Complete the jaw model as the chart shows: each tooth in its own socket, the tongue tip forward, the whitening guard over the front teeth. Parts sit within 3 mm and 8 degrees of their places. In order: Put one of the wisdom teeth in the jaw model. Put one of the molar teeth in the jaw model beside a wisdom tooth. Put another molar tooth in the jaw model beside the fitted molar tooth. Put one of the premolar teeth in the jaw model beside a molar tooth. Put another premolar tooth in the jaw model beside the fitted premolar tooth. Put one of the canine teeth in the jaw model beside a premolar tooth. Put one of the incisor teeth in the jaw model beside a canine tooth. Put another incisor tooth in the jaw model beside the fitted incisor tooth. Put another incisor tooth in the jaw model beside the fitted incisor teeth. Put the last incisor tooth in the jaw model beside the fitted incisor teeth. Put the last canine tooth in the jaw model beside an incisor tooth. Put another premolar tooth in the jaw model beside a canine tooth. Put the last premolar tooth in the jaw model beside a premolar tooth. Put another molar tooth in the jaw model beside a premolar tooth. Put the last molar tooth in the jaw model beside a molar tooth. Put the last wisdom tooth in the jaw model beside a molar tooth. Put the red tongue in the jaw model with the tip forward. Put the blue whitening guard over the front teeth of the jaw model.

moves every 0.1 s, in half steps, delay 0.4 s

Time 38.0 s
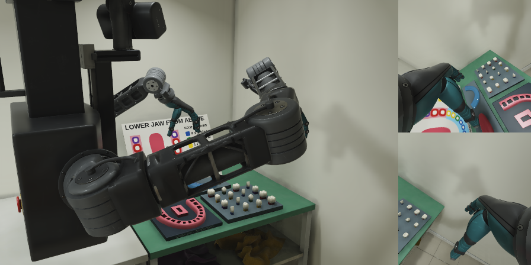C515 R564571507500600500587500549096t515488623i521606624m504606625r487607622e537540404 L485585565499600500413500451096t515512623i521394624m504394625r487393622e388582575

hold
R482500489
R453500473
R431500463
R426500459
R426500461
R426498461
R444500470
R474500483
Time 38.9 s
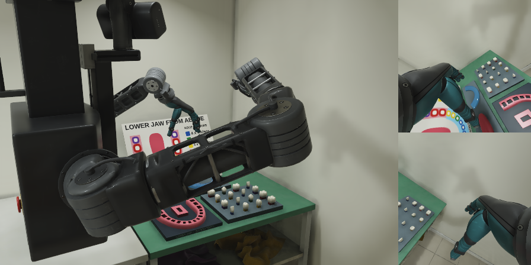C515 R554572501501600501587499549096t515488623i521606624m504606625r487607622e537539399 L485585565500600500413500451096t515512623i521394624m504394625r487393622e388582575

R495500497
hold
hold
hold
hold
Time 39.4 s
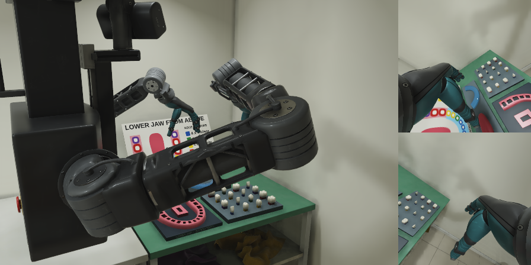C515 R541572494501600501587499549096t515488623i521606624m504606625r487607622e537538392 L485585565499600500413500451096t515512623i521394624m504394625r487393622e388582575

R500498500
R500496500
R500492500e500490500 L500502500e493492498
R500488500e500484500 Le489486499
R500486500e500482500 Le487482498
R500484500e500484500 Le489482497
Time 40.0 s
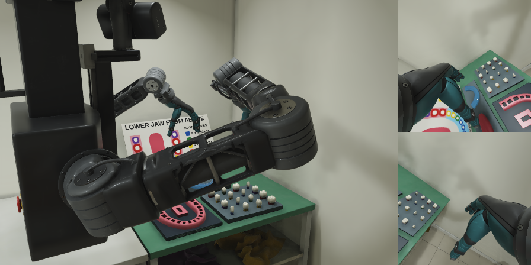C515 R542571494500600500587500549096t515488623i521606624m504606625r487607622e537537392 L485585565499600500413500451096t515512623i521394624m504394625r487393622e388582575

R500478500e500480500 Le487478498
R500476500e500476500 Le484476497
R500474500e500472500 Le484472497
R500472500e500470500 Le482468497
R500468500e500468500 Le482466497
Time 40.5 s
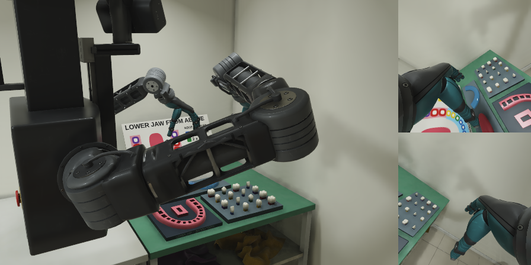C515 R542568494500600500587500549096t515488623i521606624m504606625r487607622e537534392 L485585565499600500413500451096t515512623i521394624m504394625r487393622e386579574

R500464500e500466500 Le482464495
R500462500e500462500 Le482460495
R500462500e500460500 Le482456495
R500460500e500458500 Le482454495
R500458500e500458500 L500502500e484454497
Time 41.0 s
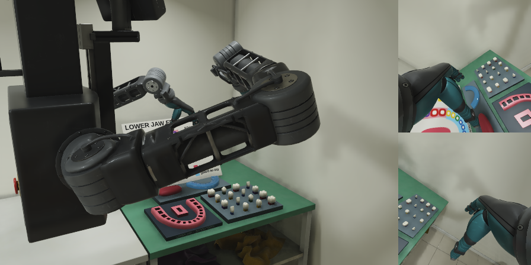C515 R542560494500600500587500549096t515488623i521606624m504606625r487607622e537527392 L485585565499600501413500451096t515512623i521394624m504394625r487393622e382571573

R500456500e500458500 Le486454496
R500456500e500456500 Le486454496
R500454500e500454500 Le488452495
R500454500e500452500 Le489454497
R500452500e500452500 Le491456497
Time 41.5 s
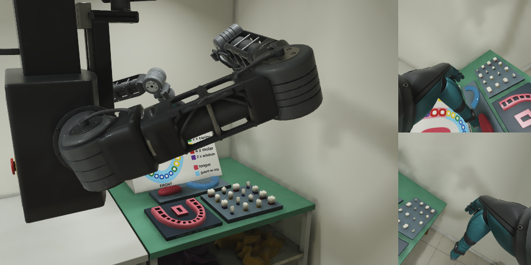C515 R542550494500600500587500549096t515488623i521606624m504606625r487607622e537516392 L485585565499600501413500451096t515512623i521394624m504394625r487393622e378560572

R500450500e500452500 Le492458496
R500450500e500452500 Le495458497
R500450500e500452500 Le495460497
R500452500e500452500 L500500500e497462497
R500452500e500452500 Le497464497
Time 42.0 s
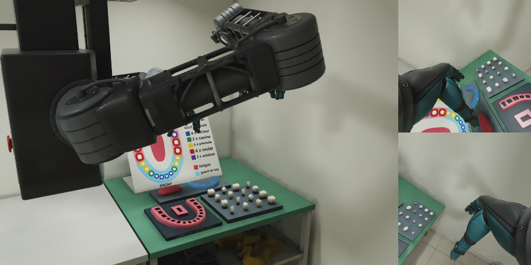C515 R542537494500600500587500549096t515488623i521606624m504606625r487607622e537505392 L485585565499600501413500451096t515512623i521394624m504394625r487393622e375549571

R500452500e500452500 Le499466496
R500452500e500452500 Le499468496
R500454500e500454500 Le499468496
R500456500e500456500 Le499470496
R500458500e500456500 L500498500e501474496
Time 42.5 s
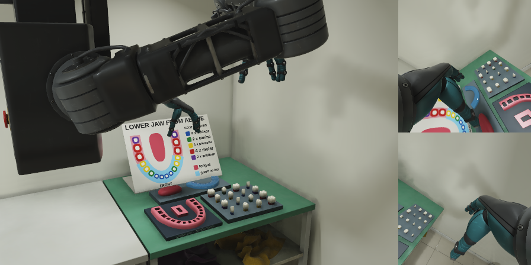C515 R542526494500600500587500549096t515488623i521606624m504606625r487607622e537492392 L485585565499600501413500451096t515512623i521394624m504394625r487393622e374539571

R500458500e500456500 Le501474496
R500460500e500458500 L501500497e501476496
R500462500e500460500 Le500476494
R500466500e502464499 Le500478494
R500468500e500466500 L500498500e500480494
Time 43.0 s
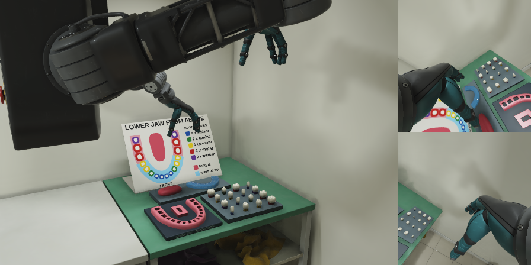C515 R542513494500600500587500549096t515488623i521606624m504606625r487607622e537480392 L485585565499600501413500451096t515512623i521394624m504394625r487393622e374531570

R500470500e500470500 Le501484496
R500472500e500474500 Le501486496
R500474500e500476500 Le501488496
R500478500e500478500 Le501488496
R500482500e500482500 L500500500
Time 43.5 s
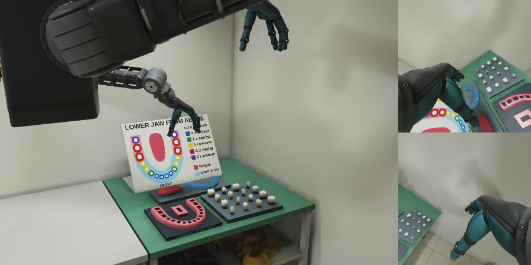C515 R542504494500600500587500549096t515488623i521606624m504606625r487607622e537470392 L485585565499600501413500451096t515512623i521394624m504394625r487393622e375525568

R500486500e500486500
R500488500e498486501
R500490500
L500498500
hold
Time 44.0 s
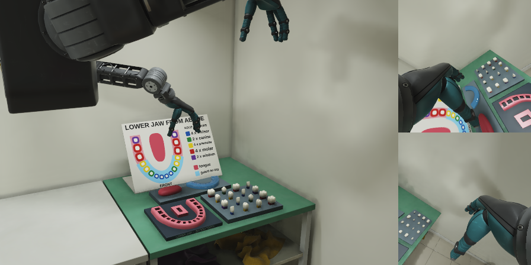C515 R542498494500600500587500549096t515488623i521606624m504606625r487607622e538464392 L485585565499600501413500451096t515512623i521394624m504394625r487393622e375522567

hold
R500498500
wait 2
B502500500
B510500500
B524500500
B539500500
B551499499
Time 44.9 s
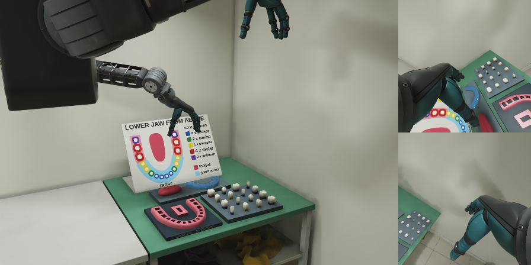C515 R542497494500600500587500549096t515488623i521606624m504606625r487607622e537462392 L485585565499600501413500451096t515512623i521394624m504394625r487393622e375521567

R503498501 B559499499
B563500499
B562500500
B556499500
L499500498498500501500 B545499500
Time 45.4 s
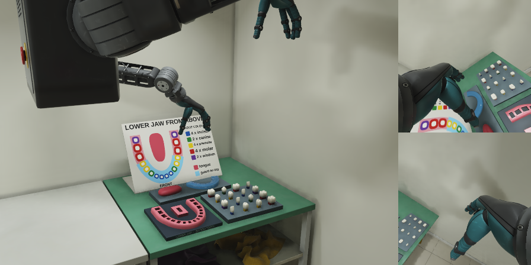C515 R554497501500600500587500549096t515488623i521606624m504606625r487607622e550462399 L497585571499600501413500451096t515512623i521394624m504394625r487393622e387521574

L497500499 B532500500
B517500500
hold
hold
hold
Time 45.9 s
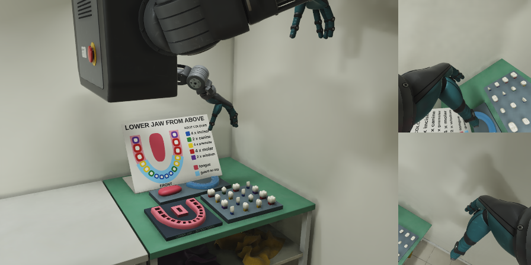C515 R581496515500600500587499549096t515488623i521606624m504606625r487607622e576462413 L524585586499600501413500451096t515512623i521394624m504394625r487393622e414521588

hold
hold
hold
hold
Li499500500m500508500r500502501
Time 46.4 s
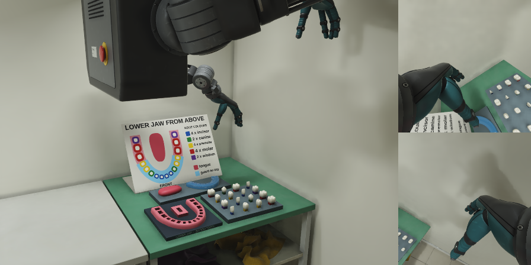C515 R584497517500600500587500549096t515488623i521606624m504606625r487607622e579462415 L527585588499600500413499451096t515512623i521394624m504394625r487393622e417521590

Li497500500m500530494r500525500
Li495500500m501553474r501555484
Li495500500m502550454r502558458
Lm502528458r502536447
Lm501508476r501510466
Lr501501485
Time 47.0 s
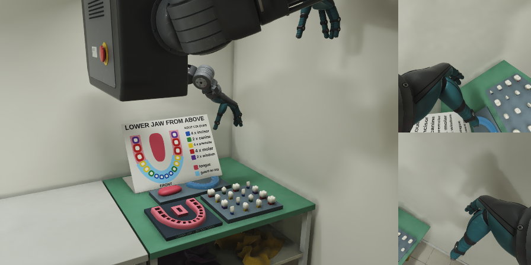C515 R584497517500600500587500549096t515488623i521606624m504606625r487607622e579462415 L528585588499600500413499451092t515512623i519394624m504416622r487411623e418521590

Lr501500495
hold
L501504496500504500500t500491502i500515502
L500512485503512501500t500488502i500517502
L497526470504526501500t500487501i500515501
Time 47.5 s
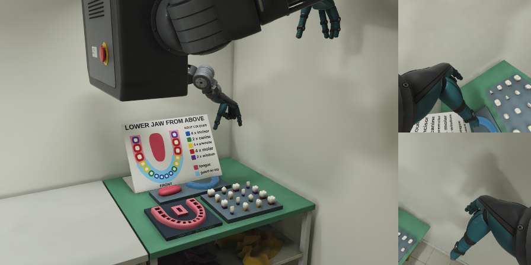C515 R584497517500600500587500549096t515488623i521606624m504606625r487607622e579462415 L528585588499600500413499451072t515512623i515395624m506456575r490459569e418521590

L495544447507544502500t500490500i500511500
L492558429509560501500t500491500i500510500
L493568418511570501500t500490500i500511500
L491572415513574500500t500491500i500511500
L491572415512574498500t500492500i500506500
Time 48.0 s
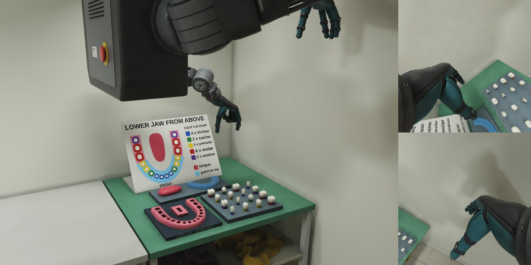C515 R584496517500600500587500549096t515488623i521606624m504606625r487607622e579462415 L527587585499600502409500460052t515500625i515411626m506456575r490459566e417522590

L491572415511574496500t500491500i500505500
L490572417511574494500t500491500
L491574419510574493500t500496499i500508499m500500499
L491578425508574493500t500498499i500501499m501500500
L492578435508568493500t500498500i500499500m500500501
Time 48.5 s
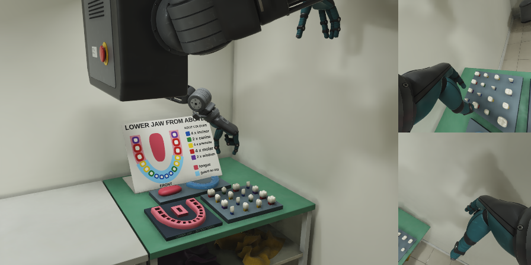C515 R584497517500600500587500549096t515488623i521606624m504606625r487607622e579462415 L525606563503599513403500525029t515485625i515427626m506456574r490459566e419527588

L494572456506558492500m500500501
L494560475504546494500
L498542492503532497500
L499524496501520497500
L500512500
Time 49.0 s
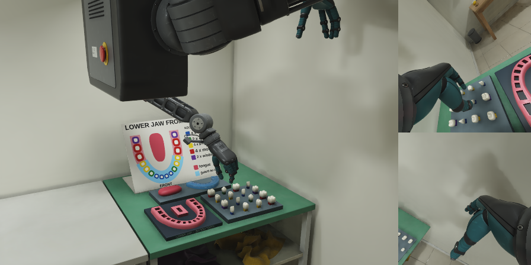C515 R584496517500600500587500549096t515488623i521606624m504606625r487607622e579462415 L524626544518597515437500577020t515478624i515430625m506456575r490459566e429534587

hold
hold
hold
hold
hold
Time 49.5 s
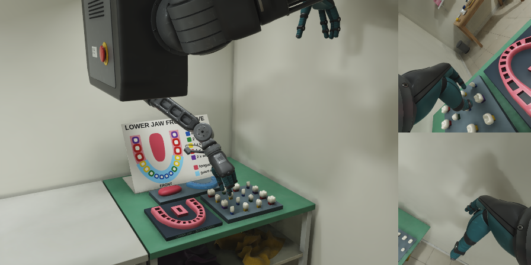C515 R584497517500600500587500549096t515488623i521606624m504606625r487607622e579462415 L524634542523597512454500589019t515477625i515429626m506456575r490459566e435537586

L494514502
L491532505
L492548502502500499500
L498552501
L502542499
L501528502
L501512502500502500500
hold
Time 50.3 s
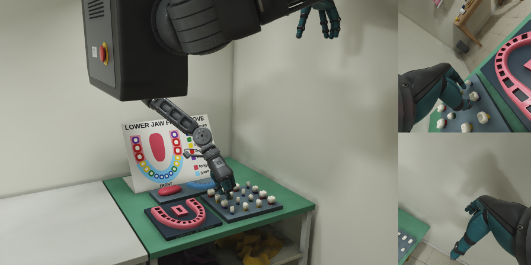C515 R584497517500600500587500549096t515488623i521606624m504606625r487607622e579462415 L522640542523597512454500589019t515477625i515429626m506456575r490459566e436539585

hold
L500500500
Lt500494500i500506500
hold
Lt500494500i500506500
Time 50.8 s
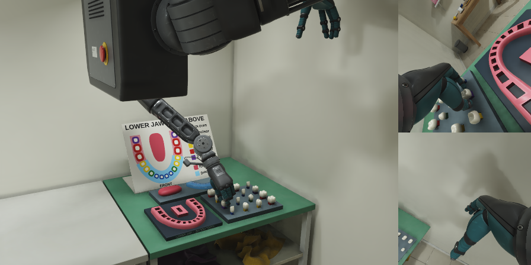C515 R584497517500600500587500549096t515488623i521606624m504606625r487607622e579462415 L522646542523596512455500589019t515477625i515429626m506456575r490459566e438542582

Lt499495500i500506500
Lt499495500i500506500
Lt500497499i500504499m500500499
Lt501492497i501508497m500500497r500500498
Lt502489496i502510496r500500497
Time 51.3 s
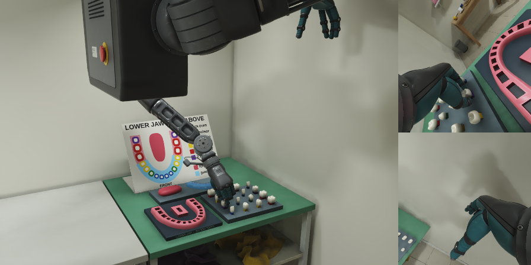C515 R584497517500600500587500549096t515488623i521606624m504606625r487607622e579462415 L522646542523596512455500589011t515471625i515435626m506456575r490459566e438542582

L500498500m500500497
L500484500t501489497i502511497m500500497r500500497
L498466501500496500500m500500497r500500497
L494442500500482500500m500500497e461480510
L487424500500466500500m500500497r500500497e430486497
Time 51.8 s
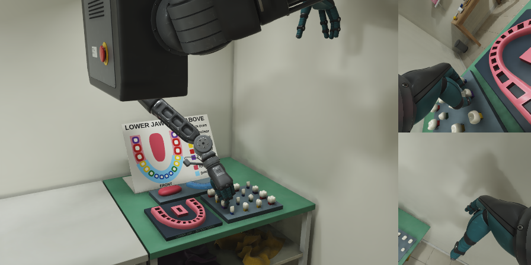C515 R584497517500600500587500549096t515488623i521606624m504606625r487607622e579462415 L522646542523596512455500589009t515470624i515437625m506456572r490459564e438542582

L475432502501452502500e412498482
L466454507501442502500m500500497r500499497e407508467
L463474508500436500500e408520450
L459486509500432500500m500500497r499499498e408530429
L458494512501428502500
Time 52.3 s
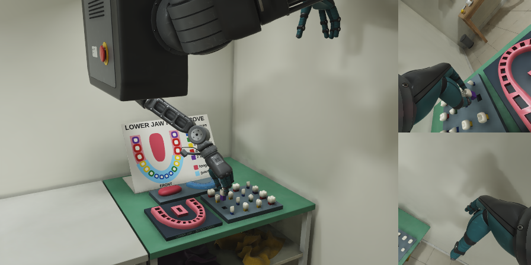C515 R584496517500600500587500549096t515488623i521606624m504606625r487607622e579462415 L521633542521596516441499581008t515470624i516437625m507456567r490459559e430539584

L456500512501426502500
L456502512501426502500m500499499r500499499
L456504512501426502500
L456506514501428502500
L456508512501430502500
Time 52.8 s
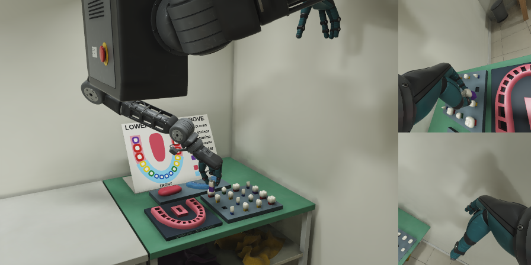C515 R584496517500600500587500549096t515488623i521606624m504606625r487607622e579462415 L510628545507597525406498535008t515470624i516437625m507456564r490458556e407544569

L459516511501436502500
L468526506501448502500
L482532504501464502500
L494530500500482500500t502491498i501509498
L500522500t501494499i500506499r500500501
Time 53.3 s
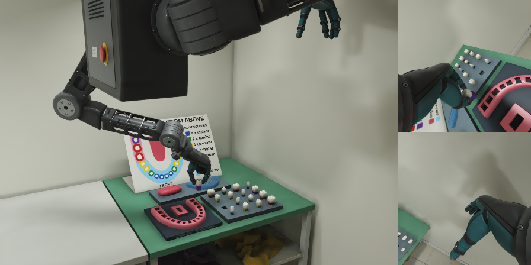C515 R584496517500600500587500549096t515488623i521606624m504606625r487607622e579462415 L497629549490597524404497472009t515470624i516437625m507455563r490457556e393552539

L500512500t501495499i500505499m500501502r500501502
Lm500501503r500501503
Lm500501504r500501503
Li501506498
hold
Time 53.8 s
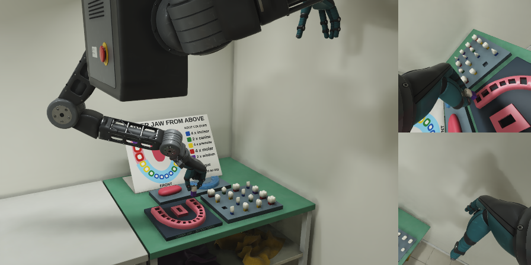C515 R584497517500600500587500549096t515488623i521606624m504606625r487607622e579462415 L493635550485597521412497452009t516470624i515437626m507455563r490457556e394556523

hold
hold
L500502500
L498506501
L496510501502500499500
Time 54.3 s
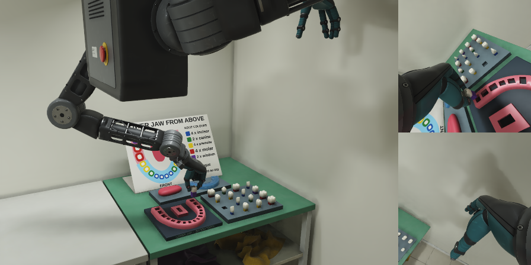C515 R584497517500600500587500549096t515488623i521606624m504606625r487607622e579462415 L493635549485597521412497452009t516470624i515437626m507456567r490458559e394556523

L496512501501498497500
L496512499
L496512501
L498510501
L500510500
L500512500
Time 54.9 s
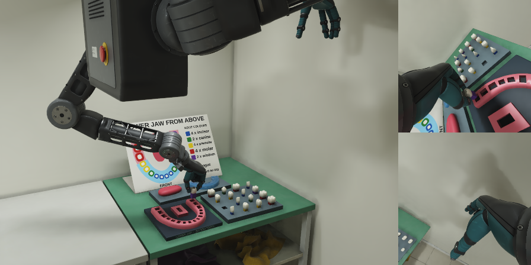C515 R584497517500600500587500549096t515488623i521606624m504606625r487607622e579462415 L492637550486597522412498452009t516470624i515437625m507456567r490458559e394556522

L500512500
L500510500
L500512500t500494499r500500501
L500516500t500492498i501506499
L502514499t500493499i501505499r500500499
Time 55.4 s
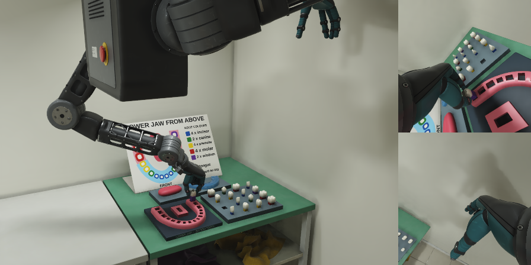C515 R584497517500600500587500549096t515488623i521606624m504606625r487607622e579462415 L492640550486597521413498451009t516470624i515437625m507456567r490458559e394557521

L500510500r500500499
L500506500
Lr500500501
hold
hold
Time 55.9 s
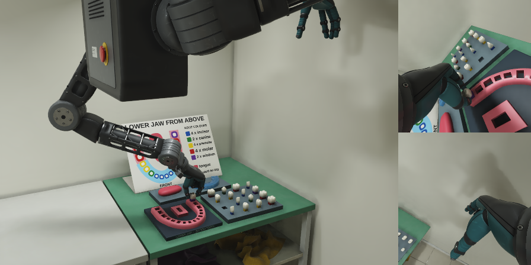C515 R584497517500600500587500549096t515488623i521606624m504606625r487607622e579462415 L492643550486597521413498451009t515470624i516437626m507456567r490458560e395558521

Lt500497499i500503499
Lt500499500i500501500r500500499
Lt500502500i500498500
Lt500504500i500496500
Lt500509500i500491500m500500502r500500501
Lt500507500r500501504
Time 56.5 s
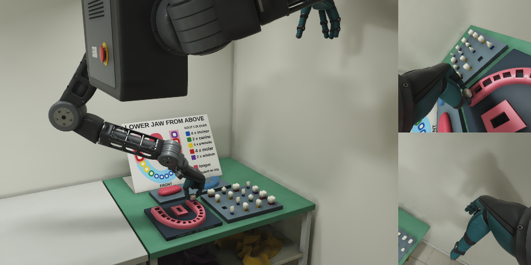C515 R584497517500600500587500549096t515488623i521606624m504606625r487607622e579462415 L492644550486597521413498451009t515471625i516437626m507456567r490458560e396558521

Lt500504500i500496500m500499504r500501505
Lt500500499m499500505r500501504
Lr500500503
Lr500500502
L500494500m500500501
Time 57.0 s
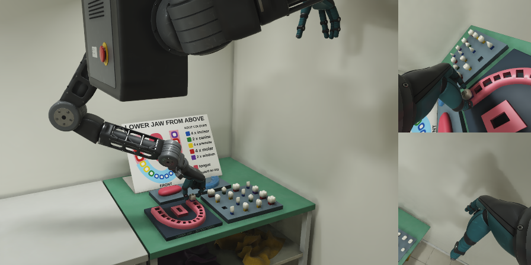C515 R584497517500600500587500549096t515488623i521606624m504606625r487607622e579462415 L492644550486597521413498451021t515479625i515429626m507456569r490459561e396558521

L500480500
L503464503500510500500
L509454508502530499500m500500501
L514458517502550499500e481464617
L521472520500564500500
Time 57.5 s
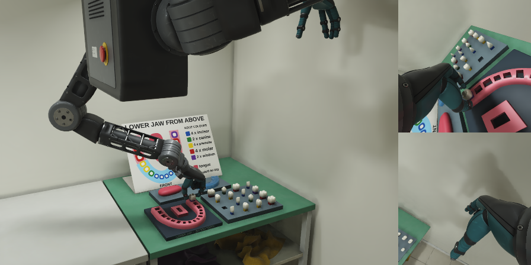C515 R584497517500600500587500549096t515488623i521606624m504606625r487607622e579462415 L492643550486597521413498451021t515479624i516428626m506457573r490459566e396558521

L526484523500570500500
L526492523500572500500
L524496522499572498500
L525498526499570498500
L523502526498564501500e574434613
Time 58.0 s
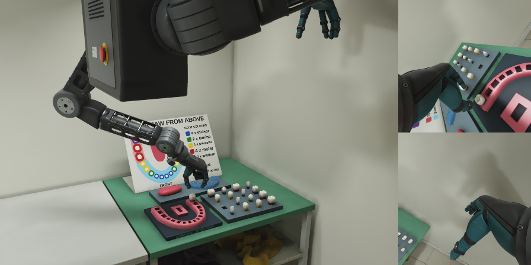C515 R584497517500600500587500549096t515488623i521606624m504606625r487607622e579462415 L495634552493596525402498481021t515479624i516428626m506457574r490459566e392551541

L519502525498554501500e567446584
L516502518498546501500e560456563
L513504515500540500500e559462552
L516502516499536498500e556466543
L513504515500532500500
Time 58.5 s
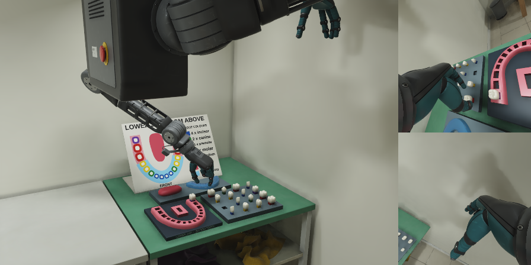C515 R584496517500600500587500549096t515488623i521606624m504606625r487607622e579462415 L503633559510596524411498546021t515479624i516428626m506457574r490459566e405535576

L511504513500530500500
L512504511500530500500
L513506513500532500500e516514497
L516512510498538501500
L513518508497532499500
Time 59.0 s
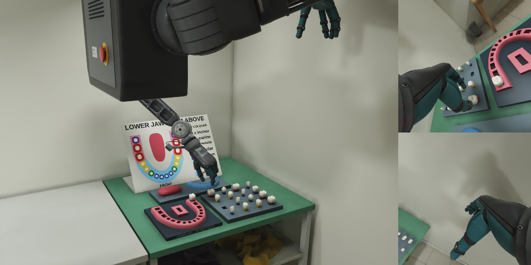C515 R584496517500600500587500549096t515488623i521606624m504606625r487607622e579462415 L507634563518596519431498572021t515479624i516428626m506457574r490459566e420526589

L508522506499518498500
L501520502500508500500
hold
hold
hold
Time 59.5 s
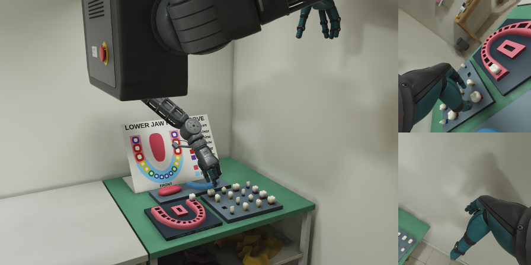C515 R584496517500600500587500549096t515488623i521606624m504606625r487607622e579462415 L511637565523596513453500588021t515479624i516428626m506457574r490459566e425529589

hold
hold
L500518500
L499534498
L499538496
L500528500
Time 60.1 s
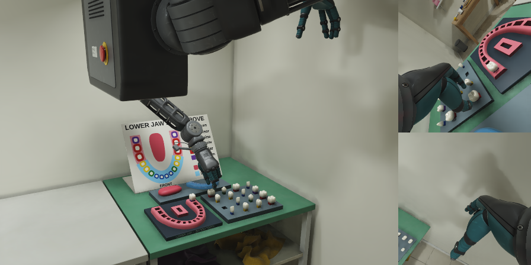C515 R584497517500600500587500549096t515488623i521606624m504606625r487607622e579462415 L511639565523597512455500589021t515479624i516428626m506457574r490459566e426531588

L501516502
L500506500
hold
hold
hold
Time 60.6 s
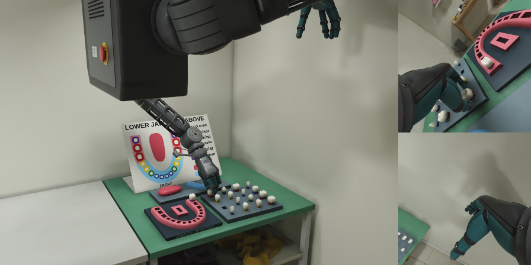C515 R584497517500600500587500549096t515488623i521606624m504606625r487607622e579462415 L511646565523597512455500589021t515479624i516428626m506457574r490459566e428536585

Lt500496501i499506500
hold
Lt500496500i500506500
Lt500494500i501507500
Lt500494500i501507500
Lt500499499i500503499
Lt500495499i500506498m500500499r500500499
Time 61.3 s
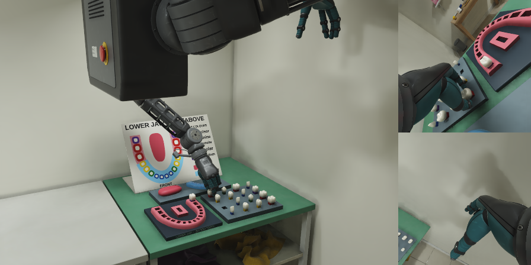C515 R584497517500600500587500549096t515488623i521606624m504606625r487607622e579462415 L510646565523597512455499589017t515476625i515432626m506457574r490459566e428537585

Lt501490497i501510496m500500497r500500497
L500498500t501488497i502511497
L500484500t501488497m500500497r500500497
L500468500500498500500m500500497r500500497
L497450499502484499500i501511497m500500497
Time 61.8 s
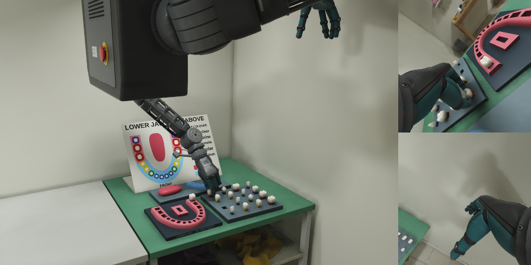C515 R584497517500600500587500549096t515488623i521606624m504606625r487607622e579462415 L510646565523597512455499589012t515474625i515436626m506457574r490459566e428536585

L493438492501472502500m500500497r500499497
L489438487501466502500
L491456486500466500500m500500497r500499497
L492476482497468499500
L491486478498472501500m500500497r500499498
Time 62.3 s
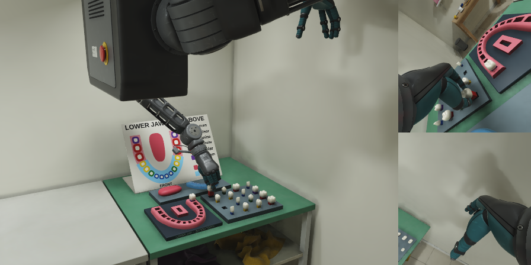C515 R584496517500600500587500549096t515488623i521606624m504606625r487607622e579462415 L511640565523596514451499587011t515473624i516437626m506456569r490459561e426532587

L491488480500472500500
L490488482500468500500t500492498i501509498m500499498r500499499
L488492481500462500500t500495499i501505499
L487496479500456500500m500500501r500501502
L488498475502452499500t501494498i501507498m500500502
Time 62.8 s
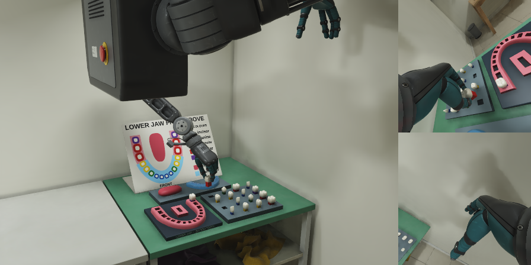C515 R584497517500600500587500549096t515488623i521606624m504606625r487607622e579462415 L508630561518596520429499570011t515473624i515437626m506456565r490458557e420524590

L484498469503442501500t501492498i501508498
L480500464503432501500t501491498i501509498
L478504463501428502500t500490498i501509497m500500499r500499499
L478506465501428502500t501489498i502511497r500499498e462572357
L481512466501428502500m500499498e481564355
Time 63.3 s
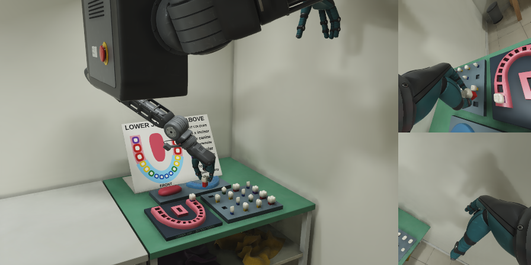C515 R584496517500600500587500549096t515488623i521606624m504606625r487607622e579462415 L505628556510596525409498542012t515473624i515437626m506456565r490458558e406533578

L483518466501432502500
L487532473501446502500
L491540480501460502500
L498538488503478501500t501491498i501510497
L502530493t500494498i500507498
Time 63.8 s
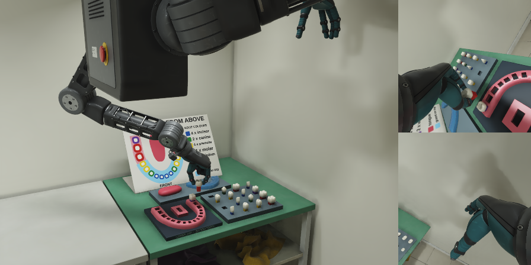C515 R584497517500600500587500549096t515488623i521606624m504606625r487607622e579462415 L499629549494596526401497487011t515473624i516437626m506456564r490457557e394551545

Lt500495499i500505499m500501502r500501502
Lm500501503
L501500497m500501503r500501503
Li501506498m500500502
hold
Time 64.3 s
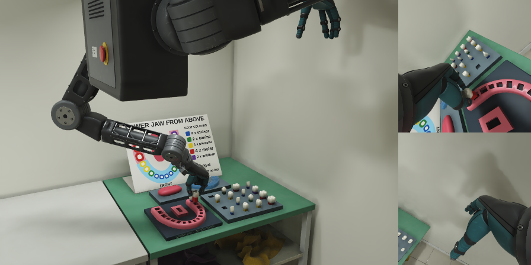C515 R584497517500600500587500549096t515488623i521606624m504606625r487607622e579462415 L495637543483596522412496452012t515472624i516437626m506455563r490457556e397558525

hold
hold
L501500502
L503504503500498500500
L504508505502496499500
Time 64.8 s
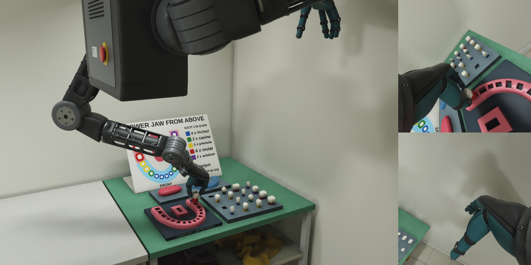C515 R584497517500600500587500549096t515488623i521606624m504606625r487607622e579462415 L495639543483596523412496452012t515473625i515436626m507456566r490459560e397558525

L503510503
L500510500
L500510500
L499512498
L500512500t501494499m500500501
L500514500t502492498i501506499
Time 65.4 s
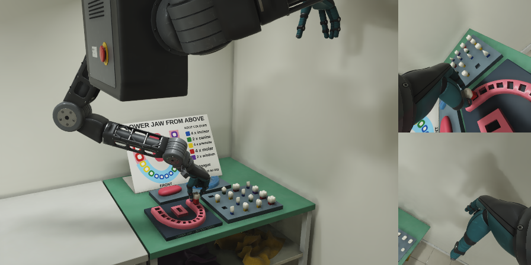C515 R584497517500600500587500549096t515488623i521606624m504606625r487607622e579462415 L496640544483596523413497451012t515473625i515437625m507456567r490459560e398559524

L501512502t502491498m500500499r500500499
L500510500t502492498
L500506500i501508498r500499499
Lr500499499
hold
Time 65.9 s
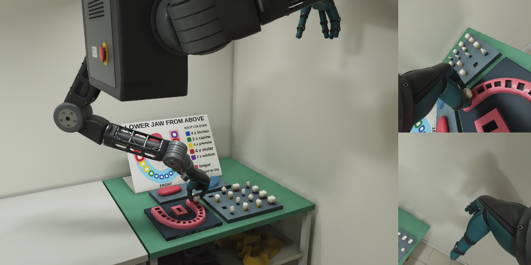C515 R584497517500600500587500549096t515488623i521606624m504606625r487607622e579462415 L496643544483596523413496451012t515473625i515437625m507456567r490459560e399560523

hold
Lt501495499i501505499
Lt500498500i500501500
Lt500501500i500499500
Lt500503500i500497500
Lt500505500i500494500r500500501
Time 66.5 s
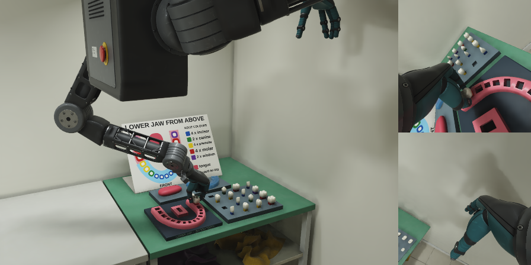C515 R584497517500600500587500549096t515488623i521606624m504606625r487607622e579462415 L495644544483596523413497451011t515473624i516437626m507456566r490458558e399560523

Lt500507500i499491500m500501503r500501504
Lt500503500i499494500m500501505r500501505
Lm500500506r500501505
Lt500499500m500500505r500501504
Lm500500502
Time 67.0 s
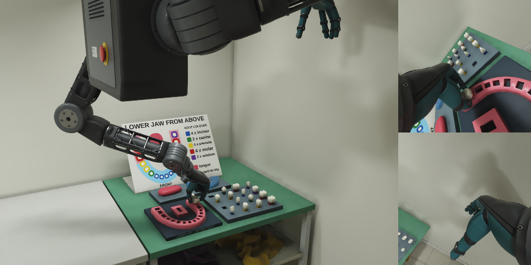C515 R584497517500600500587500549096t515488623i521606624m504606625r487607622e579462415 L495644544483596523413497451018t515477624i516432626m507456566r490458559e399560523

L500496500i500501499m500500502
L500482500
L504468505500504500500
L518454515500522500500
L533450529499542498500e496480600
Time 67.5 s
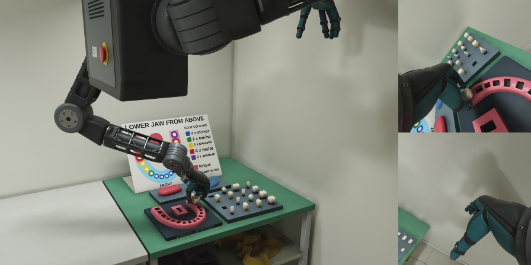C515 R584497517500600500587500549096t515488623i521606624m504606625r487607622e579462415 L495644544483596523413497451022t515479624i515427626m507457573r490460566e399560523

L548462543499560498500
L556480551499570498500
L561494552499572498500
L559498552497572499500
L555500552497568499500
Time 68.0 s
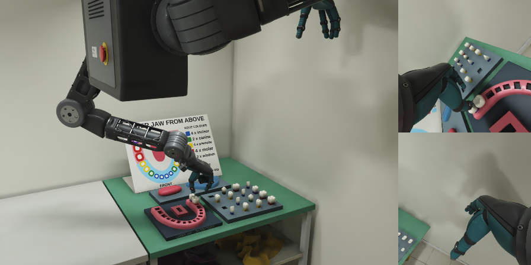C515 R584497517500600500587500549096t515488623i521606624m504606625r487607622e579462415 L499636546487596525407497464022t515479624i515428625m507457574r490460566e398558533

L551500553498562501500e576442606
L544502545498554501500e569454577
L539502536497546499500e563462558
L534502533497540499500e562464549
L534500533499538498500
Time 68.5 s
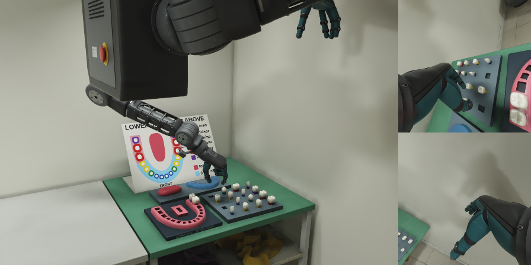C515 R584496517500600500587499549096t515488623i521606624m504606625r487607622e579462415 L516633561506596527405498530022t515479624i515428625m507457574r490460566e411546570

L534502535500538500500
L534502533500540500500
L535502531498540501500
L536508528497542499500
L537514530497542499500
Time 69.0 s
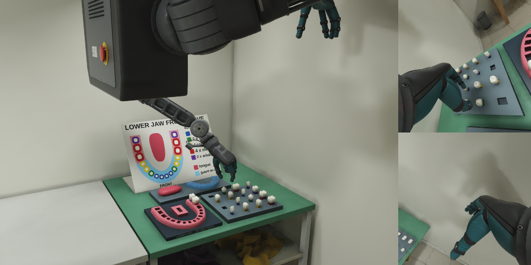C515 R584496517500600500587500549096t515488623i521606624m504606625r487607622e579462415 L526633570516596522423498564022t515479624i515428625m507457574r490460566e427536585

L528520522500532500500
L516522512500516500500
L503520503500506500500
hold
L500502500
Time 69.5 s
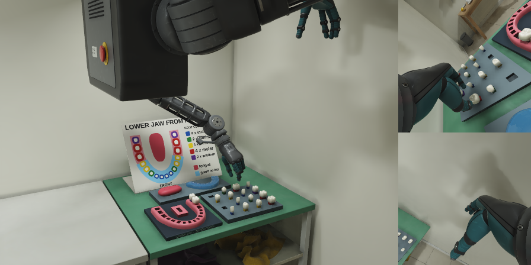C515 R584497517500600500587500549096t515488623i521606624m504606625r487607622e579462415 L534635577522597514448499585022t515479624i515428625m507457574r490460566e440539585

hold
hold
L498518501
L498536501
L497540499
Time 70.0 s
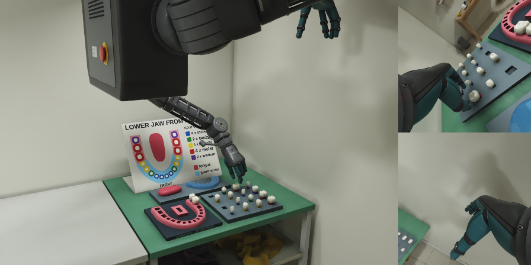C515 R584496517500600500587500549096t515488623i521606624m504606625r487607622e579462415 L536639578523597512455500589022t515479624i515428625m507457574r490460566e445542582

L499530498
L500516500
L500506500
hold
hold
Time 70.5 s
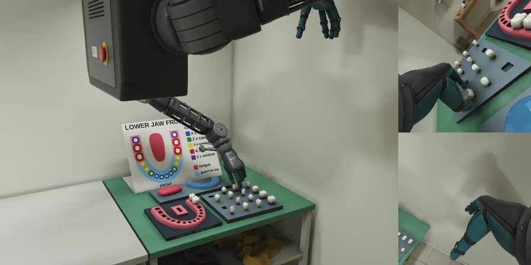C515 R584497517500600500587500549096t515488623i521606624m504606625r487607622e579462415 L536645578523597512455500589022t515479624i515428625m507457574r490460566e447545580

L500500500
Lt500495500i500504500
hold
Lt500495500i500504500
Lt500495500i500504500
Lt500495500i500504500
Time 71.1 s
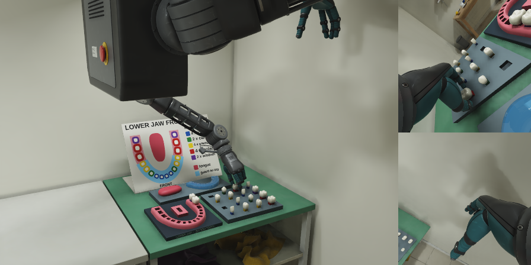C515 R584497517500600500587500549096t515488623i521606624m504606625r487607622e579462415 L536646578523597512455500589022t515479624i515428625m507457574r490460566e448546579

Lt500495500i500504500
Lt500498499i500502499
Lt501494498i501506498m500500498r500500499
L500498500t501490497i502509497m500500497r500500497
L500486500m500500497
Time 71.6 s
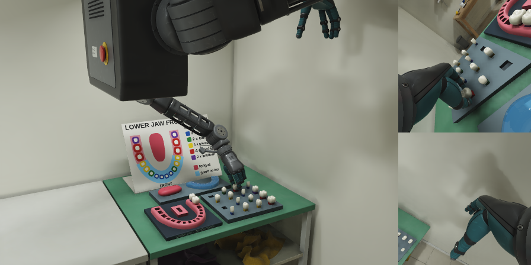C515 R584497517500600500587500549096t515488623i521606624m504606625r487607622e579462415 L536646578523597512455500589012t515472625i515433625m507457574r490460566e448546579

L500466500500496500500i501508498m500500497r500500497
L494436494500488500500m500500497r500500497e460456538
L484416484500478500500m500500497
L472432473501468502500m500500497r500499497
L466464460501464502500
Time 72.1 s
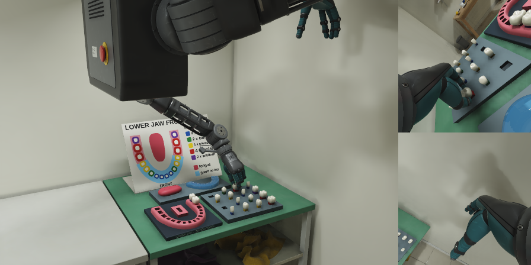C515 R584497517500600500587500549096t515488623i521606624m504606625r487607622e579462415 L536645578523597512455500589010t515471624i516435625m507457571r490459563e447546579

L464484455500462500500m500500497r500499497e450476508
L464486455500462500500e448494494
L464492455498462501500m500500497r500499498e443514479
L467498456498462501500e441528467
L466500459500460500500m500499498r500499499e440536458
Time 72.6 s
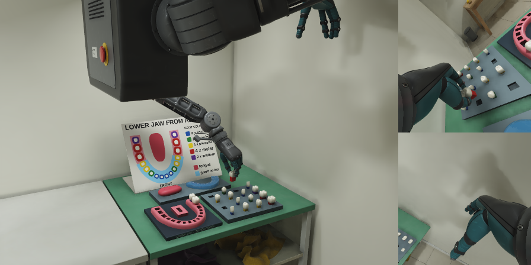C515 R584496517500600500587500549096t515488623i521606624m504606625r487607622e579462415 L531630574519596518437498578010t515471624i515434625m507456567r490459559e435534588

L462500453502454499500
L457500445502448499500
L448500437501440502500
L443500434501434502500
L441502433503430501500
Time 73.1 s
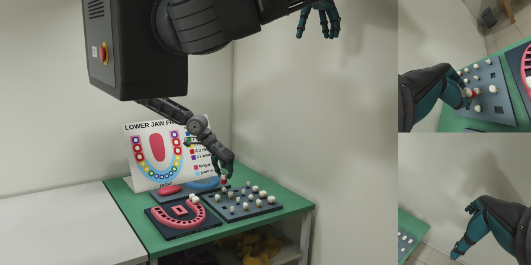C515 R584497517500600500587500549096t515488623i521606624m504606625r487607622e579462415 L522628563512597523415498553010t515470624i515435625m507456563r490457556e421537582

L440510431503430503500
L447520439501436504500
L462538453501452502500
L478548471503470501500
L491542486501486502500
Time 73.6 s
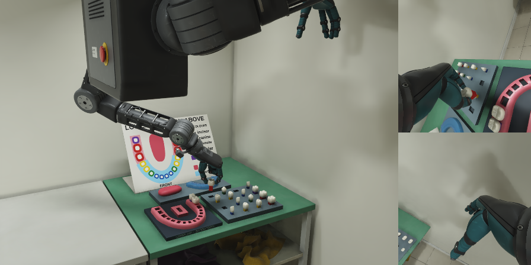C515 R584496517500600500587500549096t515488623i521606624m504606625r487607622e579462415 L508629547498596526400497502010t515470624i515435625m507455562r490457556e402552555

L498528494
hold
hold
hold
hold
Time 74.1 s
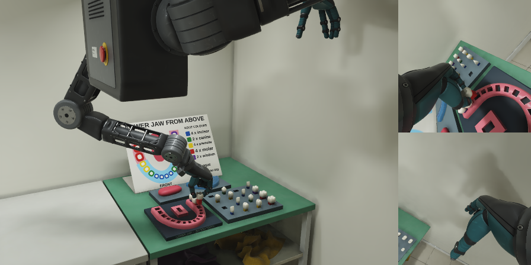C515 R584497517500600500587500549096t515488623i521606624m504606625r487607622e579462415 L498637536486596524406495465010t515470624i515435625m507455562r490457556e397558528

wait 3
L501502502
L501504504
L501508504
L501510502
L500510500
L500510500
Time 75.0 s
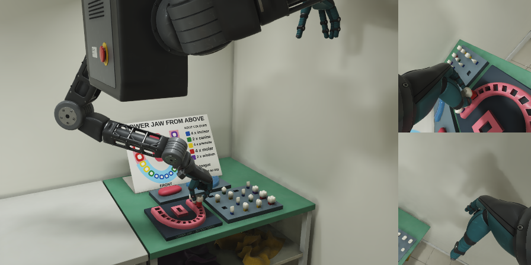C515 R584497517500600500587500549096t515488623i521606624m504606625r487607622e579462415 L498639536486596524406495465010t515470624i515435625m507455562r490457556e398559528

L500512500
L500512500
L500512500
L500510500
L500510500e504500505
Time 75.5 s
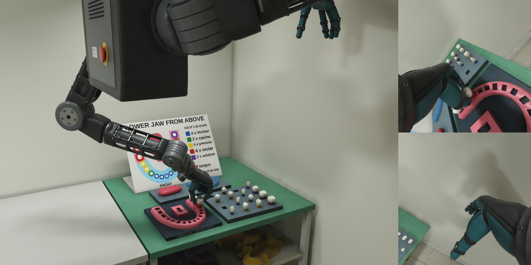C515 R584497517500600500587500549096t515488623i521606624m504606625r487607622e579462415 L499641537486596524406495465010t515470624i515435625m507455562r490457556e399559528

hold
hold
hold
hold
Lt501495499i501505499
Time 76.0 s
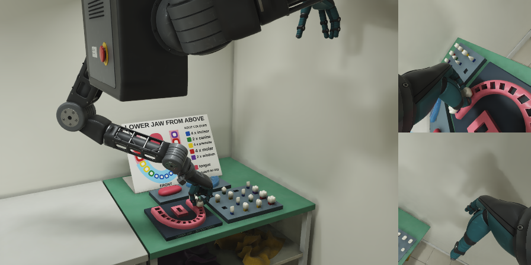C515 R584496517500600500587500549096t515488623i521606624m504606625r487607622e579462415 L498644537486596524406495465010t515470624i515435625m507455562r490457556e400560527

Lt500499500i500501500
Lt500502500i500498500
Lt500504500i500496500
hold
Lt500503500m500500501
Lt500503500m500501505r500502505
Lm500501506r500503506
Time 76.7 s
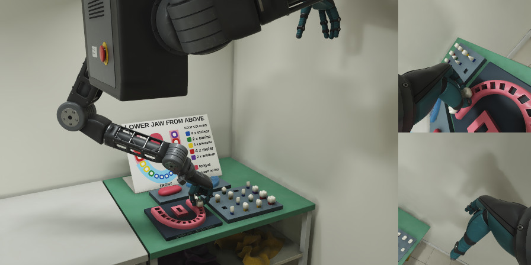C515 R584497517500600500587500549096t515488623i521606624m504606625r487607622e579462415 L498644537486596524406495465013t515472624i515433625m507455562r490457556e400560528

L500494500i500499500m499500506r500502507
L500478500i500499501m499500506r500501505
L503462503500510500500m500500505r500500504
L509452510500532500500m500500502
L517456520501554497500m500500502
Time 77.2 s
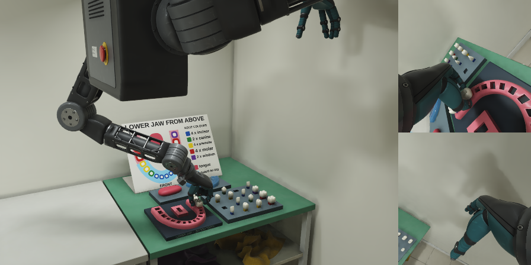C515 R584496517500600500587500549096t515488623i521606624m504606625r487607622e579462415 L498644537486596524406495465018t515477624i515431625m507456567r490459560e400560528

L523470526501568497500
L526484529499572498500
L529492531497574499500
L528498533497574499500
L525502532497568499500
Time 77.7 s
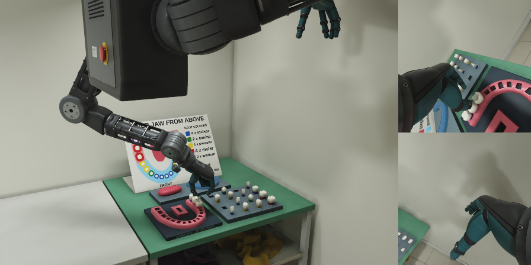C515 R584497517500600500587500549096t515488623i521606624m504606625r487607622e579462415 L501635539492596527401496485019t515477624i515429626m506457573r490460566e398556540

L524502530497564499500e567446590
L521504527497556499500e561456564
L521504525497548499500e558464551
L518506524497544499500e558468542
L517510522500542500500e557476534
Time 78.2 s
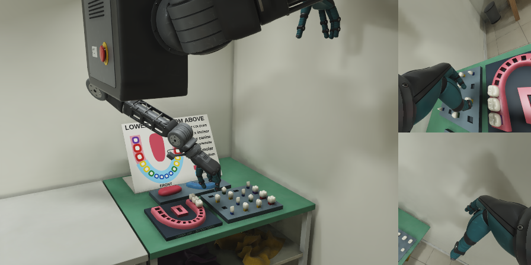C515 R584496517500600500587500549096t515488623i521606624m504606625r487607622e579462415 L509633547512596524415497552019t515477624i515429626m506457574r490460566e410542574

L517512520500540500500e550488519
L515516514498534501500e537504505
L510522505497522499500e522514495
L504522501
L500512500
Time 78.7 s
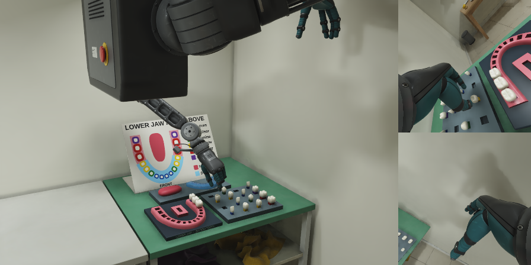C515 R584497517500600500587500549096t515488623i521606624m504606625r487607622e579462415 L515635552521596517443498582019t515477624i515429626m506457574r490460566e425533587

hold
hold
hold
hold
L500518500
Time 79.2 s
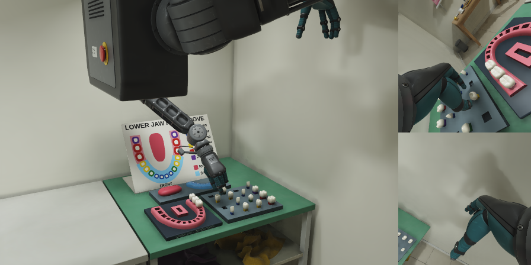C515 R584497517500600500587500549096t515488623i521606624m504606625r487607622e579462415 L517639554523596513454499589019t515477624i515429626m506457574r490460566e430535587

L500534500
L501538497
L499530498
L500516500
L500506500
hold
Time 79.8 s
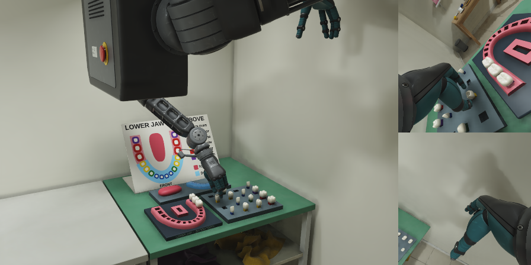C515 R584497517500600500587500549096t515488623i521606624m504606625r487607622e579462415 L517643554523596513454499589019t515477624i515429626m506457574r490460566e431537585

hold
Lt500495500i500506500
hold
Li500506500
Lt500496500i500506500
Lt500496500i500506500
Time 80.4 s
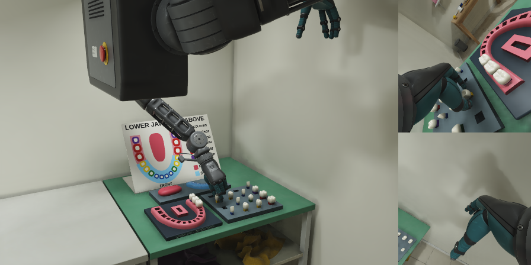C515 R584497517500600500587500549096t515488623i521606624m504606625r487607622e579462415 L517646554523596513454499589019t515477624i515429626m506457574r490460566e432539584

Lt500496500i500507499
Lt500498500i500504499
Lt500494498i501508497m500500498r500500498
L500498500t501491497i502509497m500500497r500500497
L500486500m500500497
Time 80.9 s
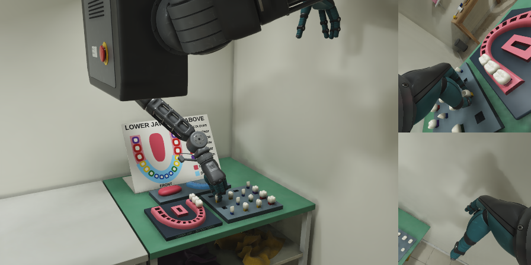C515 R584497517500600500587500549096t515488623i521606624m504606625r487607622e579462415 L517646554523596513454499589009t515471625i515438626m506457574r490460566e432539584

L498468501500498500500t501489498i501509498m500500497r500500497
L494444496501488502500t501490498m500500497r500500497
L492426488501474502500m500500497e465456522
L489432478500466500500m500500497r500499497e449474504
L484458471500462500500e441504481
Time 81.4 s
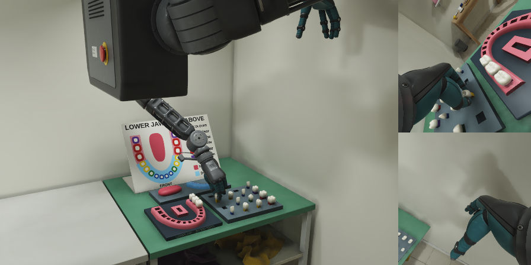C515 R584497517500600500587500549096t515488623i521606624m504606625r487607622e579462415 L517644554523596513454499589008t515471624i516440625m506456571r490460563e432539584

L484478469500460500500m500500497r500499497e441522467
L484484469500460500500e440532456
L481488466500454500500m500500497r500499498
L477494461501446502500
L475500455503438501500
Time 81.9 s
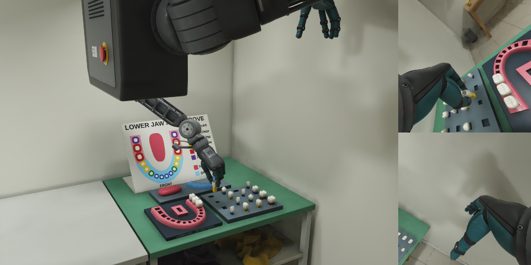C515 R584496517500600500587500549096t515488623i521606624m504606625r487607622e579462415 L514630549518596519433498575008t515471624i515440626m506456567r490459558e422532586

L473502456503432501500m500499499r500499499
L471508455503430501500
L471514455503432501500
L477528461503442501500
L484542471501454502500
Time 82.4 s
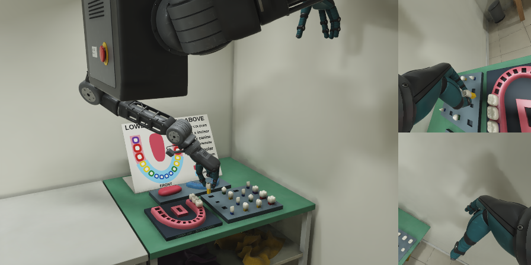C515 R584496517500600500587500549096t515488623i521606624m504606625r487607622e579462415 L507628540507596526407497537008t515471624i515440626m507456564r490458556e405544568

L493544483501472502500t500492498i501508497e508520428
L499534490t500493498i501507498r500500501
L501520497i501506498m500500501r500501502
Lt501495499i501505499m500501503r500501503
L499502498500500500500m500501504r500501503
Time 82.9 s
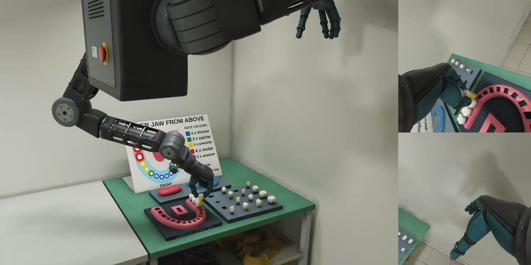C515 R584497517500600500587500549096t515488623i521606624m504606625r487607622e579462415 L500635531492596526401495487008t515471624i515440626m507455563r490457555e395557530

hold
Lt500495499r500501502
hold
hold
L503500501
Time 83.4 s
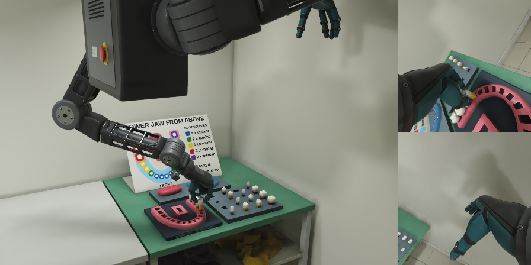C515 R584497517500600500587500549096t515488623i521606624m504606625r487607622e579462415 L500639530491596526401495484008t515471624i516439626m507456566r490458559e397558526

L505502503500498500500
L505506503500496500500
L503508501
L501510502
L501510502
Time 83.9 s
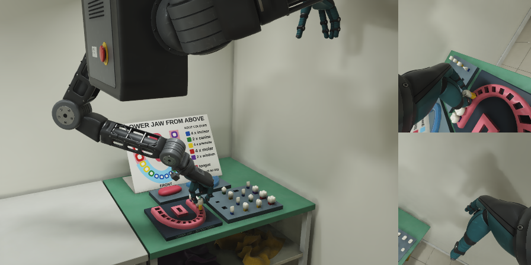C515 R584497517500600500587500549096t515488623i521606624m504606625r487607622e579462415 L500639530491596526401495484008t515471624i516439626m507456567r490459560e397558526

L500512500
L500512500
L500512500
L500510500
L500510500
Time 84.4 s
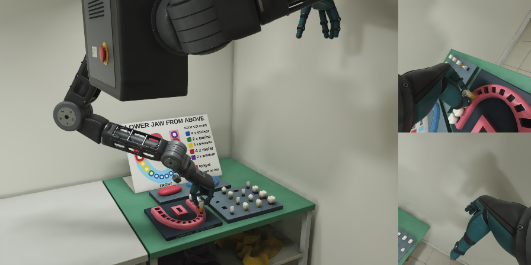C515 R584497517500600500587500549096t515488623i521606624m504606625r487607622e579462415 L501641531491596526402495483008t515471624i516439626m507456567r490459560e398559525

hold
hold
hold
hold
hold
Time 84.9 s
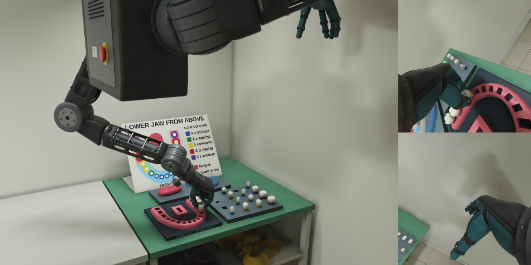C515 R584497517500600500587500549096t515488623i521606624m504606625r487607622e579462415 L501644531491596526402495483008t515471624i516439626m507456567r490459560e399560524

L500502500t501496499i500504499m500500501
Lt500499500i500501500m500500501
Lt500501500i500499500m500500499
Lt500503500i500497500m500500499
Lt500505500i500494500m499500500
Lt500507500i499490499m500501503r500501503
Lt500502500i499493499m500500505r500501504
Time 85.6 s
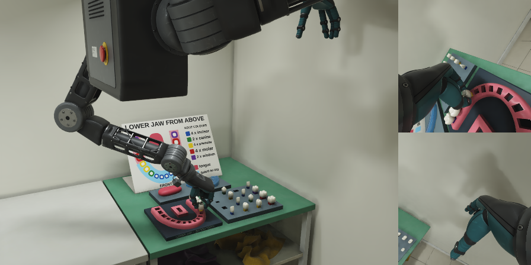C515 R584497517500600500587500549096t515488623i521606624m504606625r487607622e579462415 L501644531491596526402495483009t515471624i515439626m507456568r490459560e399560524

Li499497500m500500505r500500504
L500496500m500499503r500500503
L500484500i500501500m500500502
L501470504500504500500m500500502
L514454517500520500500
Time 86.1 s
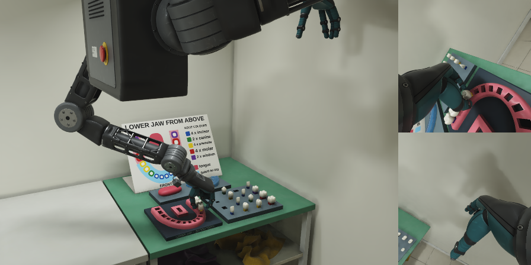C515 R584497517500600500587500549096t515488623i521606624m504606625r487607622e579462415 L501644531491596526402495483019t515477625i515431626m506457569r490460562e399560524

L526450529499538498500
L539462544501556497500
L546480550499566498500
L549492556499570498500
L550498557497568499500
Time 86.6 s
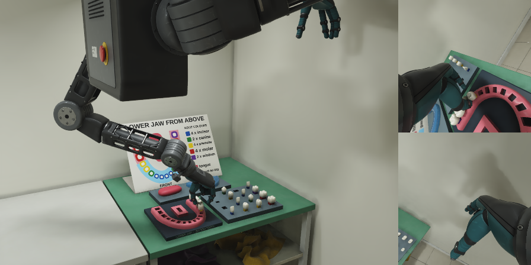C515 R584497517500600500587500549096t515488623i521606624m504606625r487607622e579462415 L501640531491596526401495485018t515476625i515430626m507457574r490460566e398559529

L544502553497560499500e580444617
L541502550497554499500e576448591
L535504543497550499500e577450576
L533504544498546501500e577452563
L532504542498542501500
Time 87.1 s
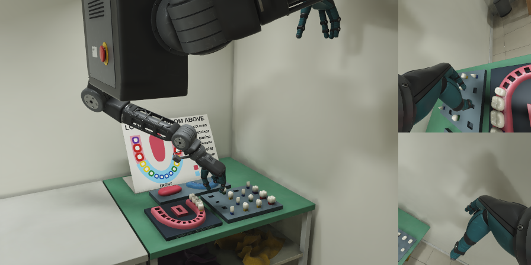C515 R584497517500600500587500549096t515488623i521606624m504606625r487607622e579462415 L514633544509596526409497542018t515476625i515430626m506457574r490460566e411549567

L533508538498542501500
L532516534497540499500
L527520525497532499500
L514522510497518499500
L505518503
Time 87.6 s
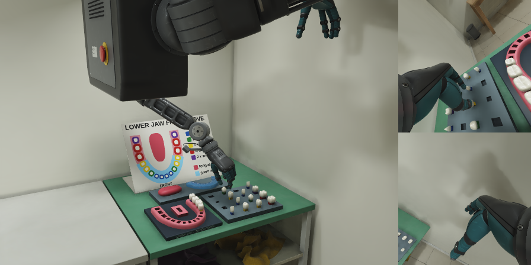C515 R584496517500600500587500549096t515488623i521606624m504606625r487607622e579462415 L524634555519596519436498577018t515476625i515430626m506457574r490460566e430537585

hold
L500502500
hold
hold
hold
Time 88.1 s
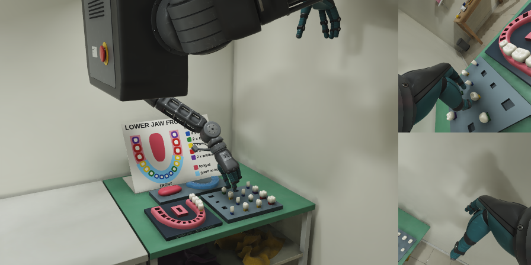C515 R584497517500600500587500549096t515488623i521606624m504606625r487607622e579462415 L529639560523597512454500589018t515476625i515430626m506457574r490460566e438540584

L499518498
L499536498
L499540498
L500530500
L499516503
L500506500
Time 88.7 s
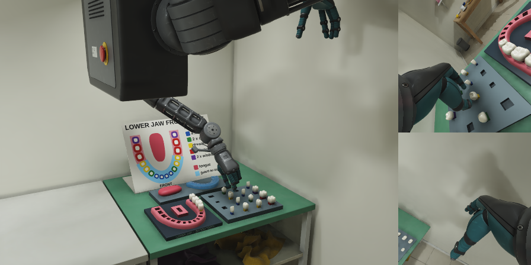C515 R584496517500600500587500549096t515488623i521606624m504606625r487607622e579462415 L529640560523596512454500589018t515476625i515430626m506457574r490460566e438540584

hold
hold
Lt500495500i500506500
hold
Lt500495500i500506500
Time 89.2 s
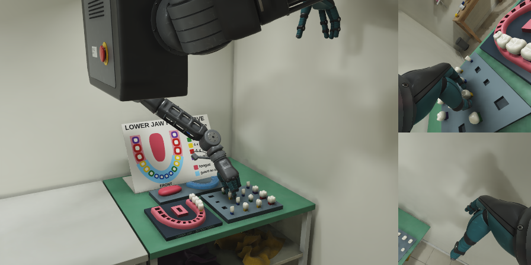C515 R584497517500600500587500549096t515488623i521606624m504606625r487607622e579462415 L529646560523597512454500589018t515476625i515430626m506457574r490460566e440544581

Lt500495500i501506500
Lt500496500i501506500
Lt500499499i500503499
Lt501495498i501506498m500500499r500500499
Lt501491497i501509497m500500497r500500497
L500496500
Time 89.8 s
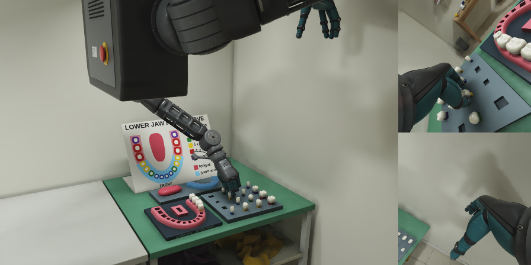C515 R584497517500600500587500549096t515488623i521606624m504606625r487607622e579462415 L529646560523597512454500589009t515471625i515436626m506457574r490460566e440544581

L500482500t501491498m500500497r500500497
L499462498501498502500m500500497r500500497
L490430489503488501500m500500497
L479410475503474501500t500493498i501507498m500500497r500499497
L466432460500464500500t500495499i500504499m500500497e443462518
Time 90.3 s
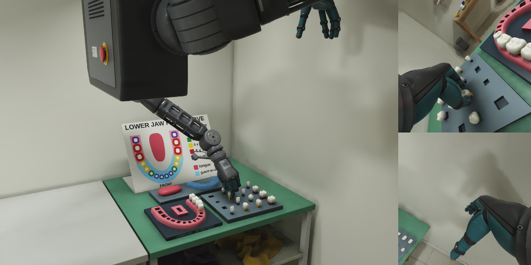C515 R584497517500600500587500549096t515488623i521606624m504606625r487607622e579462415 L529646560523597512454500589008t515470624i515439625m507456572r490460563e440544581

L465468450498462501500i501505499m500500497e440500490
L463490445498462501500t501493498i501506498r500499499e435526466
L462492447501460502500i501507498
L457496445503452501500m500499499
L453498438503448501500t501494499i501506499m500499500
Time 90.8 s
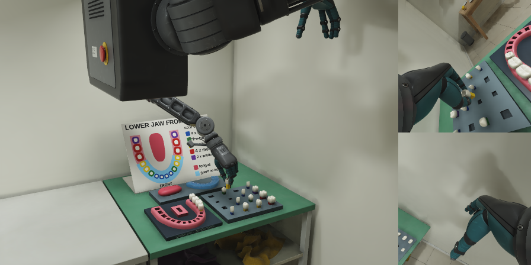C515 R584496517500600501587500549096t515488623i521606624m504606625r487607622e579462415 L526630556520596518441498581008t515470624i515438626m507456567r490459559e431534587

L448502429502442499500t501493498i501507498
L442506424503434501500t501492498i501508497m500500499r500500499
L440518425501432502500t501491498i501509497r500499499
L451536440501444502500m500500498r500499498
L469548462503462501500i501508498
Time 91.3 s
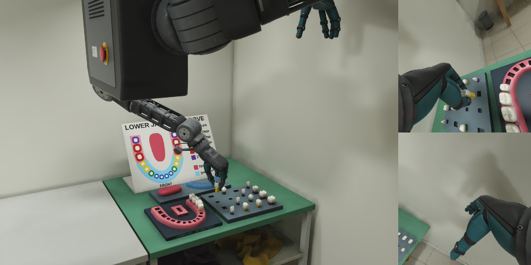C515 R584497517500600500587500549096t515488623i521606624m504606625r487607622e579462415 L514629541511597524415497552008t515470624i515438626m507455565r490458558e413544573

L488544481503482501500t501493498i501507498
L497532490t500496499i500504499m500500501r500500501
Lm500500502r500501502
Lm500501503r500501503
Lm499501503
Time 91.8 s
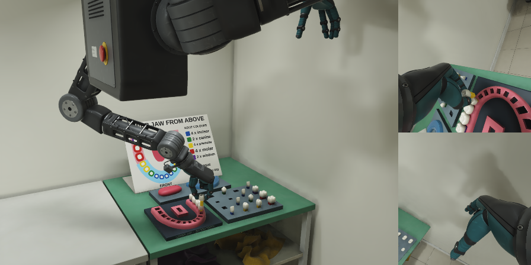C515 R584497517500600500587500549096t515488623i521606624m504606625r487607622e579462415 L501635526497596527400495506008t515470624i515439625m507455563r490457556e397555538

hold
hold
hold
Lm500500501r500501501
hold
hold
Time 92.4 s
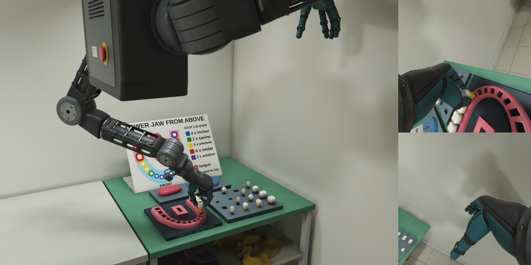C515 R584497517500600500587500549096t515488623i521606624m504606625r487607622e579462415 L500639525496596527400495503008t515470624i515438625m506457567r490459560e397557535

L501502502500498500500
L505504503500494500500
L505508503500492500500
L504510501
L500512500
L501510502
L500510500
L500512500
L500512500
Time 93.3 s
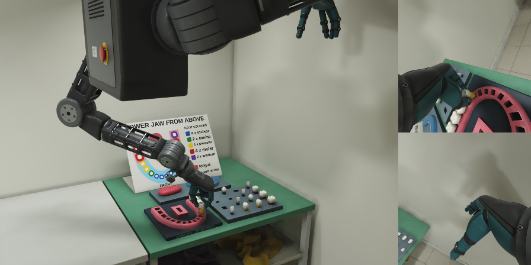C515 R584497517500600500587500549096t515488623i521606624m504606625r487607622e579462415 L501640525495596527400495500008t515470624i515438625m506457567r490459560e398558533

L500512500
L500510500
hold
hold
Lt501496499i501504499
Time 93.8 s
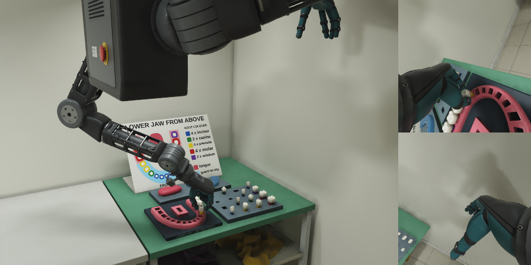C515 R584497517500600500587500549096t515488623i521606624m504606625r487607622e579462415 L501643525495596527400495500008t515470624i515438625m506457567r490459560e399559532

Lt500498500i500502500
Lt500501500i500499500
Lt500503500i500497500
Lt500505500i500495500
hold
Lt500502500i499496500m500500502r500500503
Lm500501503r500501504
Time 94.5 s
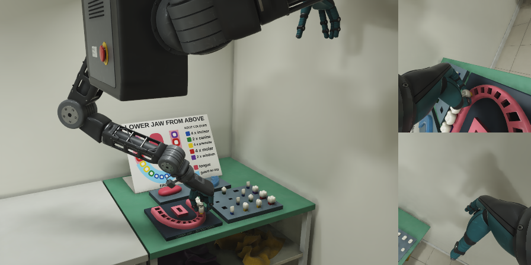C515 R584497517500600500587500549096t515488623i521606624m504606625r487607622e579462415 L501644525495596527400495500010t515471624i515437626m506457568r490459560e399559532

Lm500501504r500501504
L500486500r500500503
L501470502500502500500m500500502r500500502
L507454523500516500500m500499502
L520446550499536498500i500501500
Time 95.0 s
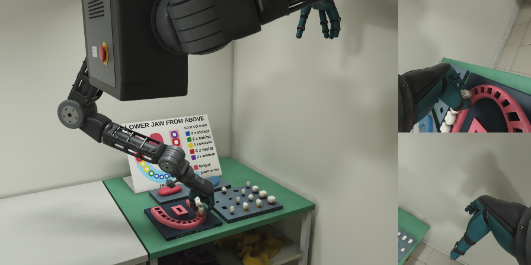C515 R584497517500600500587500549096t515488623i521606624m504606625r487607622e579462415 L501645525495596527400495500016t515475624i515431626m506457570r490460563e399559532

L537458581499556498500
L543478595499566498500m500499501
L541492594499562498500
L533498582497552499500
L527502571497544499500e564442587
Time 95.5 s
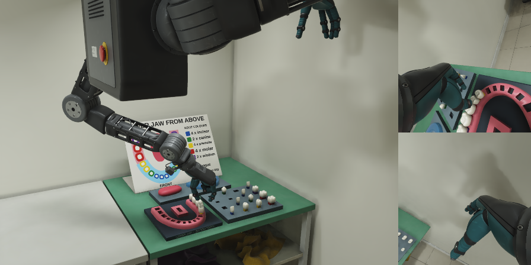C515 R584497517500600500587500549096t515488623i521606624m504606625r487607622e579462415 L504635532501596527401496516017t515475624i515431626m506457573r490460566e399555543

L528502567497540499500e559452565
L525502557498538501500e556458551
L524502555500534500500
L522502554500532500500
L524506553497532499500e532500509
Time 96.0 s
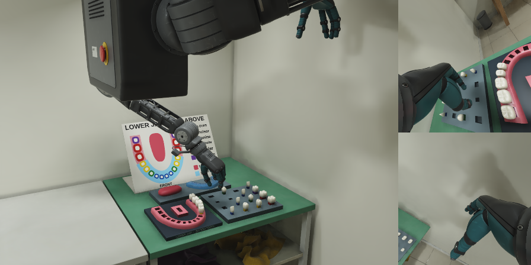C515 R584497517500600500587500549096t515488623i521606624m504606625r487607622e579462415 L513633551513596523418497558017t515475624i515431626m506456574r490460566e416539579

L527512557497538499500
L526520548497536499500
L518522530499524498500
L507522510
hold
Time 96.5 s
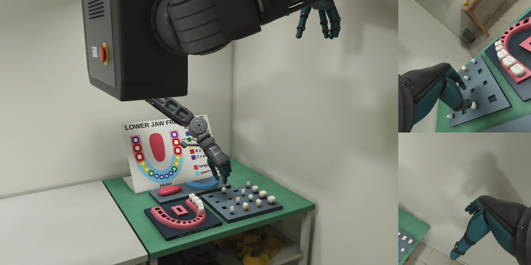C515 R584497517500600500587500549096t515488623i521606624m504606625r487607622e579462415 L520634567520596517442498582017t515475624i515431626m506456574r490460566e428532588

L500504500
hold
hold
hold
L498522501
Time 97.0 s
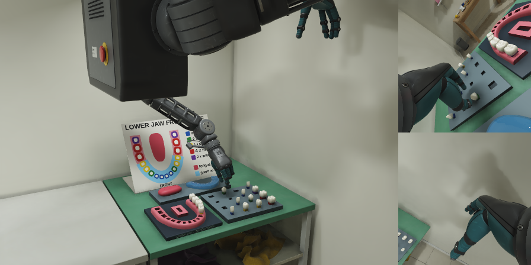C515 R584496517500600500587500549096t515488623i521606624m504606625r487607622e579462415 L524639572523596513455499589017t515475624i515431626m506456574r490460566e433538585

L498540501
L499544498
L502534499
L500520500
hold
hold
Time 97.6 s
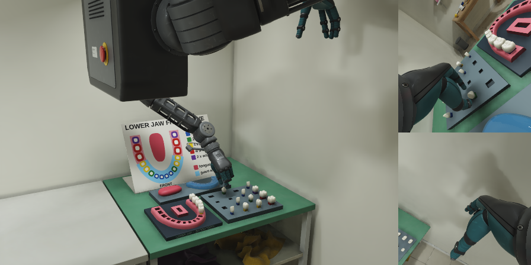C515 R584497517500600500587500549096t515488623i521606624m504606625r487607622e579462415 L523643572523596513454499589017t515475624i515431626m506456574r490460566e434540583

hold
Lt500495500i500506500
hold
Li500507500
Lt500496500i501507500
Lt500496500i501507500
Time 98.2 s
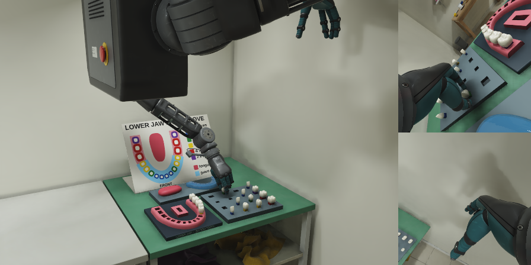C515 R584496517500600500587500549096t515488623i521606624m504606625r487607622e579462415 L523647572523596513454499589017t515475624i515431626m506456574r490460566e436543581

Lt500499500i500503499
Lt501495498i501507497m500500499r500500499
Lt501491497i502510496m500500497r500500497
L500492500i501508497
L500478500i501508498m500500497r500500497
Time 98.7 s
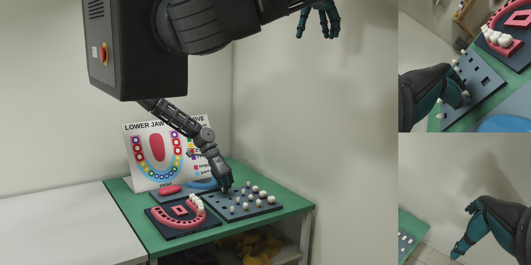C515 R584497517500600500587500549096t515488623i521606624m504606625r487607622e579462415 L523647572523596513454499589008t515470625i515439627m506456574r490460566e436543581

L497452497500496500500m500500497r500500497
L494422487500492500500m500500497
L485422473500484500500m500500497r500499497e463438535
L478448457501478502500e468450525
L473474442501474502500m500500497r500499497
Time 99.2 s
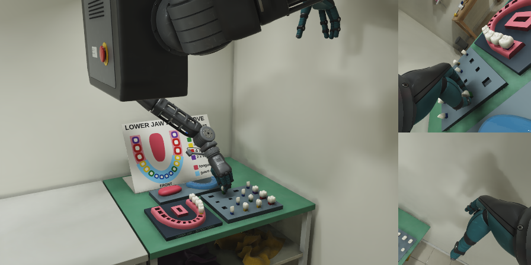C515 R584497517500600500587500549096t515488623i521606624m504606625r487607622e579462415 L523645572523596513454499589007t515470624i516441625m506456571r490460563e435542582

L472484433498474501500
L472488433498474501500m500500497r500499498e465504488
L475494435500474500500e455526470
L473500435500472500500m500499498r500499499
L472500433500470500500
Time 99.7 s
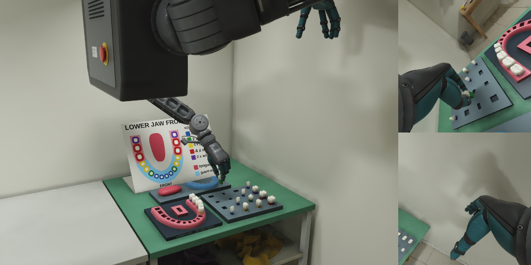C515 R584497517500600500587500549096t515488623i521606624m504606625r487607622e579462415 L519631564520596518442497581007t515470624i516441626m507456567r490459558e427530588

L469500422501466502500
L464500409503460501500
L459506400503454501500
L457512398503452501500
L465528417503460501500
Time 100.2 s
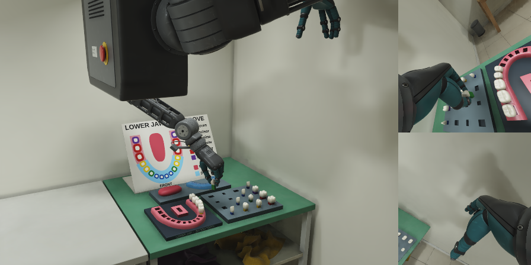C515 R584496517500600500587500549096t515488623i521606624m504606625r487607622e579462415 L512629547515597521424498565007t515470624i516441626m507455563r490457556e416536581

L476544445503474501500
L490546474503488501500t501494499i501506498
L497536490t500496499i500504499m500501501r500500501
L501520497m500501503r500501503
L500508500500500500500m500501503
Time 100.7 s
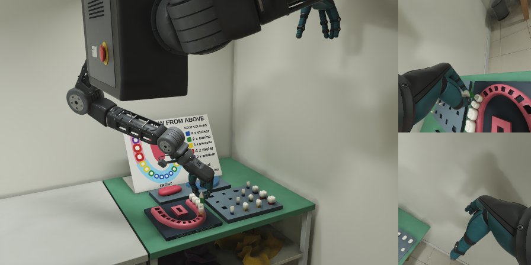C515 R584497517500600500587500549096t515488623i521606624m504606625r487607622e579462415 L501632523505596526406496532007t515470624i516441626m507455563r490457556e399552550

Lm500501503r500501503
hold
hold
hold
hold
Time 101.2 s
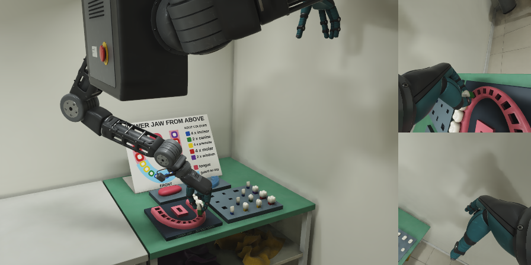C515 R584496517500600500587500549096t515488623i521606624m504606625r487607622e579462415 L500640520503596527404495527007t515470624i516440626m507456565r490458558e398555541

L503502501501498502500
L506506500502498506500
L508508499503498510500
L504510501
L501510502
L500510500
L502510499
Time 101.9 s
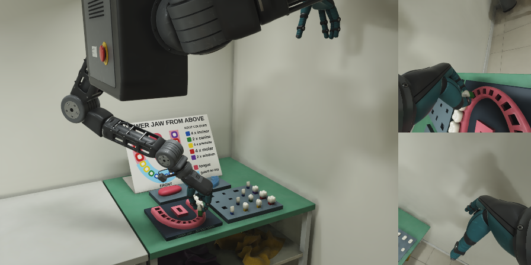C515 R584497517500600500587500549096t515488623i521606624m504606625r487607622e579462415 L500641520500596528404492526007t515470624i516440626m507457567r490459560e399556541

L500512500
L500512500
L500512500
L500510500
L501506502
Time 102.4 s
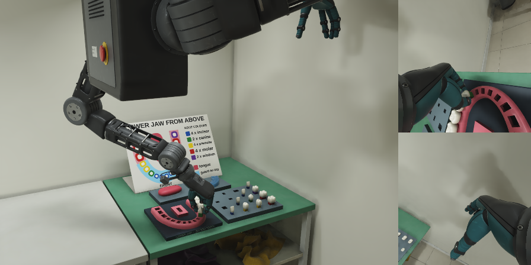C515 R584497517500600500587500549096t515488623i521606624m504606625r487607622e579462415 L501643520498596529404490526007t515470624i516440626m507457567r490459560e401558540

hold
hold
Lt501496499
Lt500498500i500502500
Lt500501500i500499500
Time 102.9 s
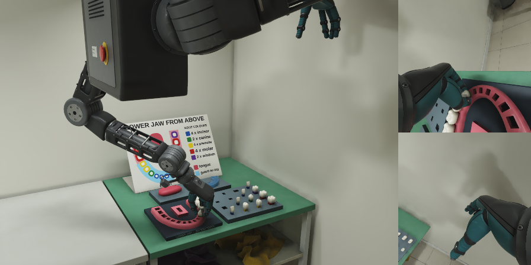C515 R584497517500600500587500549096t515488623i521606624m504606625r487607622e579462415 L501646520498596529404490526007t515470624i516441626m507457567r490459560e402558539

Lt500503500i500497500
Lt500504500i500495500
Lt500504500
Lt500501500i499494500m500500502r500500502
Lt500499500i499496499r500501504
Lt500498500i499498499m500499503r500501504
L499490498m500500502r500501503
L500474500m499500502r500500502
L513454506499514498500m499500502
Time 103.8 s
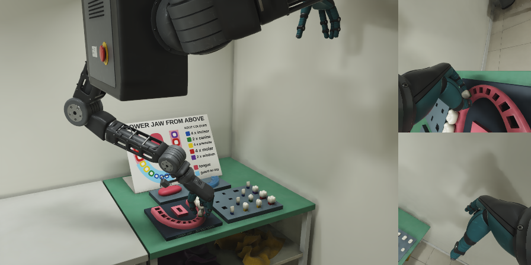C515 R584497517500600500587500549096t515488623i521606624m504606625r487607622e579462415 L501646520498596529404490526014t515475624i515435626m507456568r490459561e402558539

L532438515499534496500m500500502r500500501
L556446524498554494500m500500502
L570470528496566495500i500501500m500500502
L576492532494568496500e601474610
L574502535494566496500e605472592
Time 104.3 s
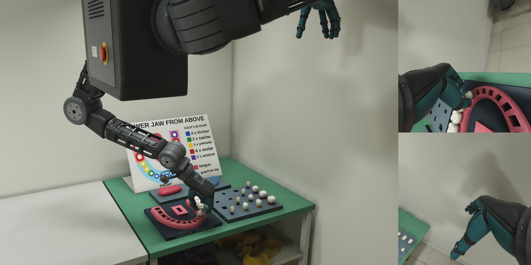C515 R584497517500600500587500549096t515488623i521606624m504606625r487607622e579462415 L501642520498596528404490526014t515473624i515433625m506456571r490460565e401557542

L568510528494558496500e606470573
L559516527495550497500e600472556
L542522520496536499500
L522526510497518499500
L505522503
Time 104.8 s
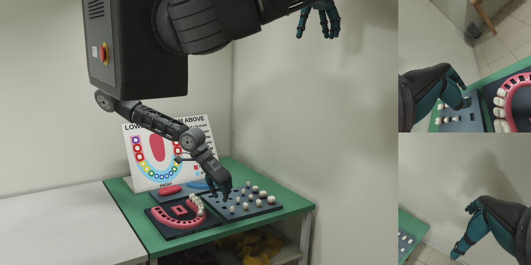C515 R584497517500600500587500549096t515488623i521606624m504606625r487607622e579462415 L519634527517596521433496574013t515473624i515433625m506457574r490460566e422551570

hold
hold
hold
hold
hold
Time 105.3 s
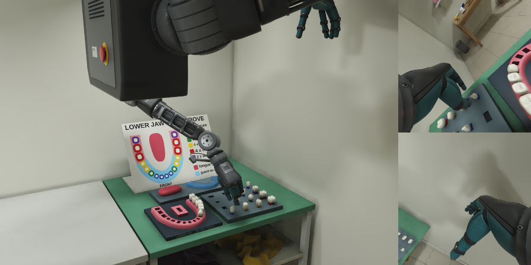C515 R584497517500600500587500549096t515488623i521606624m504606625r487607622e579462415 L528639531523596513454499589013t515473624i515433625m506457574r490460566e437548577

L502522499
L502542499
L501546497
L500534500
L499520503
L500508500
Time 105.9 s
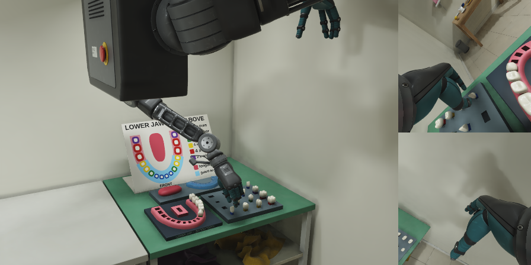C515 R584497517500600500587500549096t515488623i521606624m504606625r487607622e579462415 L529642531523596513454499589013t515473624i515433625m506457574r490460566e438548577

hold
hold
Lt500496500i500504500
hold
Lt500496500i500505500
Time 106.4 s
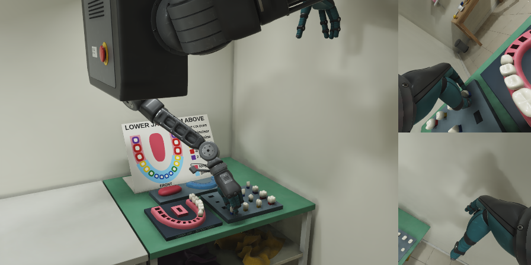C515 R584497517500600500587500549096t515488623i521606624m504606625r487607622e579462415 L529648531523596513454499589013t515473624i515433625m506457574r490460566e440551574

Lt500496500i501505500
Lt500496500i501505500
Lt500496500i501505500
L500496500t500499500i500502500
L500484500t501495498i501505498m500500499r500500499
L497464499t501493497i501507497m500500497r500500497
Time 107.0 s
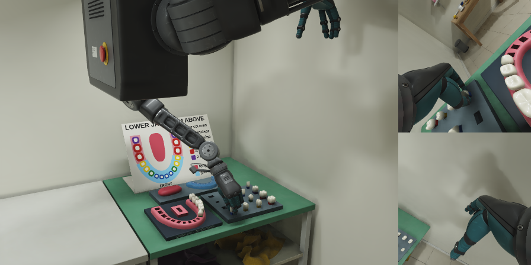C515 R584497517500600500587500549096t515488623i521606624m504606625r487607622e579462415 L529648531523596513454499589006t515468624i515439625m506456574r490460566e440551574

L488434495500492500500t501491498i501508498
L473412488501482502500m500500497r500500497
L444430470501468502500i501508498m500500497r500500497
L418460455501458502500t500491498i501509497m500500497
L403488447503452503500t501490497i502510496m500500497r500500497
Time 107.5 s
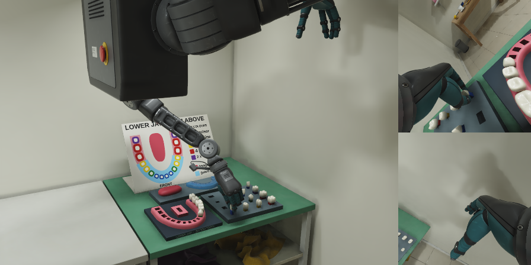C515 R584497517500600500587500549096t515488623i521606624m504606625r487607622e579462415 L529644530523596513454499589003t515466624i516441625m506456573r490460565e439550575

L404502451503448503500m500500497
L416518456503452501500m500500497r500499497
L435540466503464501500i501510497m500500497
L460552479503476501500
L482544491m500499498r500499499
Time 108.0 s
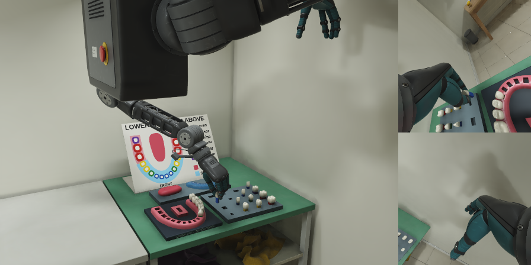C515 R584497517500600500587500549096t515488623i521606624m504606625r487607622e579462415 L513630523517597520431497572002t515466625i516442625m506456568r490460560e417549571

L495528497
L501514502
L502504499500500500500m500500499r500499499
hold
hold
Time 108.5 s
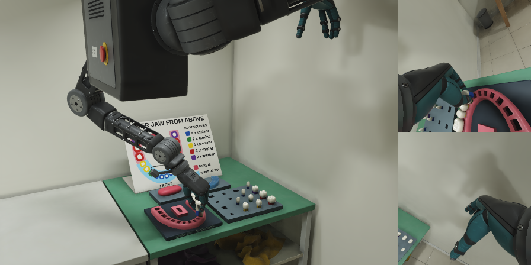C515 R584497517500600500587500549096t515488623i521606624m504606625r487607622e579462415 L498639515509596525414495550002t515465624i516442625m506456564r490459557e400553551

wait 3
L500502500
L503504503
L505506503499500498500
L503508503
L500510500
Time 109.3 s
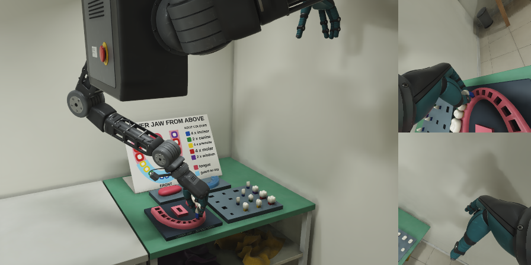C515 R584497517500600500587500549096t515488623i521606624m504606625r487607622e579462415 L498641515509596526414495550002t515465624i516442625m506455563r490457556e401553550

L500510500
L502510499
L500512500
L500512500
L500512500
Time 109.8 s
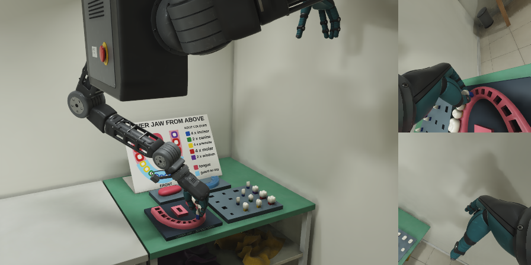C515 R584497517500600500587500549096t515488623i521606624m504606625r487607622e579462415 L499643516510596525414496550002t515465624i516442625m506455563r490457556e401554550

L501510502
hold
hold
L500500500
hold
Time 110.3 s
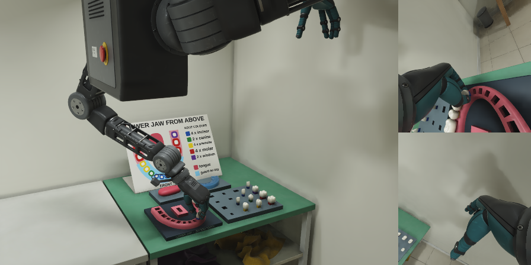C515 R584497517500600500587500549096t515488623i521606624m504606625r487607622e579462415 L499646516510596525414496550002t515465624i516442625m506455563r490457556e402555549

hold
hold
Lt501493498i501506498
Lt500498499i500502499
Lt500501500i500499500
Lt500503500i500497500
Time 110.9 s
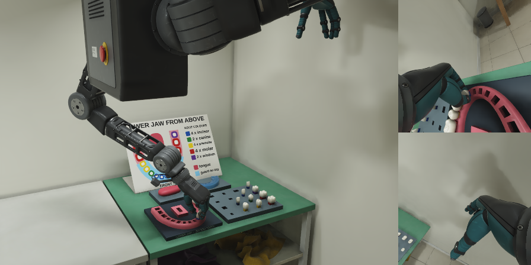C515 R584497517500600500587500549096t515488623i521606624m504606625r487607622e579462415 L499646516510596525414496550002t515466624i516442625m507455563r490457556e402555549

Lt500505500i499494500m500500501
Lt500507500i499491500m500500502r500502505
Lt500504500i499493500m500501507r500501505
Li500497500m500501504r500501505
L500496500m500501507r500501505
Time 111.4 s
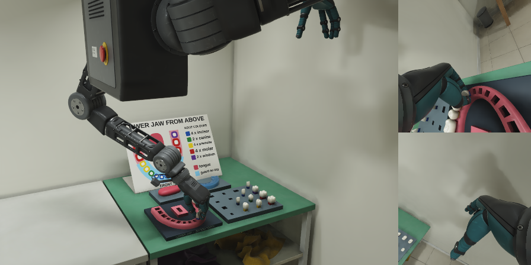C515 R584497517500600500587500549096t515488623i521606624m504606625r487607622e579462415 L499646516510596525414496550006t515469625i516440625m507455563r490457556e402555549

L498480501i500501500m500500505r500501505
L504462507500502500500m500500505
L528444529500514500500
L557440553499528498500
L577458576497538499500e577472603
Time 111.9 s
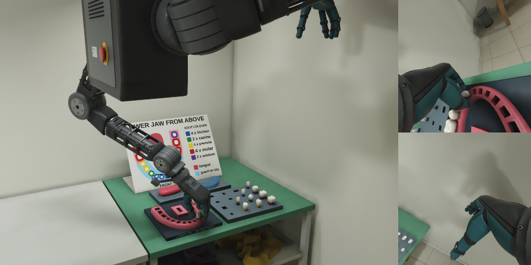C515 R584496517500600500587500549096t515488623i521606624m504606625r487607622e579462415 L499645516510596525414496550014t515474624i515432625m507457570r490459563e402555549

L586484584497540499500e584482578
L592498582497542499500e592486563
L595500585497542499500e602480562
L590504582497538499500e599482548
L578512572497534499500
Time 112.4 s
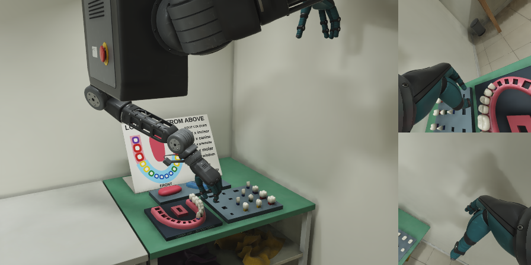C515 R584497517500600500587500549096t515488623i521606624m504606625r487607622e579462415 L511634527515596522425497567014t515474624i515433625m507457574r490460566e411549566

L555522547497526499500
L528526522
L508524506500504500500
hold
hold
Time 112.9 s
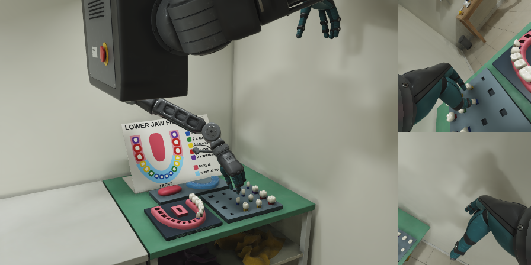C515 R584496517500600500587500549096t515488623i521606624m504606625r487607622e579462415 L533635547523596514451499587014t515474624i515433625m507457574r490460566e434546579

hold
hold
hold
L498522501
L498542501
L499546498
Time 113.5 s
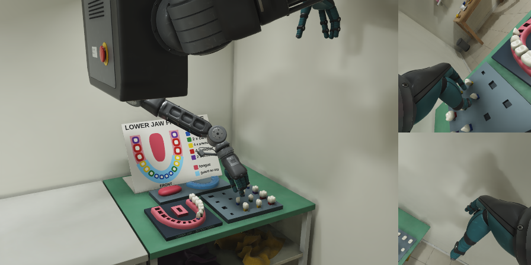C515 R584497517500600500587500549096t515488623i521606624m504606625r487607622e579462415 L535639549523596513454499589014t515474624i515433625m507457574r490460566e439548577

L502534499
L501520502500500500500
hold
hold
hold
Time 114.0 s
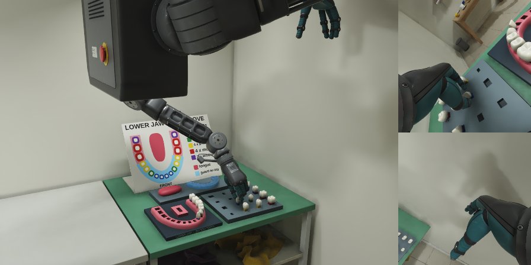C515 R584497517500600500587500549096t515488623i521606624m504606625r487607622e579462415 L535645549523596513454499589014t515474624i515433625m507457574r490460566e441551575

Lt500495500i500504500
hold
Lt500495500i500505500
Lt500495500i500505500
Lt500496500i500505500
Lt500495500i501505500
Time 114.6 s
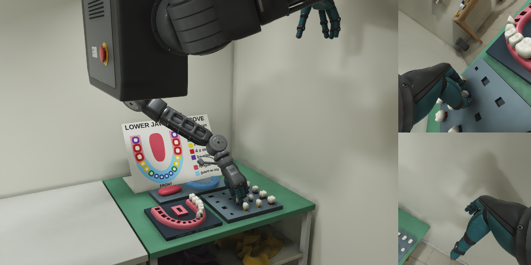C515 R584497517500600500587500549096t515488623i521606624m504606625r487607622e579462415 L535648549523597513454499589011t515471625i515435625m507457574r490460566e442552574

Lt500497499i500503499
Lt501493497i501507497m500500498r500500498
Lt501490496i502510496m500500497r500500497
Lm500500497r500500497
L500490500t501490497m500500497r500500497
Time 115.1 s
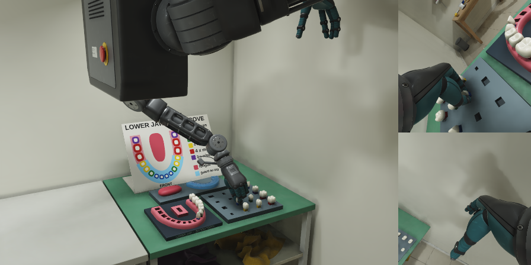C515 R584497517500600500587500549096t515488623i521606624m504606625r487607622e579462415 L535648549523596513454499589004t515467625i515440626m507457574r490460566e442552574

L499472498m500500497r500500497
L492444494m500500497
L480414483500496500500m500500497r500499497
L453414458501490502500
L422446428501486502500m500500497r500499497
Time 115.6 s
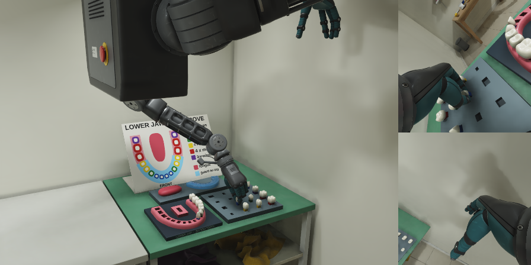C515 R584497517500600500587500549096t515488623i521606624m504606625r487607622e579462415 L535647549523596513454499589002t515466624i516441625m507456570r490459562e442552574

L400482406501484502500
L392496400501482502500m500500497r500499498
L395502402503482501500
L397506403503482503500
L412520417503484501500m500499499r500499500
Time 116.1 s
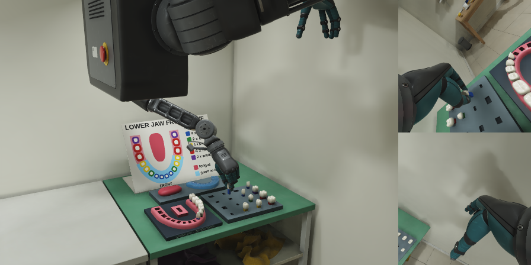C515 R584496517500600500587500549096t515488623i521606624m504606625r487607622e579462415 L524630538521596515448498586002t515466624i516441625m507456565r490458557e430543580

L437542441503488501500
L464552467503494501500
L487544485
L497528499
L501514502
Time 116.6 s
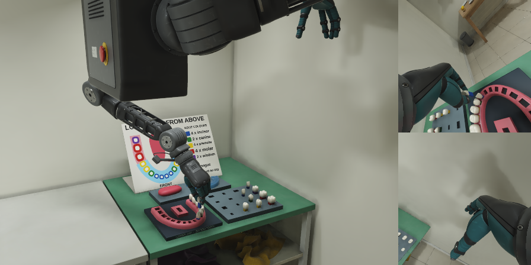C515 R584497517500600500587500549096t515488623i521606624m504606625r487607622e579462415 L498633515517596520436495577003t515466624i516441625m507456563r490457556e408546568

L500504500
hold
hold
hold
L500500500500498500500t502490497
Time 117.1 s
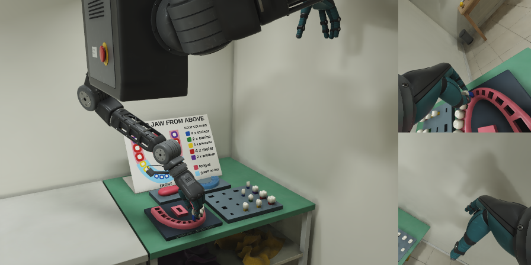C515 R584496517500600500587500549096t515488623i521606624m504606625r487607622e579462415 L495641512516596521435494576003t515466624i516441625m507455563r490457556e406550562

hold
hold
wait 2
L503500501500498500500
L504502501500496500500
L504506501
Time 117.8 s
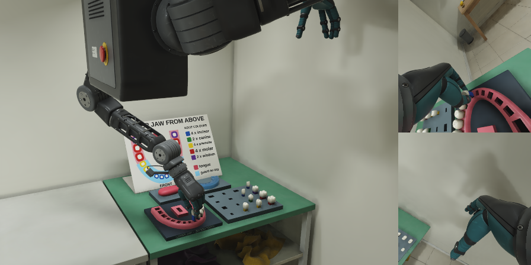C515 R584497517500600500587500549096t515488623i521606624m504606625r487607622e579462415 L495641512516596521434494575003t516466624i516441625m507455563r490457556e405550561

L503510501
L501512502
L500512500
L500510500
L500510500
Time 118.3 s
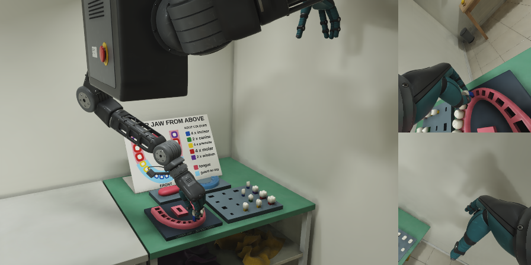C515 R584497517500600500587500549096t515488623i521606624m504606625r487607622e579462415 L496642512516596522433494574003t516466624i516441625m507455563r490457556e405551560

L500512500
L500512500
hold
hold
hold
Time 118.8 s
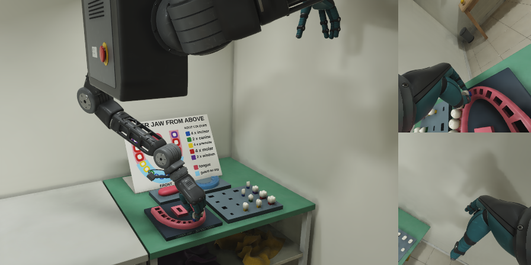C515 R584496517500600500587500549096t515488623i521606624m504606625r487607622e579462415 L496645512516596522433494574003t516466624i516441625m507455563r490457556e406552559

Lt501495499i500504499
Lt500501500i500501500
Lt500502500i500498500
L500502500t500504500i500496500
Lt500504500i500495500
hold
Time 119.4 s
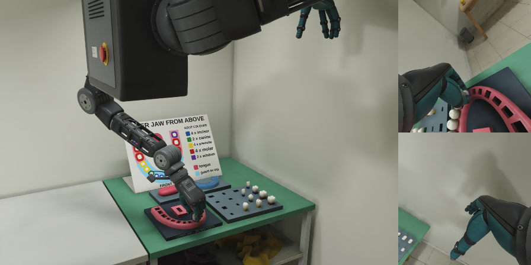C515 R584497517500600500587500549096t515488623i521606624m504606625r487607622e579462415 L496646512516596522433494574003t516466624i516441625m507455563r490457556e406552559

Li500496500
Li500499500m500500501r500501501
L500490500t500501500i499499500m500501505r500502505
L500474500m500501506r500501505
L511456513500502500500t500501500i499499500m499500506r500501505
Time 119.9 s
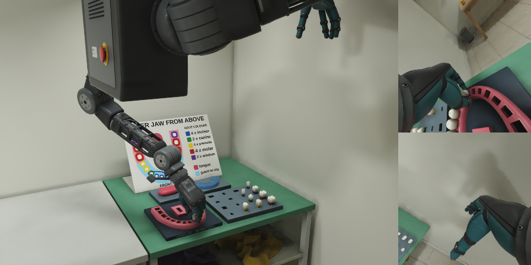C515 R584497517500600500587500549096t515488623i521606624m504606625r487607622e579462415 L496646512516596522433494574011t515471624i516436625m507455563r490457556e406552559

L529440537500504500500t500501500m499500504r500501505
L552444565499508498500m500499504
L572466586497512499500m500500502r500501503e561470573
L584488599497514499500m500500502e577472568
L590496603497514499500m500500502e583472562
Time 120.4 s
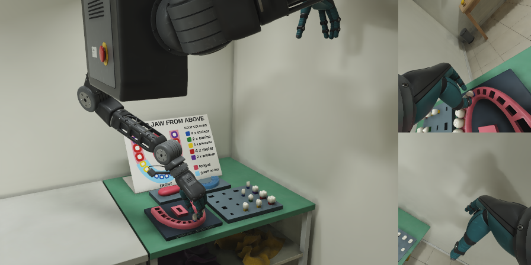C515 R584497517500600500587500549096t515488623i521606624m504606625r487607622e579462415 L497640514516596521434494575012t515472624i515434625m506456569r490459562e406550561

L589500606497514499500e581474549
L589500606497514499500m500500502e577482536
L588500602497514499500e571494519
L587502600497514499500
L577508589497514499500
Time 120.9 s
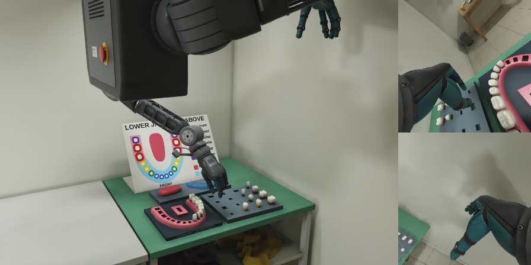C515 R584496517500600500587500549096t515488623i521606624m504606625r487607622e579462415 L517633537519596518442496581013t515473624i515433625m506456573r490460566e421543578

L564514574497512499500
L543522547499508498500
L522526522
L504522505
L498512501
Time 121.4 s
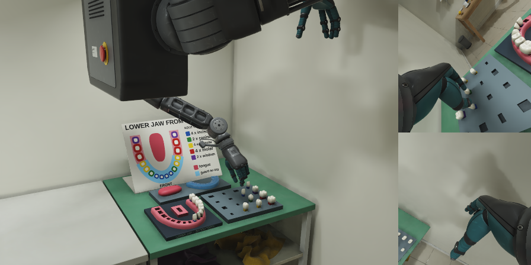C515 R584496517500600500587500549096t515488623i521606624m504606625r487607622e579462415 L538634562522597513452499588013t515473624i515433625m507456574r490460566e440542582

hold
hold
hold
hold
L500522500
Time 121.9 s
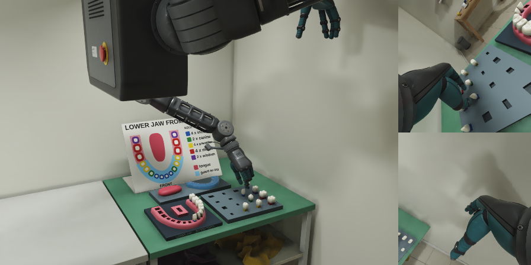C515 R584497517500600500587500549096t515488623i521606624m504606625r487607622e579462415 L542639567523596513454499589013t515473624i515433625m507456574r490460566e447546579

L500542500
L501546497
L502534499
L501520502
hold
hold
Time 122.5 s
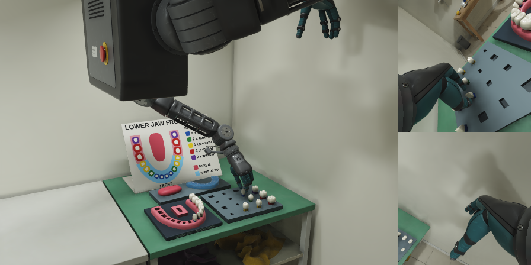C515 R584497517500600500587500549096t515488623i521606624m504606625r487607622e579462415 L542644567523596512454499589013t515473624i515433625m507456574r490460566e448548577

hold
Lt500496500i500503500
hold
Lt500496500i500504500
Lt499496500i500504500
Lt500496500
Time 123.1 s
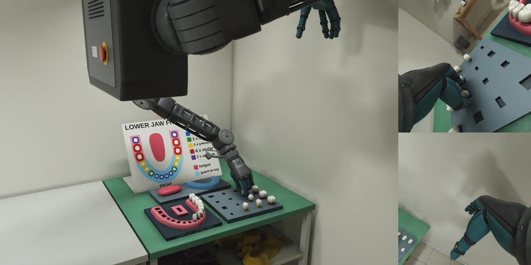C515 R584496517500600500587500549096t515488623i521606624m504606625r487607622e579462415 L542648567523596513454499589013t515473624i515434625m507456574r490460566e450550574

Lt500496500i501504500
Lt500498500i500504500
Lt500497499i500503499m500500499
Lt501493498i501507498m500500497r500500497
Lt501491497i501507497
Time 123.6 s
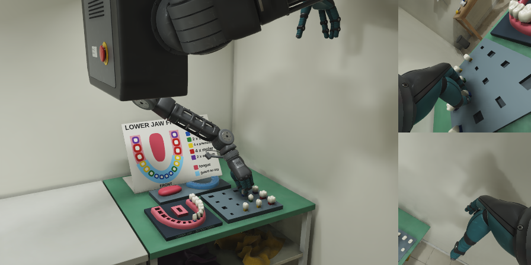C515 R584497517500600500587500549096t515488623i521606624m504606625r487607622e579462415 L542648567523596513454499589005t515467624i515438625m506456574r490460566e450550574

L500492500t501491497i501508497m500500497r500500497
L500476500t501491497m500500497r500500497
L494448496i501508498m500500497
L486418488501502502500m500500497r500500497e462456544
L466416465e450448546
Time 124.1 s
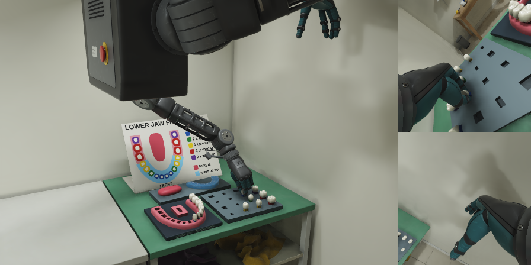C515 R584497517500600500587500549096t515488623i521606624m504606625r487607622e579462415 L542648567523596513454499589002t515465624i516440625m507456572r490460563e450550574

L439442434501504502500i502510497m500500497r500499497e440456534
L415476406499506503500m500500497
L407494395501506502500m500500497r500499498
L409498399500506500500m500500497r500499498
L409500399500506500500
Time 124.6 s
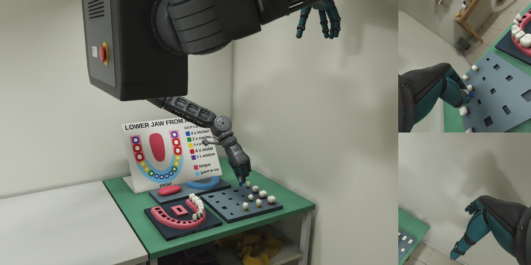C515 R584496517500600501587499549096t515488623i521606624m504606625r487607622e579462415 L538632562523596514455498589002t515465624i516440625m507456568r490460559e443542582

L409500399501506502500
L410500397501506502500
L411504399501506502500
L412508402501506502500
L427522418t501491498m500499500r500499500
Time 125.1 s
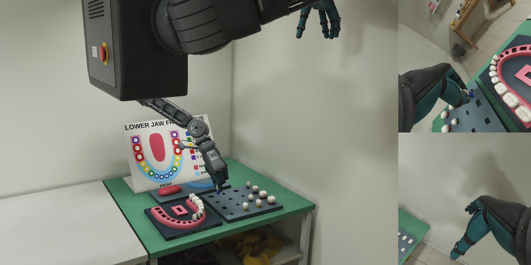C515 R584496517500600500587500549096t515488623i521606624m504606625r487607622e579462415 L514630536523596513460497592002t515465624i516440625m507456563r490458556e427537584

L451542444502504499500
L474550471
L491540486
L499524496
L501512502
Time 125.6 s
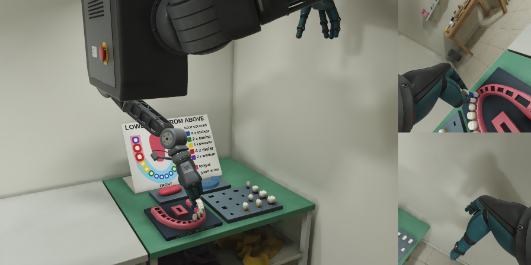C515 R584497517500600500587500549096t515488623i521606624m504606625r487607622e579462415 L493633512522597513464495593002t515465624i516440625m507455563r490458556e416540578

hold
L500500500
hold
hold
hold
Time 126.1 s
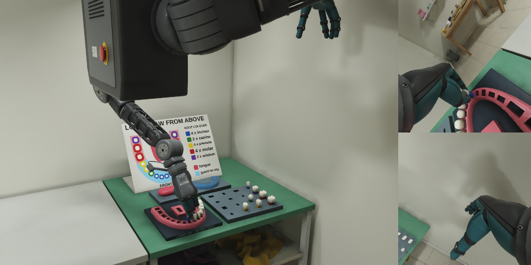C515 R584496517500600500587500549096t515488623i521606624m504606625r487607622e579462415 L491641510522597514465495594002t515465624i516440625m507455563r490457556e416545574

hold
L502500499496502499500
L504500501488506495500
L506504506486506496500
L502508508
L501510502497500499500
L499512496
L500512500
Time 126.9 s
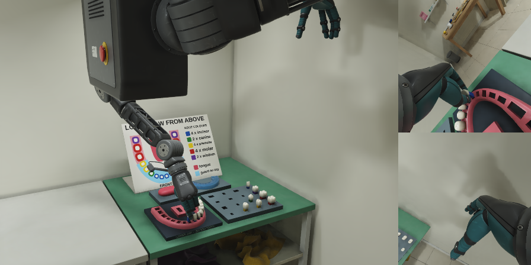C515 R584497517500600500587500549096t515488623i521606624m504606625r487607622e579462415 L492641509524597509467499594002t515465624i516440625m507455563r490457556e417544576

L500512500
L501512502
L498512501
L500508500
L500504500
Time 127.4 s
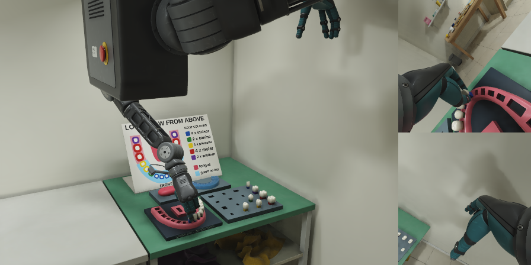C515 R584497517500600500587500549096t515488623i521606624m504606625r487607622e579462415 L492643510525597506468503595002t515465624i516440625m507455563r490457556e420543577

hold
hold
hold
Lt501496499i500505499
Lt500501500i500501500
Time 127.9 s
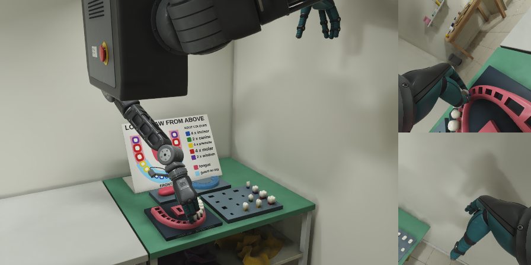C515 R584497517500600500587500549096t515488623i521606624m504606625r487607622e579462415 L492645510525597506468503595002t515465624i516440625m507455563r490457556e421544577

Lt500502500i500498500
Lt500504500i500496500
Lt500507500i500493500m500500502r500501502
Li499495500m500499504r500501505
Lm500500505r500501505
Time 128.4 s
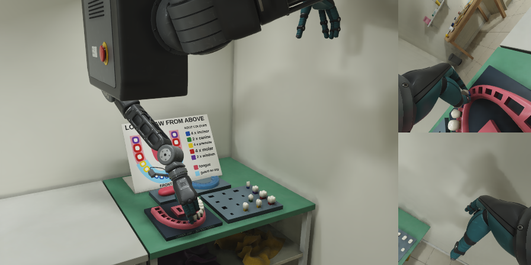C515 R584497517500600500587500549096t515488623i521606624m504606625r487607622e579462415 L492645510525597506468503595004t515466624i516439626m507455563r490457556e421544577

Lt500501500m499500506r500501506
L500492500m499502507r500501505
L500476500m500502504r500501504
L508458512m500501503
L523442532500498500500
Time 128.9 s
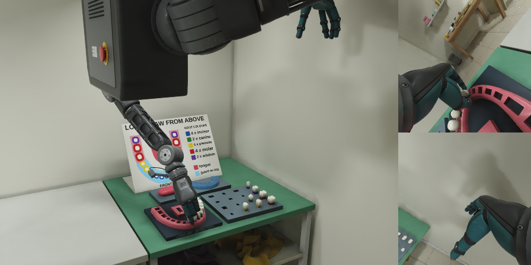C515 R584496517500600500587500549096t515488623i521606624m504606625r487607622e579462415 L492646510525597506468503595014t515473624i515433626m507455568r490458561e421544577

L547446561500496500500
L563466585501496502500
L576488599503494501500
L582496604502494499500e538486519
L579500603502494499500
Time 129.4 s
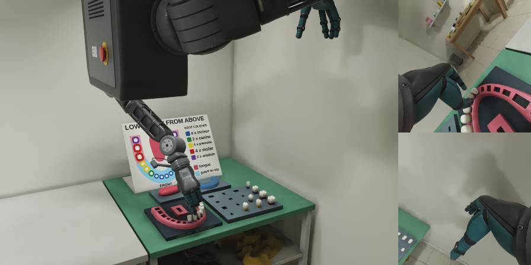C515 R584497517500600500587500549096t515488623i521606624m504606625r487607622e579462415 L495636514525597506467503594014t515473624i515433626m506457574r490460566e420540580

L579500603500494500500
L581500602500494500500
L581500602503494501500
L579500603503494501500
L580500605502494499500
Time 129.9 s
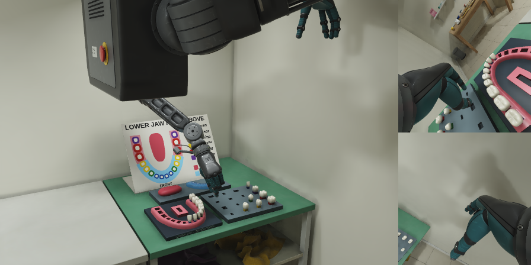C515 R584497517500600500587500549096t515488623i521606624m504606625r487607622e579462415 L515633540525597509462501593014t515473624i515433626m506457574r490460566e429534587

L579500603502494499500
L578502599502494499500
L568508587503494501500e573514485
L554516571e570512482
L536522547e555512480
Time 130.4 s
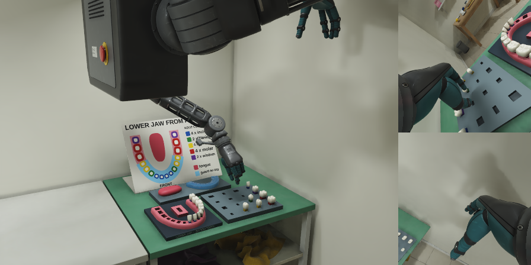C515 R584496517500600500587500549096t515488623i521606624m504606625r487607622e579462415 L535633567524597510458501591014t515473624i515433626m506457574r490460566e440538586

L517526522502498499500e532512483
L504520505e513508489
L498510501
hold
hold
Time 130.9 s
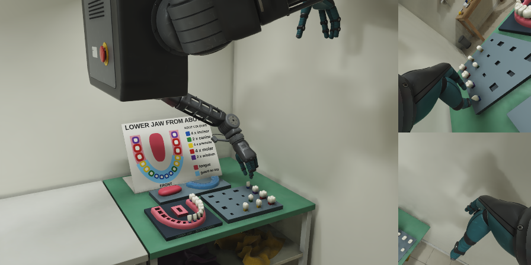C515 R584496517500600500587500549096t515488623i521606624m504606625r487607622e579462415 L548636584523597511455500589014t515473624i515433626m506457574r490460566e458542581

hold
hold
L503522501
L503542501
L501548497
L499536498
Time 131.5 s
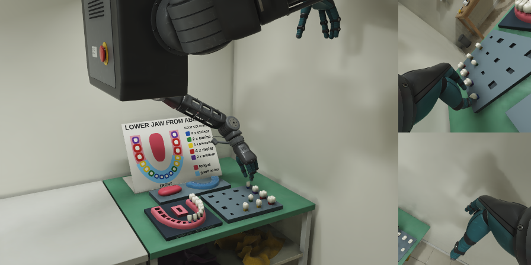C515 R584497517500600500587500549096t515488623i521606624m504606625r487607622e579462415 L549639585523597512454500589014t515473624i515433626m506457574r490460566e459543580

L498520501
hold
hold
hold
Lt500495500i500506500
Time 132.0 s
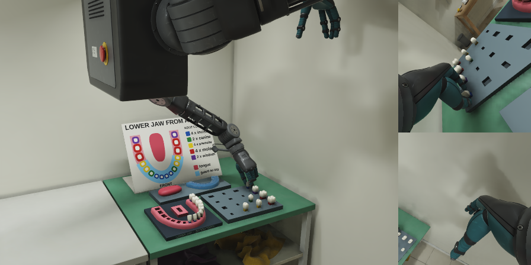C515 R584497517500600500587500549096t515488623i521606624m504606625r487607622e579462415 L549647585523597512454500589014t515473624i515433626m506457574r490460566e465547574

hold
Lt500495500i500506500
Lt500496500i501506500
Lt500496500i501506500
Lt500499500i500503500
Lt500495498i500505498
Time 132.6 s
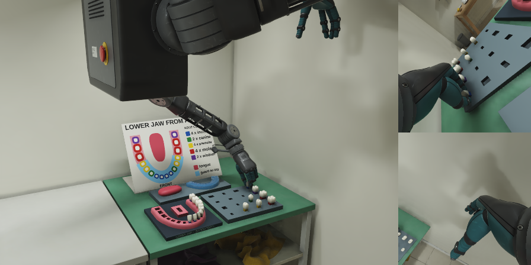C515 R584497517500600500587500549096t515488623i521606624m504606625r487607622e579462415 L549648585523597512454500589008t515470624i515437626m506457574r490460566e465547574

Lt501491497i501509496m500500497r500500497
L500490500t501490497
L500474500t501490497i502509497m500500497r500500497
L494446496500502500500m500500497r500500497
L484414482500504500500t501490497m500500497e434456557
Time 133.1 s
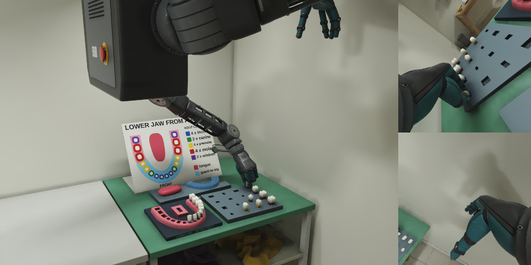C515 R584497517500600500587500549096t515488623i521606624m504606625r487607622e579462415 L549648585523597512454500589003t515467624i516442626m506457574r490460565e465547574

L460414454500508500500i501510497m500500497r500500497e418448558
L432446421500514500500m500500497r500499497
L413480394501518502500m500500497
L407496387501520502500t501490497m500500497r500499498
L408498391500520500500
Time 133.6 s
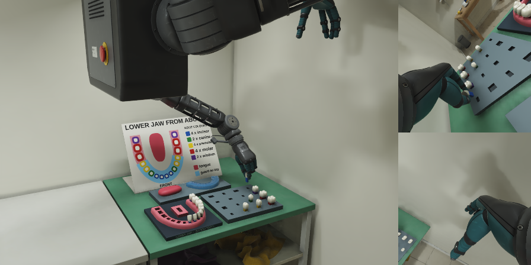C515 R584497517500600500587500549096t515488623i521606624m504606625r487607622e579462415 L547634583523596513456499590002t515466624i517442625m506456569r490460560e457543581

L407502389498518501500m500499498r500499498e451480510
L407502389501518502500
L410500390501520502500
L410500390500520500500
L407500389500518500500
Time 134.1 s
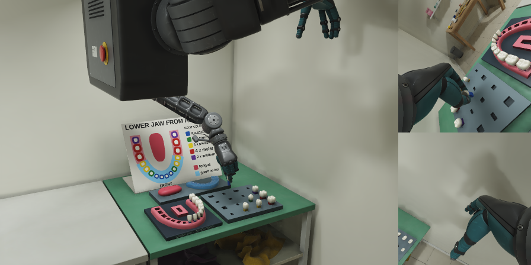C515 R584497517500600500587500549096t515488623i521606624m504606625r487607622e579462415 L525630556525596510471497596002t515466624i516442625m506456565r490458557e437535587

L408502391501518502500
L411504392501518502500
L426520406500516500500
L444540432500512500500
L469550462500508500500
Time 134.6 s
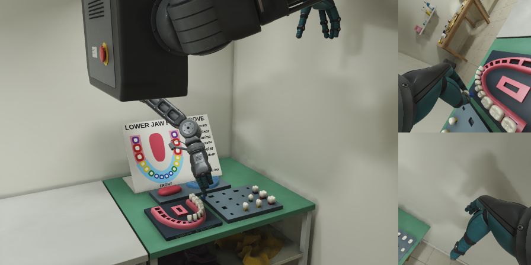C515 R584496517500600500587500549096t515488623i521606624m504606625r487607622e579462415 L502630528525596507487496599003t515466624i516442625m506455564r490458556e427532588

L487542485
L497528497
hold
hold
L501500502
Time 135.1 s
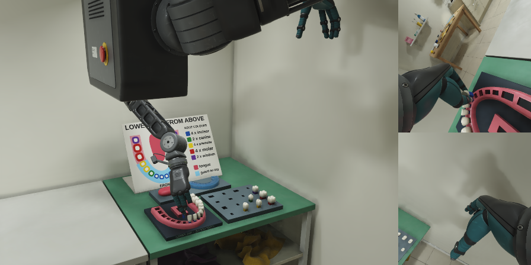C515 R584497517500600500587500549096t515488623i521606624m504606625r487607622e579462415 L487638509525597505498496600003t515466624i516442625m506455564r490458556e424539583

hold
hold
hold
hold
L503500501
L504502501500502500500
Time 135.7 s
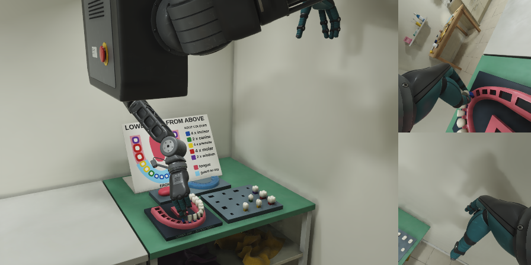C515 R584497517500600500587500549096t515488623i521606624m504606625r487607622e579462415 L487640509525597505498496600003t515466624i516442625m506455564r490458556e425540581

L506506500
L504510499
L500510500
L500510500
L500512500
L500514500
L500512500
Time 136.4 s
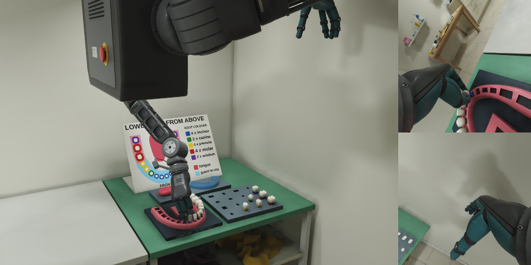C515 R584497517500600500587500549096t515488623i521606624m504606625r487607622e579462415 L488642509526597504499496600003t515466624i516442625m506455564r490458556e426541581

L500512500
L500510500
hold
hold
L500500500
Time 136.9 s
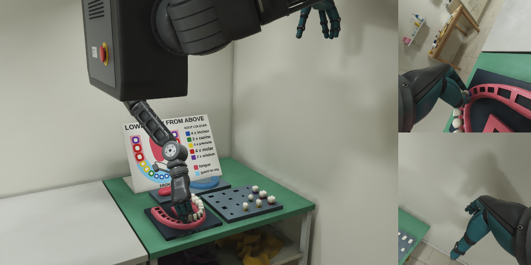C515 R584497517500600500587500549096t515488623i521606624m504606625r487607622e579462415 L488644509525597504499496600002t515466624i516442625m506455564r490458556e427542580

hold
hold
hold
Lt502492498i502509497m500500499r500499500
Lt501497499i501504499
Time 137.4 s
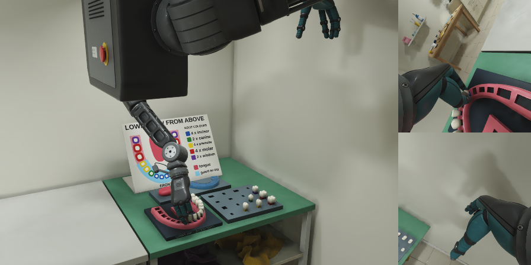C515 R584497517500600500587500549096t515488623i521606624m504606625r487607622e579462415 L488645509525597504499496600003t515466624i516442626m506455564r490458556e427543580

Lt500501500i500499500m500500501r500501500
Lt499503500i499497500m500500501r500501500
Lt500504500i499495500
Lt500509500i499489500m500500502r500501504
Lt500506500m500503504r500501505
Lt500503500i500495500m500502505r500501505
L500498500m500500503r500501506
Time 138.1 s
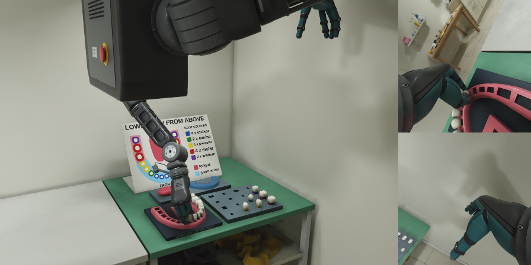C515 R584496517500600500587500549096t515488623i521606624m504606625r487607622e579462415 L488645509525597504499496600005t515468624i516441626m506455564r490458556e427543580

L501486502m500500502r500501505
L501470504m500500502
L523452520500494500500m500500502
L550440538500488500500m500500502r500500501
L581452562498482501500m500500502
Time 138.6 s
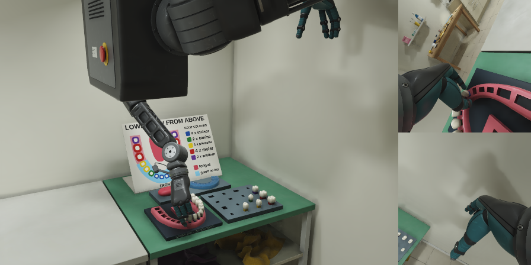C515 R584496517500600500587500549096t515488623i521606624m504606625r487607622e579462415 L488645509525597504499496600016t515475624i515431626m507457568r490459561e427543580

L600474577498478501500m500500502
L613492583497476499500m500500502
L613498583497476499500
L614500585497476499500m500499502
L614500585499476498500
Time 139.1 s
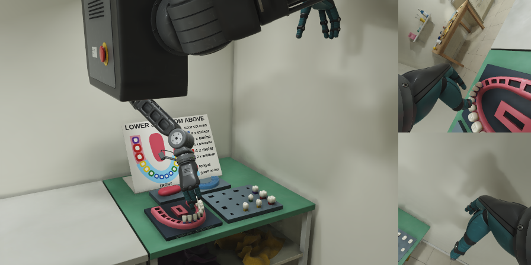C515 R584497517500600500587500549096t515488623i521606624m504606625r487607622e579462415 L495635514525597506493496600016t515475624i515431626m507457571r490460566e427537584

L613502583499476498500
L608504581500476500500
L595510572500480500500
L578516559499484498500
L547524535499490498500
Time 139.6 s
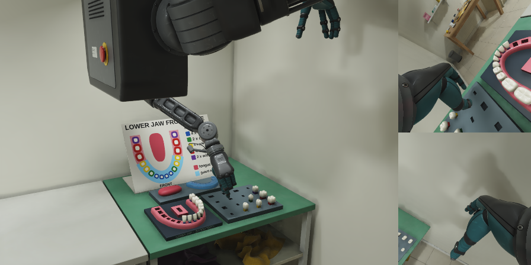C515 R584497517500600500587500549096t515488623i521606624m504606625r487607622e579462415 L523633536524597509472498596016t515475624i515431626m507457574r490460566e439539585

L519528515502494499500
L503520503502498499500
hold
hold
L498500501
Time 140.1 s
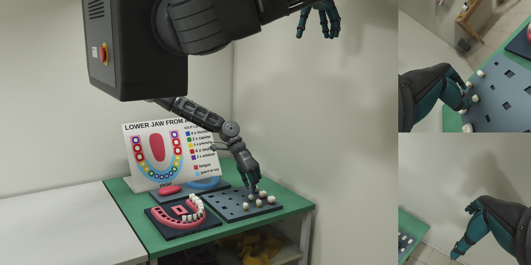C515 R584496517500600500587500549096t515488623i521606624m504606625r487607622e579462415 L548636555523597511455500589016t515475624i515431626m507456574r490460566e452545580

hold
hold
hold
L500522500e511504494
L499540498
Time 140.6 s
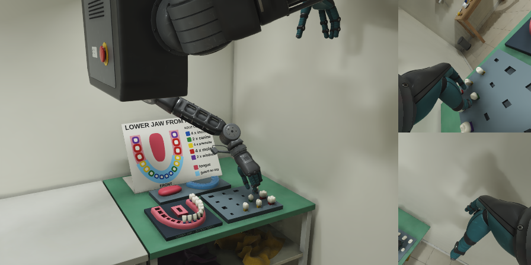C515 R584497517500600500587500549096t515488623i521606624m504606625r487607622e579462415 L548639555523597512454499589016t515475624i515431626m507456574r490460566e453546579

L501544497
L501534497
L501518502
hold
L500500500
hold
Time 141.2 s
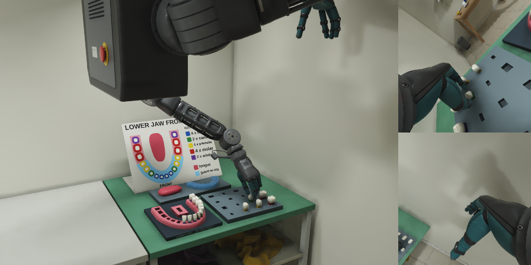C515 R584497517500600500587500549096t515488623i521606624m504606625r487607622e579462415 L548645555523597512455499589016t515475624i515431626m507456574r490460566e455548576

Lt500496500i500505500
hold
Lt500496500i500506500
Lt500496500i500506500
Li501506500
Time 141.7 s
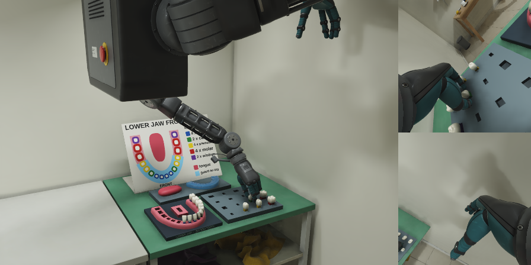C515 R584497517500600500587500549096t515488623i521606624m504606625r487607622e579462415 L548648555523597512455499589016t515475624i515431626m507456574r490460566e456549575

Lt500496500i501506500
Lt500497499i500505498m500500499
Lt501493498i501508497m500500497r500500497
L501498502t501492497i501508496
L500484500t501490497i502509497m500500497r500500497
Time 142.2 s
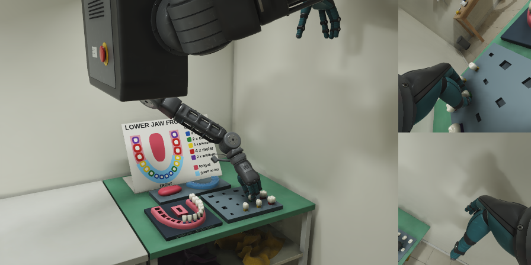C515 R584497517500600500587500549096t515488623i521606624m504606625r487607622e579462415 L548647555523597512455499589008t515470625i516439626m507456575r490460566e456549575

L497462499i501509498m500500497r500500497
L487430494500506500500m500500497
L471410482501512502500m500500497r500500497
L437428460501522502500
L404462436501532502500m500500497r500499497
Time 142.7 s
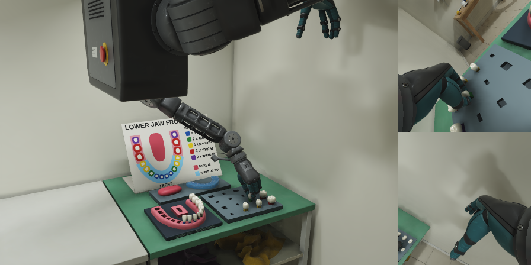C515 R584497517500600500587500549096t515488623i521606624m504606625r487607622e579462415 L548645555523597512454499589006t515469624i516440625m507456571r490460563e456549575

L384490422501538502500e444474520
L384498422500538500500m500500497r500499498e451476516
L385500424500538500500
L384502422501538502500m500500497r500499499
L384502422501538502500
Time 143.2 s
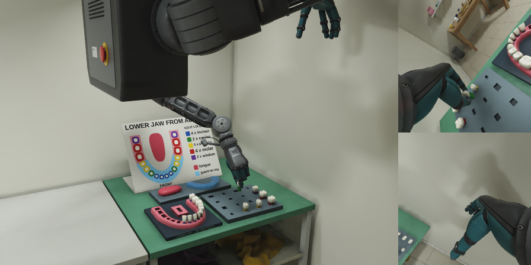C515 R584497517500600500587500549096t515488623i521606624m504606625r487607622e579462415 L533630545524597509471498596006t515469624i515440626m507456567r490459558e444540584

L387502423500538500500
L388504425502538499500m500499500r500499499
L395510429503536501500
L419528444501528502500
L447546465500520500500
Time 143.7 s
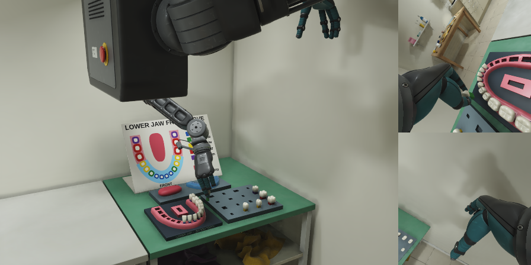C515 R584496517500600500587500549096t515488623i521606624m504606625r487607622e579462415 L504630525526597502505497600006t515469624i515440626m507456563r490458557e432535587

L474546483
L492534494
L500518500
hold
hold
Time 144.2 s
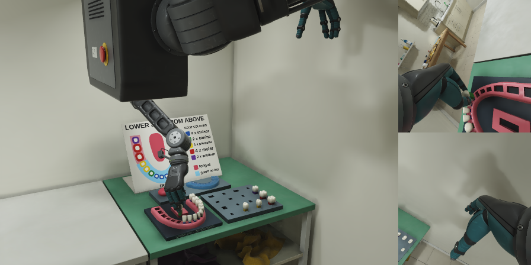C515 R584497517500600500587500549096t515488623i521606624m504606625r487607622e579462415 L484635511526597497529496596007t515469624i515440626m507455563r490457556e427537585

hold
hold
L500500500
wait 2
L499502498498500501500
L499504496496498501500
L499506496496496501500
L499508498
L500510500
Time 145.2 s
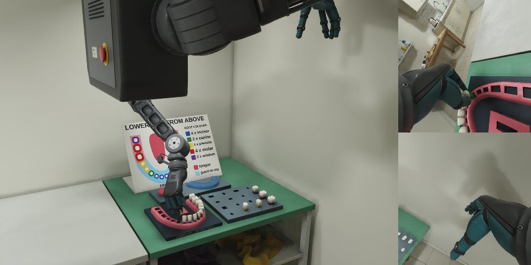C515 R584497517500600500587500549096t515488623i521606624m504606625r487607622e579462415 L483640510526597496530496595007t515469624i515440626m507455563r490457556e428539583

L500512500
L500512500
L500512500
L500510500
L500512500
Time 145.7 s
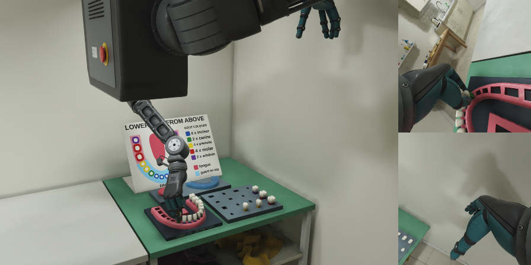C515 R584497517500600500587500549096t515488623i521606624m504606625r487607622e579462415 L482641510525597495528498596007t515469624i515440626m507455563r490457556e428540583

L500510500
hold
Lt501492499
hold
hold
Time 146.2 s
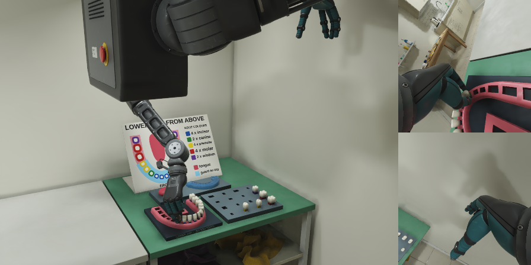C515 R584497517500600500587500549096t515488623i521606624m504606625r487607622e579462415 L482644510525597495528498596007t515469624i515440626m507455563r490457556e429542582

Lt501495499i501504499
Lt500500499i500499500
Lt500502499i500497500
Lt500504500i499496500
Lt500508500i499490499m500500502r500501502
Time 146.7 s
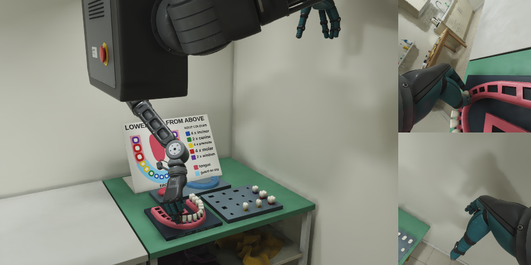C515 R584496517500600500587500549096t515488623i521606624m504606625r487607622e579462415 L482645510525597495528498596007t515470625i516441626m507455563r490457556e429542581

Lt500506500m500501506r500502506
Lt500502500i500495500m499501504r500502508
Lt500499500m499501507
L500492500r500501504
L500478500i500501500m500500505
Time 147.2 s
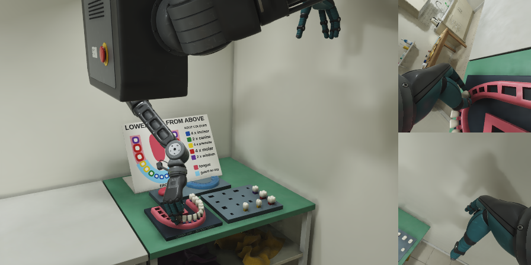C515 R584497517500600500587500549096t515488623i521606624m504606625r487607622e579462415 L482645509525597495528498596015t515474624i515435626m507455564r490457556e429542581

L513460506500496500500r500500502
L535444518500486500500m500500502
L567446531498476501500
L593466541498466501500
L610486549498460501500e532504502
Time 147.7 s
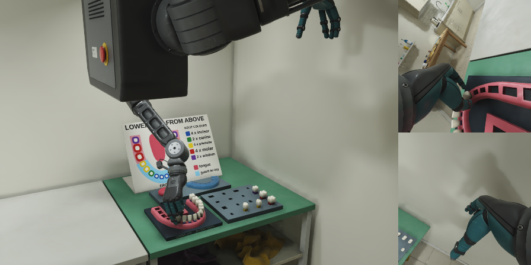C515 R584496517500600500587500549096t515488623i521606624m504606625r487607622e579462415 L482643509525597495528498596019t515476624i515429626m506457572r490460565e428541582

L615496551500458500500e537510498
L618500552499458498500e540516493
L617500550499458498500
L613502552500458500500
L611502550500460500500
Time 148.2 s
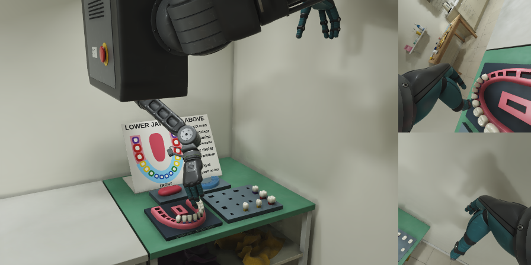C515 R584496517500600500587500549096t515488623i521606624m504606625r487607622e579462415 L500633518525597500505499600018t515476624i515430626m506457574r490460566e431538585

L598508544499464498500
L578518534499470498500
L549526522501480497500
L523526512
L503520503
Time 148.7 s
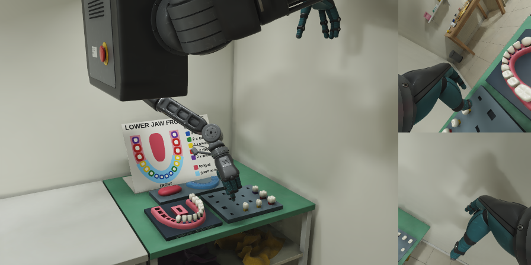C515 R584497517500600500587500549096t515488623i521606624m504606625r487607622e579462415 L530634532524597509468499595018t515476624i515430626m506457574r490460566e442543582

L498510501500500500500
hold
hold
hold
hold
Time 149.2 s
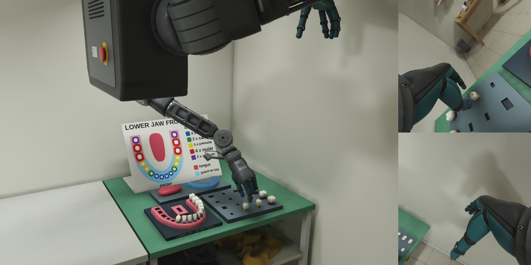C515 R584496517500600500587500549096t515488623i521606624m504606625r487607622e579462415 L541639537523596512454499589018t515476624i515430626m506457574r490460566e448547578

L500516500
L499534498
L499538498
L499528498
L501516502
hold
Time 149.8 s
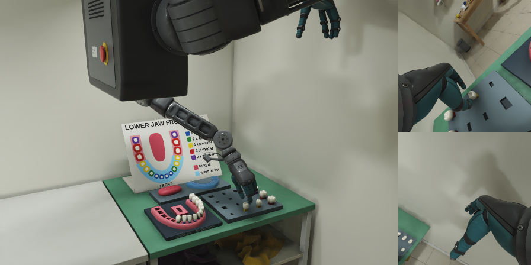C515 R584496517500600500587500549096t515488623i521606624m504606625r487607622e579462415 L541640538523596512454499589018t515476624i515430626m506457574r490460566e448548577

hold
hold
Lt500496500i500506500
hold
Lt500496500i500506500
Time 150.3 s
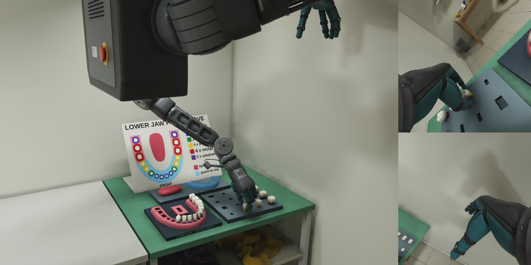C515 R584496517500600500587500549096t515488623i521606624m504606625r487607622e579462415 L541646537523597512454500589018t515476624i515430626m506457574r490460566e450550575

Lt500496500i500506500
Lt500496500i501506500
Lt500496500
Lt500497499i501505498
Lt501493498i501509497m500500497r500500497
L500498500t501492498i501510497
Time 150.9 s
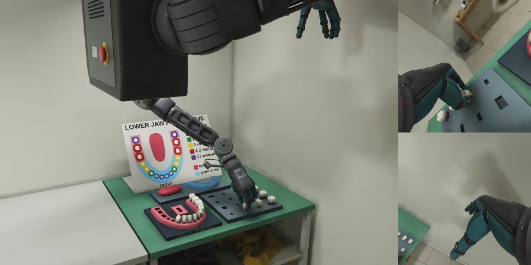C515 R584497517500600500587500549096t515488623i521606624m504606625r487607622e579462415 L541646537523597512454500589009t515471624i515437626m506457574r490460566e450550575

L500482500t501490497m500500497r500500497
L497460499500502500500m500500497r500500497
L484428495500510500500m500500497
L462408487501520502500t501492498m500500497r500500497
L424428474501536502500e460450545
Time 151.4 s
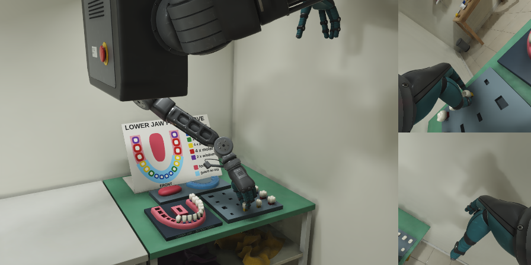C515 R584497517500600500587500549096t515488623i521606624m504606625r487607622e579462415 L541646537523597512454499589008t515471624i516440626m506456572r490460563e450550575

L390464460501550502500m500500497r500499497
L368492450501558502500
L365498447502560499500
L364502449502560499500t501491498m500500497r500499498
L364502451501560502500
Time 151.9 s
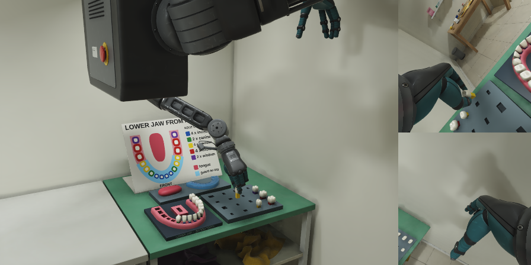C515 R584496517500600500587500549096t515488623i521606624m504606625r487607622e579462415 L534630534524596510467499594008t515471624i516439626m506456568r490460560e443542583

L368506450501558502500
L377512451500556500500m500499499r500499499
L402530462500546500500
L434546477503532501500
L469546487501516502500
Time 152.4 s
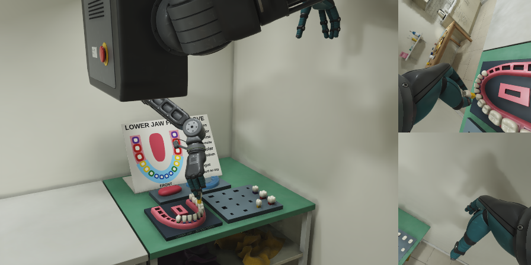C515 R584496517500600500587500549096t515488623i521606624m504606625r487607622e579462415 L496628520526597497524497597008t515471624i516439626m507456564r490458556e431535587

L489534493
L500518500500500500500
hold
L500502500
hold
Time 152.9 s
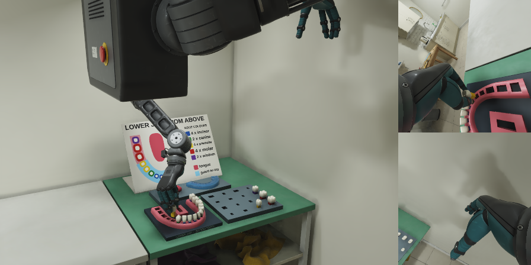C515 R584497517500600500587500549096t515488623i521606624m504606625r487607622e579462415 L478637512524597490551496586008t515471624i516439626m507455563r490457555e428537585

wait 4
L499504498500496500500
L501508497
L499510498
L502510499
L500512500
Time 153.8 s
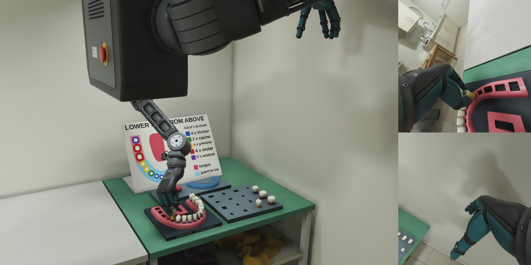C515 R584497517500600500587500549096t515488623i521606624m504606625r487607622e579462415 L478639512524597490551496586008t515471624i516439626m507455563r490457555e429538584

L500512500
L500510500e508502499
L500510500
L500512500
L500510500
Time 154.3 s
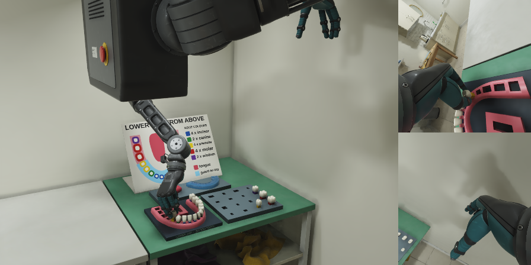C515 R584497517500600500587500549096t515488623i521606624m504606625r487607622e579462415 L478641512524597490550496587008t515471624i516439626m507455563r490457555e429539583

L500504500
hold
hold
Lt501496499i501505499
Lt501500500i500501500
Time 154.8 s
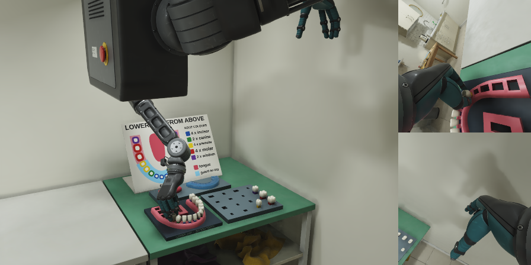C515 R584497517500600500587500549096t515488623i521606624m504606625r487607622e579462415 L478644512524597490550496587008t515471624i516439626m507455563r490457555e430540583

Lt500502500i500498500
Lt500504500i499496500
Lt500507500i500490499m500500502r500501503
Lt500505500i500492499m500500504r500502506
Lt500501500i500496499m500500505r500503507
Lm500500506r500501506
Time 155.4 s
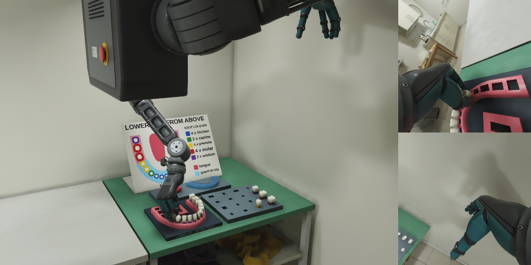C515 R584497517500600500587500549096t515488623i521606624m504606625r487607622e579462415 L478644512524597490550496587011t515472624i515438626m507455563r490457555e430540583

L500492500i500501500m500500506r500501504
L500478500m500500502r500500503
L515460508500494500500m500500502
L543448518500482500500
L577454532498470501500
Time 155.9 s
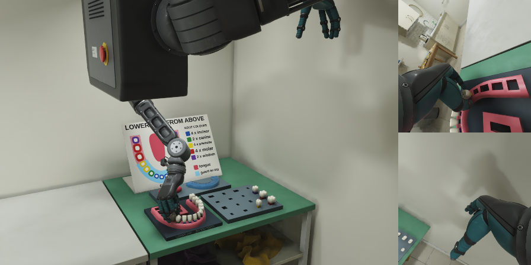C515 R584496517500600500587500549096t515488623i521606624m504606625r487607622e579462415 L478644512524597490550496587019t515477624i515430625m507455569r490460563e430540583

L603474540498462501500m500500501
L616490547498458501500
L623498549498456501500m500501501
L623500551500454500500
L623500549500454500500m500501501e546516492
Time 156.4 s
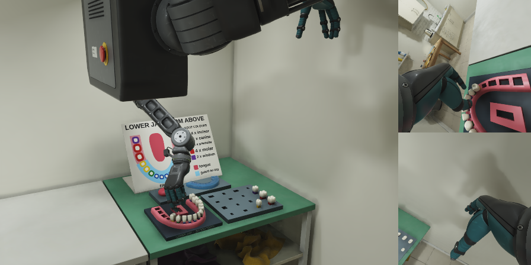C515 R584497517500600500587500549096t515488623i521606624m504606625r487607622e579462415 L486634515525597493539496592018t515476624i515430625m507456572r490460566e430536585

L620498547499454498500e549516490
L621498549499456498500
L620500547499456498500
L618502546499456498500
L604508542499462498500
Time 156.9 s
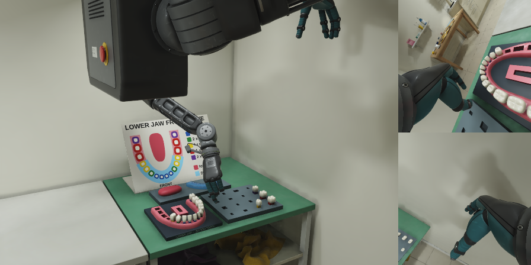C515 R584496517500600500587500549096t515488623i521606624m504606625r487607622e579462415 L517633528525597502501498600018t515476624i515431625m507457574r490460566e439540584

L585518536499468498500
L555524522500478500500
L526526508
L505520503
L498512501
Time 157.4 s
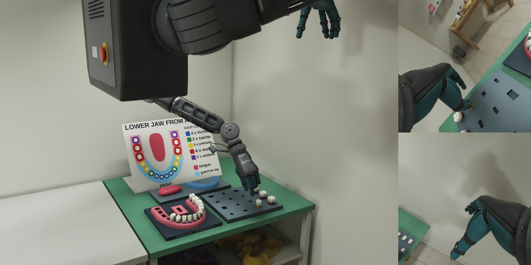C515 R584496517500600500587500549096t515488623i521606624m504606625r487607622e579462415 L544634540524597510466499594018t515476624i515431625m507457574r490460566e453545579

hold
L500500500
hold
hold
L502518499
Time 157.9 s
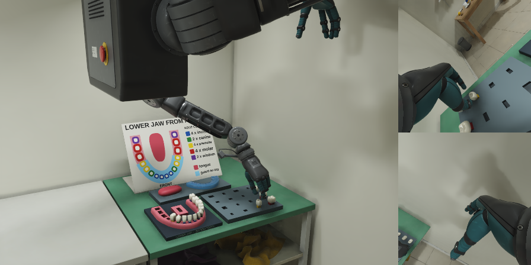C515 R584497517500600500587500549096t515488623i521606624m504606625r487607622e579462415 L554639544522597512454499589018t515476624i515431625m507457574r490460566e458549575

L502534499
L501538497
L500530500e511508488
L501518502
hold
hold
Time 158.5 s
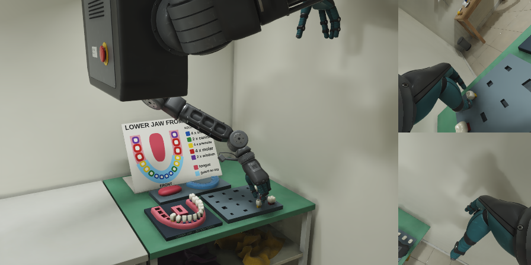C515 R584497517500600500587500549096t515488623i521606624m504606625r487607622e579462415 L554644544522597512455499589018t515476624i515431625m507457574r490460566e460550573

hold
Lt500496500i500503500
hold
Lt500496500i500504500
Lt500496500i500503500
Li500503500
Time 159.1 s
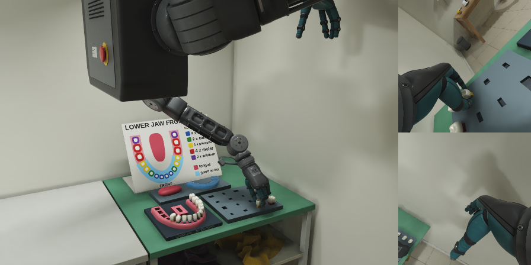C515 R584496517500600500587500549096t515488623i521606624m504606625r487607622e579462415 L554647544522597512455499589018t515476624i515431625m507457574r490460566e461551571

Lt500496500i500504500
hold
Lt500499500i500501500
Lt500495499i501504499m500500499r500500499
Lt500492498i501507498m500500497r500500497
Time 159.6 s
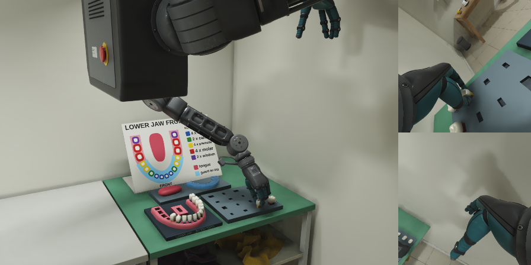C515 R584496517500600500587500549096t515488623i521606624m504606625r487607622e579462415 L554647544522597512455499589009t516470624i515436625m507457574r490460566e461551571

L500492500
L500478500t501492498i501509498m500500497r500500497
L496450499499504498500m500500497r500500497
L484422497500510500500t501492498m500500497
L458418488500520500500m500500497r500500497
L421440475501534502500
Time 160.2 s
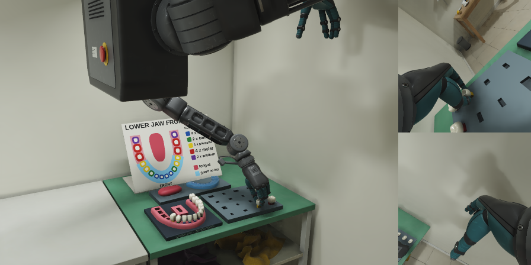C515 R584497517500600500587500549096t515488623i521606624m504606625r487607622e579462415 L554646544522597512455499589007t515468624i516437625m507457571r490460563e461551572

L389470462501546502500m500500497r500499497e442468535
L377490458501550502500e443472527
L375498458500552500500m500500497r500499498e445476520
L373504457500552500500e450478514
L375504458500552500500
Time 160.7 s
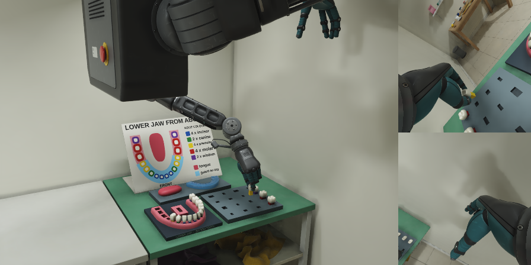C515 R584496517500600500587500549096t515488623i521606624m504606625r487607622e579462415 L546630541524597510467499595007t515469624i516438625m507457567r490460559e452544581

L378502460501552502500m500499499r500498499
L378500460501552502500
L375500458500552500500
L378504460502552499500
L384510460502550499500
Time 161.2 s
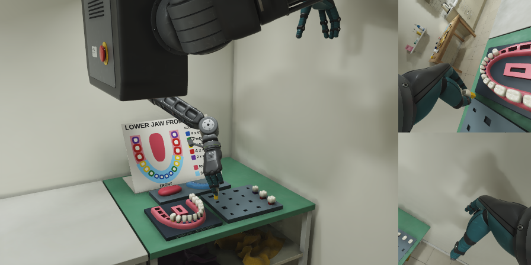C515 R584496517500600500587500549096t515488623i521606624m504606625r487607622e579462415 L511629529527596498517497599007t515469624i516438625m507456564r490458556e438537586

L405522466500540500500
L434540477501528502500
L465546488501516502500
L486538494500508500500
L496524499500502500500
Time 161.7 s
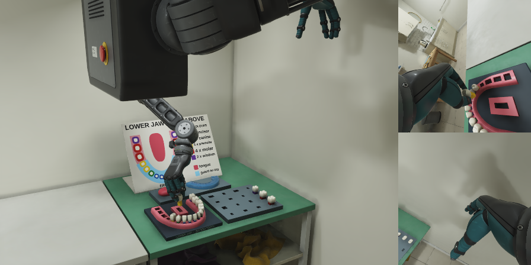C515 R584497517500600500587500549096t515488623i521606624m504606625r487607622e579462415 L481630518524596488559496581007t515469624i516438625m507456563r490457556e429533587

L501510502
hold
hold
hold
hold
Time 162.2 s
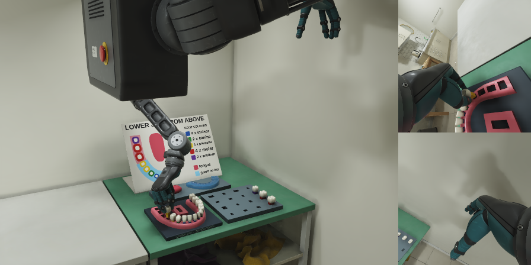C515 R584497517500600500587500549096t515488623i521606624m504606625r487607622e579462415 L473639515522596485567496574007t515469624i516438625m507456563r490457556e429537585

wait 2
L502502499498498501500
L502504499497494503500
L502506499497492503500
L502510499
L499512498e509504501
L499512498e511504501
L501510502e506504498
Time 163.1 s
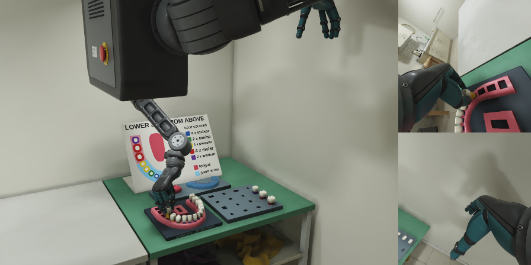C515 R584497517500600500587500549096t515488623i521606624m504606625r487607622e579462415 L474639515521597485565498576007t515469624i516438625m507456563r490457556e429537585

L501510502
L500512500
L500512500
L500510500
hold
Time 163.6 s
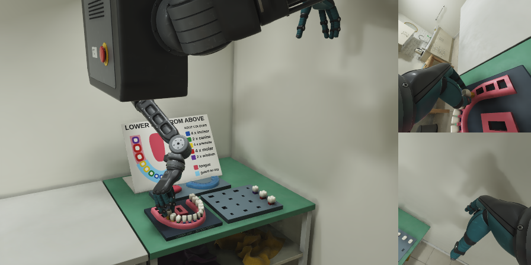C515 R584496517500600500587500549096t515488623i521606624m504606625r487607622e579462415 L474641515521597484564499577007t515469624i516438625m507456563r490457556e430538584

hold
Lt501493498i500506498
Lt500498499i500502499
Lt500501500i500499500
Lt500503500i500497500
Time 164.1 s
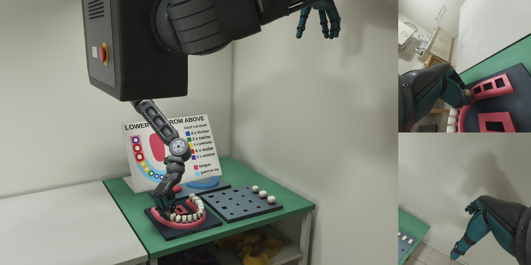C515 R584496517500600500587500549096t515488623i521606624m504606625r487607622e579462415 L474644515521597484564499577007t515469624i516438625m507456563r490457556e431539583

Lt500505500i500495500
Lt500509500i500491500m500500502r500502504
Lt500507500i500494500m499500506r500503506
Lt500504500r500502507
Lm500500506r500501506
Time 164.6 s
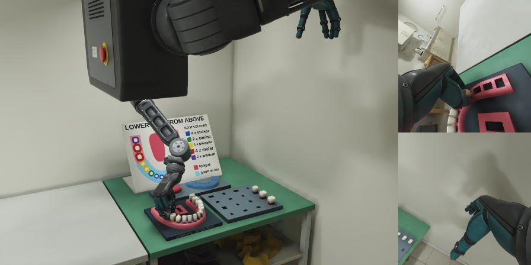C515 R584497517500600500587500549096t515488623i521606624m504606625r487607622e579462415 L474644515521597484564499577010t515470624i515436625m507456563r490457556e431540583

Lm500500505
L500496500m500501504r500500502
L500484500m500500502r500500501
L505468503500498500500m500500502r500500501
L530454515500488500500m500500501
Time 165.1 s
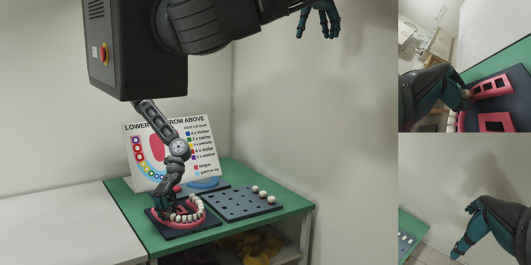C515 R584496517500600500587500549096t515488623i521606624m504606625r487607622e579462415 L474644515521597484564499577022t515478624i515428625m506456569r490459562e431540583

L561450533500476500500
L589464549500466500500
L609484557500460500500
L618496559498456501500
L620498560498454501500
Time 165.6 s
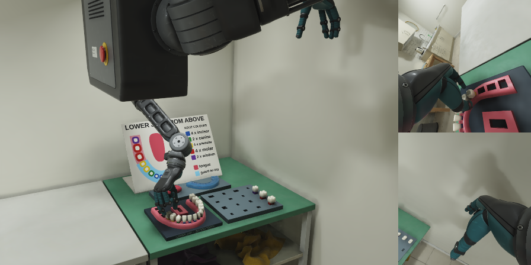C515 R584497517500600500587500549096t515488623i521606624m504606625r487607622e579462415 L476638516521597485561499579022t515479624i515428625m506456574r490460566e430537585

L616500561500454500500e539512496
L616500561500454500500e542512495
L619500563502454499500e546514492
L619500563502456499500e549518488
L618500561499456498500e553518487
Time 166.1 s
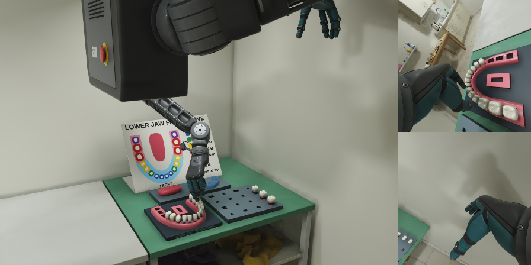C515 R584497517500600500587500549096t515488623i521606624m504606625r487607622e579462415 L503633531525597493530499595022t515479624i515428625m506456574r490460566e435536586

L618498561499454498500e558516483
L616500559502456499500e563514480
L611504557502458499500e566514477
L595512547499464498500
L571518538499472498500
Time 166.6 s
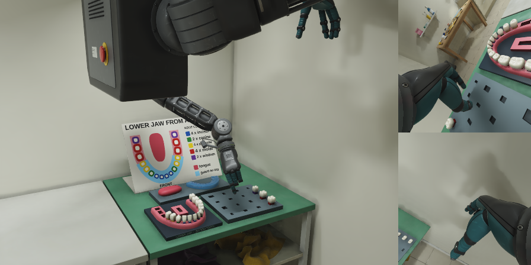C515 R584497517500600500587500549096t515488623i521606624m504606625r487607622e579462415 L531633546525597503494499600022t515479624i515428625m506456574r490460566e448541584

L540526521502484499500
L515526508
L500516500
L498506501
hold
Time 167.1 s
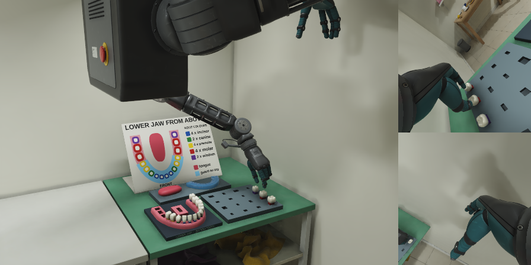C515 R584496517500600500587500549096t515488623i521606624m504606625r487607622e579462415 L559636561523597511457500590022t515479624i515428625m506456574r490460566e463545577

hold
hold
hold
L500518500
L500536500500498500500
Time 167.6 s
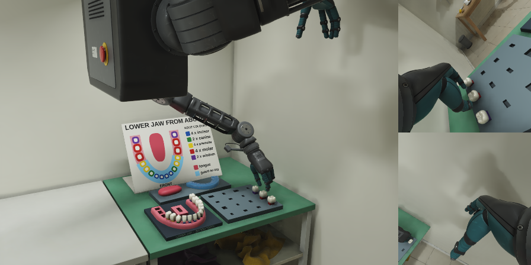C515 R584496517500600500587500549096t515488623i521606624m504606625r487607622e579462415 L561639562523597512455499589022t515479624i515428625m506456574r490460566e466546575

L501540496
L501530497
L503514501
hold
hold
Lt500495500i500504500
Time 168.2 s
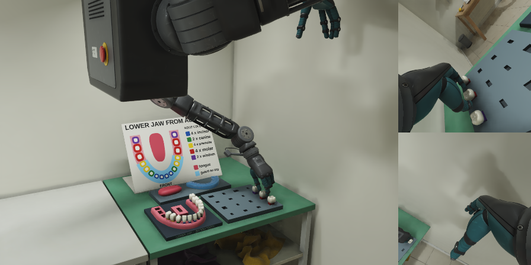C515 R584497517500600500587500549096t515488623i521606624m504606625r487607622e579462415 L561645562522597512454499589022t515479624i515428625m506456574r490460566e468549571

hold
Lt500495500i500504500
Lt500496500i500504500
Lt500496500i500504500
Lt500496500i500505500
L500498500t500499500i500502500
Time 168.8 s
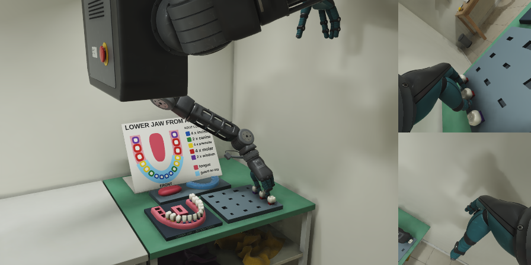C515 R584497517500600500587500549096t515488623i521606624m504606625r487607622e579462415 L561646562523597513454499589017t515475624i515431625m506457574r490460566e469550570

L498486501t500495498i500505498m500500499r500500499
L497466499500502500500t501491497i501508497m500500497r500500497
L491434497500506500500e470468545
L476414491500514500500t501491498i501508498m500500497r500500497e460456557
L438428476500528500500i501509498m500500497r500500497
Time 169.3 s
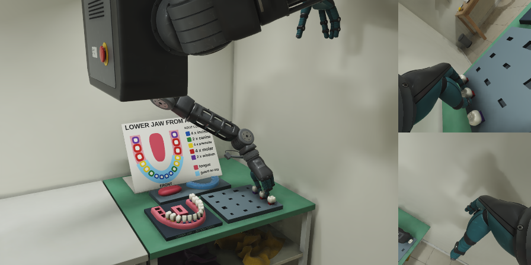C515 R584497517500600500587500549096t515488623i521606624m504606625r487607622e579462415 L561646562523597513454499589012t515472625i515434626m506457574r490460566e469550570

L402456458501542502500m500500497
L380484448501550502500m500500497r500500497
L380496448500552500500t500491498m500500497
L378502447498554501500m500500497r500499497e445480518
L377502445499554503500
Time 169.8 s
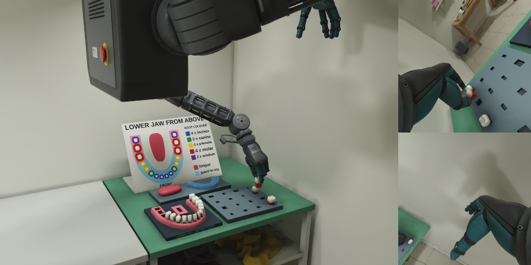C515 R584496517500600500587499549096t515488623i521606624m504606625r487607622e579462415 L553630558525596510467499594010t515471624i515435625m507456569r490460561e460542581

L378502447501552502500m500500497r500499498
L378504447501552502500
L378502447500552500500
L380500448500552500500m500499499r500499499
L380500446500552500500e471482507
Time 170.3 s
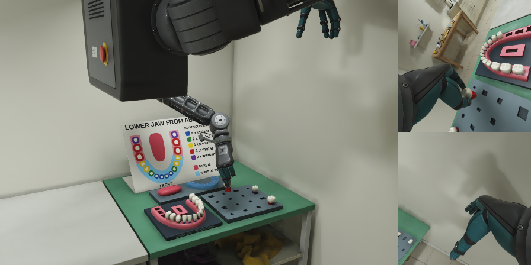C515 R584496517500600500587500549096t515488623i521606624m504606625r487607622e579462415 L522628544526597499512498599010t515471624i515435625m507456565r490459557e443536587

L382502448500552500500
L385506449500550500500
L392512453501548502500
L419530463501536502500
L448544477500524500500
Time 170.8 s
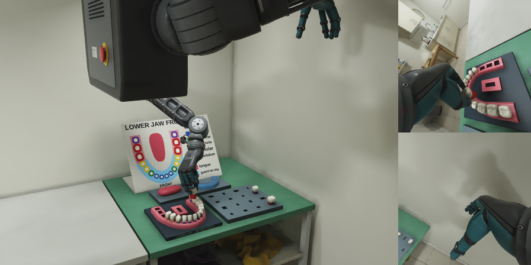C515 R584497517500600500587500549096t515488623i521606624m504606625r487607622e579462415 L491629530524596488556497583011t515471624i515435625m507455563r490457556e432532589

L475542489500512500500
L492530496
L500516500
L500506500
hold
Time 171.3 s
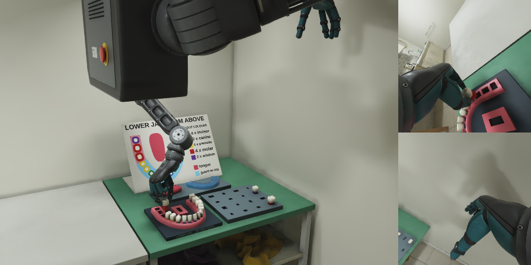C515 R584496517500600500587500549096t515488623i521606624m504606625r487607622e579462415 L470635520519596481579497561011t515471624i515435625m507455563r490457556e429533587

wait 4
L500502500
L500504500500502500500
L500508500
L500510500500502500500
L500512500
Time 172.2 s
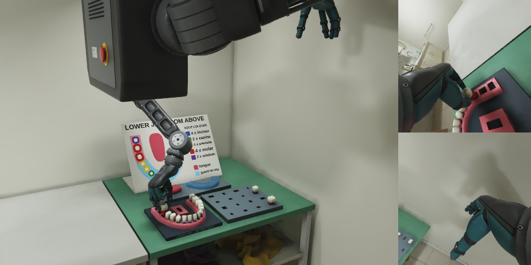C515 R584497517500600500587500549096t515488623i521606624m504606625r487607622e579462415 L469638520518597481580497560011t515471624i515435625m507455563r490457556e430536586

L500512500
L500512500
L501512502
L501514504
L502512499
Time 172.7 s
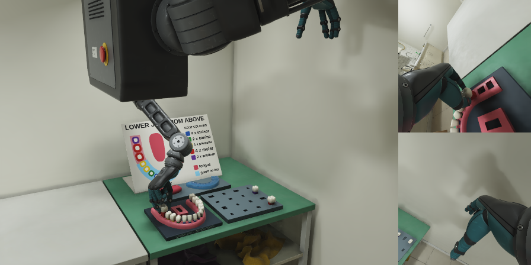C515 R584497517500600500587500549096t515488623i521606624m504606625r487607622e579462415 L469640520518597481580497559011t515471624i515435625m507455563r490457556e430537585

L500510500
hold
hold
Lt501493498i501507498
Lt500498500i500502500
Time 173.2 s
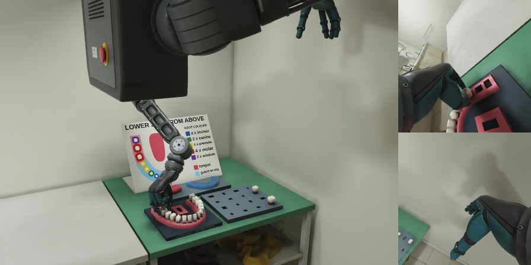C515 R584497517500600500587500549096t515488623i521606624m504606625r487607622e579462415 L469643520518597481580497559011t514471624i515435625m507455563r490457556e431538584

Lt500501500i500499500
Lt500503500i500497500
Lt500505500i500495500
Lt500507500i500494500m500501505r500502504
Lt501505500i500497500m500501506r500503506
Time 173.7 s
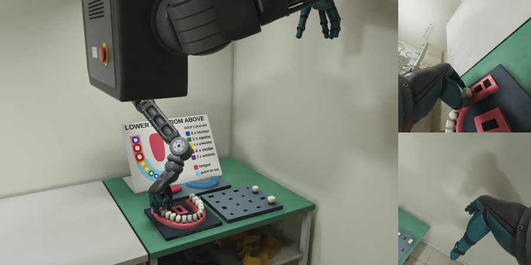C515 R584497517500600500587500549096t515488623i521606624m504606625r487607622e579462415 L469644520518597481580497559012t514471624i515434625m507455563r490457556e431539584

Lm500500506r500502506
L500496500m499500506r500500506
L500482500m499500505
L507466502500498500500m500500502r500500503
L535454512500486500500m500500502
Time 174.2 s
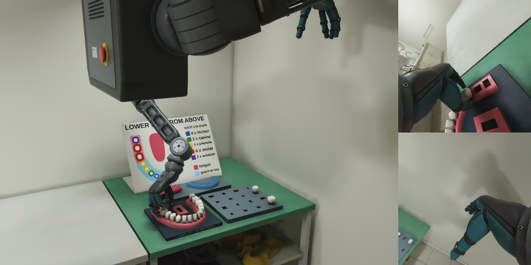C515 R584497517500600500587500549096t515488623i521606624m504606625r487607622e579462415 L469644520518597481580497559021t514478624i515428625m507456568r490460560e431539584

L570452522500470500500
L603466532500456500500
L620484535499450503500e532502502
L630496538498446501500e541512497
L634498539498446501500
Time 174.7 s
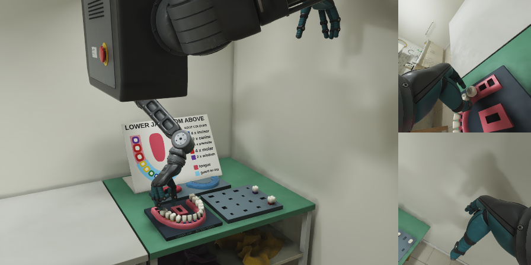C515 R584497517500600500587500549096t515488623i521606624m504606625r487607622e579462415 L474637521519596482576497564022t515479624i515428625m506457573r490460566e430536586

L630500538500446500500
L632500537500446500500
L630500538499446498500
L630500538499446498500
L630500538499446498500e559516481
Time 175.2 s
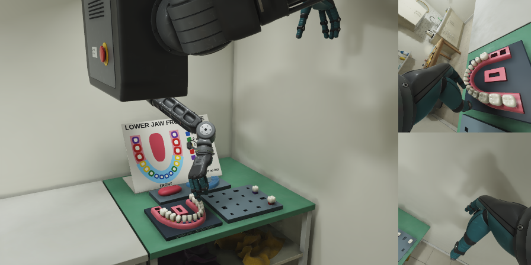C515 R584497517500600500587500549096t515488623i521606624m504606625r487607622e579462415 L506633531524597491540498592022t515479624i515428625m506457574r490460566e438537586

L632500537500446500500
L631500540500446500500
L625502535499448498500
L604512529501456497500
L581520524501466497500
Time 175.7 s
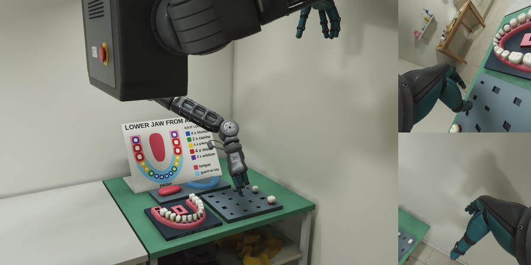C515 R584496517500600500587500549096t515488623i521606624m504606625r487607622e579462415 L539633542525597503493499600022t515479624i515428625m506457574r490460566e451543581

L547526514501480497500
L516526505
L500518500
L497508499
hold
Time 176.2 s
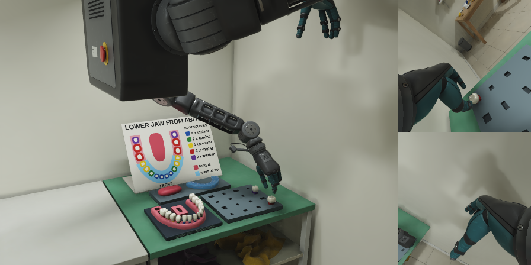C515 R584496517500600500587500549096t515488623i521606624m504606625r487607622e579462415 L566636550523597512455500589022t515479624i515428625m506457574r490460566e468547573

hold
hold
hold
L499518503
L499536503
L500540500501500502500
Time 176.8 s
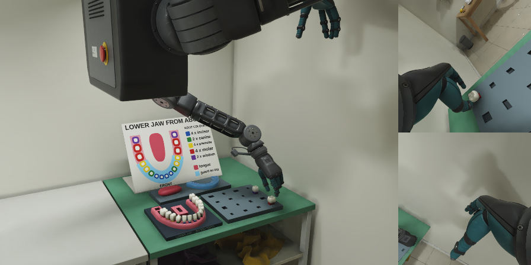C515 R584497517500600500587500549096t515488623i521606624m504606625r487607622e579462415 L567639550523596512454500589022t515479624i515428625m506457574r490460566e470549570

L502528499e517506486
L503514501e509500495
hold
hold
hold
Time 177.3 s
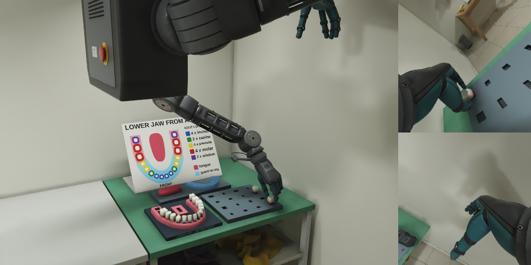C515 R584497517500600500587500549096t515488623i521606624m504606625r487607622e579462415 L567645550522597512454499589022t515479624i515428625m506457574r490460566e472551567

Lt500496500i500505500
hold
Lt500496500i500505500
Lt500497500i500505500
Lt500497500i500505500
Lt500497500i500505500
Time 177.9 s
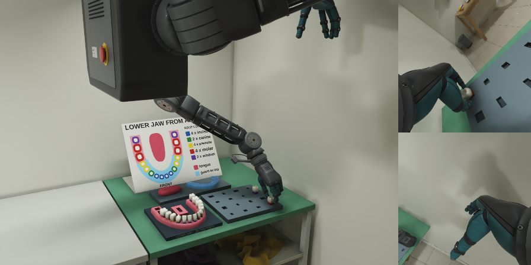C515 R584496517500600500587500549096t515488623i521606624m504606625r487607622e579462415 L567647550522597513454499589020t515478624i515429625m506457574r490460566e473551566

L498498501t500499500i500502500
L498486501t501496499i501505498m500500499r500500499
L498466501t501491498i502510497m500500497r500500497
L489432497500508500500
L470412493500518500500t500490498m500500497r500500497
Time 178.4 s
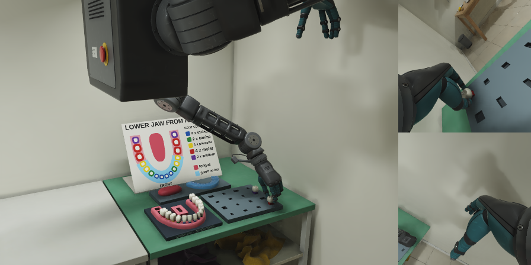C515 R584497517500600500587500549096t515488623i521606624m504606625r487607622e579462415 L567647550522597513454499589013t515474624i515435626m506457574r490460566e473551566

L431428487500532500500m500500497r500500497
L394458477500546500500m500500497e430470550
L369486471501554502500m500500497r500500497e427474540
L366496470501556502500e432478530
L366502470499558503500t501490498m500500497r500499497e437480525
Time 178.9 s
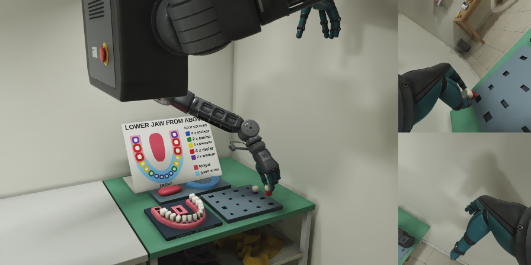C515 R584496517500600500587500549096t515488623i521606624m504606625r487607622e579462415 L563632550524596511462499592011t515473624i516437625m506456570r490460562e467546574

L366502470499558503500e442478521
L367504472500558500500m500500497r500499498e445478518
L366504470500558500500e451476516
L366504470501558502500
L369500471501558502500m500499499r500498499
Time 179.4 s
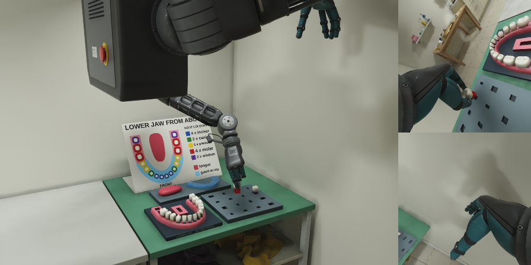C515 R584497517500600500587500549096t515488623i521606624m504606625r487607622e579462415 L531628542526597500508497600011t515472624i516437625m506456566r490459558e449540584

L369500471501558502500
L369502471500556500500
L373506472500556500500
L382512473500552500500
L409528479501540502500
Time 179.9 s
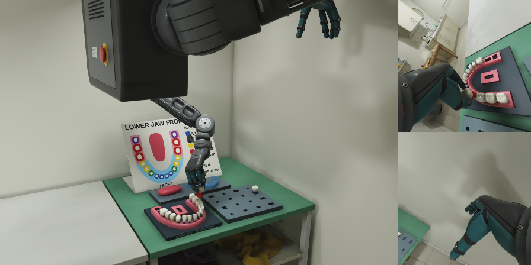C515 R584496517500600500587500549096t515488623i521606624m504606625r487607622e579462415 L496629534523597488556496583011t515472624i516436625m506456563r490457556e436533588

L439542486501528502500
L472542492
L491532499500506500500
L501516502t502491497
L500506500
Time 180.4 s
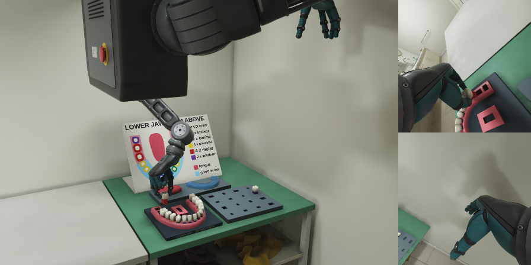C515 R584497517500600500587500549096t515488623i521606624m504606625r487607622e579462415 L468633527516597480586496552012t515472624i516436625m506455563r490457556e427530589

hold
hold
hold
hold
hold
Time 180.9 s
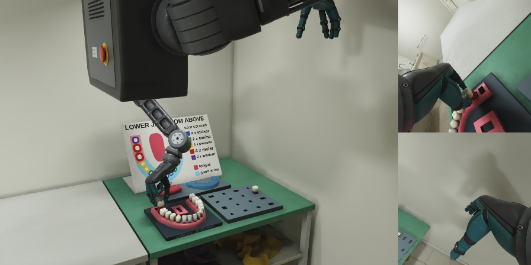C515 R584496517500600500587500549096t515488623i521606624m504606625r487607622e579462415 L465638526515597479588496547012t516472624i516436625m506455563r490457556e428534587

L500502500
L500504500500502500500
L501508497500504500500
L501510497
L500510500
L498510501
L500512500
L502512499
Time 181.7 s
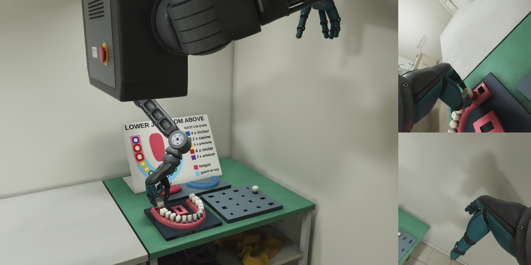C515 R584497517500600500587500549096t515488623i521606624m504606625r487607622e579462415 L465639526515597479588496547012t516472624i516436625m506455563r490457556e429534587

L500512500
L500510500
L500508500
hold
L500502500
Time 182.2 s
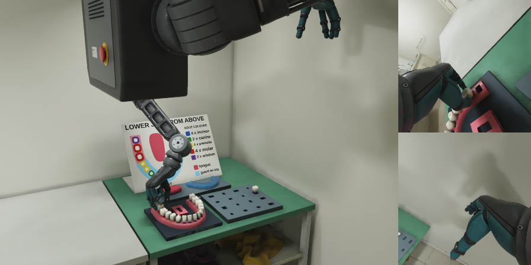C515 R584497517500600500587500549096t515488623i521606624m504606625r487607622e579462415 L465642526515597479589497546012t516472624i516436625m506455563r490457556e430536586

hold
hold
Lt500495499i500505499
Lt501500500i500501500
Lt500502500i500498500
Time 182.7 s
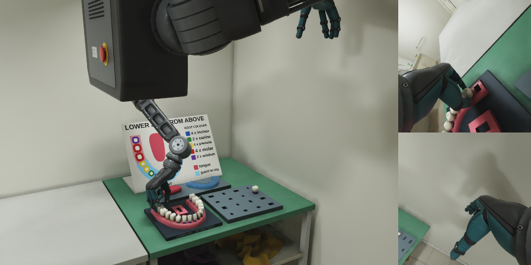C515 R584496517500600500587500549096t515488623i521606624m504606625r487607622e579462415 L465644526515597479589496546012t516472624i516436625m506455563r490457556e430537585

Lt500504500i500496500
hold
Li500496500m500500501r500501501
Lt500500501i500497500m500501505r500502505
Lm500502507
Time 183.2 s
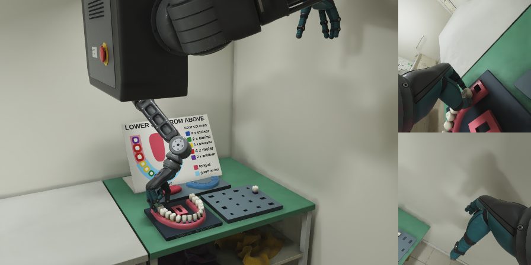C515 R584497517500600500587500549096t515488623i521606624m504606625r487607622e579462415 L465644526515597479589496546014t516474624i516435626m506455563r490457556e430537585

L500490500m500501507r500501505
L500476500t500501500m500500506r500501505
L518460509500490500500m500499504r500501505
L547450527500476500500m500500502
L579456544500460500500m500500501e506472517
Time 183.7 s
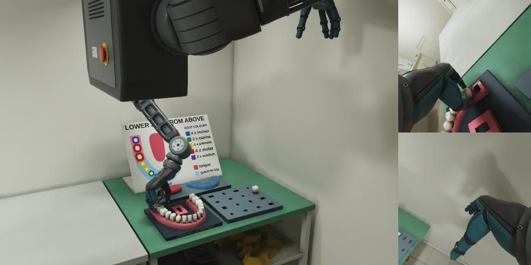C515 R584496517500600500587500549096t515488623i521606624m504606625r487607622e579462415 L465644526515597479589496546018t515476624i515430626m506457567r490459560e430537585

L604476555498448501500m500500501e518486511
L618492559498440501500e525500505
L620498560498440501500
L620500560498440501500
L621500562498440501500
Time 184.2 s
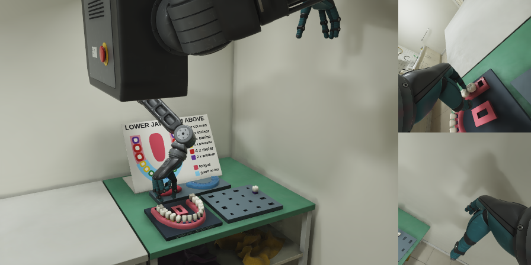C515 R584496517500600500587500549096t515488623i521606624m504606625r487607622e579462415 L474634531518597482580496559019t515477625i516429626m506457573r490460566e429531588

L620500560500440500500
L620500560500440500500
L620500560499440498500e545516490
L621500562499440498500e551514490
L621500562499440498500
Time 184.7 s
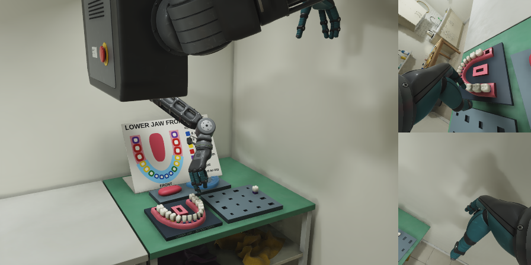C515 R584496517500600500587500549096t515488623i521606624m504606625r487607622e579462415 L505633547524597492539498592019t515477624i516429626m506457574r490460566e437534588

L618502559499440498500
L607506552499446498500
L587516543502458499500
L560522529502472499500
L528526514502486499500
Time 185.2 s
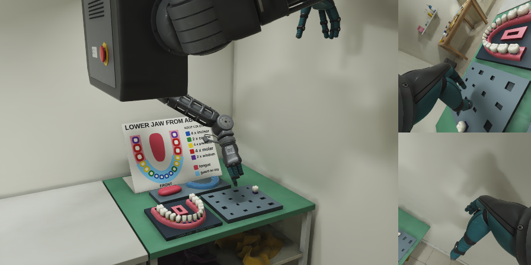C515 R584497517500600500587500549096t515488623i521606624m504606625r487607622e579462415 L533633562525597503491499600019t515477624i516429626m506457574r490460566e449539585

L506522504
L497512499
hold
hold
hold
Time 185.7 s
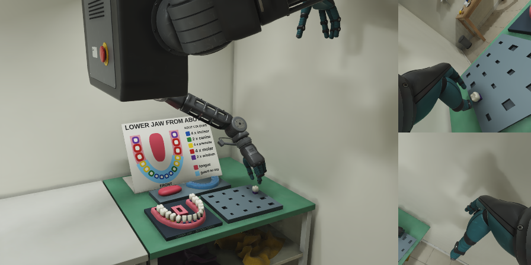C515 R584496517500600500587500549096t515488623i521606624m504606625r487607622e579462415 L555638574522597512454500589019t515477624i516429626m506457574r490460566e462544579

L500502500
hold
L500500500
hold
L500510500
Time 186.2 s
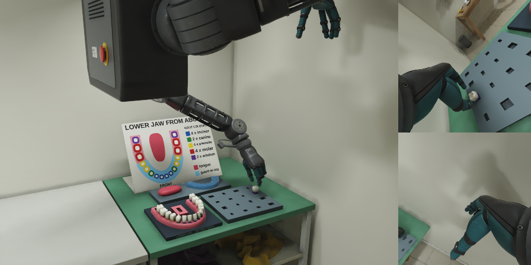C515 R584497517500600500587500549096t515488623i521606624m504606625r487607622e579462415 L555639573523597513454499589019t515477624i516429626m506457574r490460566e462545578

L500526500
L502536499e519512481
L502532499e520510483
L503522501e515506487
hold
hold
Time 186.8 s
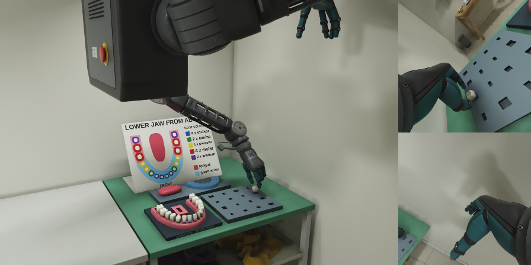C515 R584497517500600500587500549096t515488623i521606624m504606625r487607622e579462415 L555643573523597512454499589019t515477624i516429626m506457574r490460566e463546576

hold
hold
Lt500495500i500505500
hold
Lt500495500i500506500
Lt500495500i500506500
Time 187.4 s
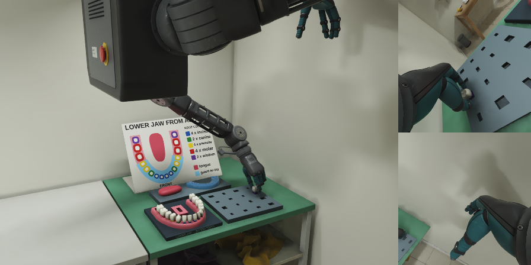C515 R584497517500600500587500549096t515488623i521606624m504606625r487607622e579462415 L555646573523597512454499589019t515477624i516429626m506457574r490460566e466547574

Lt500496500i500506500
Lt499500500i500502500
Lt500496499i501506498m500500499
Lt500491497i501510496m500500497r500500497
L500492500t501489497i501510497
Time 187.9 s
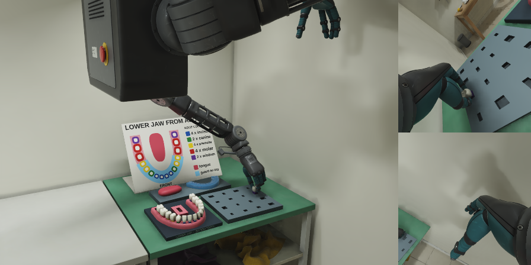C515 R584497517500600500587500549096t515488623i521606624m504606625r487607622e579462415 L555646573523597513454499589010t515471625i515436626m506457574r490460566e466547574

L500478500t501488497i501510497m500500497r500500497
L494450500500504500500t501489497m500500497r500500497
L484420495500510500500m500500497
L455416483500524500500m500500497r500500497
L420442467500538500500
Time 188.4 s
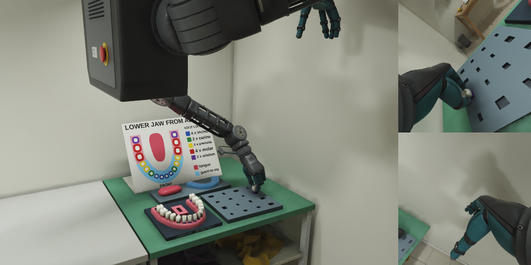C515 R584497517500600500587500549096t515488623i521606624m504606625r487607622e579462415 L555645573523597513454499589009t515471624i515438625m507456571r490460563e466547574

L390474453499550503500m500500497r500499497e431468533
L378492447499556503500e437472525
L377498449500558500500m500500497r500499498e441474519
L376502448500558500500
L376504448501558502500m500499498r500499499
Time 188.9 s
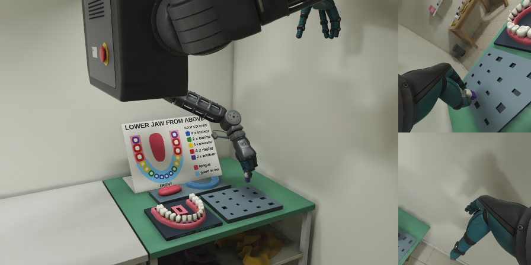C515 R584496517500600500587500549096t515488623i521606624m504606625r487607622e579462415 L544629569525596509473498596008t515470624i515438625m507456567r490460559e453539584

L378502447501558502500
L378502449500558500500
L376502448498558501500
L378502449501558502500e468476506
L378502449501558502500
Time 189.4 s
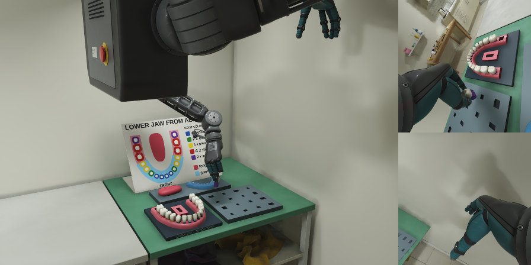C515 R584496517500600500587500549096t515488623i521606624m504606625r487607622e579462415 L512628555526597497523497597009t515470624i515438625m507456564r490458556e438532589

L383502450500556500500
L385508449500554500500
L402520458500546500500
L431538470500534500500
L463544484501520502500
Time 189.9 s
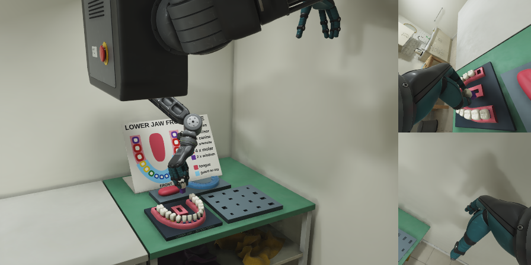C515 R584496517500600500587500549096t515488623i521606624m504606625r487607622e579462415 L481628541521597485568497573009t515470624i515438625m507455563r490458556e428526591

L485538492
L497522499500502500500
L500510500
hold
hold
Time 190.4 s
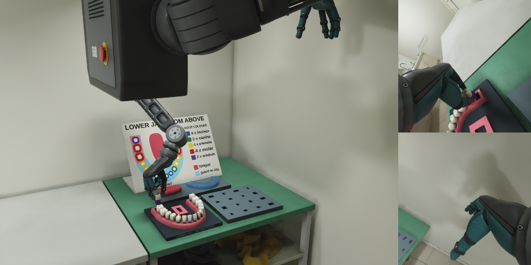C515 R584497517500600500587500549096t515488623i521606624m504606625r487607622e579462415 L462636532515597479588497548009t515470624i515438625m507455563r490458556e424528589

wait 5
L499504498500498500500
L499508498
L499510498500498500500
L500510500
L500512500
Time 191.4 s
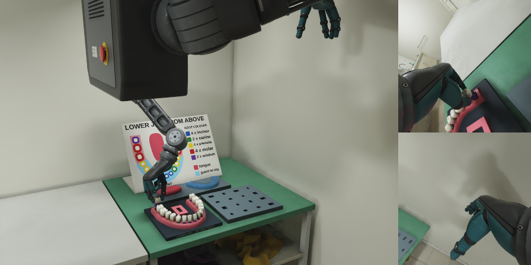C515 R584497517500600500587500549096t515488623i521606624m504606625r487607622e579462415 L462638532515597479588497548009t515470624i515438625m507455563r490458556e425530588

L500512500
L500512500
L500510500
L500512500
L500510500
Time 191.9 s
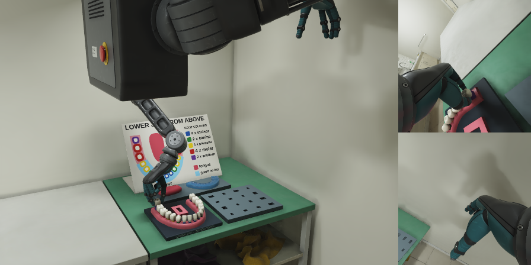C515 R584497517500600500587500549096t515488623i521606624m504606625r487607622e579462415 L462641532515597479587497549009t515470624i515438625m507455563r490458556e425531587

hold
hold
Lt500492498i501508498r500499500
Lt500497499i500503499r500499500
Lt500501500i500499500r500501500
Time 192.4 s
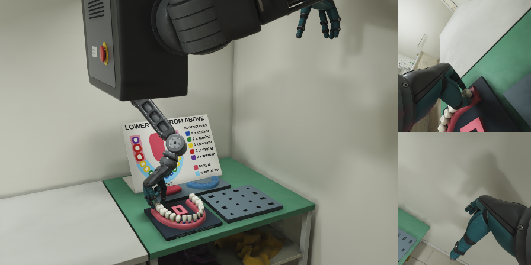C515 R584497517500600500587500549096t515488623i521606624m504606625r487607622e579462415 L462644532515597479587497549009t515470624i515438625m507455563r490458556e426533587

Lt500503500i500497500r500501500
Lt500503500i500497500
hold
Li500498500m500500502r500501503
Li500498500m500501507r500501505
L500498500m500502508r500501505
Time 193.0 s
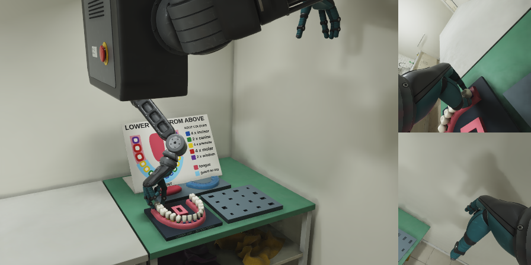C515 R584497517500600500587500549096t515488623i521606624m504606625r487607622e579462415 L462644532515597479587497549013t515473624i515435625m507455563r490458556e426533587

L500484500m499500504r500501506
L501468502500496500500m499499503
L502456518500478500500m500500502r500500503
L505454534499458503500m500500502r500500502
L506464551499442503500m500500502
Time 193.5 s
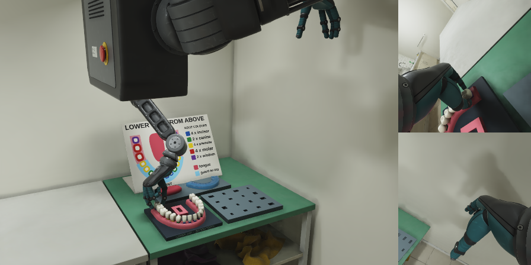C515 R584497517500600500587500549096t515488623i521606624m504606625r487607622e579462415 L462643532515597479587497549015t515474624i515432625m507457570r490459561e426533587

L510480556498434501500m500500502
L509492560498430501500
L510496562498430501500
L511498561498430501500
L511500561497430499500
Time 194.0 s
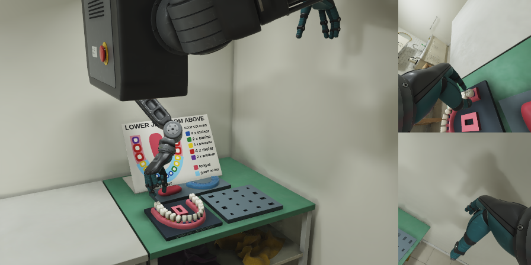C515 R584497517500600500587500549096t515488623i521606624m504606625r487607622e579462415 L463634538519597484572497570015t515474624i515432625m506457573r490460566e419523590

L511502560497430499500
L511502561500430500500
L511504560498432501500
L511506555497434499500
L509510548499444498500
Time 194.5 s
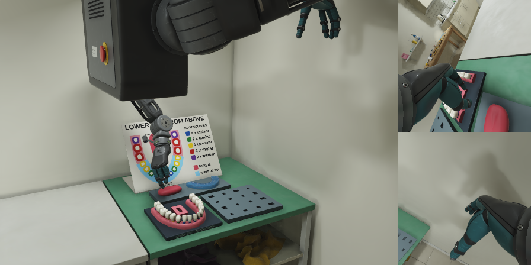C515 R584497517500600500587500549096t515488623i521606624m504606625r487607622e579462415 L466633556526597498511499599015t515474624i515432625m506457574r490460566e412512591

L508514537500456500500
L505520522500474500500
L502520508499488498500
L502514499
hold
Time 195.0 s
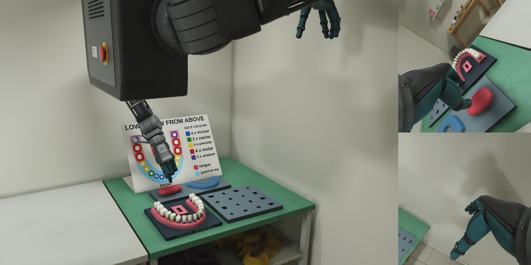C515 R584497517500600500587500549096t515488623i521606624m504606625r487607622e579462415 L469634571523597512456500590015t515474624i515432625m506457574r490460566e408508590

L502500499
hold
hold
hold
hold
Lt500512500i500488500
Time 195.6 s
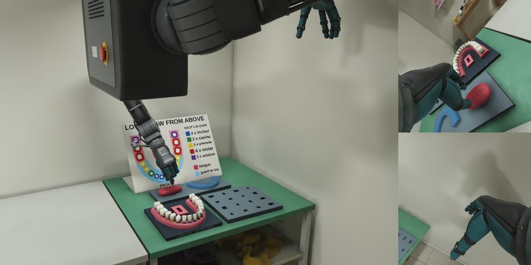C515 R584497517500600500587500549096t515488623i521606624m504606625r487607622e579462415 L469637573523597513449500586015t515474624i515432625m506457574r490460566e408511590

Lt500517500i500484500
Lt500514500
hold
hold
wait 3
L500508500
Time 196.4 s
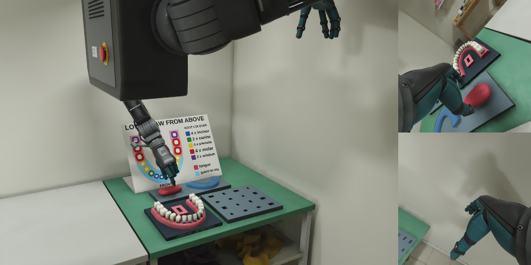C515 R584497517500600500587500549096t515488623i521606624m504606625r487607622e579462415 L469637573522597513449500586039t515490624i515416626m506457574r490460566e408511590

L502520499
L501534497501502502500e498536488
L501544497e499548484
L497544499e499544484
L500530500e500530487
L498516501e499516492
Le499506496
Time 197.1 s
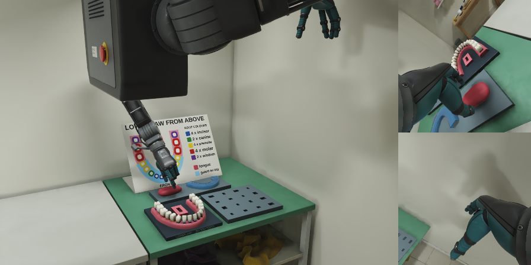C515 R584497517500600500587500549096t515488623i521606624m504606625r487607622e579462415 L470641573522597513449500586040t515491624i515416625m506457574r490460566e408515589

L500502500
L501500502500502500500
hold
L500500500
Lt501494500i500505500
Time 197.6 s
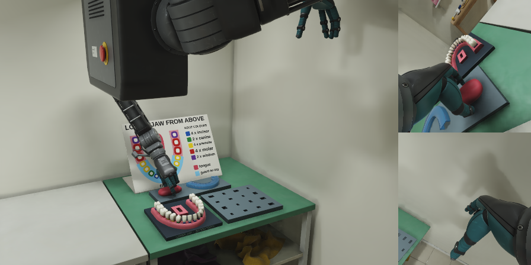C515 R584496517500600500587500549096t515488623i521606624m504606625r487607622e579462415 L469648573522597513450500586040t515491624i515416625m506457574r490460566e408522586

hold
Lt500495500i500505500
Lt500496500i500505500
Li500505500
Lt500496500i500505500
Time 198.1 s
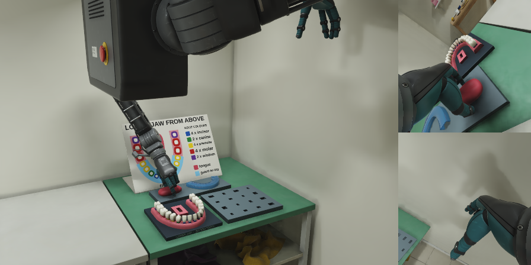C515 R584497517500600500587500549096t515488623i521606624m504606625r487607622e579462415 L469648573522597513450500587038t515490624i515417626m506457574r490460566e408522586

L500490500t500496500i500501500
L500474500t500499500i500501500
L501448496500512500500t500495500i500507499m500500499r500500499e487458511
L505420484500530500500t501490499i501513498m500500497r500500497e490442516
L509422470500548500500t501485498i501516497
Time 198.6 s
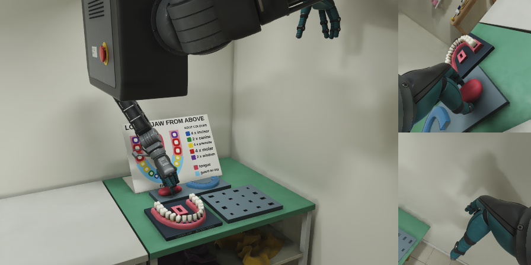C515 R584496517500600500587500549096t515488623i521606624m504606625r487607622e579462415 L469648573522597513450500587029t515485624i515424626m506457574r490460566e408522586

L516446457499558498500t501486497i501513497m500500497r500500497
L498518507500486500500t499499501i499499502m500500503r500500502
L490534526t499502502i499496503r500500503
R498500501 Lt499502502i499498502
Lt500496500i500505500
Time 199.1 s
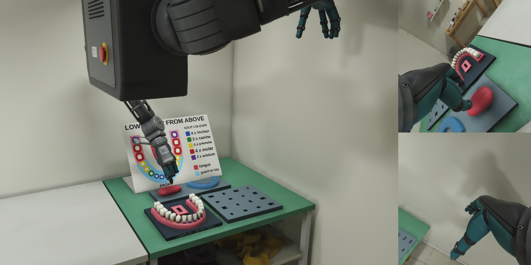C515 R584496517500600500587500549096t515488623i521606624m504606625r487607622e579462415 L470634569524597509468499595013t516474624i516437624m506457571r490460564e407511589

Lt500494500i501506500
Lt500494500i501505500
Lt500495500i501505500
Lt500495500i500505500
Lt500495500i500505500
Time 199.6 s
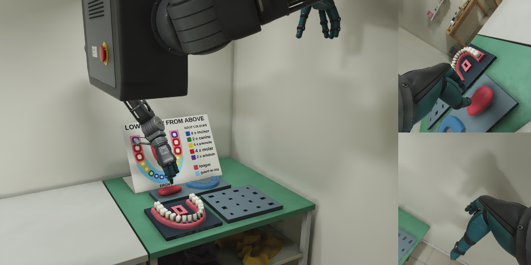C515 R584496517500600500587500549096t515488623i521606624m504606625r487607622e579462415 L470636570524597510462499593008t515470624i515439626m507457574r490460566e406512588

Lt500511500i499490500
Lt500524500i499479500
Lt500527500i499472500
Li500478499
hold
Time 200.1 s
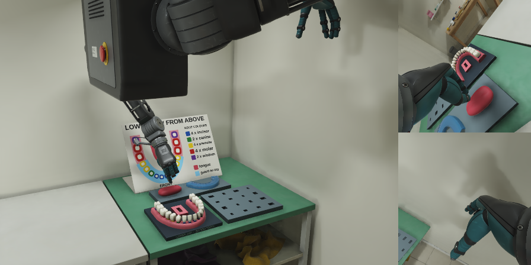C515 R584496517500600500587500549096t515488623i521606624m504606625r487607622e579462415 L470636570523597510462499592000t515462625i516447626m507457574r490460566e406512588

Li500496499
hold
hold
L499506503500498500500
L495520512500492500500
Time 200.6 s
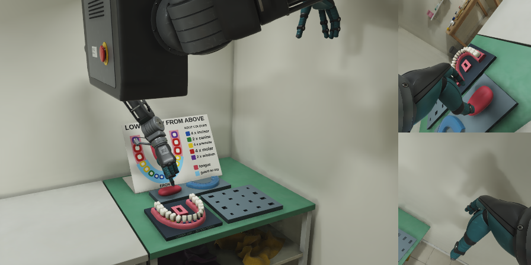C515 R584496517500600500587500549096t515488623i521606624m504606625r487607622e579462415 L470636570523597510462499592038t515490625i515417625m506457574r490460566e406512588

L494538514500486500500
L497552509498482501500
L501552504497482499500
L503540501499486498500e490542476
L500524500502492499500e490526482
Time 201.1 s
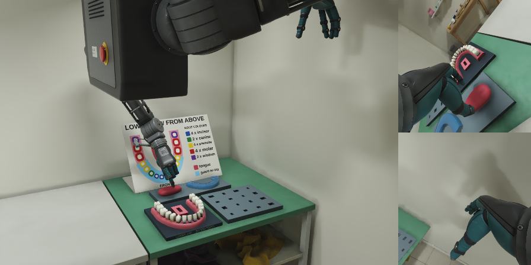C515 R584496517500600500587500549096t515488623i521606624m504606625r487607622e579462415 L469639572523597511459499591040t515491625i515416625m506457574r490460566e406514588

hold
hold
hold
Lt501495500i500506500
hold
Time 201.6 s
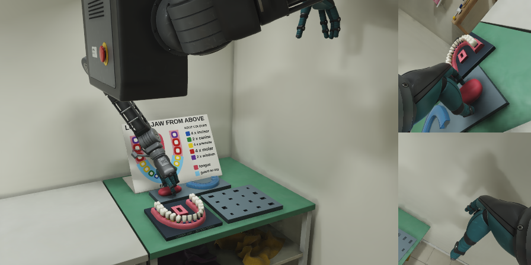C515 R584496517500600500587500549096t515488623i521606624m504606625r487607622e579462415 L469648573522597513448500586040t514491624i515416625m506457574r490460566e405524583

hold
Li500505500
L499494498i500505500
L499478498t501500500e492486502
L503452495498510501500i500505500e491462511
L504422486500530500500i500505500e502438527
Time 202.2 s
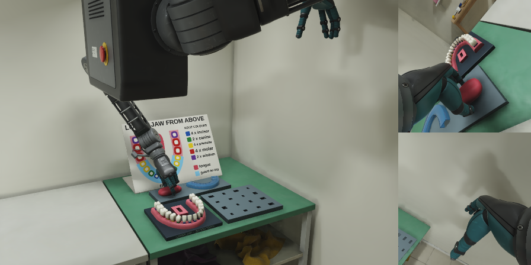C515 R584496517500600500587500549096t515488623i521606624m504606625r487607622e579462415 L469648573522597514448499586037t514489624i515419625m506457574r490460566e404524583

L510418472499548498500i500504500e514438531
L514442458499558498500i500504500
L517472448500562500500i500504500
L518492446500562500500i500504500
L519498448500562500500i500504500
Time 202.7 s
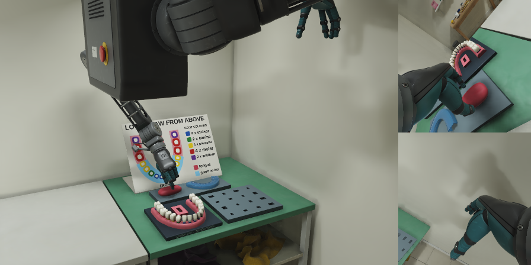C515 R584496517500600500587500549096t515488623i521606624m504606625r487607622e579462415 L469639571523597512456500590033t515489624i515427625m506457574r490460566e404516585

L516500446500564500500i500504500
L518500446500564500500i500504500
L519500448501562502500i500504500
L521500447501562502500i500505500
L521500447500562500500i500505500
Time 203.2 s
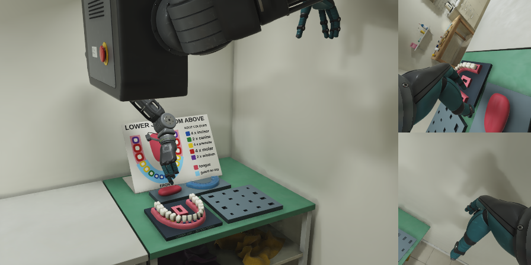C515 R584496517500600500587500549096t515488623i521606624m504606625r487607622e579462415 L473631560526596499503500600030t515489624i515432625m507457574r490460566e408518587

L518502446500562500500i501505500
L519506448500562500500i501505500
L517518455502554499500i501505500
L514538466502538499500i500505500
L507548481501522502500i500505500
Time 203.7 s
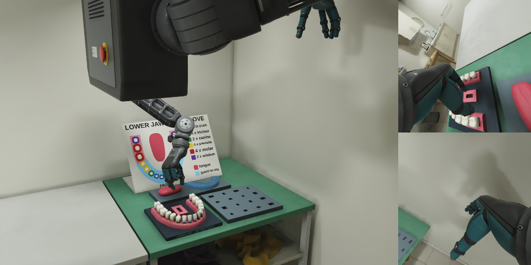C515 R584496517500600500587500549096t515488623i521606624m504606625r487607622e579462415 L478631544521597484561500580027t515489624i515439625m507457574r490460566e416532584

L502542493t500494500i500503499
L502528499500502500500t500486499i501509497m500500498r500500499
L498514501t500491500i500502500m499500500r499500500
Lt500493500r500500501
Lt500495500m500500501r500500501
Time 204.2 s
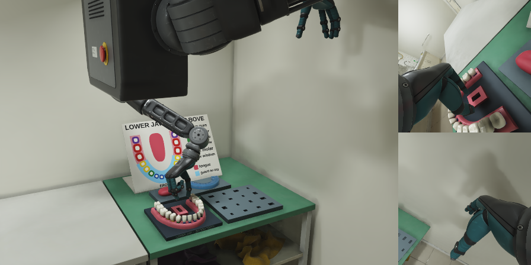C515 R584496517500600500587500549096t515488623i521606624m504606625r487607622e579462415 L481638534513597477587500549023t515489624i516446626m507457574r490460566e428545578

Lt500494500
Lt500494500
Lt500494500
Lt500494500
Lt500494500
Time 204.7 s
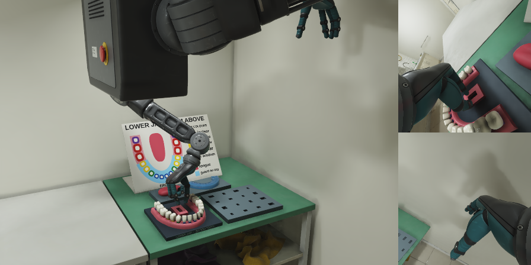C515 R584496517500600500587500549096t515488623i521606624m504606625r487607622e579462415 L481642534512597477588500548009t515477624i517450625m506457574r490460566e429547577

Lt500495500
Lt500495500
L500492500t499507500i498486500
L500478500t499520500i498476501
L499466509500490500500t500525500i499474500
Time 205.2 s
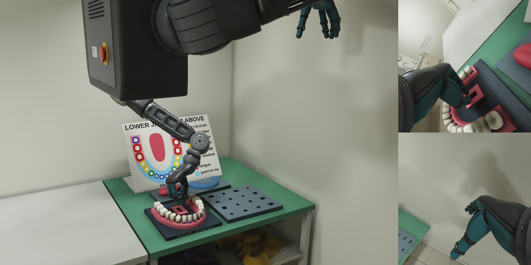C515 R584496517500600500587500549096t515488623i521606624m504606625r487607622e579462415 L481642534512597477588500548000t515468624i517450625m506457574r490460566e429547577

L492462526500470500500i499478500
L484468541500450500500i500487499
L479480551498436501500
L480490555498430501500
L479496559498430501500t500501500
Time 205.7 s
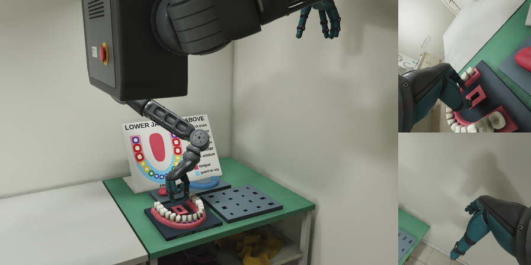C515 R584496517500600500587500549096t515488623i521606624m504606625r487607622e579462415 L481638534513597478586500550024t515482625i515428626m506457574r490460566e428545578

L479500559500430500500
L480502557500428500500e463436516
L480500557500428500500
L481500559500430500500
L480504557499430498500
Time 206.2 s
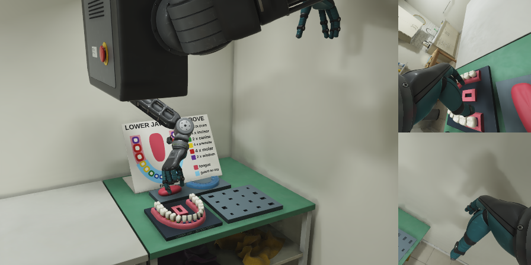C515 R584496517500600500587500549096t515488623i521606624m504606625r487607622e579462415 L477633546521597486553500585040t515491624i515415625m506457574r490460566e414530584

L482506554499432498500
L483506552500438500500
L487508544500448500500
L491514530500462500500
L494520514500480500500
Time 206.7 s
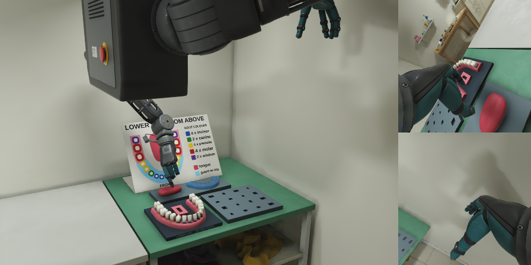C515 R584496517500600500587500549096t515488623i521606624m504606625r487607622e579462415 L473633561525597502493500600040t515491624i515415625m506457574r490460566e406516587

L501520502
hold
L502502499500500500500
L500500500
hold
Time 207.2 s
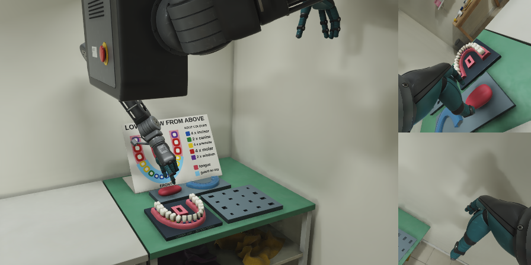C515 R584496517500600500587500549096t515488623i521606624m504606625r487607622e579462415 L469636573522597513449500586040t515491624i515415625m506457574r490460566e403513586

hold
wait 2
L500512500
L500526500
L499540498
L499544498e503542484
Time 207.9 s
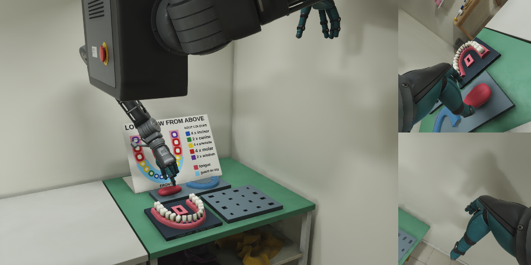C515 R584496517500600500587500549096t515488623i521606624m504606625r487607622e579462415 L469637573522597513448500586040t515491624i515415625m506457574r490460566e402514585

L500536500e505532488
L501522502e504520492
Le501508496
L500502500
hold
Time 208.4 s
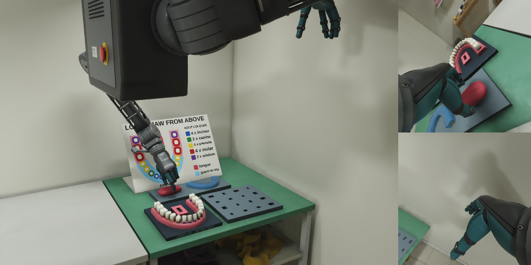C515 R584496517500600500587500549096t515488623i521606624m504606625r487607622e579462415 L469645573522597513448500586040t515491624i515415625m506457574r490460566e402522582

hold
L500500500t500495500i500506500
hold
Li500505500
Lt500496500i500505500
Li500505500
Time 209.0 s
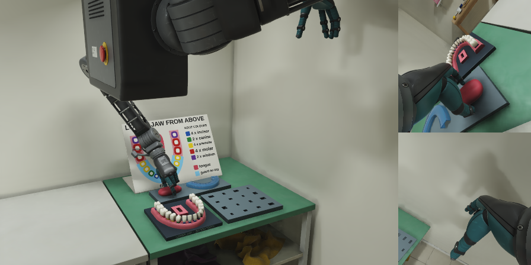C515 R584496517500600500587500549096t515488623i521606624m504606625r487607622e579462415 L469647573522597513448500585040t515491624i515416625m506457574r490460566e403524581

Lt500497500i500505500
Lt500496500i500499500
Lt499500500
Lt500495499i500507499m500500499r500500499
Lt501488498i501514498m500500497r500500497
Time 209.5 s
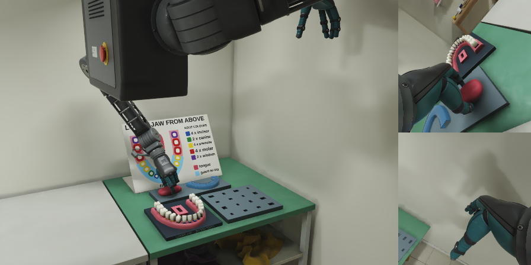C515 R584496517500600500587500549096t515488623i521606624m504606625r487607622e579462415 L469647573522597513448500586029t515484624i515424625m506457574r490460566e403524581

Lt501483497i502518497
Lm500500497r500500497
Lt501482497i502518497m500500497r500500497
Lm500500497r500500497
Lm500500497r500500497
Lm500500497r500499497
L500498500
L500488500m500500497r500499498
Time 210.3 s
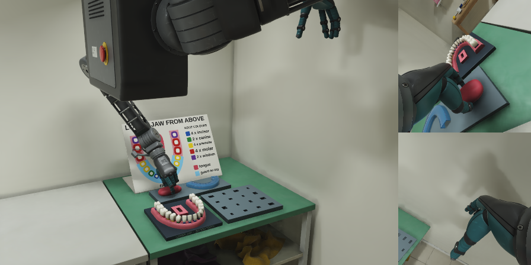C515 R584496517500600500587500549096t515488623i521606624m504606625r487607622e579462415 L469647573522597513448500586026t515482624i515426625m506457569r490460562e403524581

L500472500
L501450496499512498500i502517496m500499498r500499498
L503424482499532498500
L510424467500550500500
L515448455500558500500
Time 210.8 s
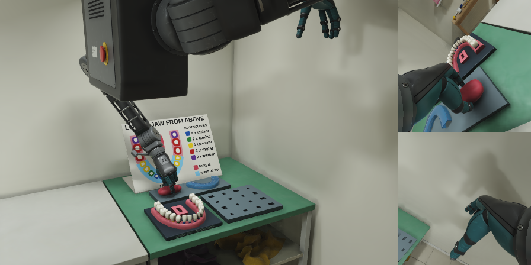C515 R584496517500600500587500549096t515488623i521606624m504606625r487607622e579462415 L469646573522597513448500586026t515482624i515426626m506456565r490459558e403524582

L517476448500562500500
L516492446500564500500
L517498448500564500500
L519500448500562500500
L519498448500562500500e532552494
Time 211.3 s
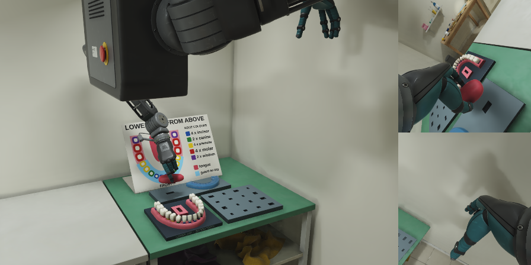C515 R584496517500600500587500549096t515488623i521606624m504606625r487607622e579462415 L471631565526597505482500598027t515482624i515426625m506456564r490458556e405512588

L519498448501562502500
L521498447503562501500
L520500445502562499500
L520504445500562500500
L519506448500562500500
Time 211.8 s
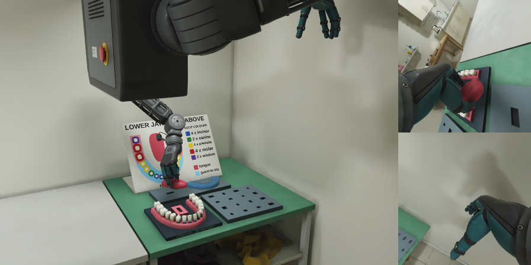C515 R584496517500600500587500549096t515488623i521606624m504606625r487607622e579462415 L476631551524597490537500593027t515482624i515426625m506456564r490458556e410524586

L517518455500552500500
L511538469501538502500
L507548483503522501500
L504542492
L500526500
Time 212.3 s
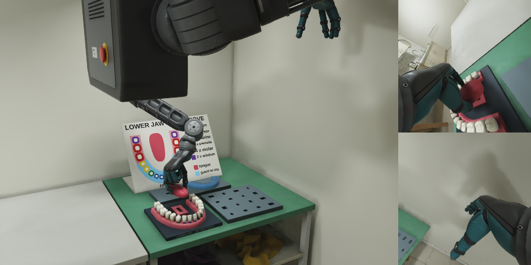C515 R584496517500600500587500549096t515488623i521606624m504606625r487607622e579462415 L480631537516597479581499559027t515482624i515426625m506456564r490458556e422538582

L499512503
hold
hold
hold
hold
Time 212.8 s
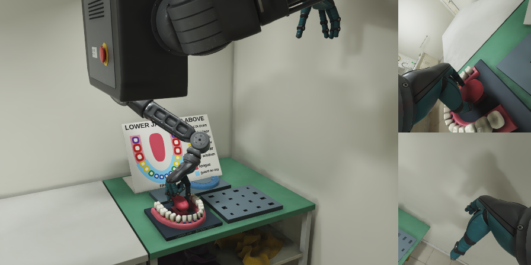C515 R584496517500600500587500549096t515488623i521606624m504606625r487607622e579462415 L481641534512597478588500548027t515482624i515426625m506456564r490458556e429547577

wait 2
L497502499
L497504497499500503500
L495508497
L499510498
L498510501
L500510500
L500512500
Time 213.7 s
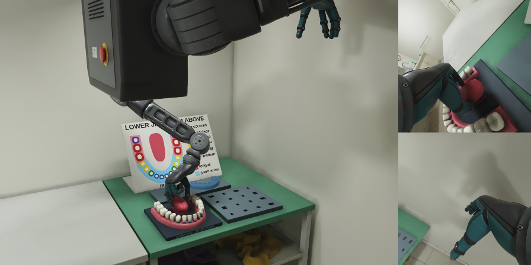C515 R584496517500600500587500549096t515488623i521606624m504606625r487607622e579462415 L481642533511597478588501548027t515482624i515426625m506456564r490458556e429547577

L499512498
L500508500
hold
hold
L498502501t501487498i501513498m500499499r500499500
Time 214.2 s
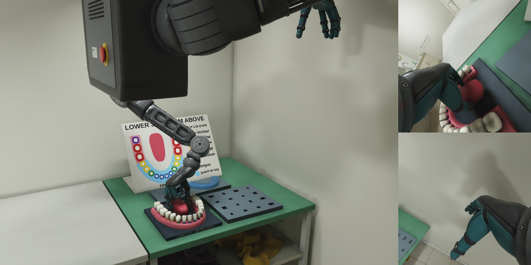C515 R584496517500600500587500549096t515488623i521606624m504606625r487607622e579462415 L481644533511597478588501548027t515482624i515426625m506456564r490458556e430549576

Lt500495499i500504499m500500499
Lt500501500i500499500m500501500r500501500
Lt500503500i500497500m500501501r500501500
Lt501503500i501497500
hold
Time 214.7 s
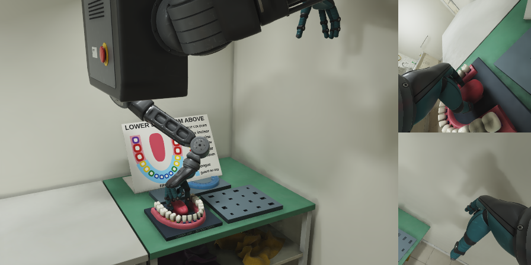C515 R584496517500600500587500549096t515488623i521606624m504606625r487607622e579462415 L481645533511597478588501548027t514483624i515426625m506455563r490457556e430549575

L502496499i500499500
L502484499i500499500m500500501r500500501
L503468503500496500500t500499500m500500505r500501505
L509450522500480500500m500500506r500501505
L520440542500460500500m500500506r500501506
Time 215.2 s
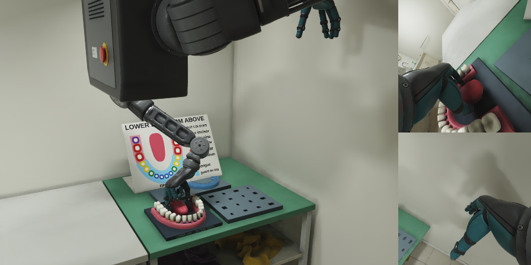C515 R584496517500600500587500549096t515488623i521606624m504606625r487607622e579462415 L481645533511597478588501548032t515486624i515422625m506456564r490458556e430549575

L532452565500444500500m500500505r500501505
L539474576498434501500m500500504
L543492581497430499500r500500502
L543498583499428498500r500500501
L543500581499428498500r500500501
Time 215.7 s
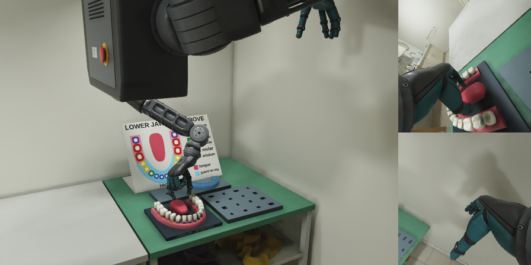C515 R584496517500600500587500549096t515488623i521606624m504606625r487607622e579462415 L484635539515597481577500564032t515486624i515422625m506456571r490459563e426544579

L543500583499428498500
L543500583499428498500
L545500580500430500500
L544502578500432500500e498496501
L543506574502434499500e500498500
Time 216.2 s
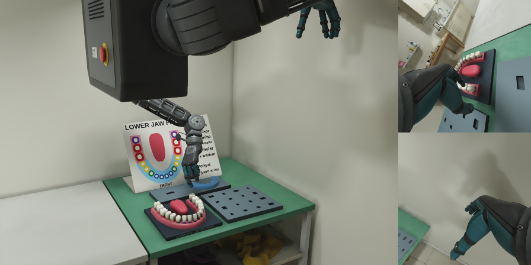C515 R584496517500600500587500549096t515488623i521606624m504606625r487607622e579462415 L495633561524597493525501597032t515486624i515422625m506456574r490460566e420537582

L536510566502442499500
L529516550501454497500
L517520528501474497500
L507522510
L502516499500498500500
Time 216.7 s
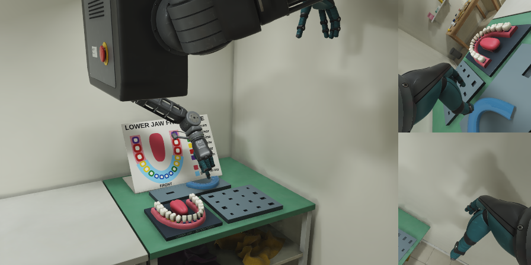C515 R584496517500600500587500549096t515488623i521606624m504606625r487607622e579462415 L506633582523597509464500593032t515486624i515422625m506456574r490460566e419536582

hold
hold
hold
hold
hold
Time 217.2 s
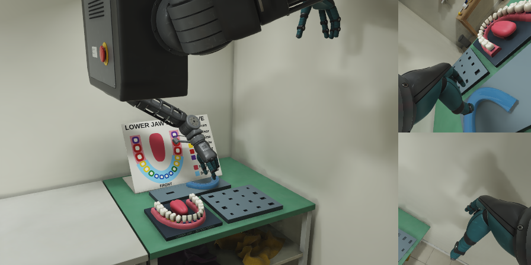C515 R584496517500600500587500549096t515488623i521606624m504606625r487607622e579462415 L509638587523597513449500586032t515486624i515422625m506456574r490460566e420540580

hold
L500512500t500497500i500502500
L499526498t500492499i500508499m500500499r500500499
L499540498t500497500i500503500m500500501r500499500
L499544498502500499500t501491499i501509499m500500498r500500498
L502536499t500502501i500498501m500500501r500500501
L502524499
Lr500500501
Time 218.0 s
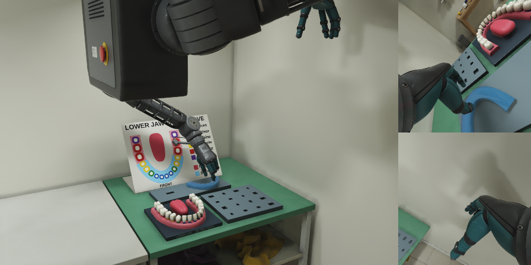C515 R584496517500600500587500549096t515488623i521606624m504606625r487607622e579462415 L509640587522597513449500586027t515482624i515424625m506456574r490460566e421541579

hold
hold
Lt500493500i500506500
hold
Lt500493500i500507500
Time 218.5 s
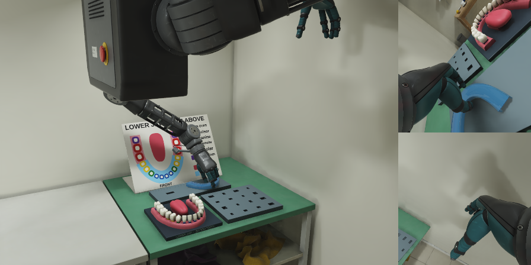C515 R584496517500600500587500549096t515488623i521606624m504606625r487607622e579462415 L509648587523596514449500586026t515482625i515425626m506456574r490460566e424546576

Lt500494500i500507500
Lt500495500i500507500
Lt500497499i500505499
Lt501492497i501508497m500500498r500500498
Lt501489497i502511496m500500497r500500497
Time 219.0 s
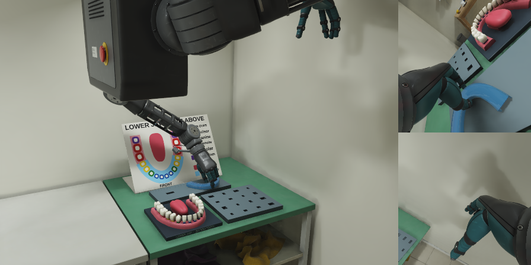C515 R584496517500600500587500549096t515488623i521606624m504606625r487607622e579462415 L509648587523596514449500586017t515476625i516431626m506456574r490460566e424546576

Li501510497m500500497r500500497
L500500500t501488498m500500497r500500497
Li501510498m500500497r500500497
Lm500500497r500500497
L500492500
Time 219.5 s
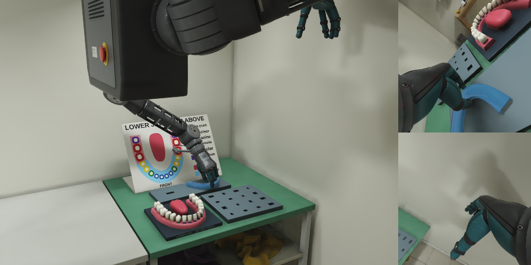C515 R584496517500600500587500549096t515488623i521606624m504606625r487607622e579462415 L509648587523596514449500586015t515475624i516434625m506456572r490460564e424546576

L500478500i501511497m500500497r500499497
L498454494
L494428481t500489497m500500497r500499498e464446531
L488428451
L480454412m500500497r500499499
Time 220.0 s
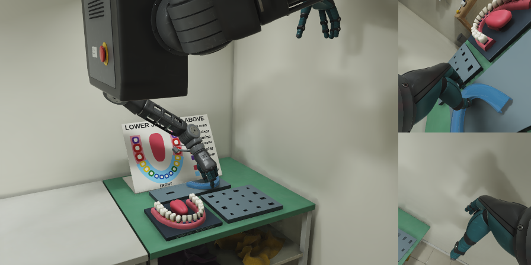C515 R584496517500600500587500549096t515488623i521606624m504606625r487607622e579462415 L509647587523596514449500586014t515474625i515433626m507456568r490460560e424546576

L476482380498502501500
L473496370
L474498374500502500500
L473498372
L475498371498502501500
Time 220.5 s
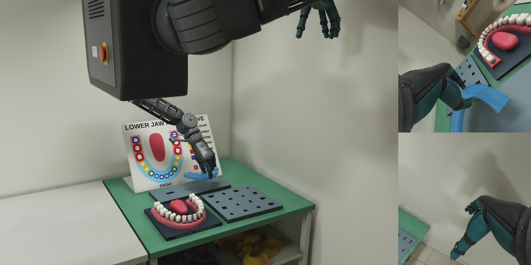C515 R584496517500600500587500549096t515488623i521606624m504606625r487607622e579462415 L506633574523596514449499586015t514474624i515434625m507456564r490458557e415535582

L476498373
L477500375500502500500
L475500378500502500500
L480502391500502500500
L482508411
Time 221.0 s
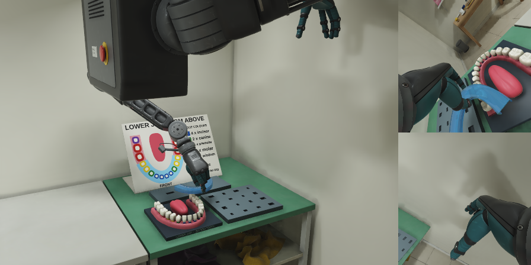C515 R584496517500600500587500549096t515488623i521606624m504606625r487607622e579462415 L500633541522597513451499587014t514474624i515434625m507456563r490458557e410534580

L489514440
L494518468
L498516488
hold
hold
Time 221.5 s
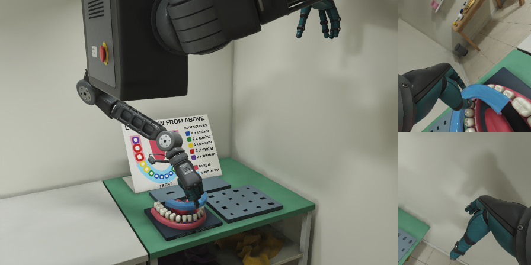C515 R584496517500600500587500549096t515488623i521606624m504606625r487607622e579462415 L494634513522597513452499588014t514474624i515434625m507456563r490458557e404545566

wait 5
L501502502500498500500
L501508502501494502500
L499512503501492502500
L500512500
L501512502
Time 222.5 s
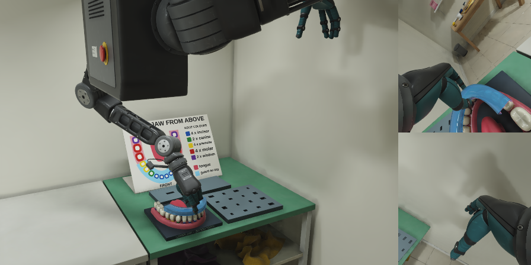C515 R584496517500600500587500549096t515488623i521606624m504606625r487607622e579462415 L494636511522597513452499588014t514474624i515434625m507456563r490458557e404547563

L502512499
L500512500
L500512500
L500510500
hold
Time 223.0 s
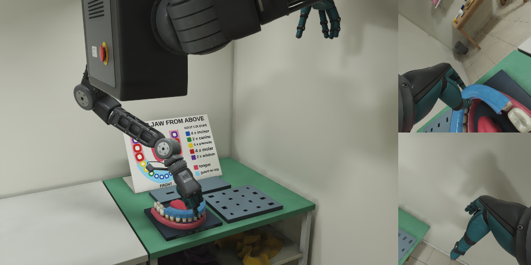C515 R584496517500600500587500549096t515488623i521606624m504606625r487607622e579462415 L494639511521597514448499586014t514474624i515434625m507456563r490458557e403549561

hold
hold
L498502501501498502500
L498502501501496502500
L497502499500496500500
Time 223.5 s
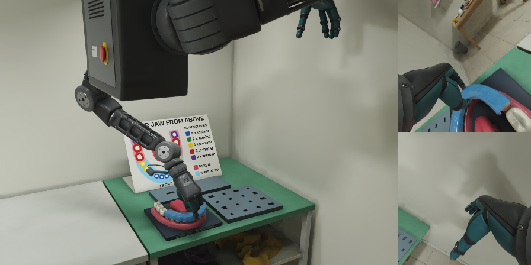C515 R584496517500600500587500549096t515488623i521606624m504606625r487607622e579462415 L494642511521597514448499586014t514474624i515434625m507456563r490458557e404550560

hold
hold
Lt503489498m500499500r500499499
hold
hold
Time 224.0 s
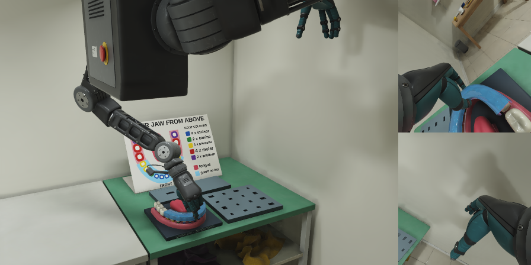C515 R584496517500600500587500549096t515488623i521606624m504606625r487607622e579462415 L494642511520597515447498585014t514474624i515434625m507456563r490458557e403550559

Lt501494499i501505499
Lt499500500i500499500m500501500r500501501
Lt500502500i500498500
Lt500504500i500496500
Lt501505500i500495500m500500503r500501502
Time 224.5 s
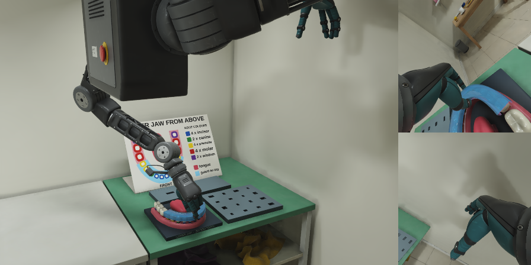C515 R584496517500600500587500549096t515488623i521606624m504606625r487607622e579462415 L494642511520597515447498585015t514474624i515434625m507455563r490457556e403550559

Lm500501506r500501505
Lt501501500i500498500m500501507r500502506
Lt501500500m500500506r500501506
L500492500m500499505r500501504e495500497
L500480500r500500503e491496499
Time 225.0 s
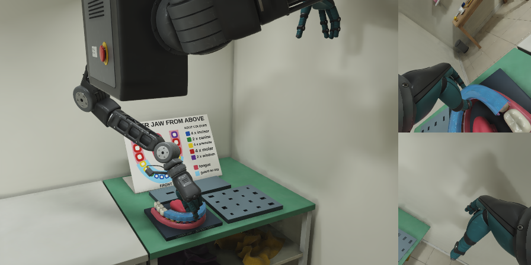C515 R584496517500600500587500549096t515488623i521606624m504606625r487607622e579462415 L493642511520597515447498585021t514478625i515429625m507456563r490458557e403550559

L497458503e486484509
L494430508m499500501e480468521
L486414521e476450537
L474414538m500500501e476428556
L469426548498500501500e480416563
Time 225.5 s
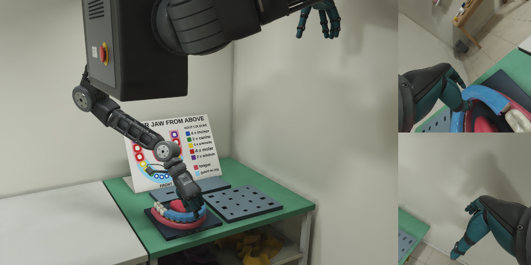C515 R584496517500600500587500549096t515488623i521606624m504606625r487607622e579462415 L493640511520597515447498585023t515479625i515427626m507456573r490460565e402550559

L469442548e490418560
L476460537e496432547
L485476526e502454531
L492488515e501472516
Le502490506
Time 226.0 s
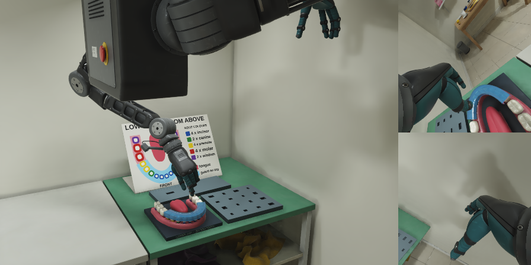C515 R584496517500600500587500549096t515488623i521606624m504606625r487607622e579462415 L489621518520597515447498585023t515479625i515427626m506456574r490460566e397535569

L498500501
hold
hold
hold
hold
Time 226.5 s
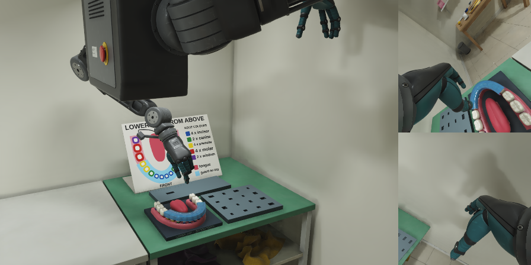C515 R584496517500600500587500549096t515488623i521606624m504606625r487607622e579462415 L485614524520597514447499585023t515479625i515427626m506456574r490460566e396524577

hold
hold
hold
hold
hold
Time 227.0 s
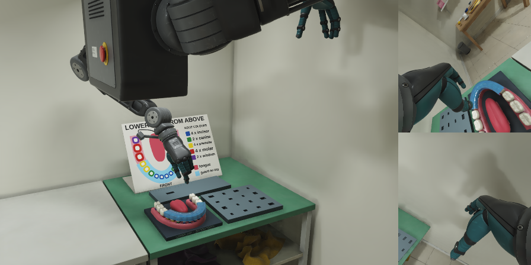C515 R584496517500600500587500549096t515488623i521606624m504606625r487607622e579462415 L485614524520597514447499585023t515479625i515427626m506456574r490460566e396524577

hold
hold
hold
hold
hold
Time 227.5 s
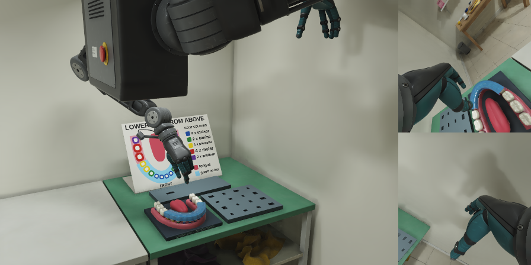C515 R584496517500600500587500549096t515488623i521606624m504606625r487607622e579462415 L485614524520597514447499585023t515479625i515427626m506456574r490460566e396524577

done
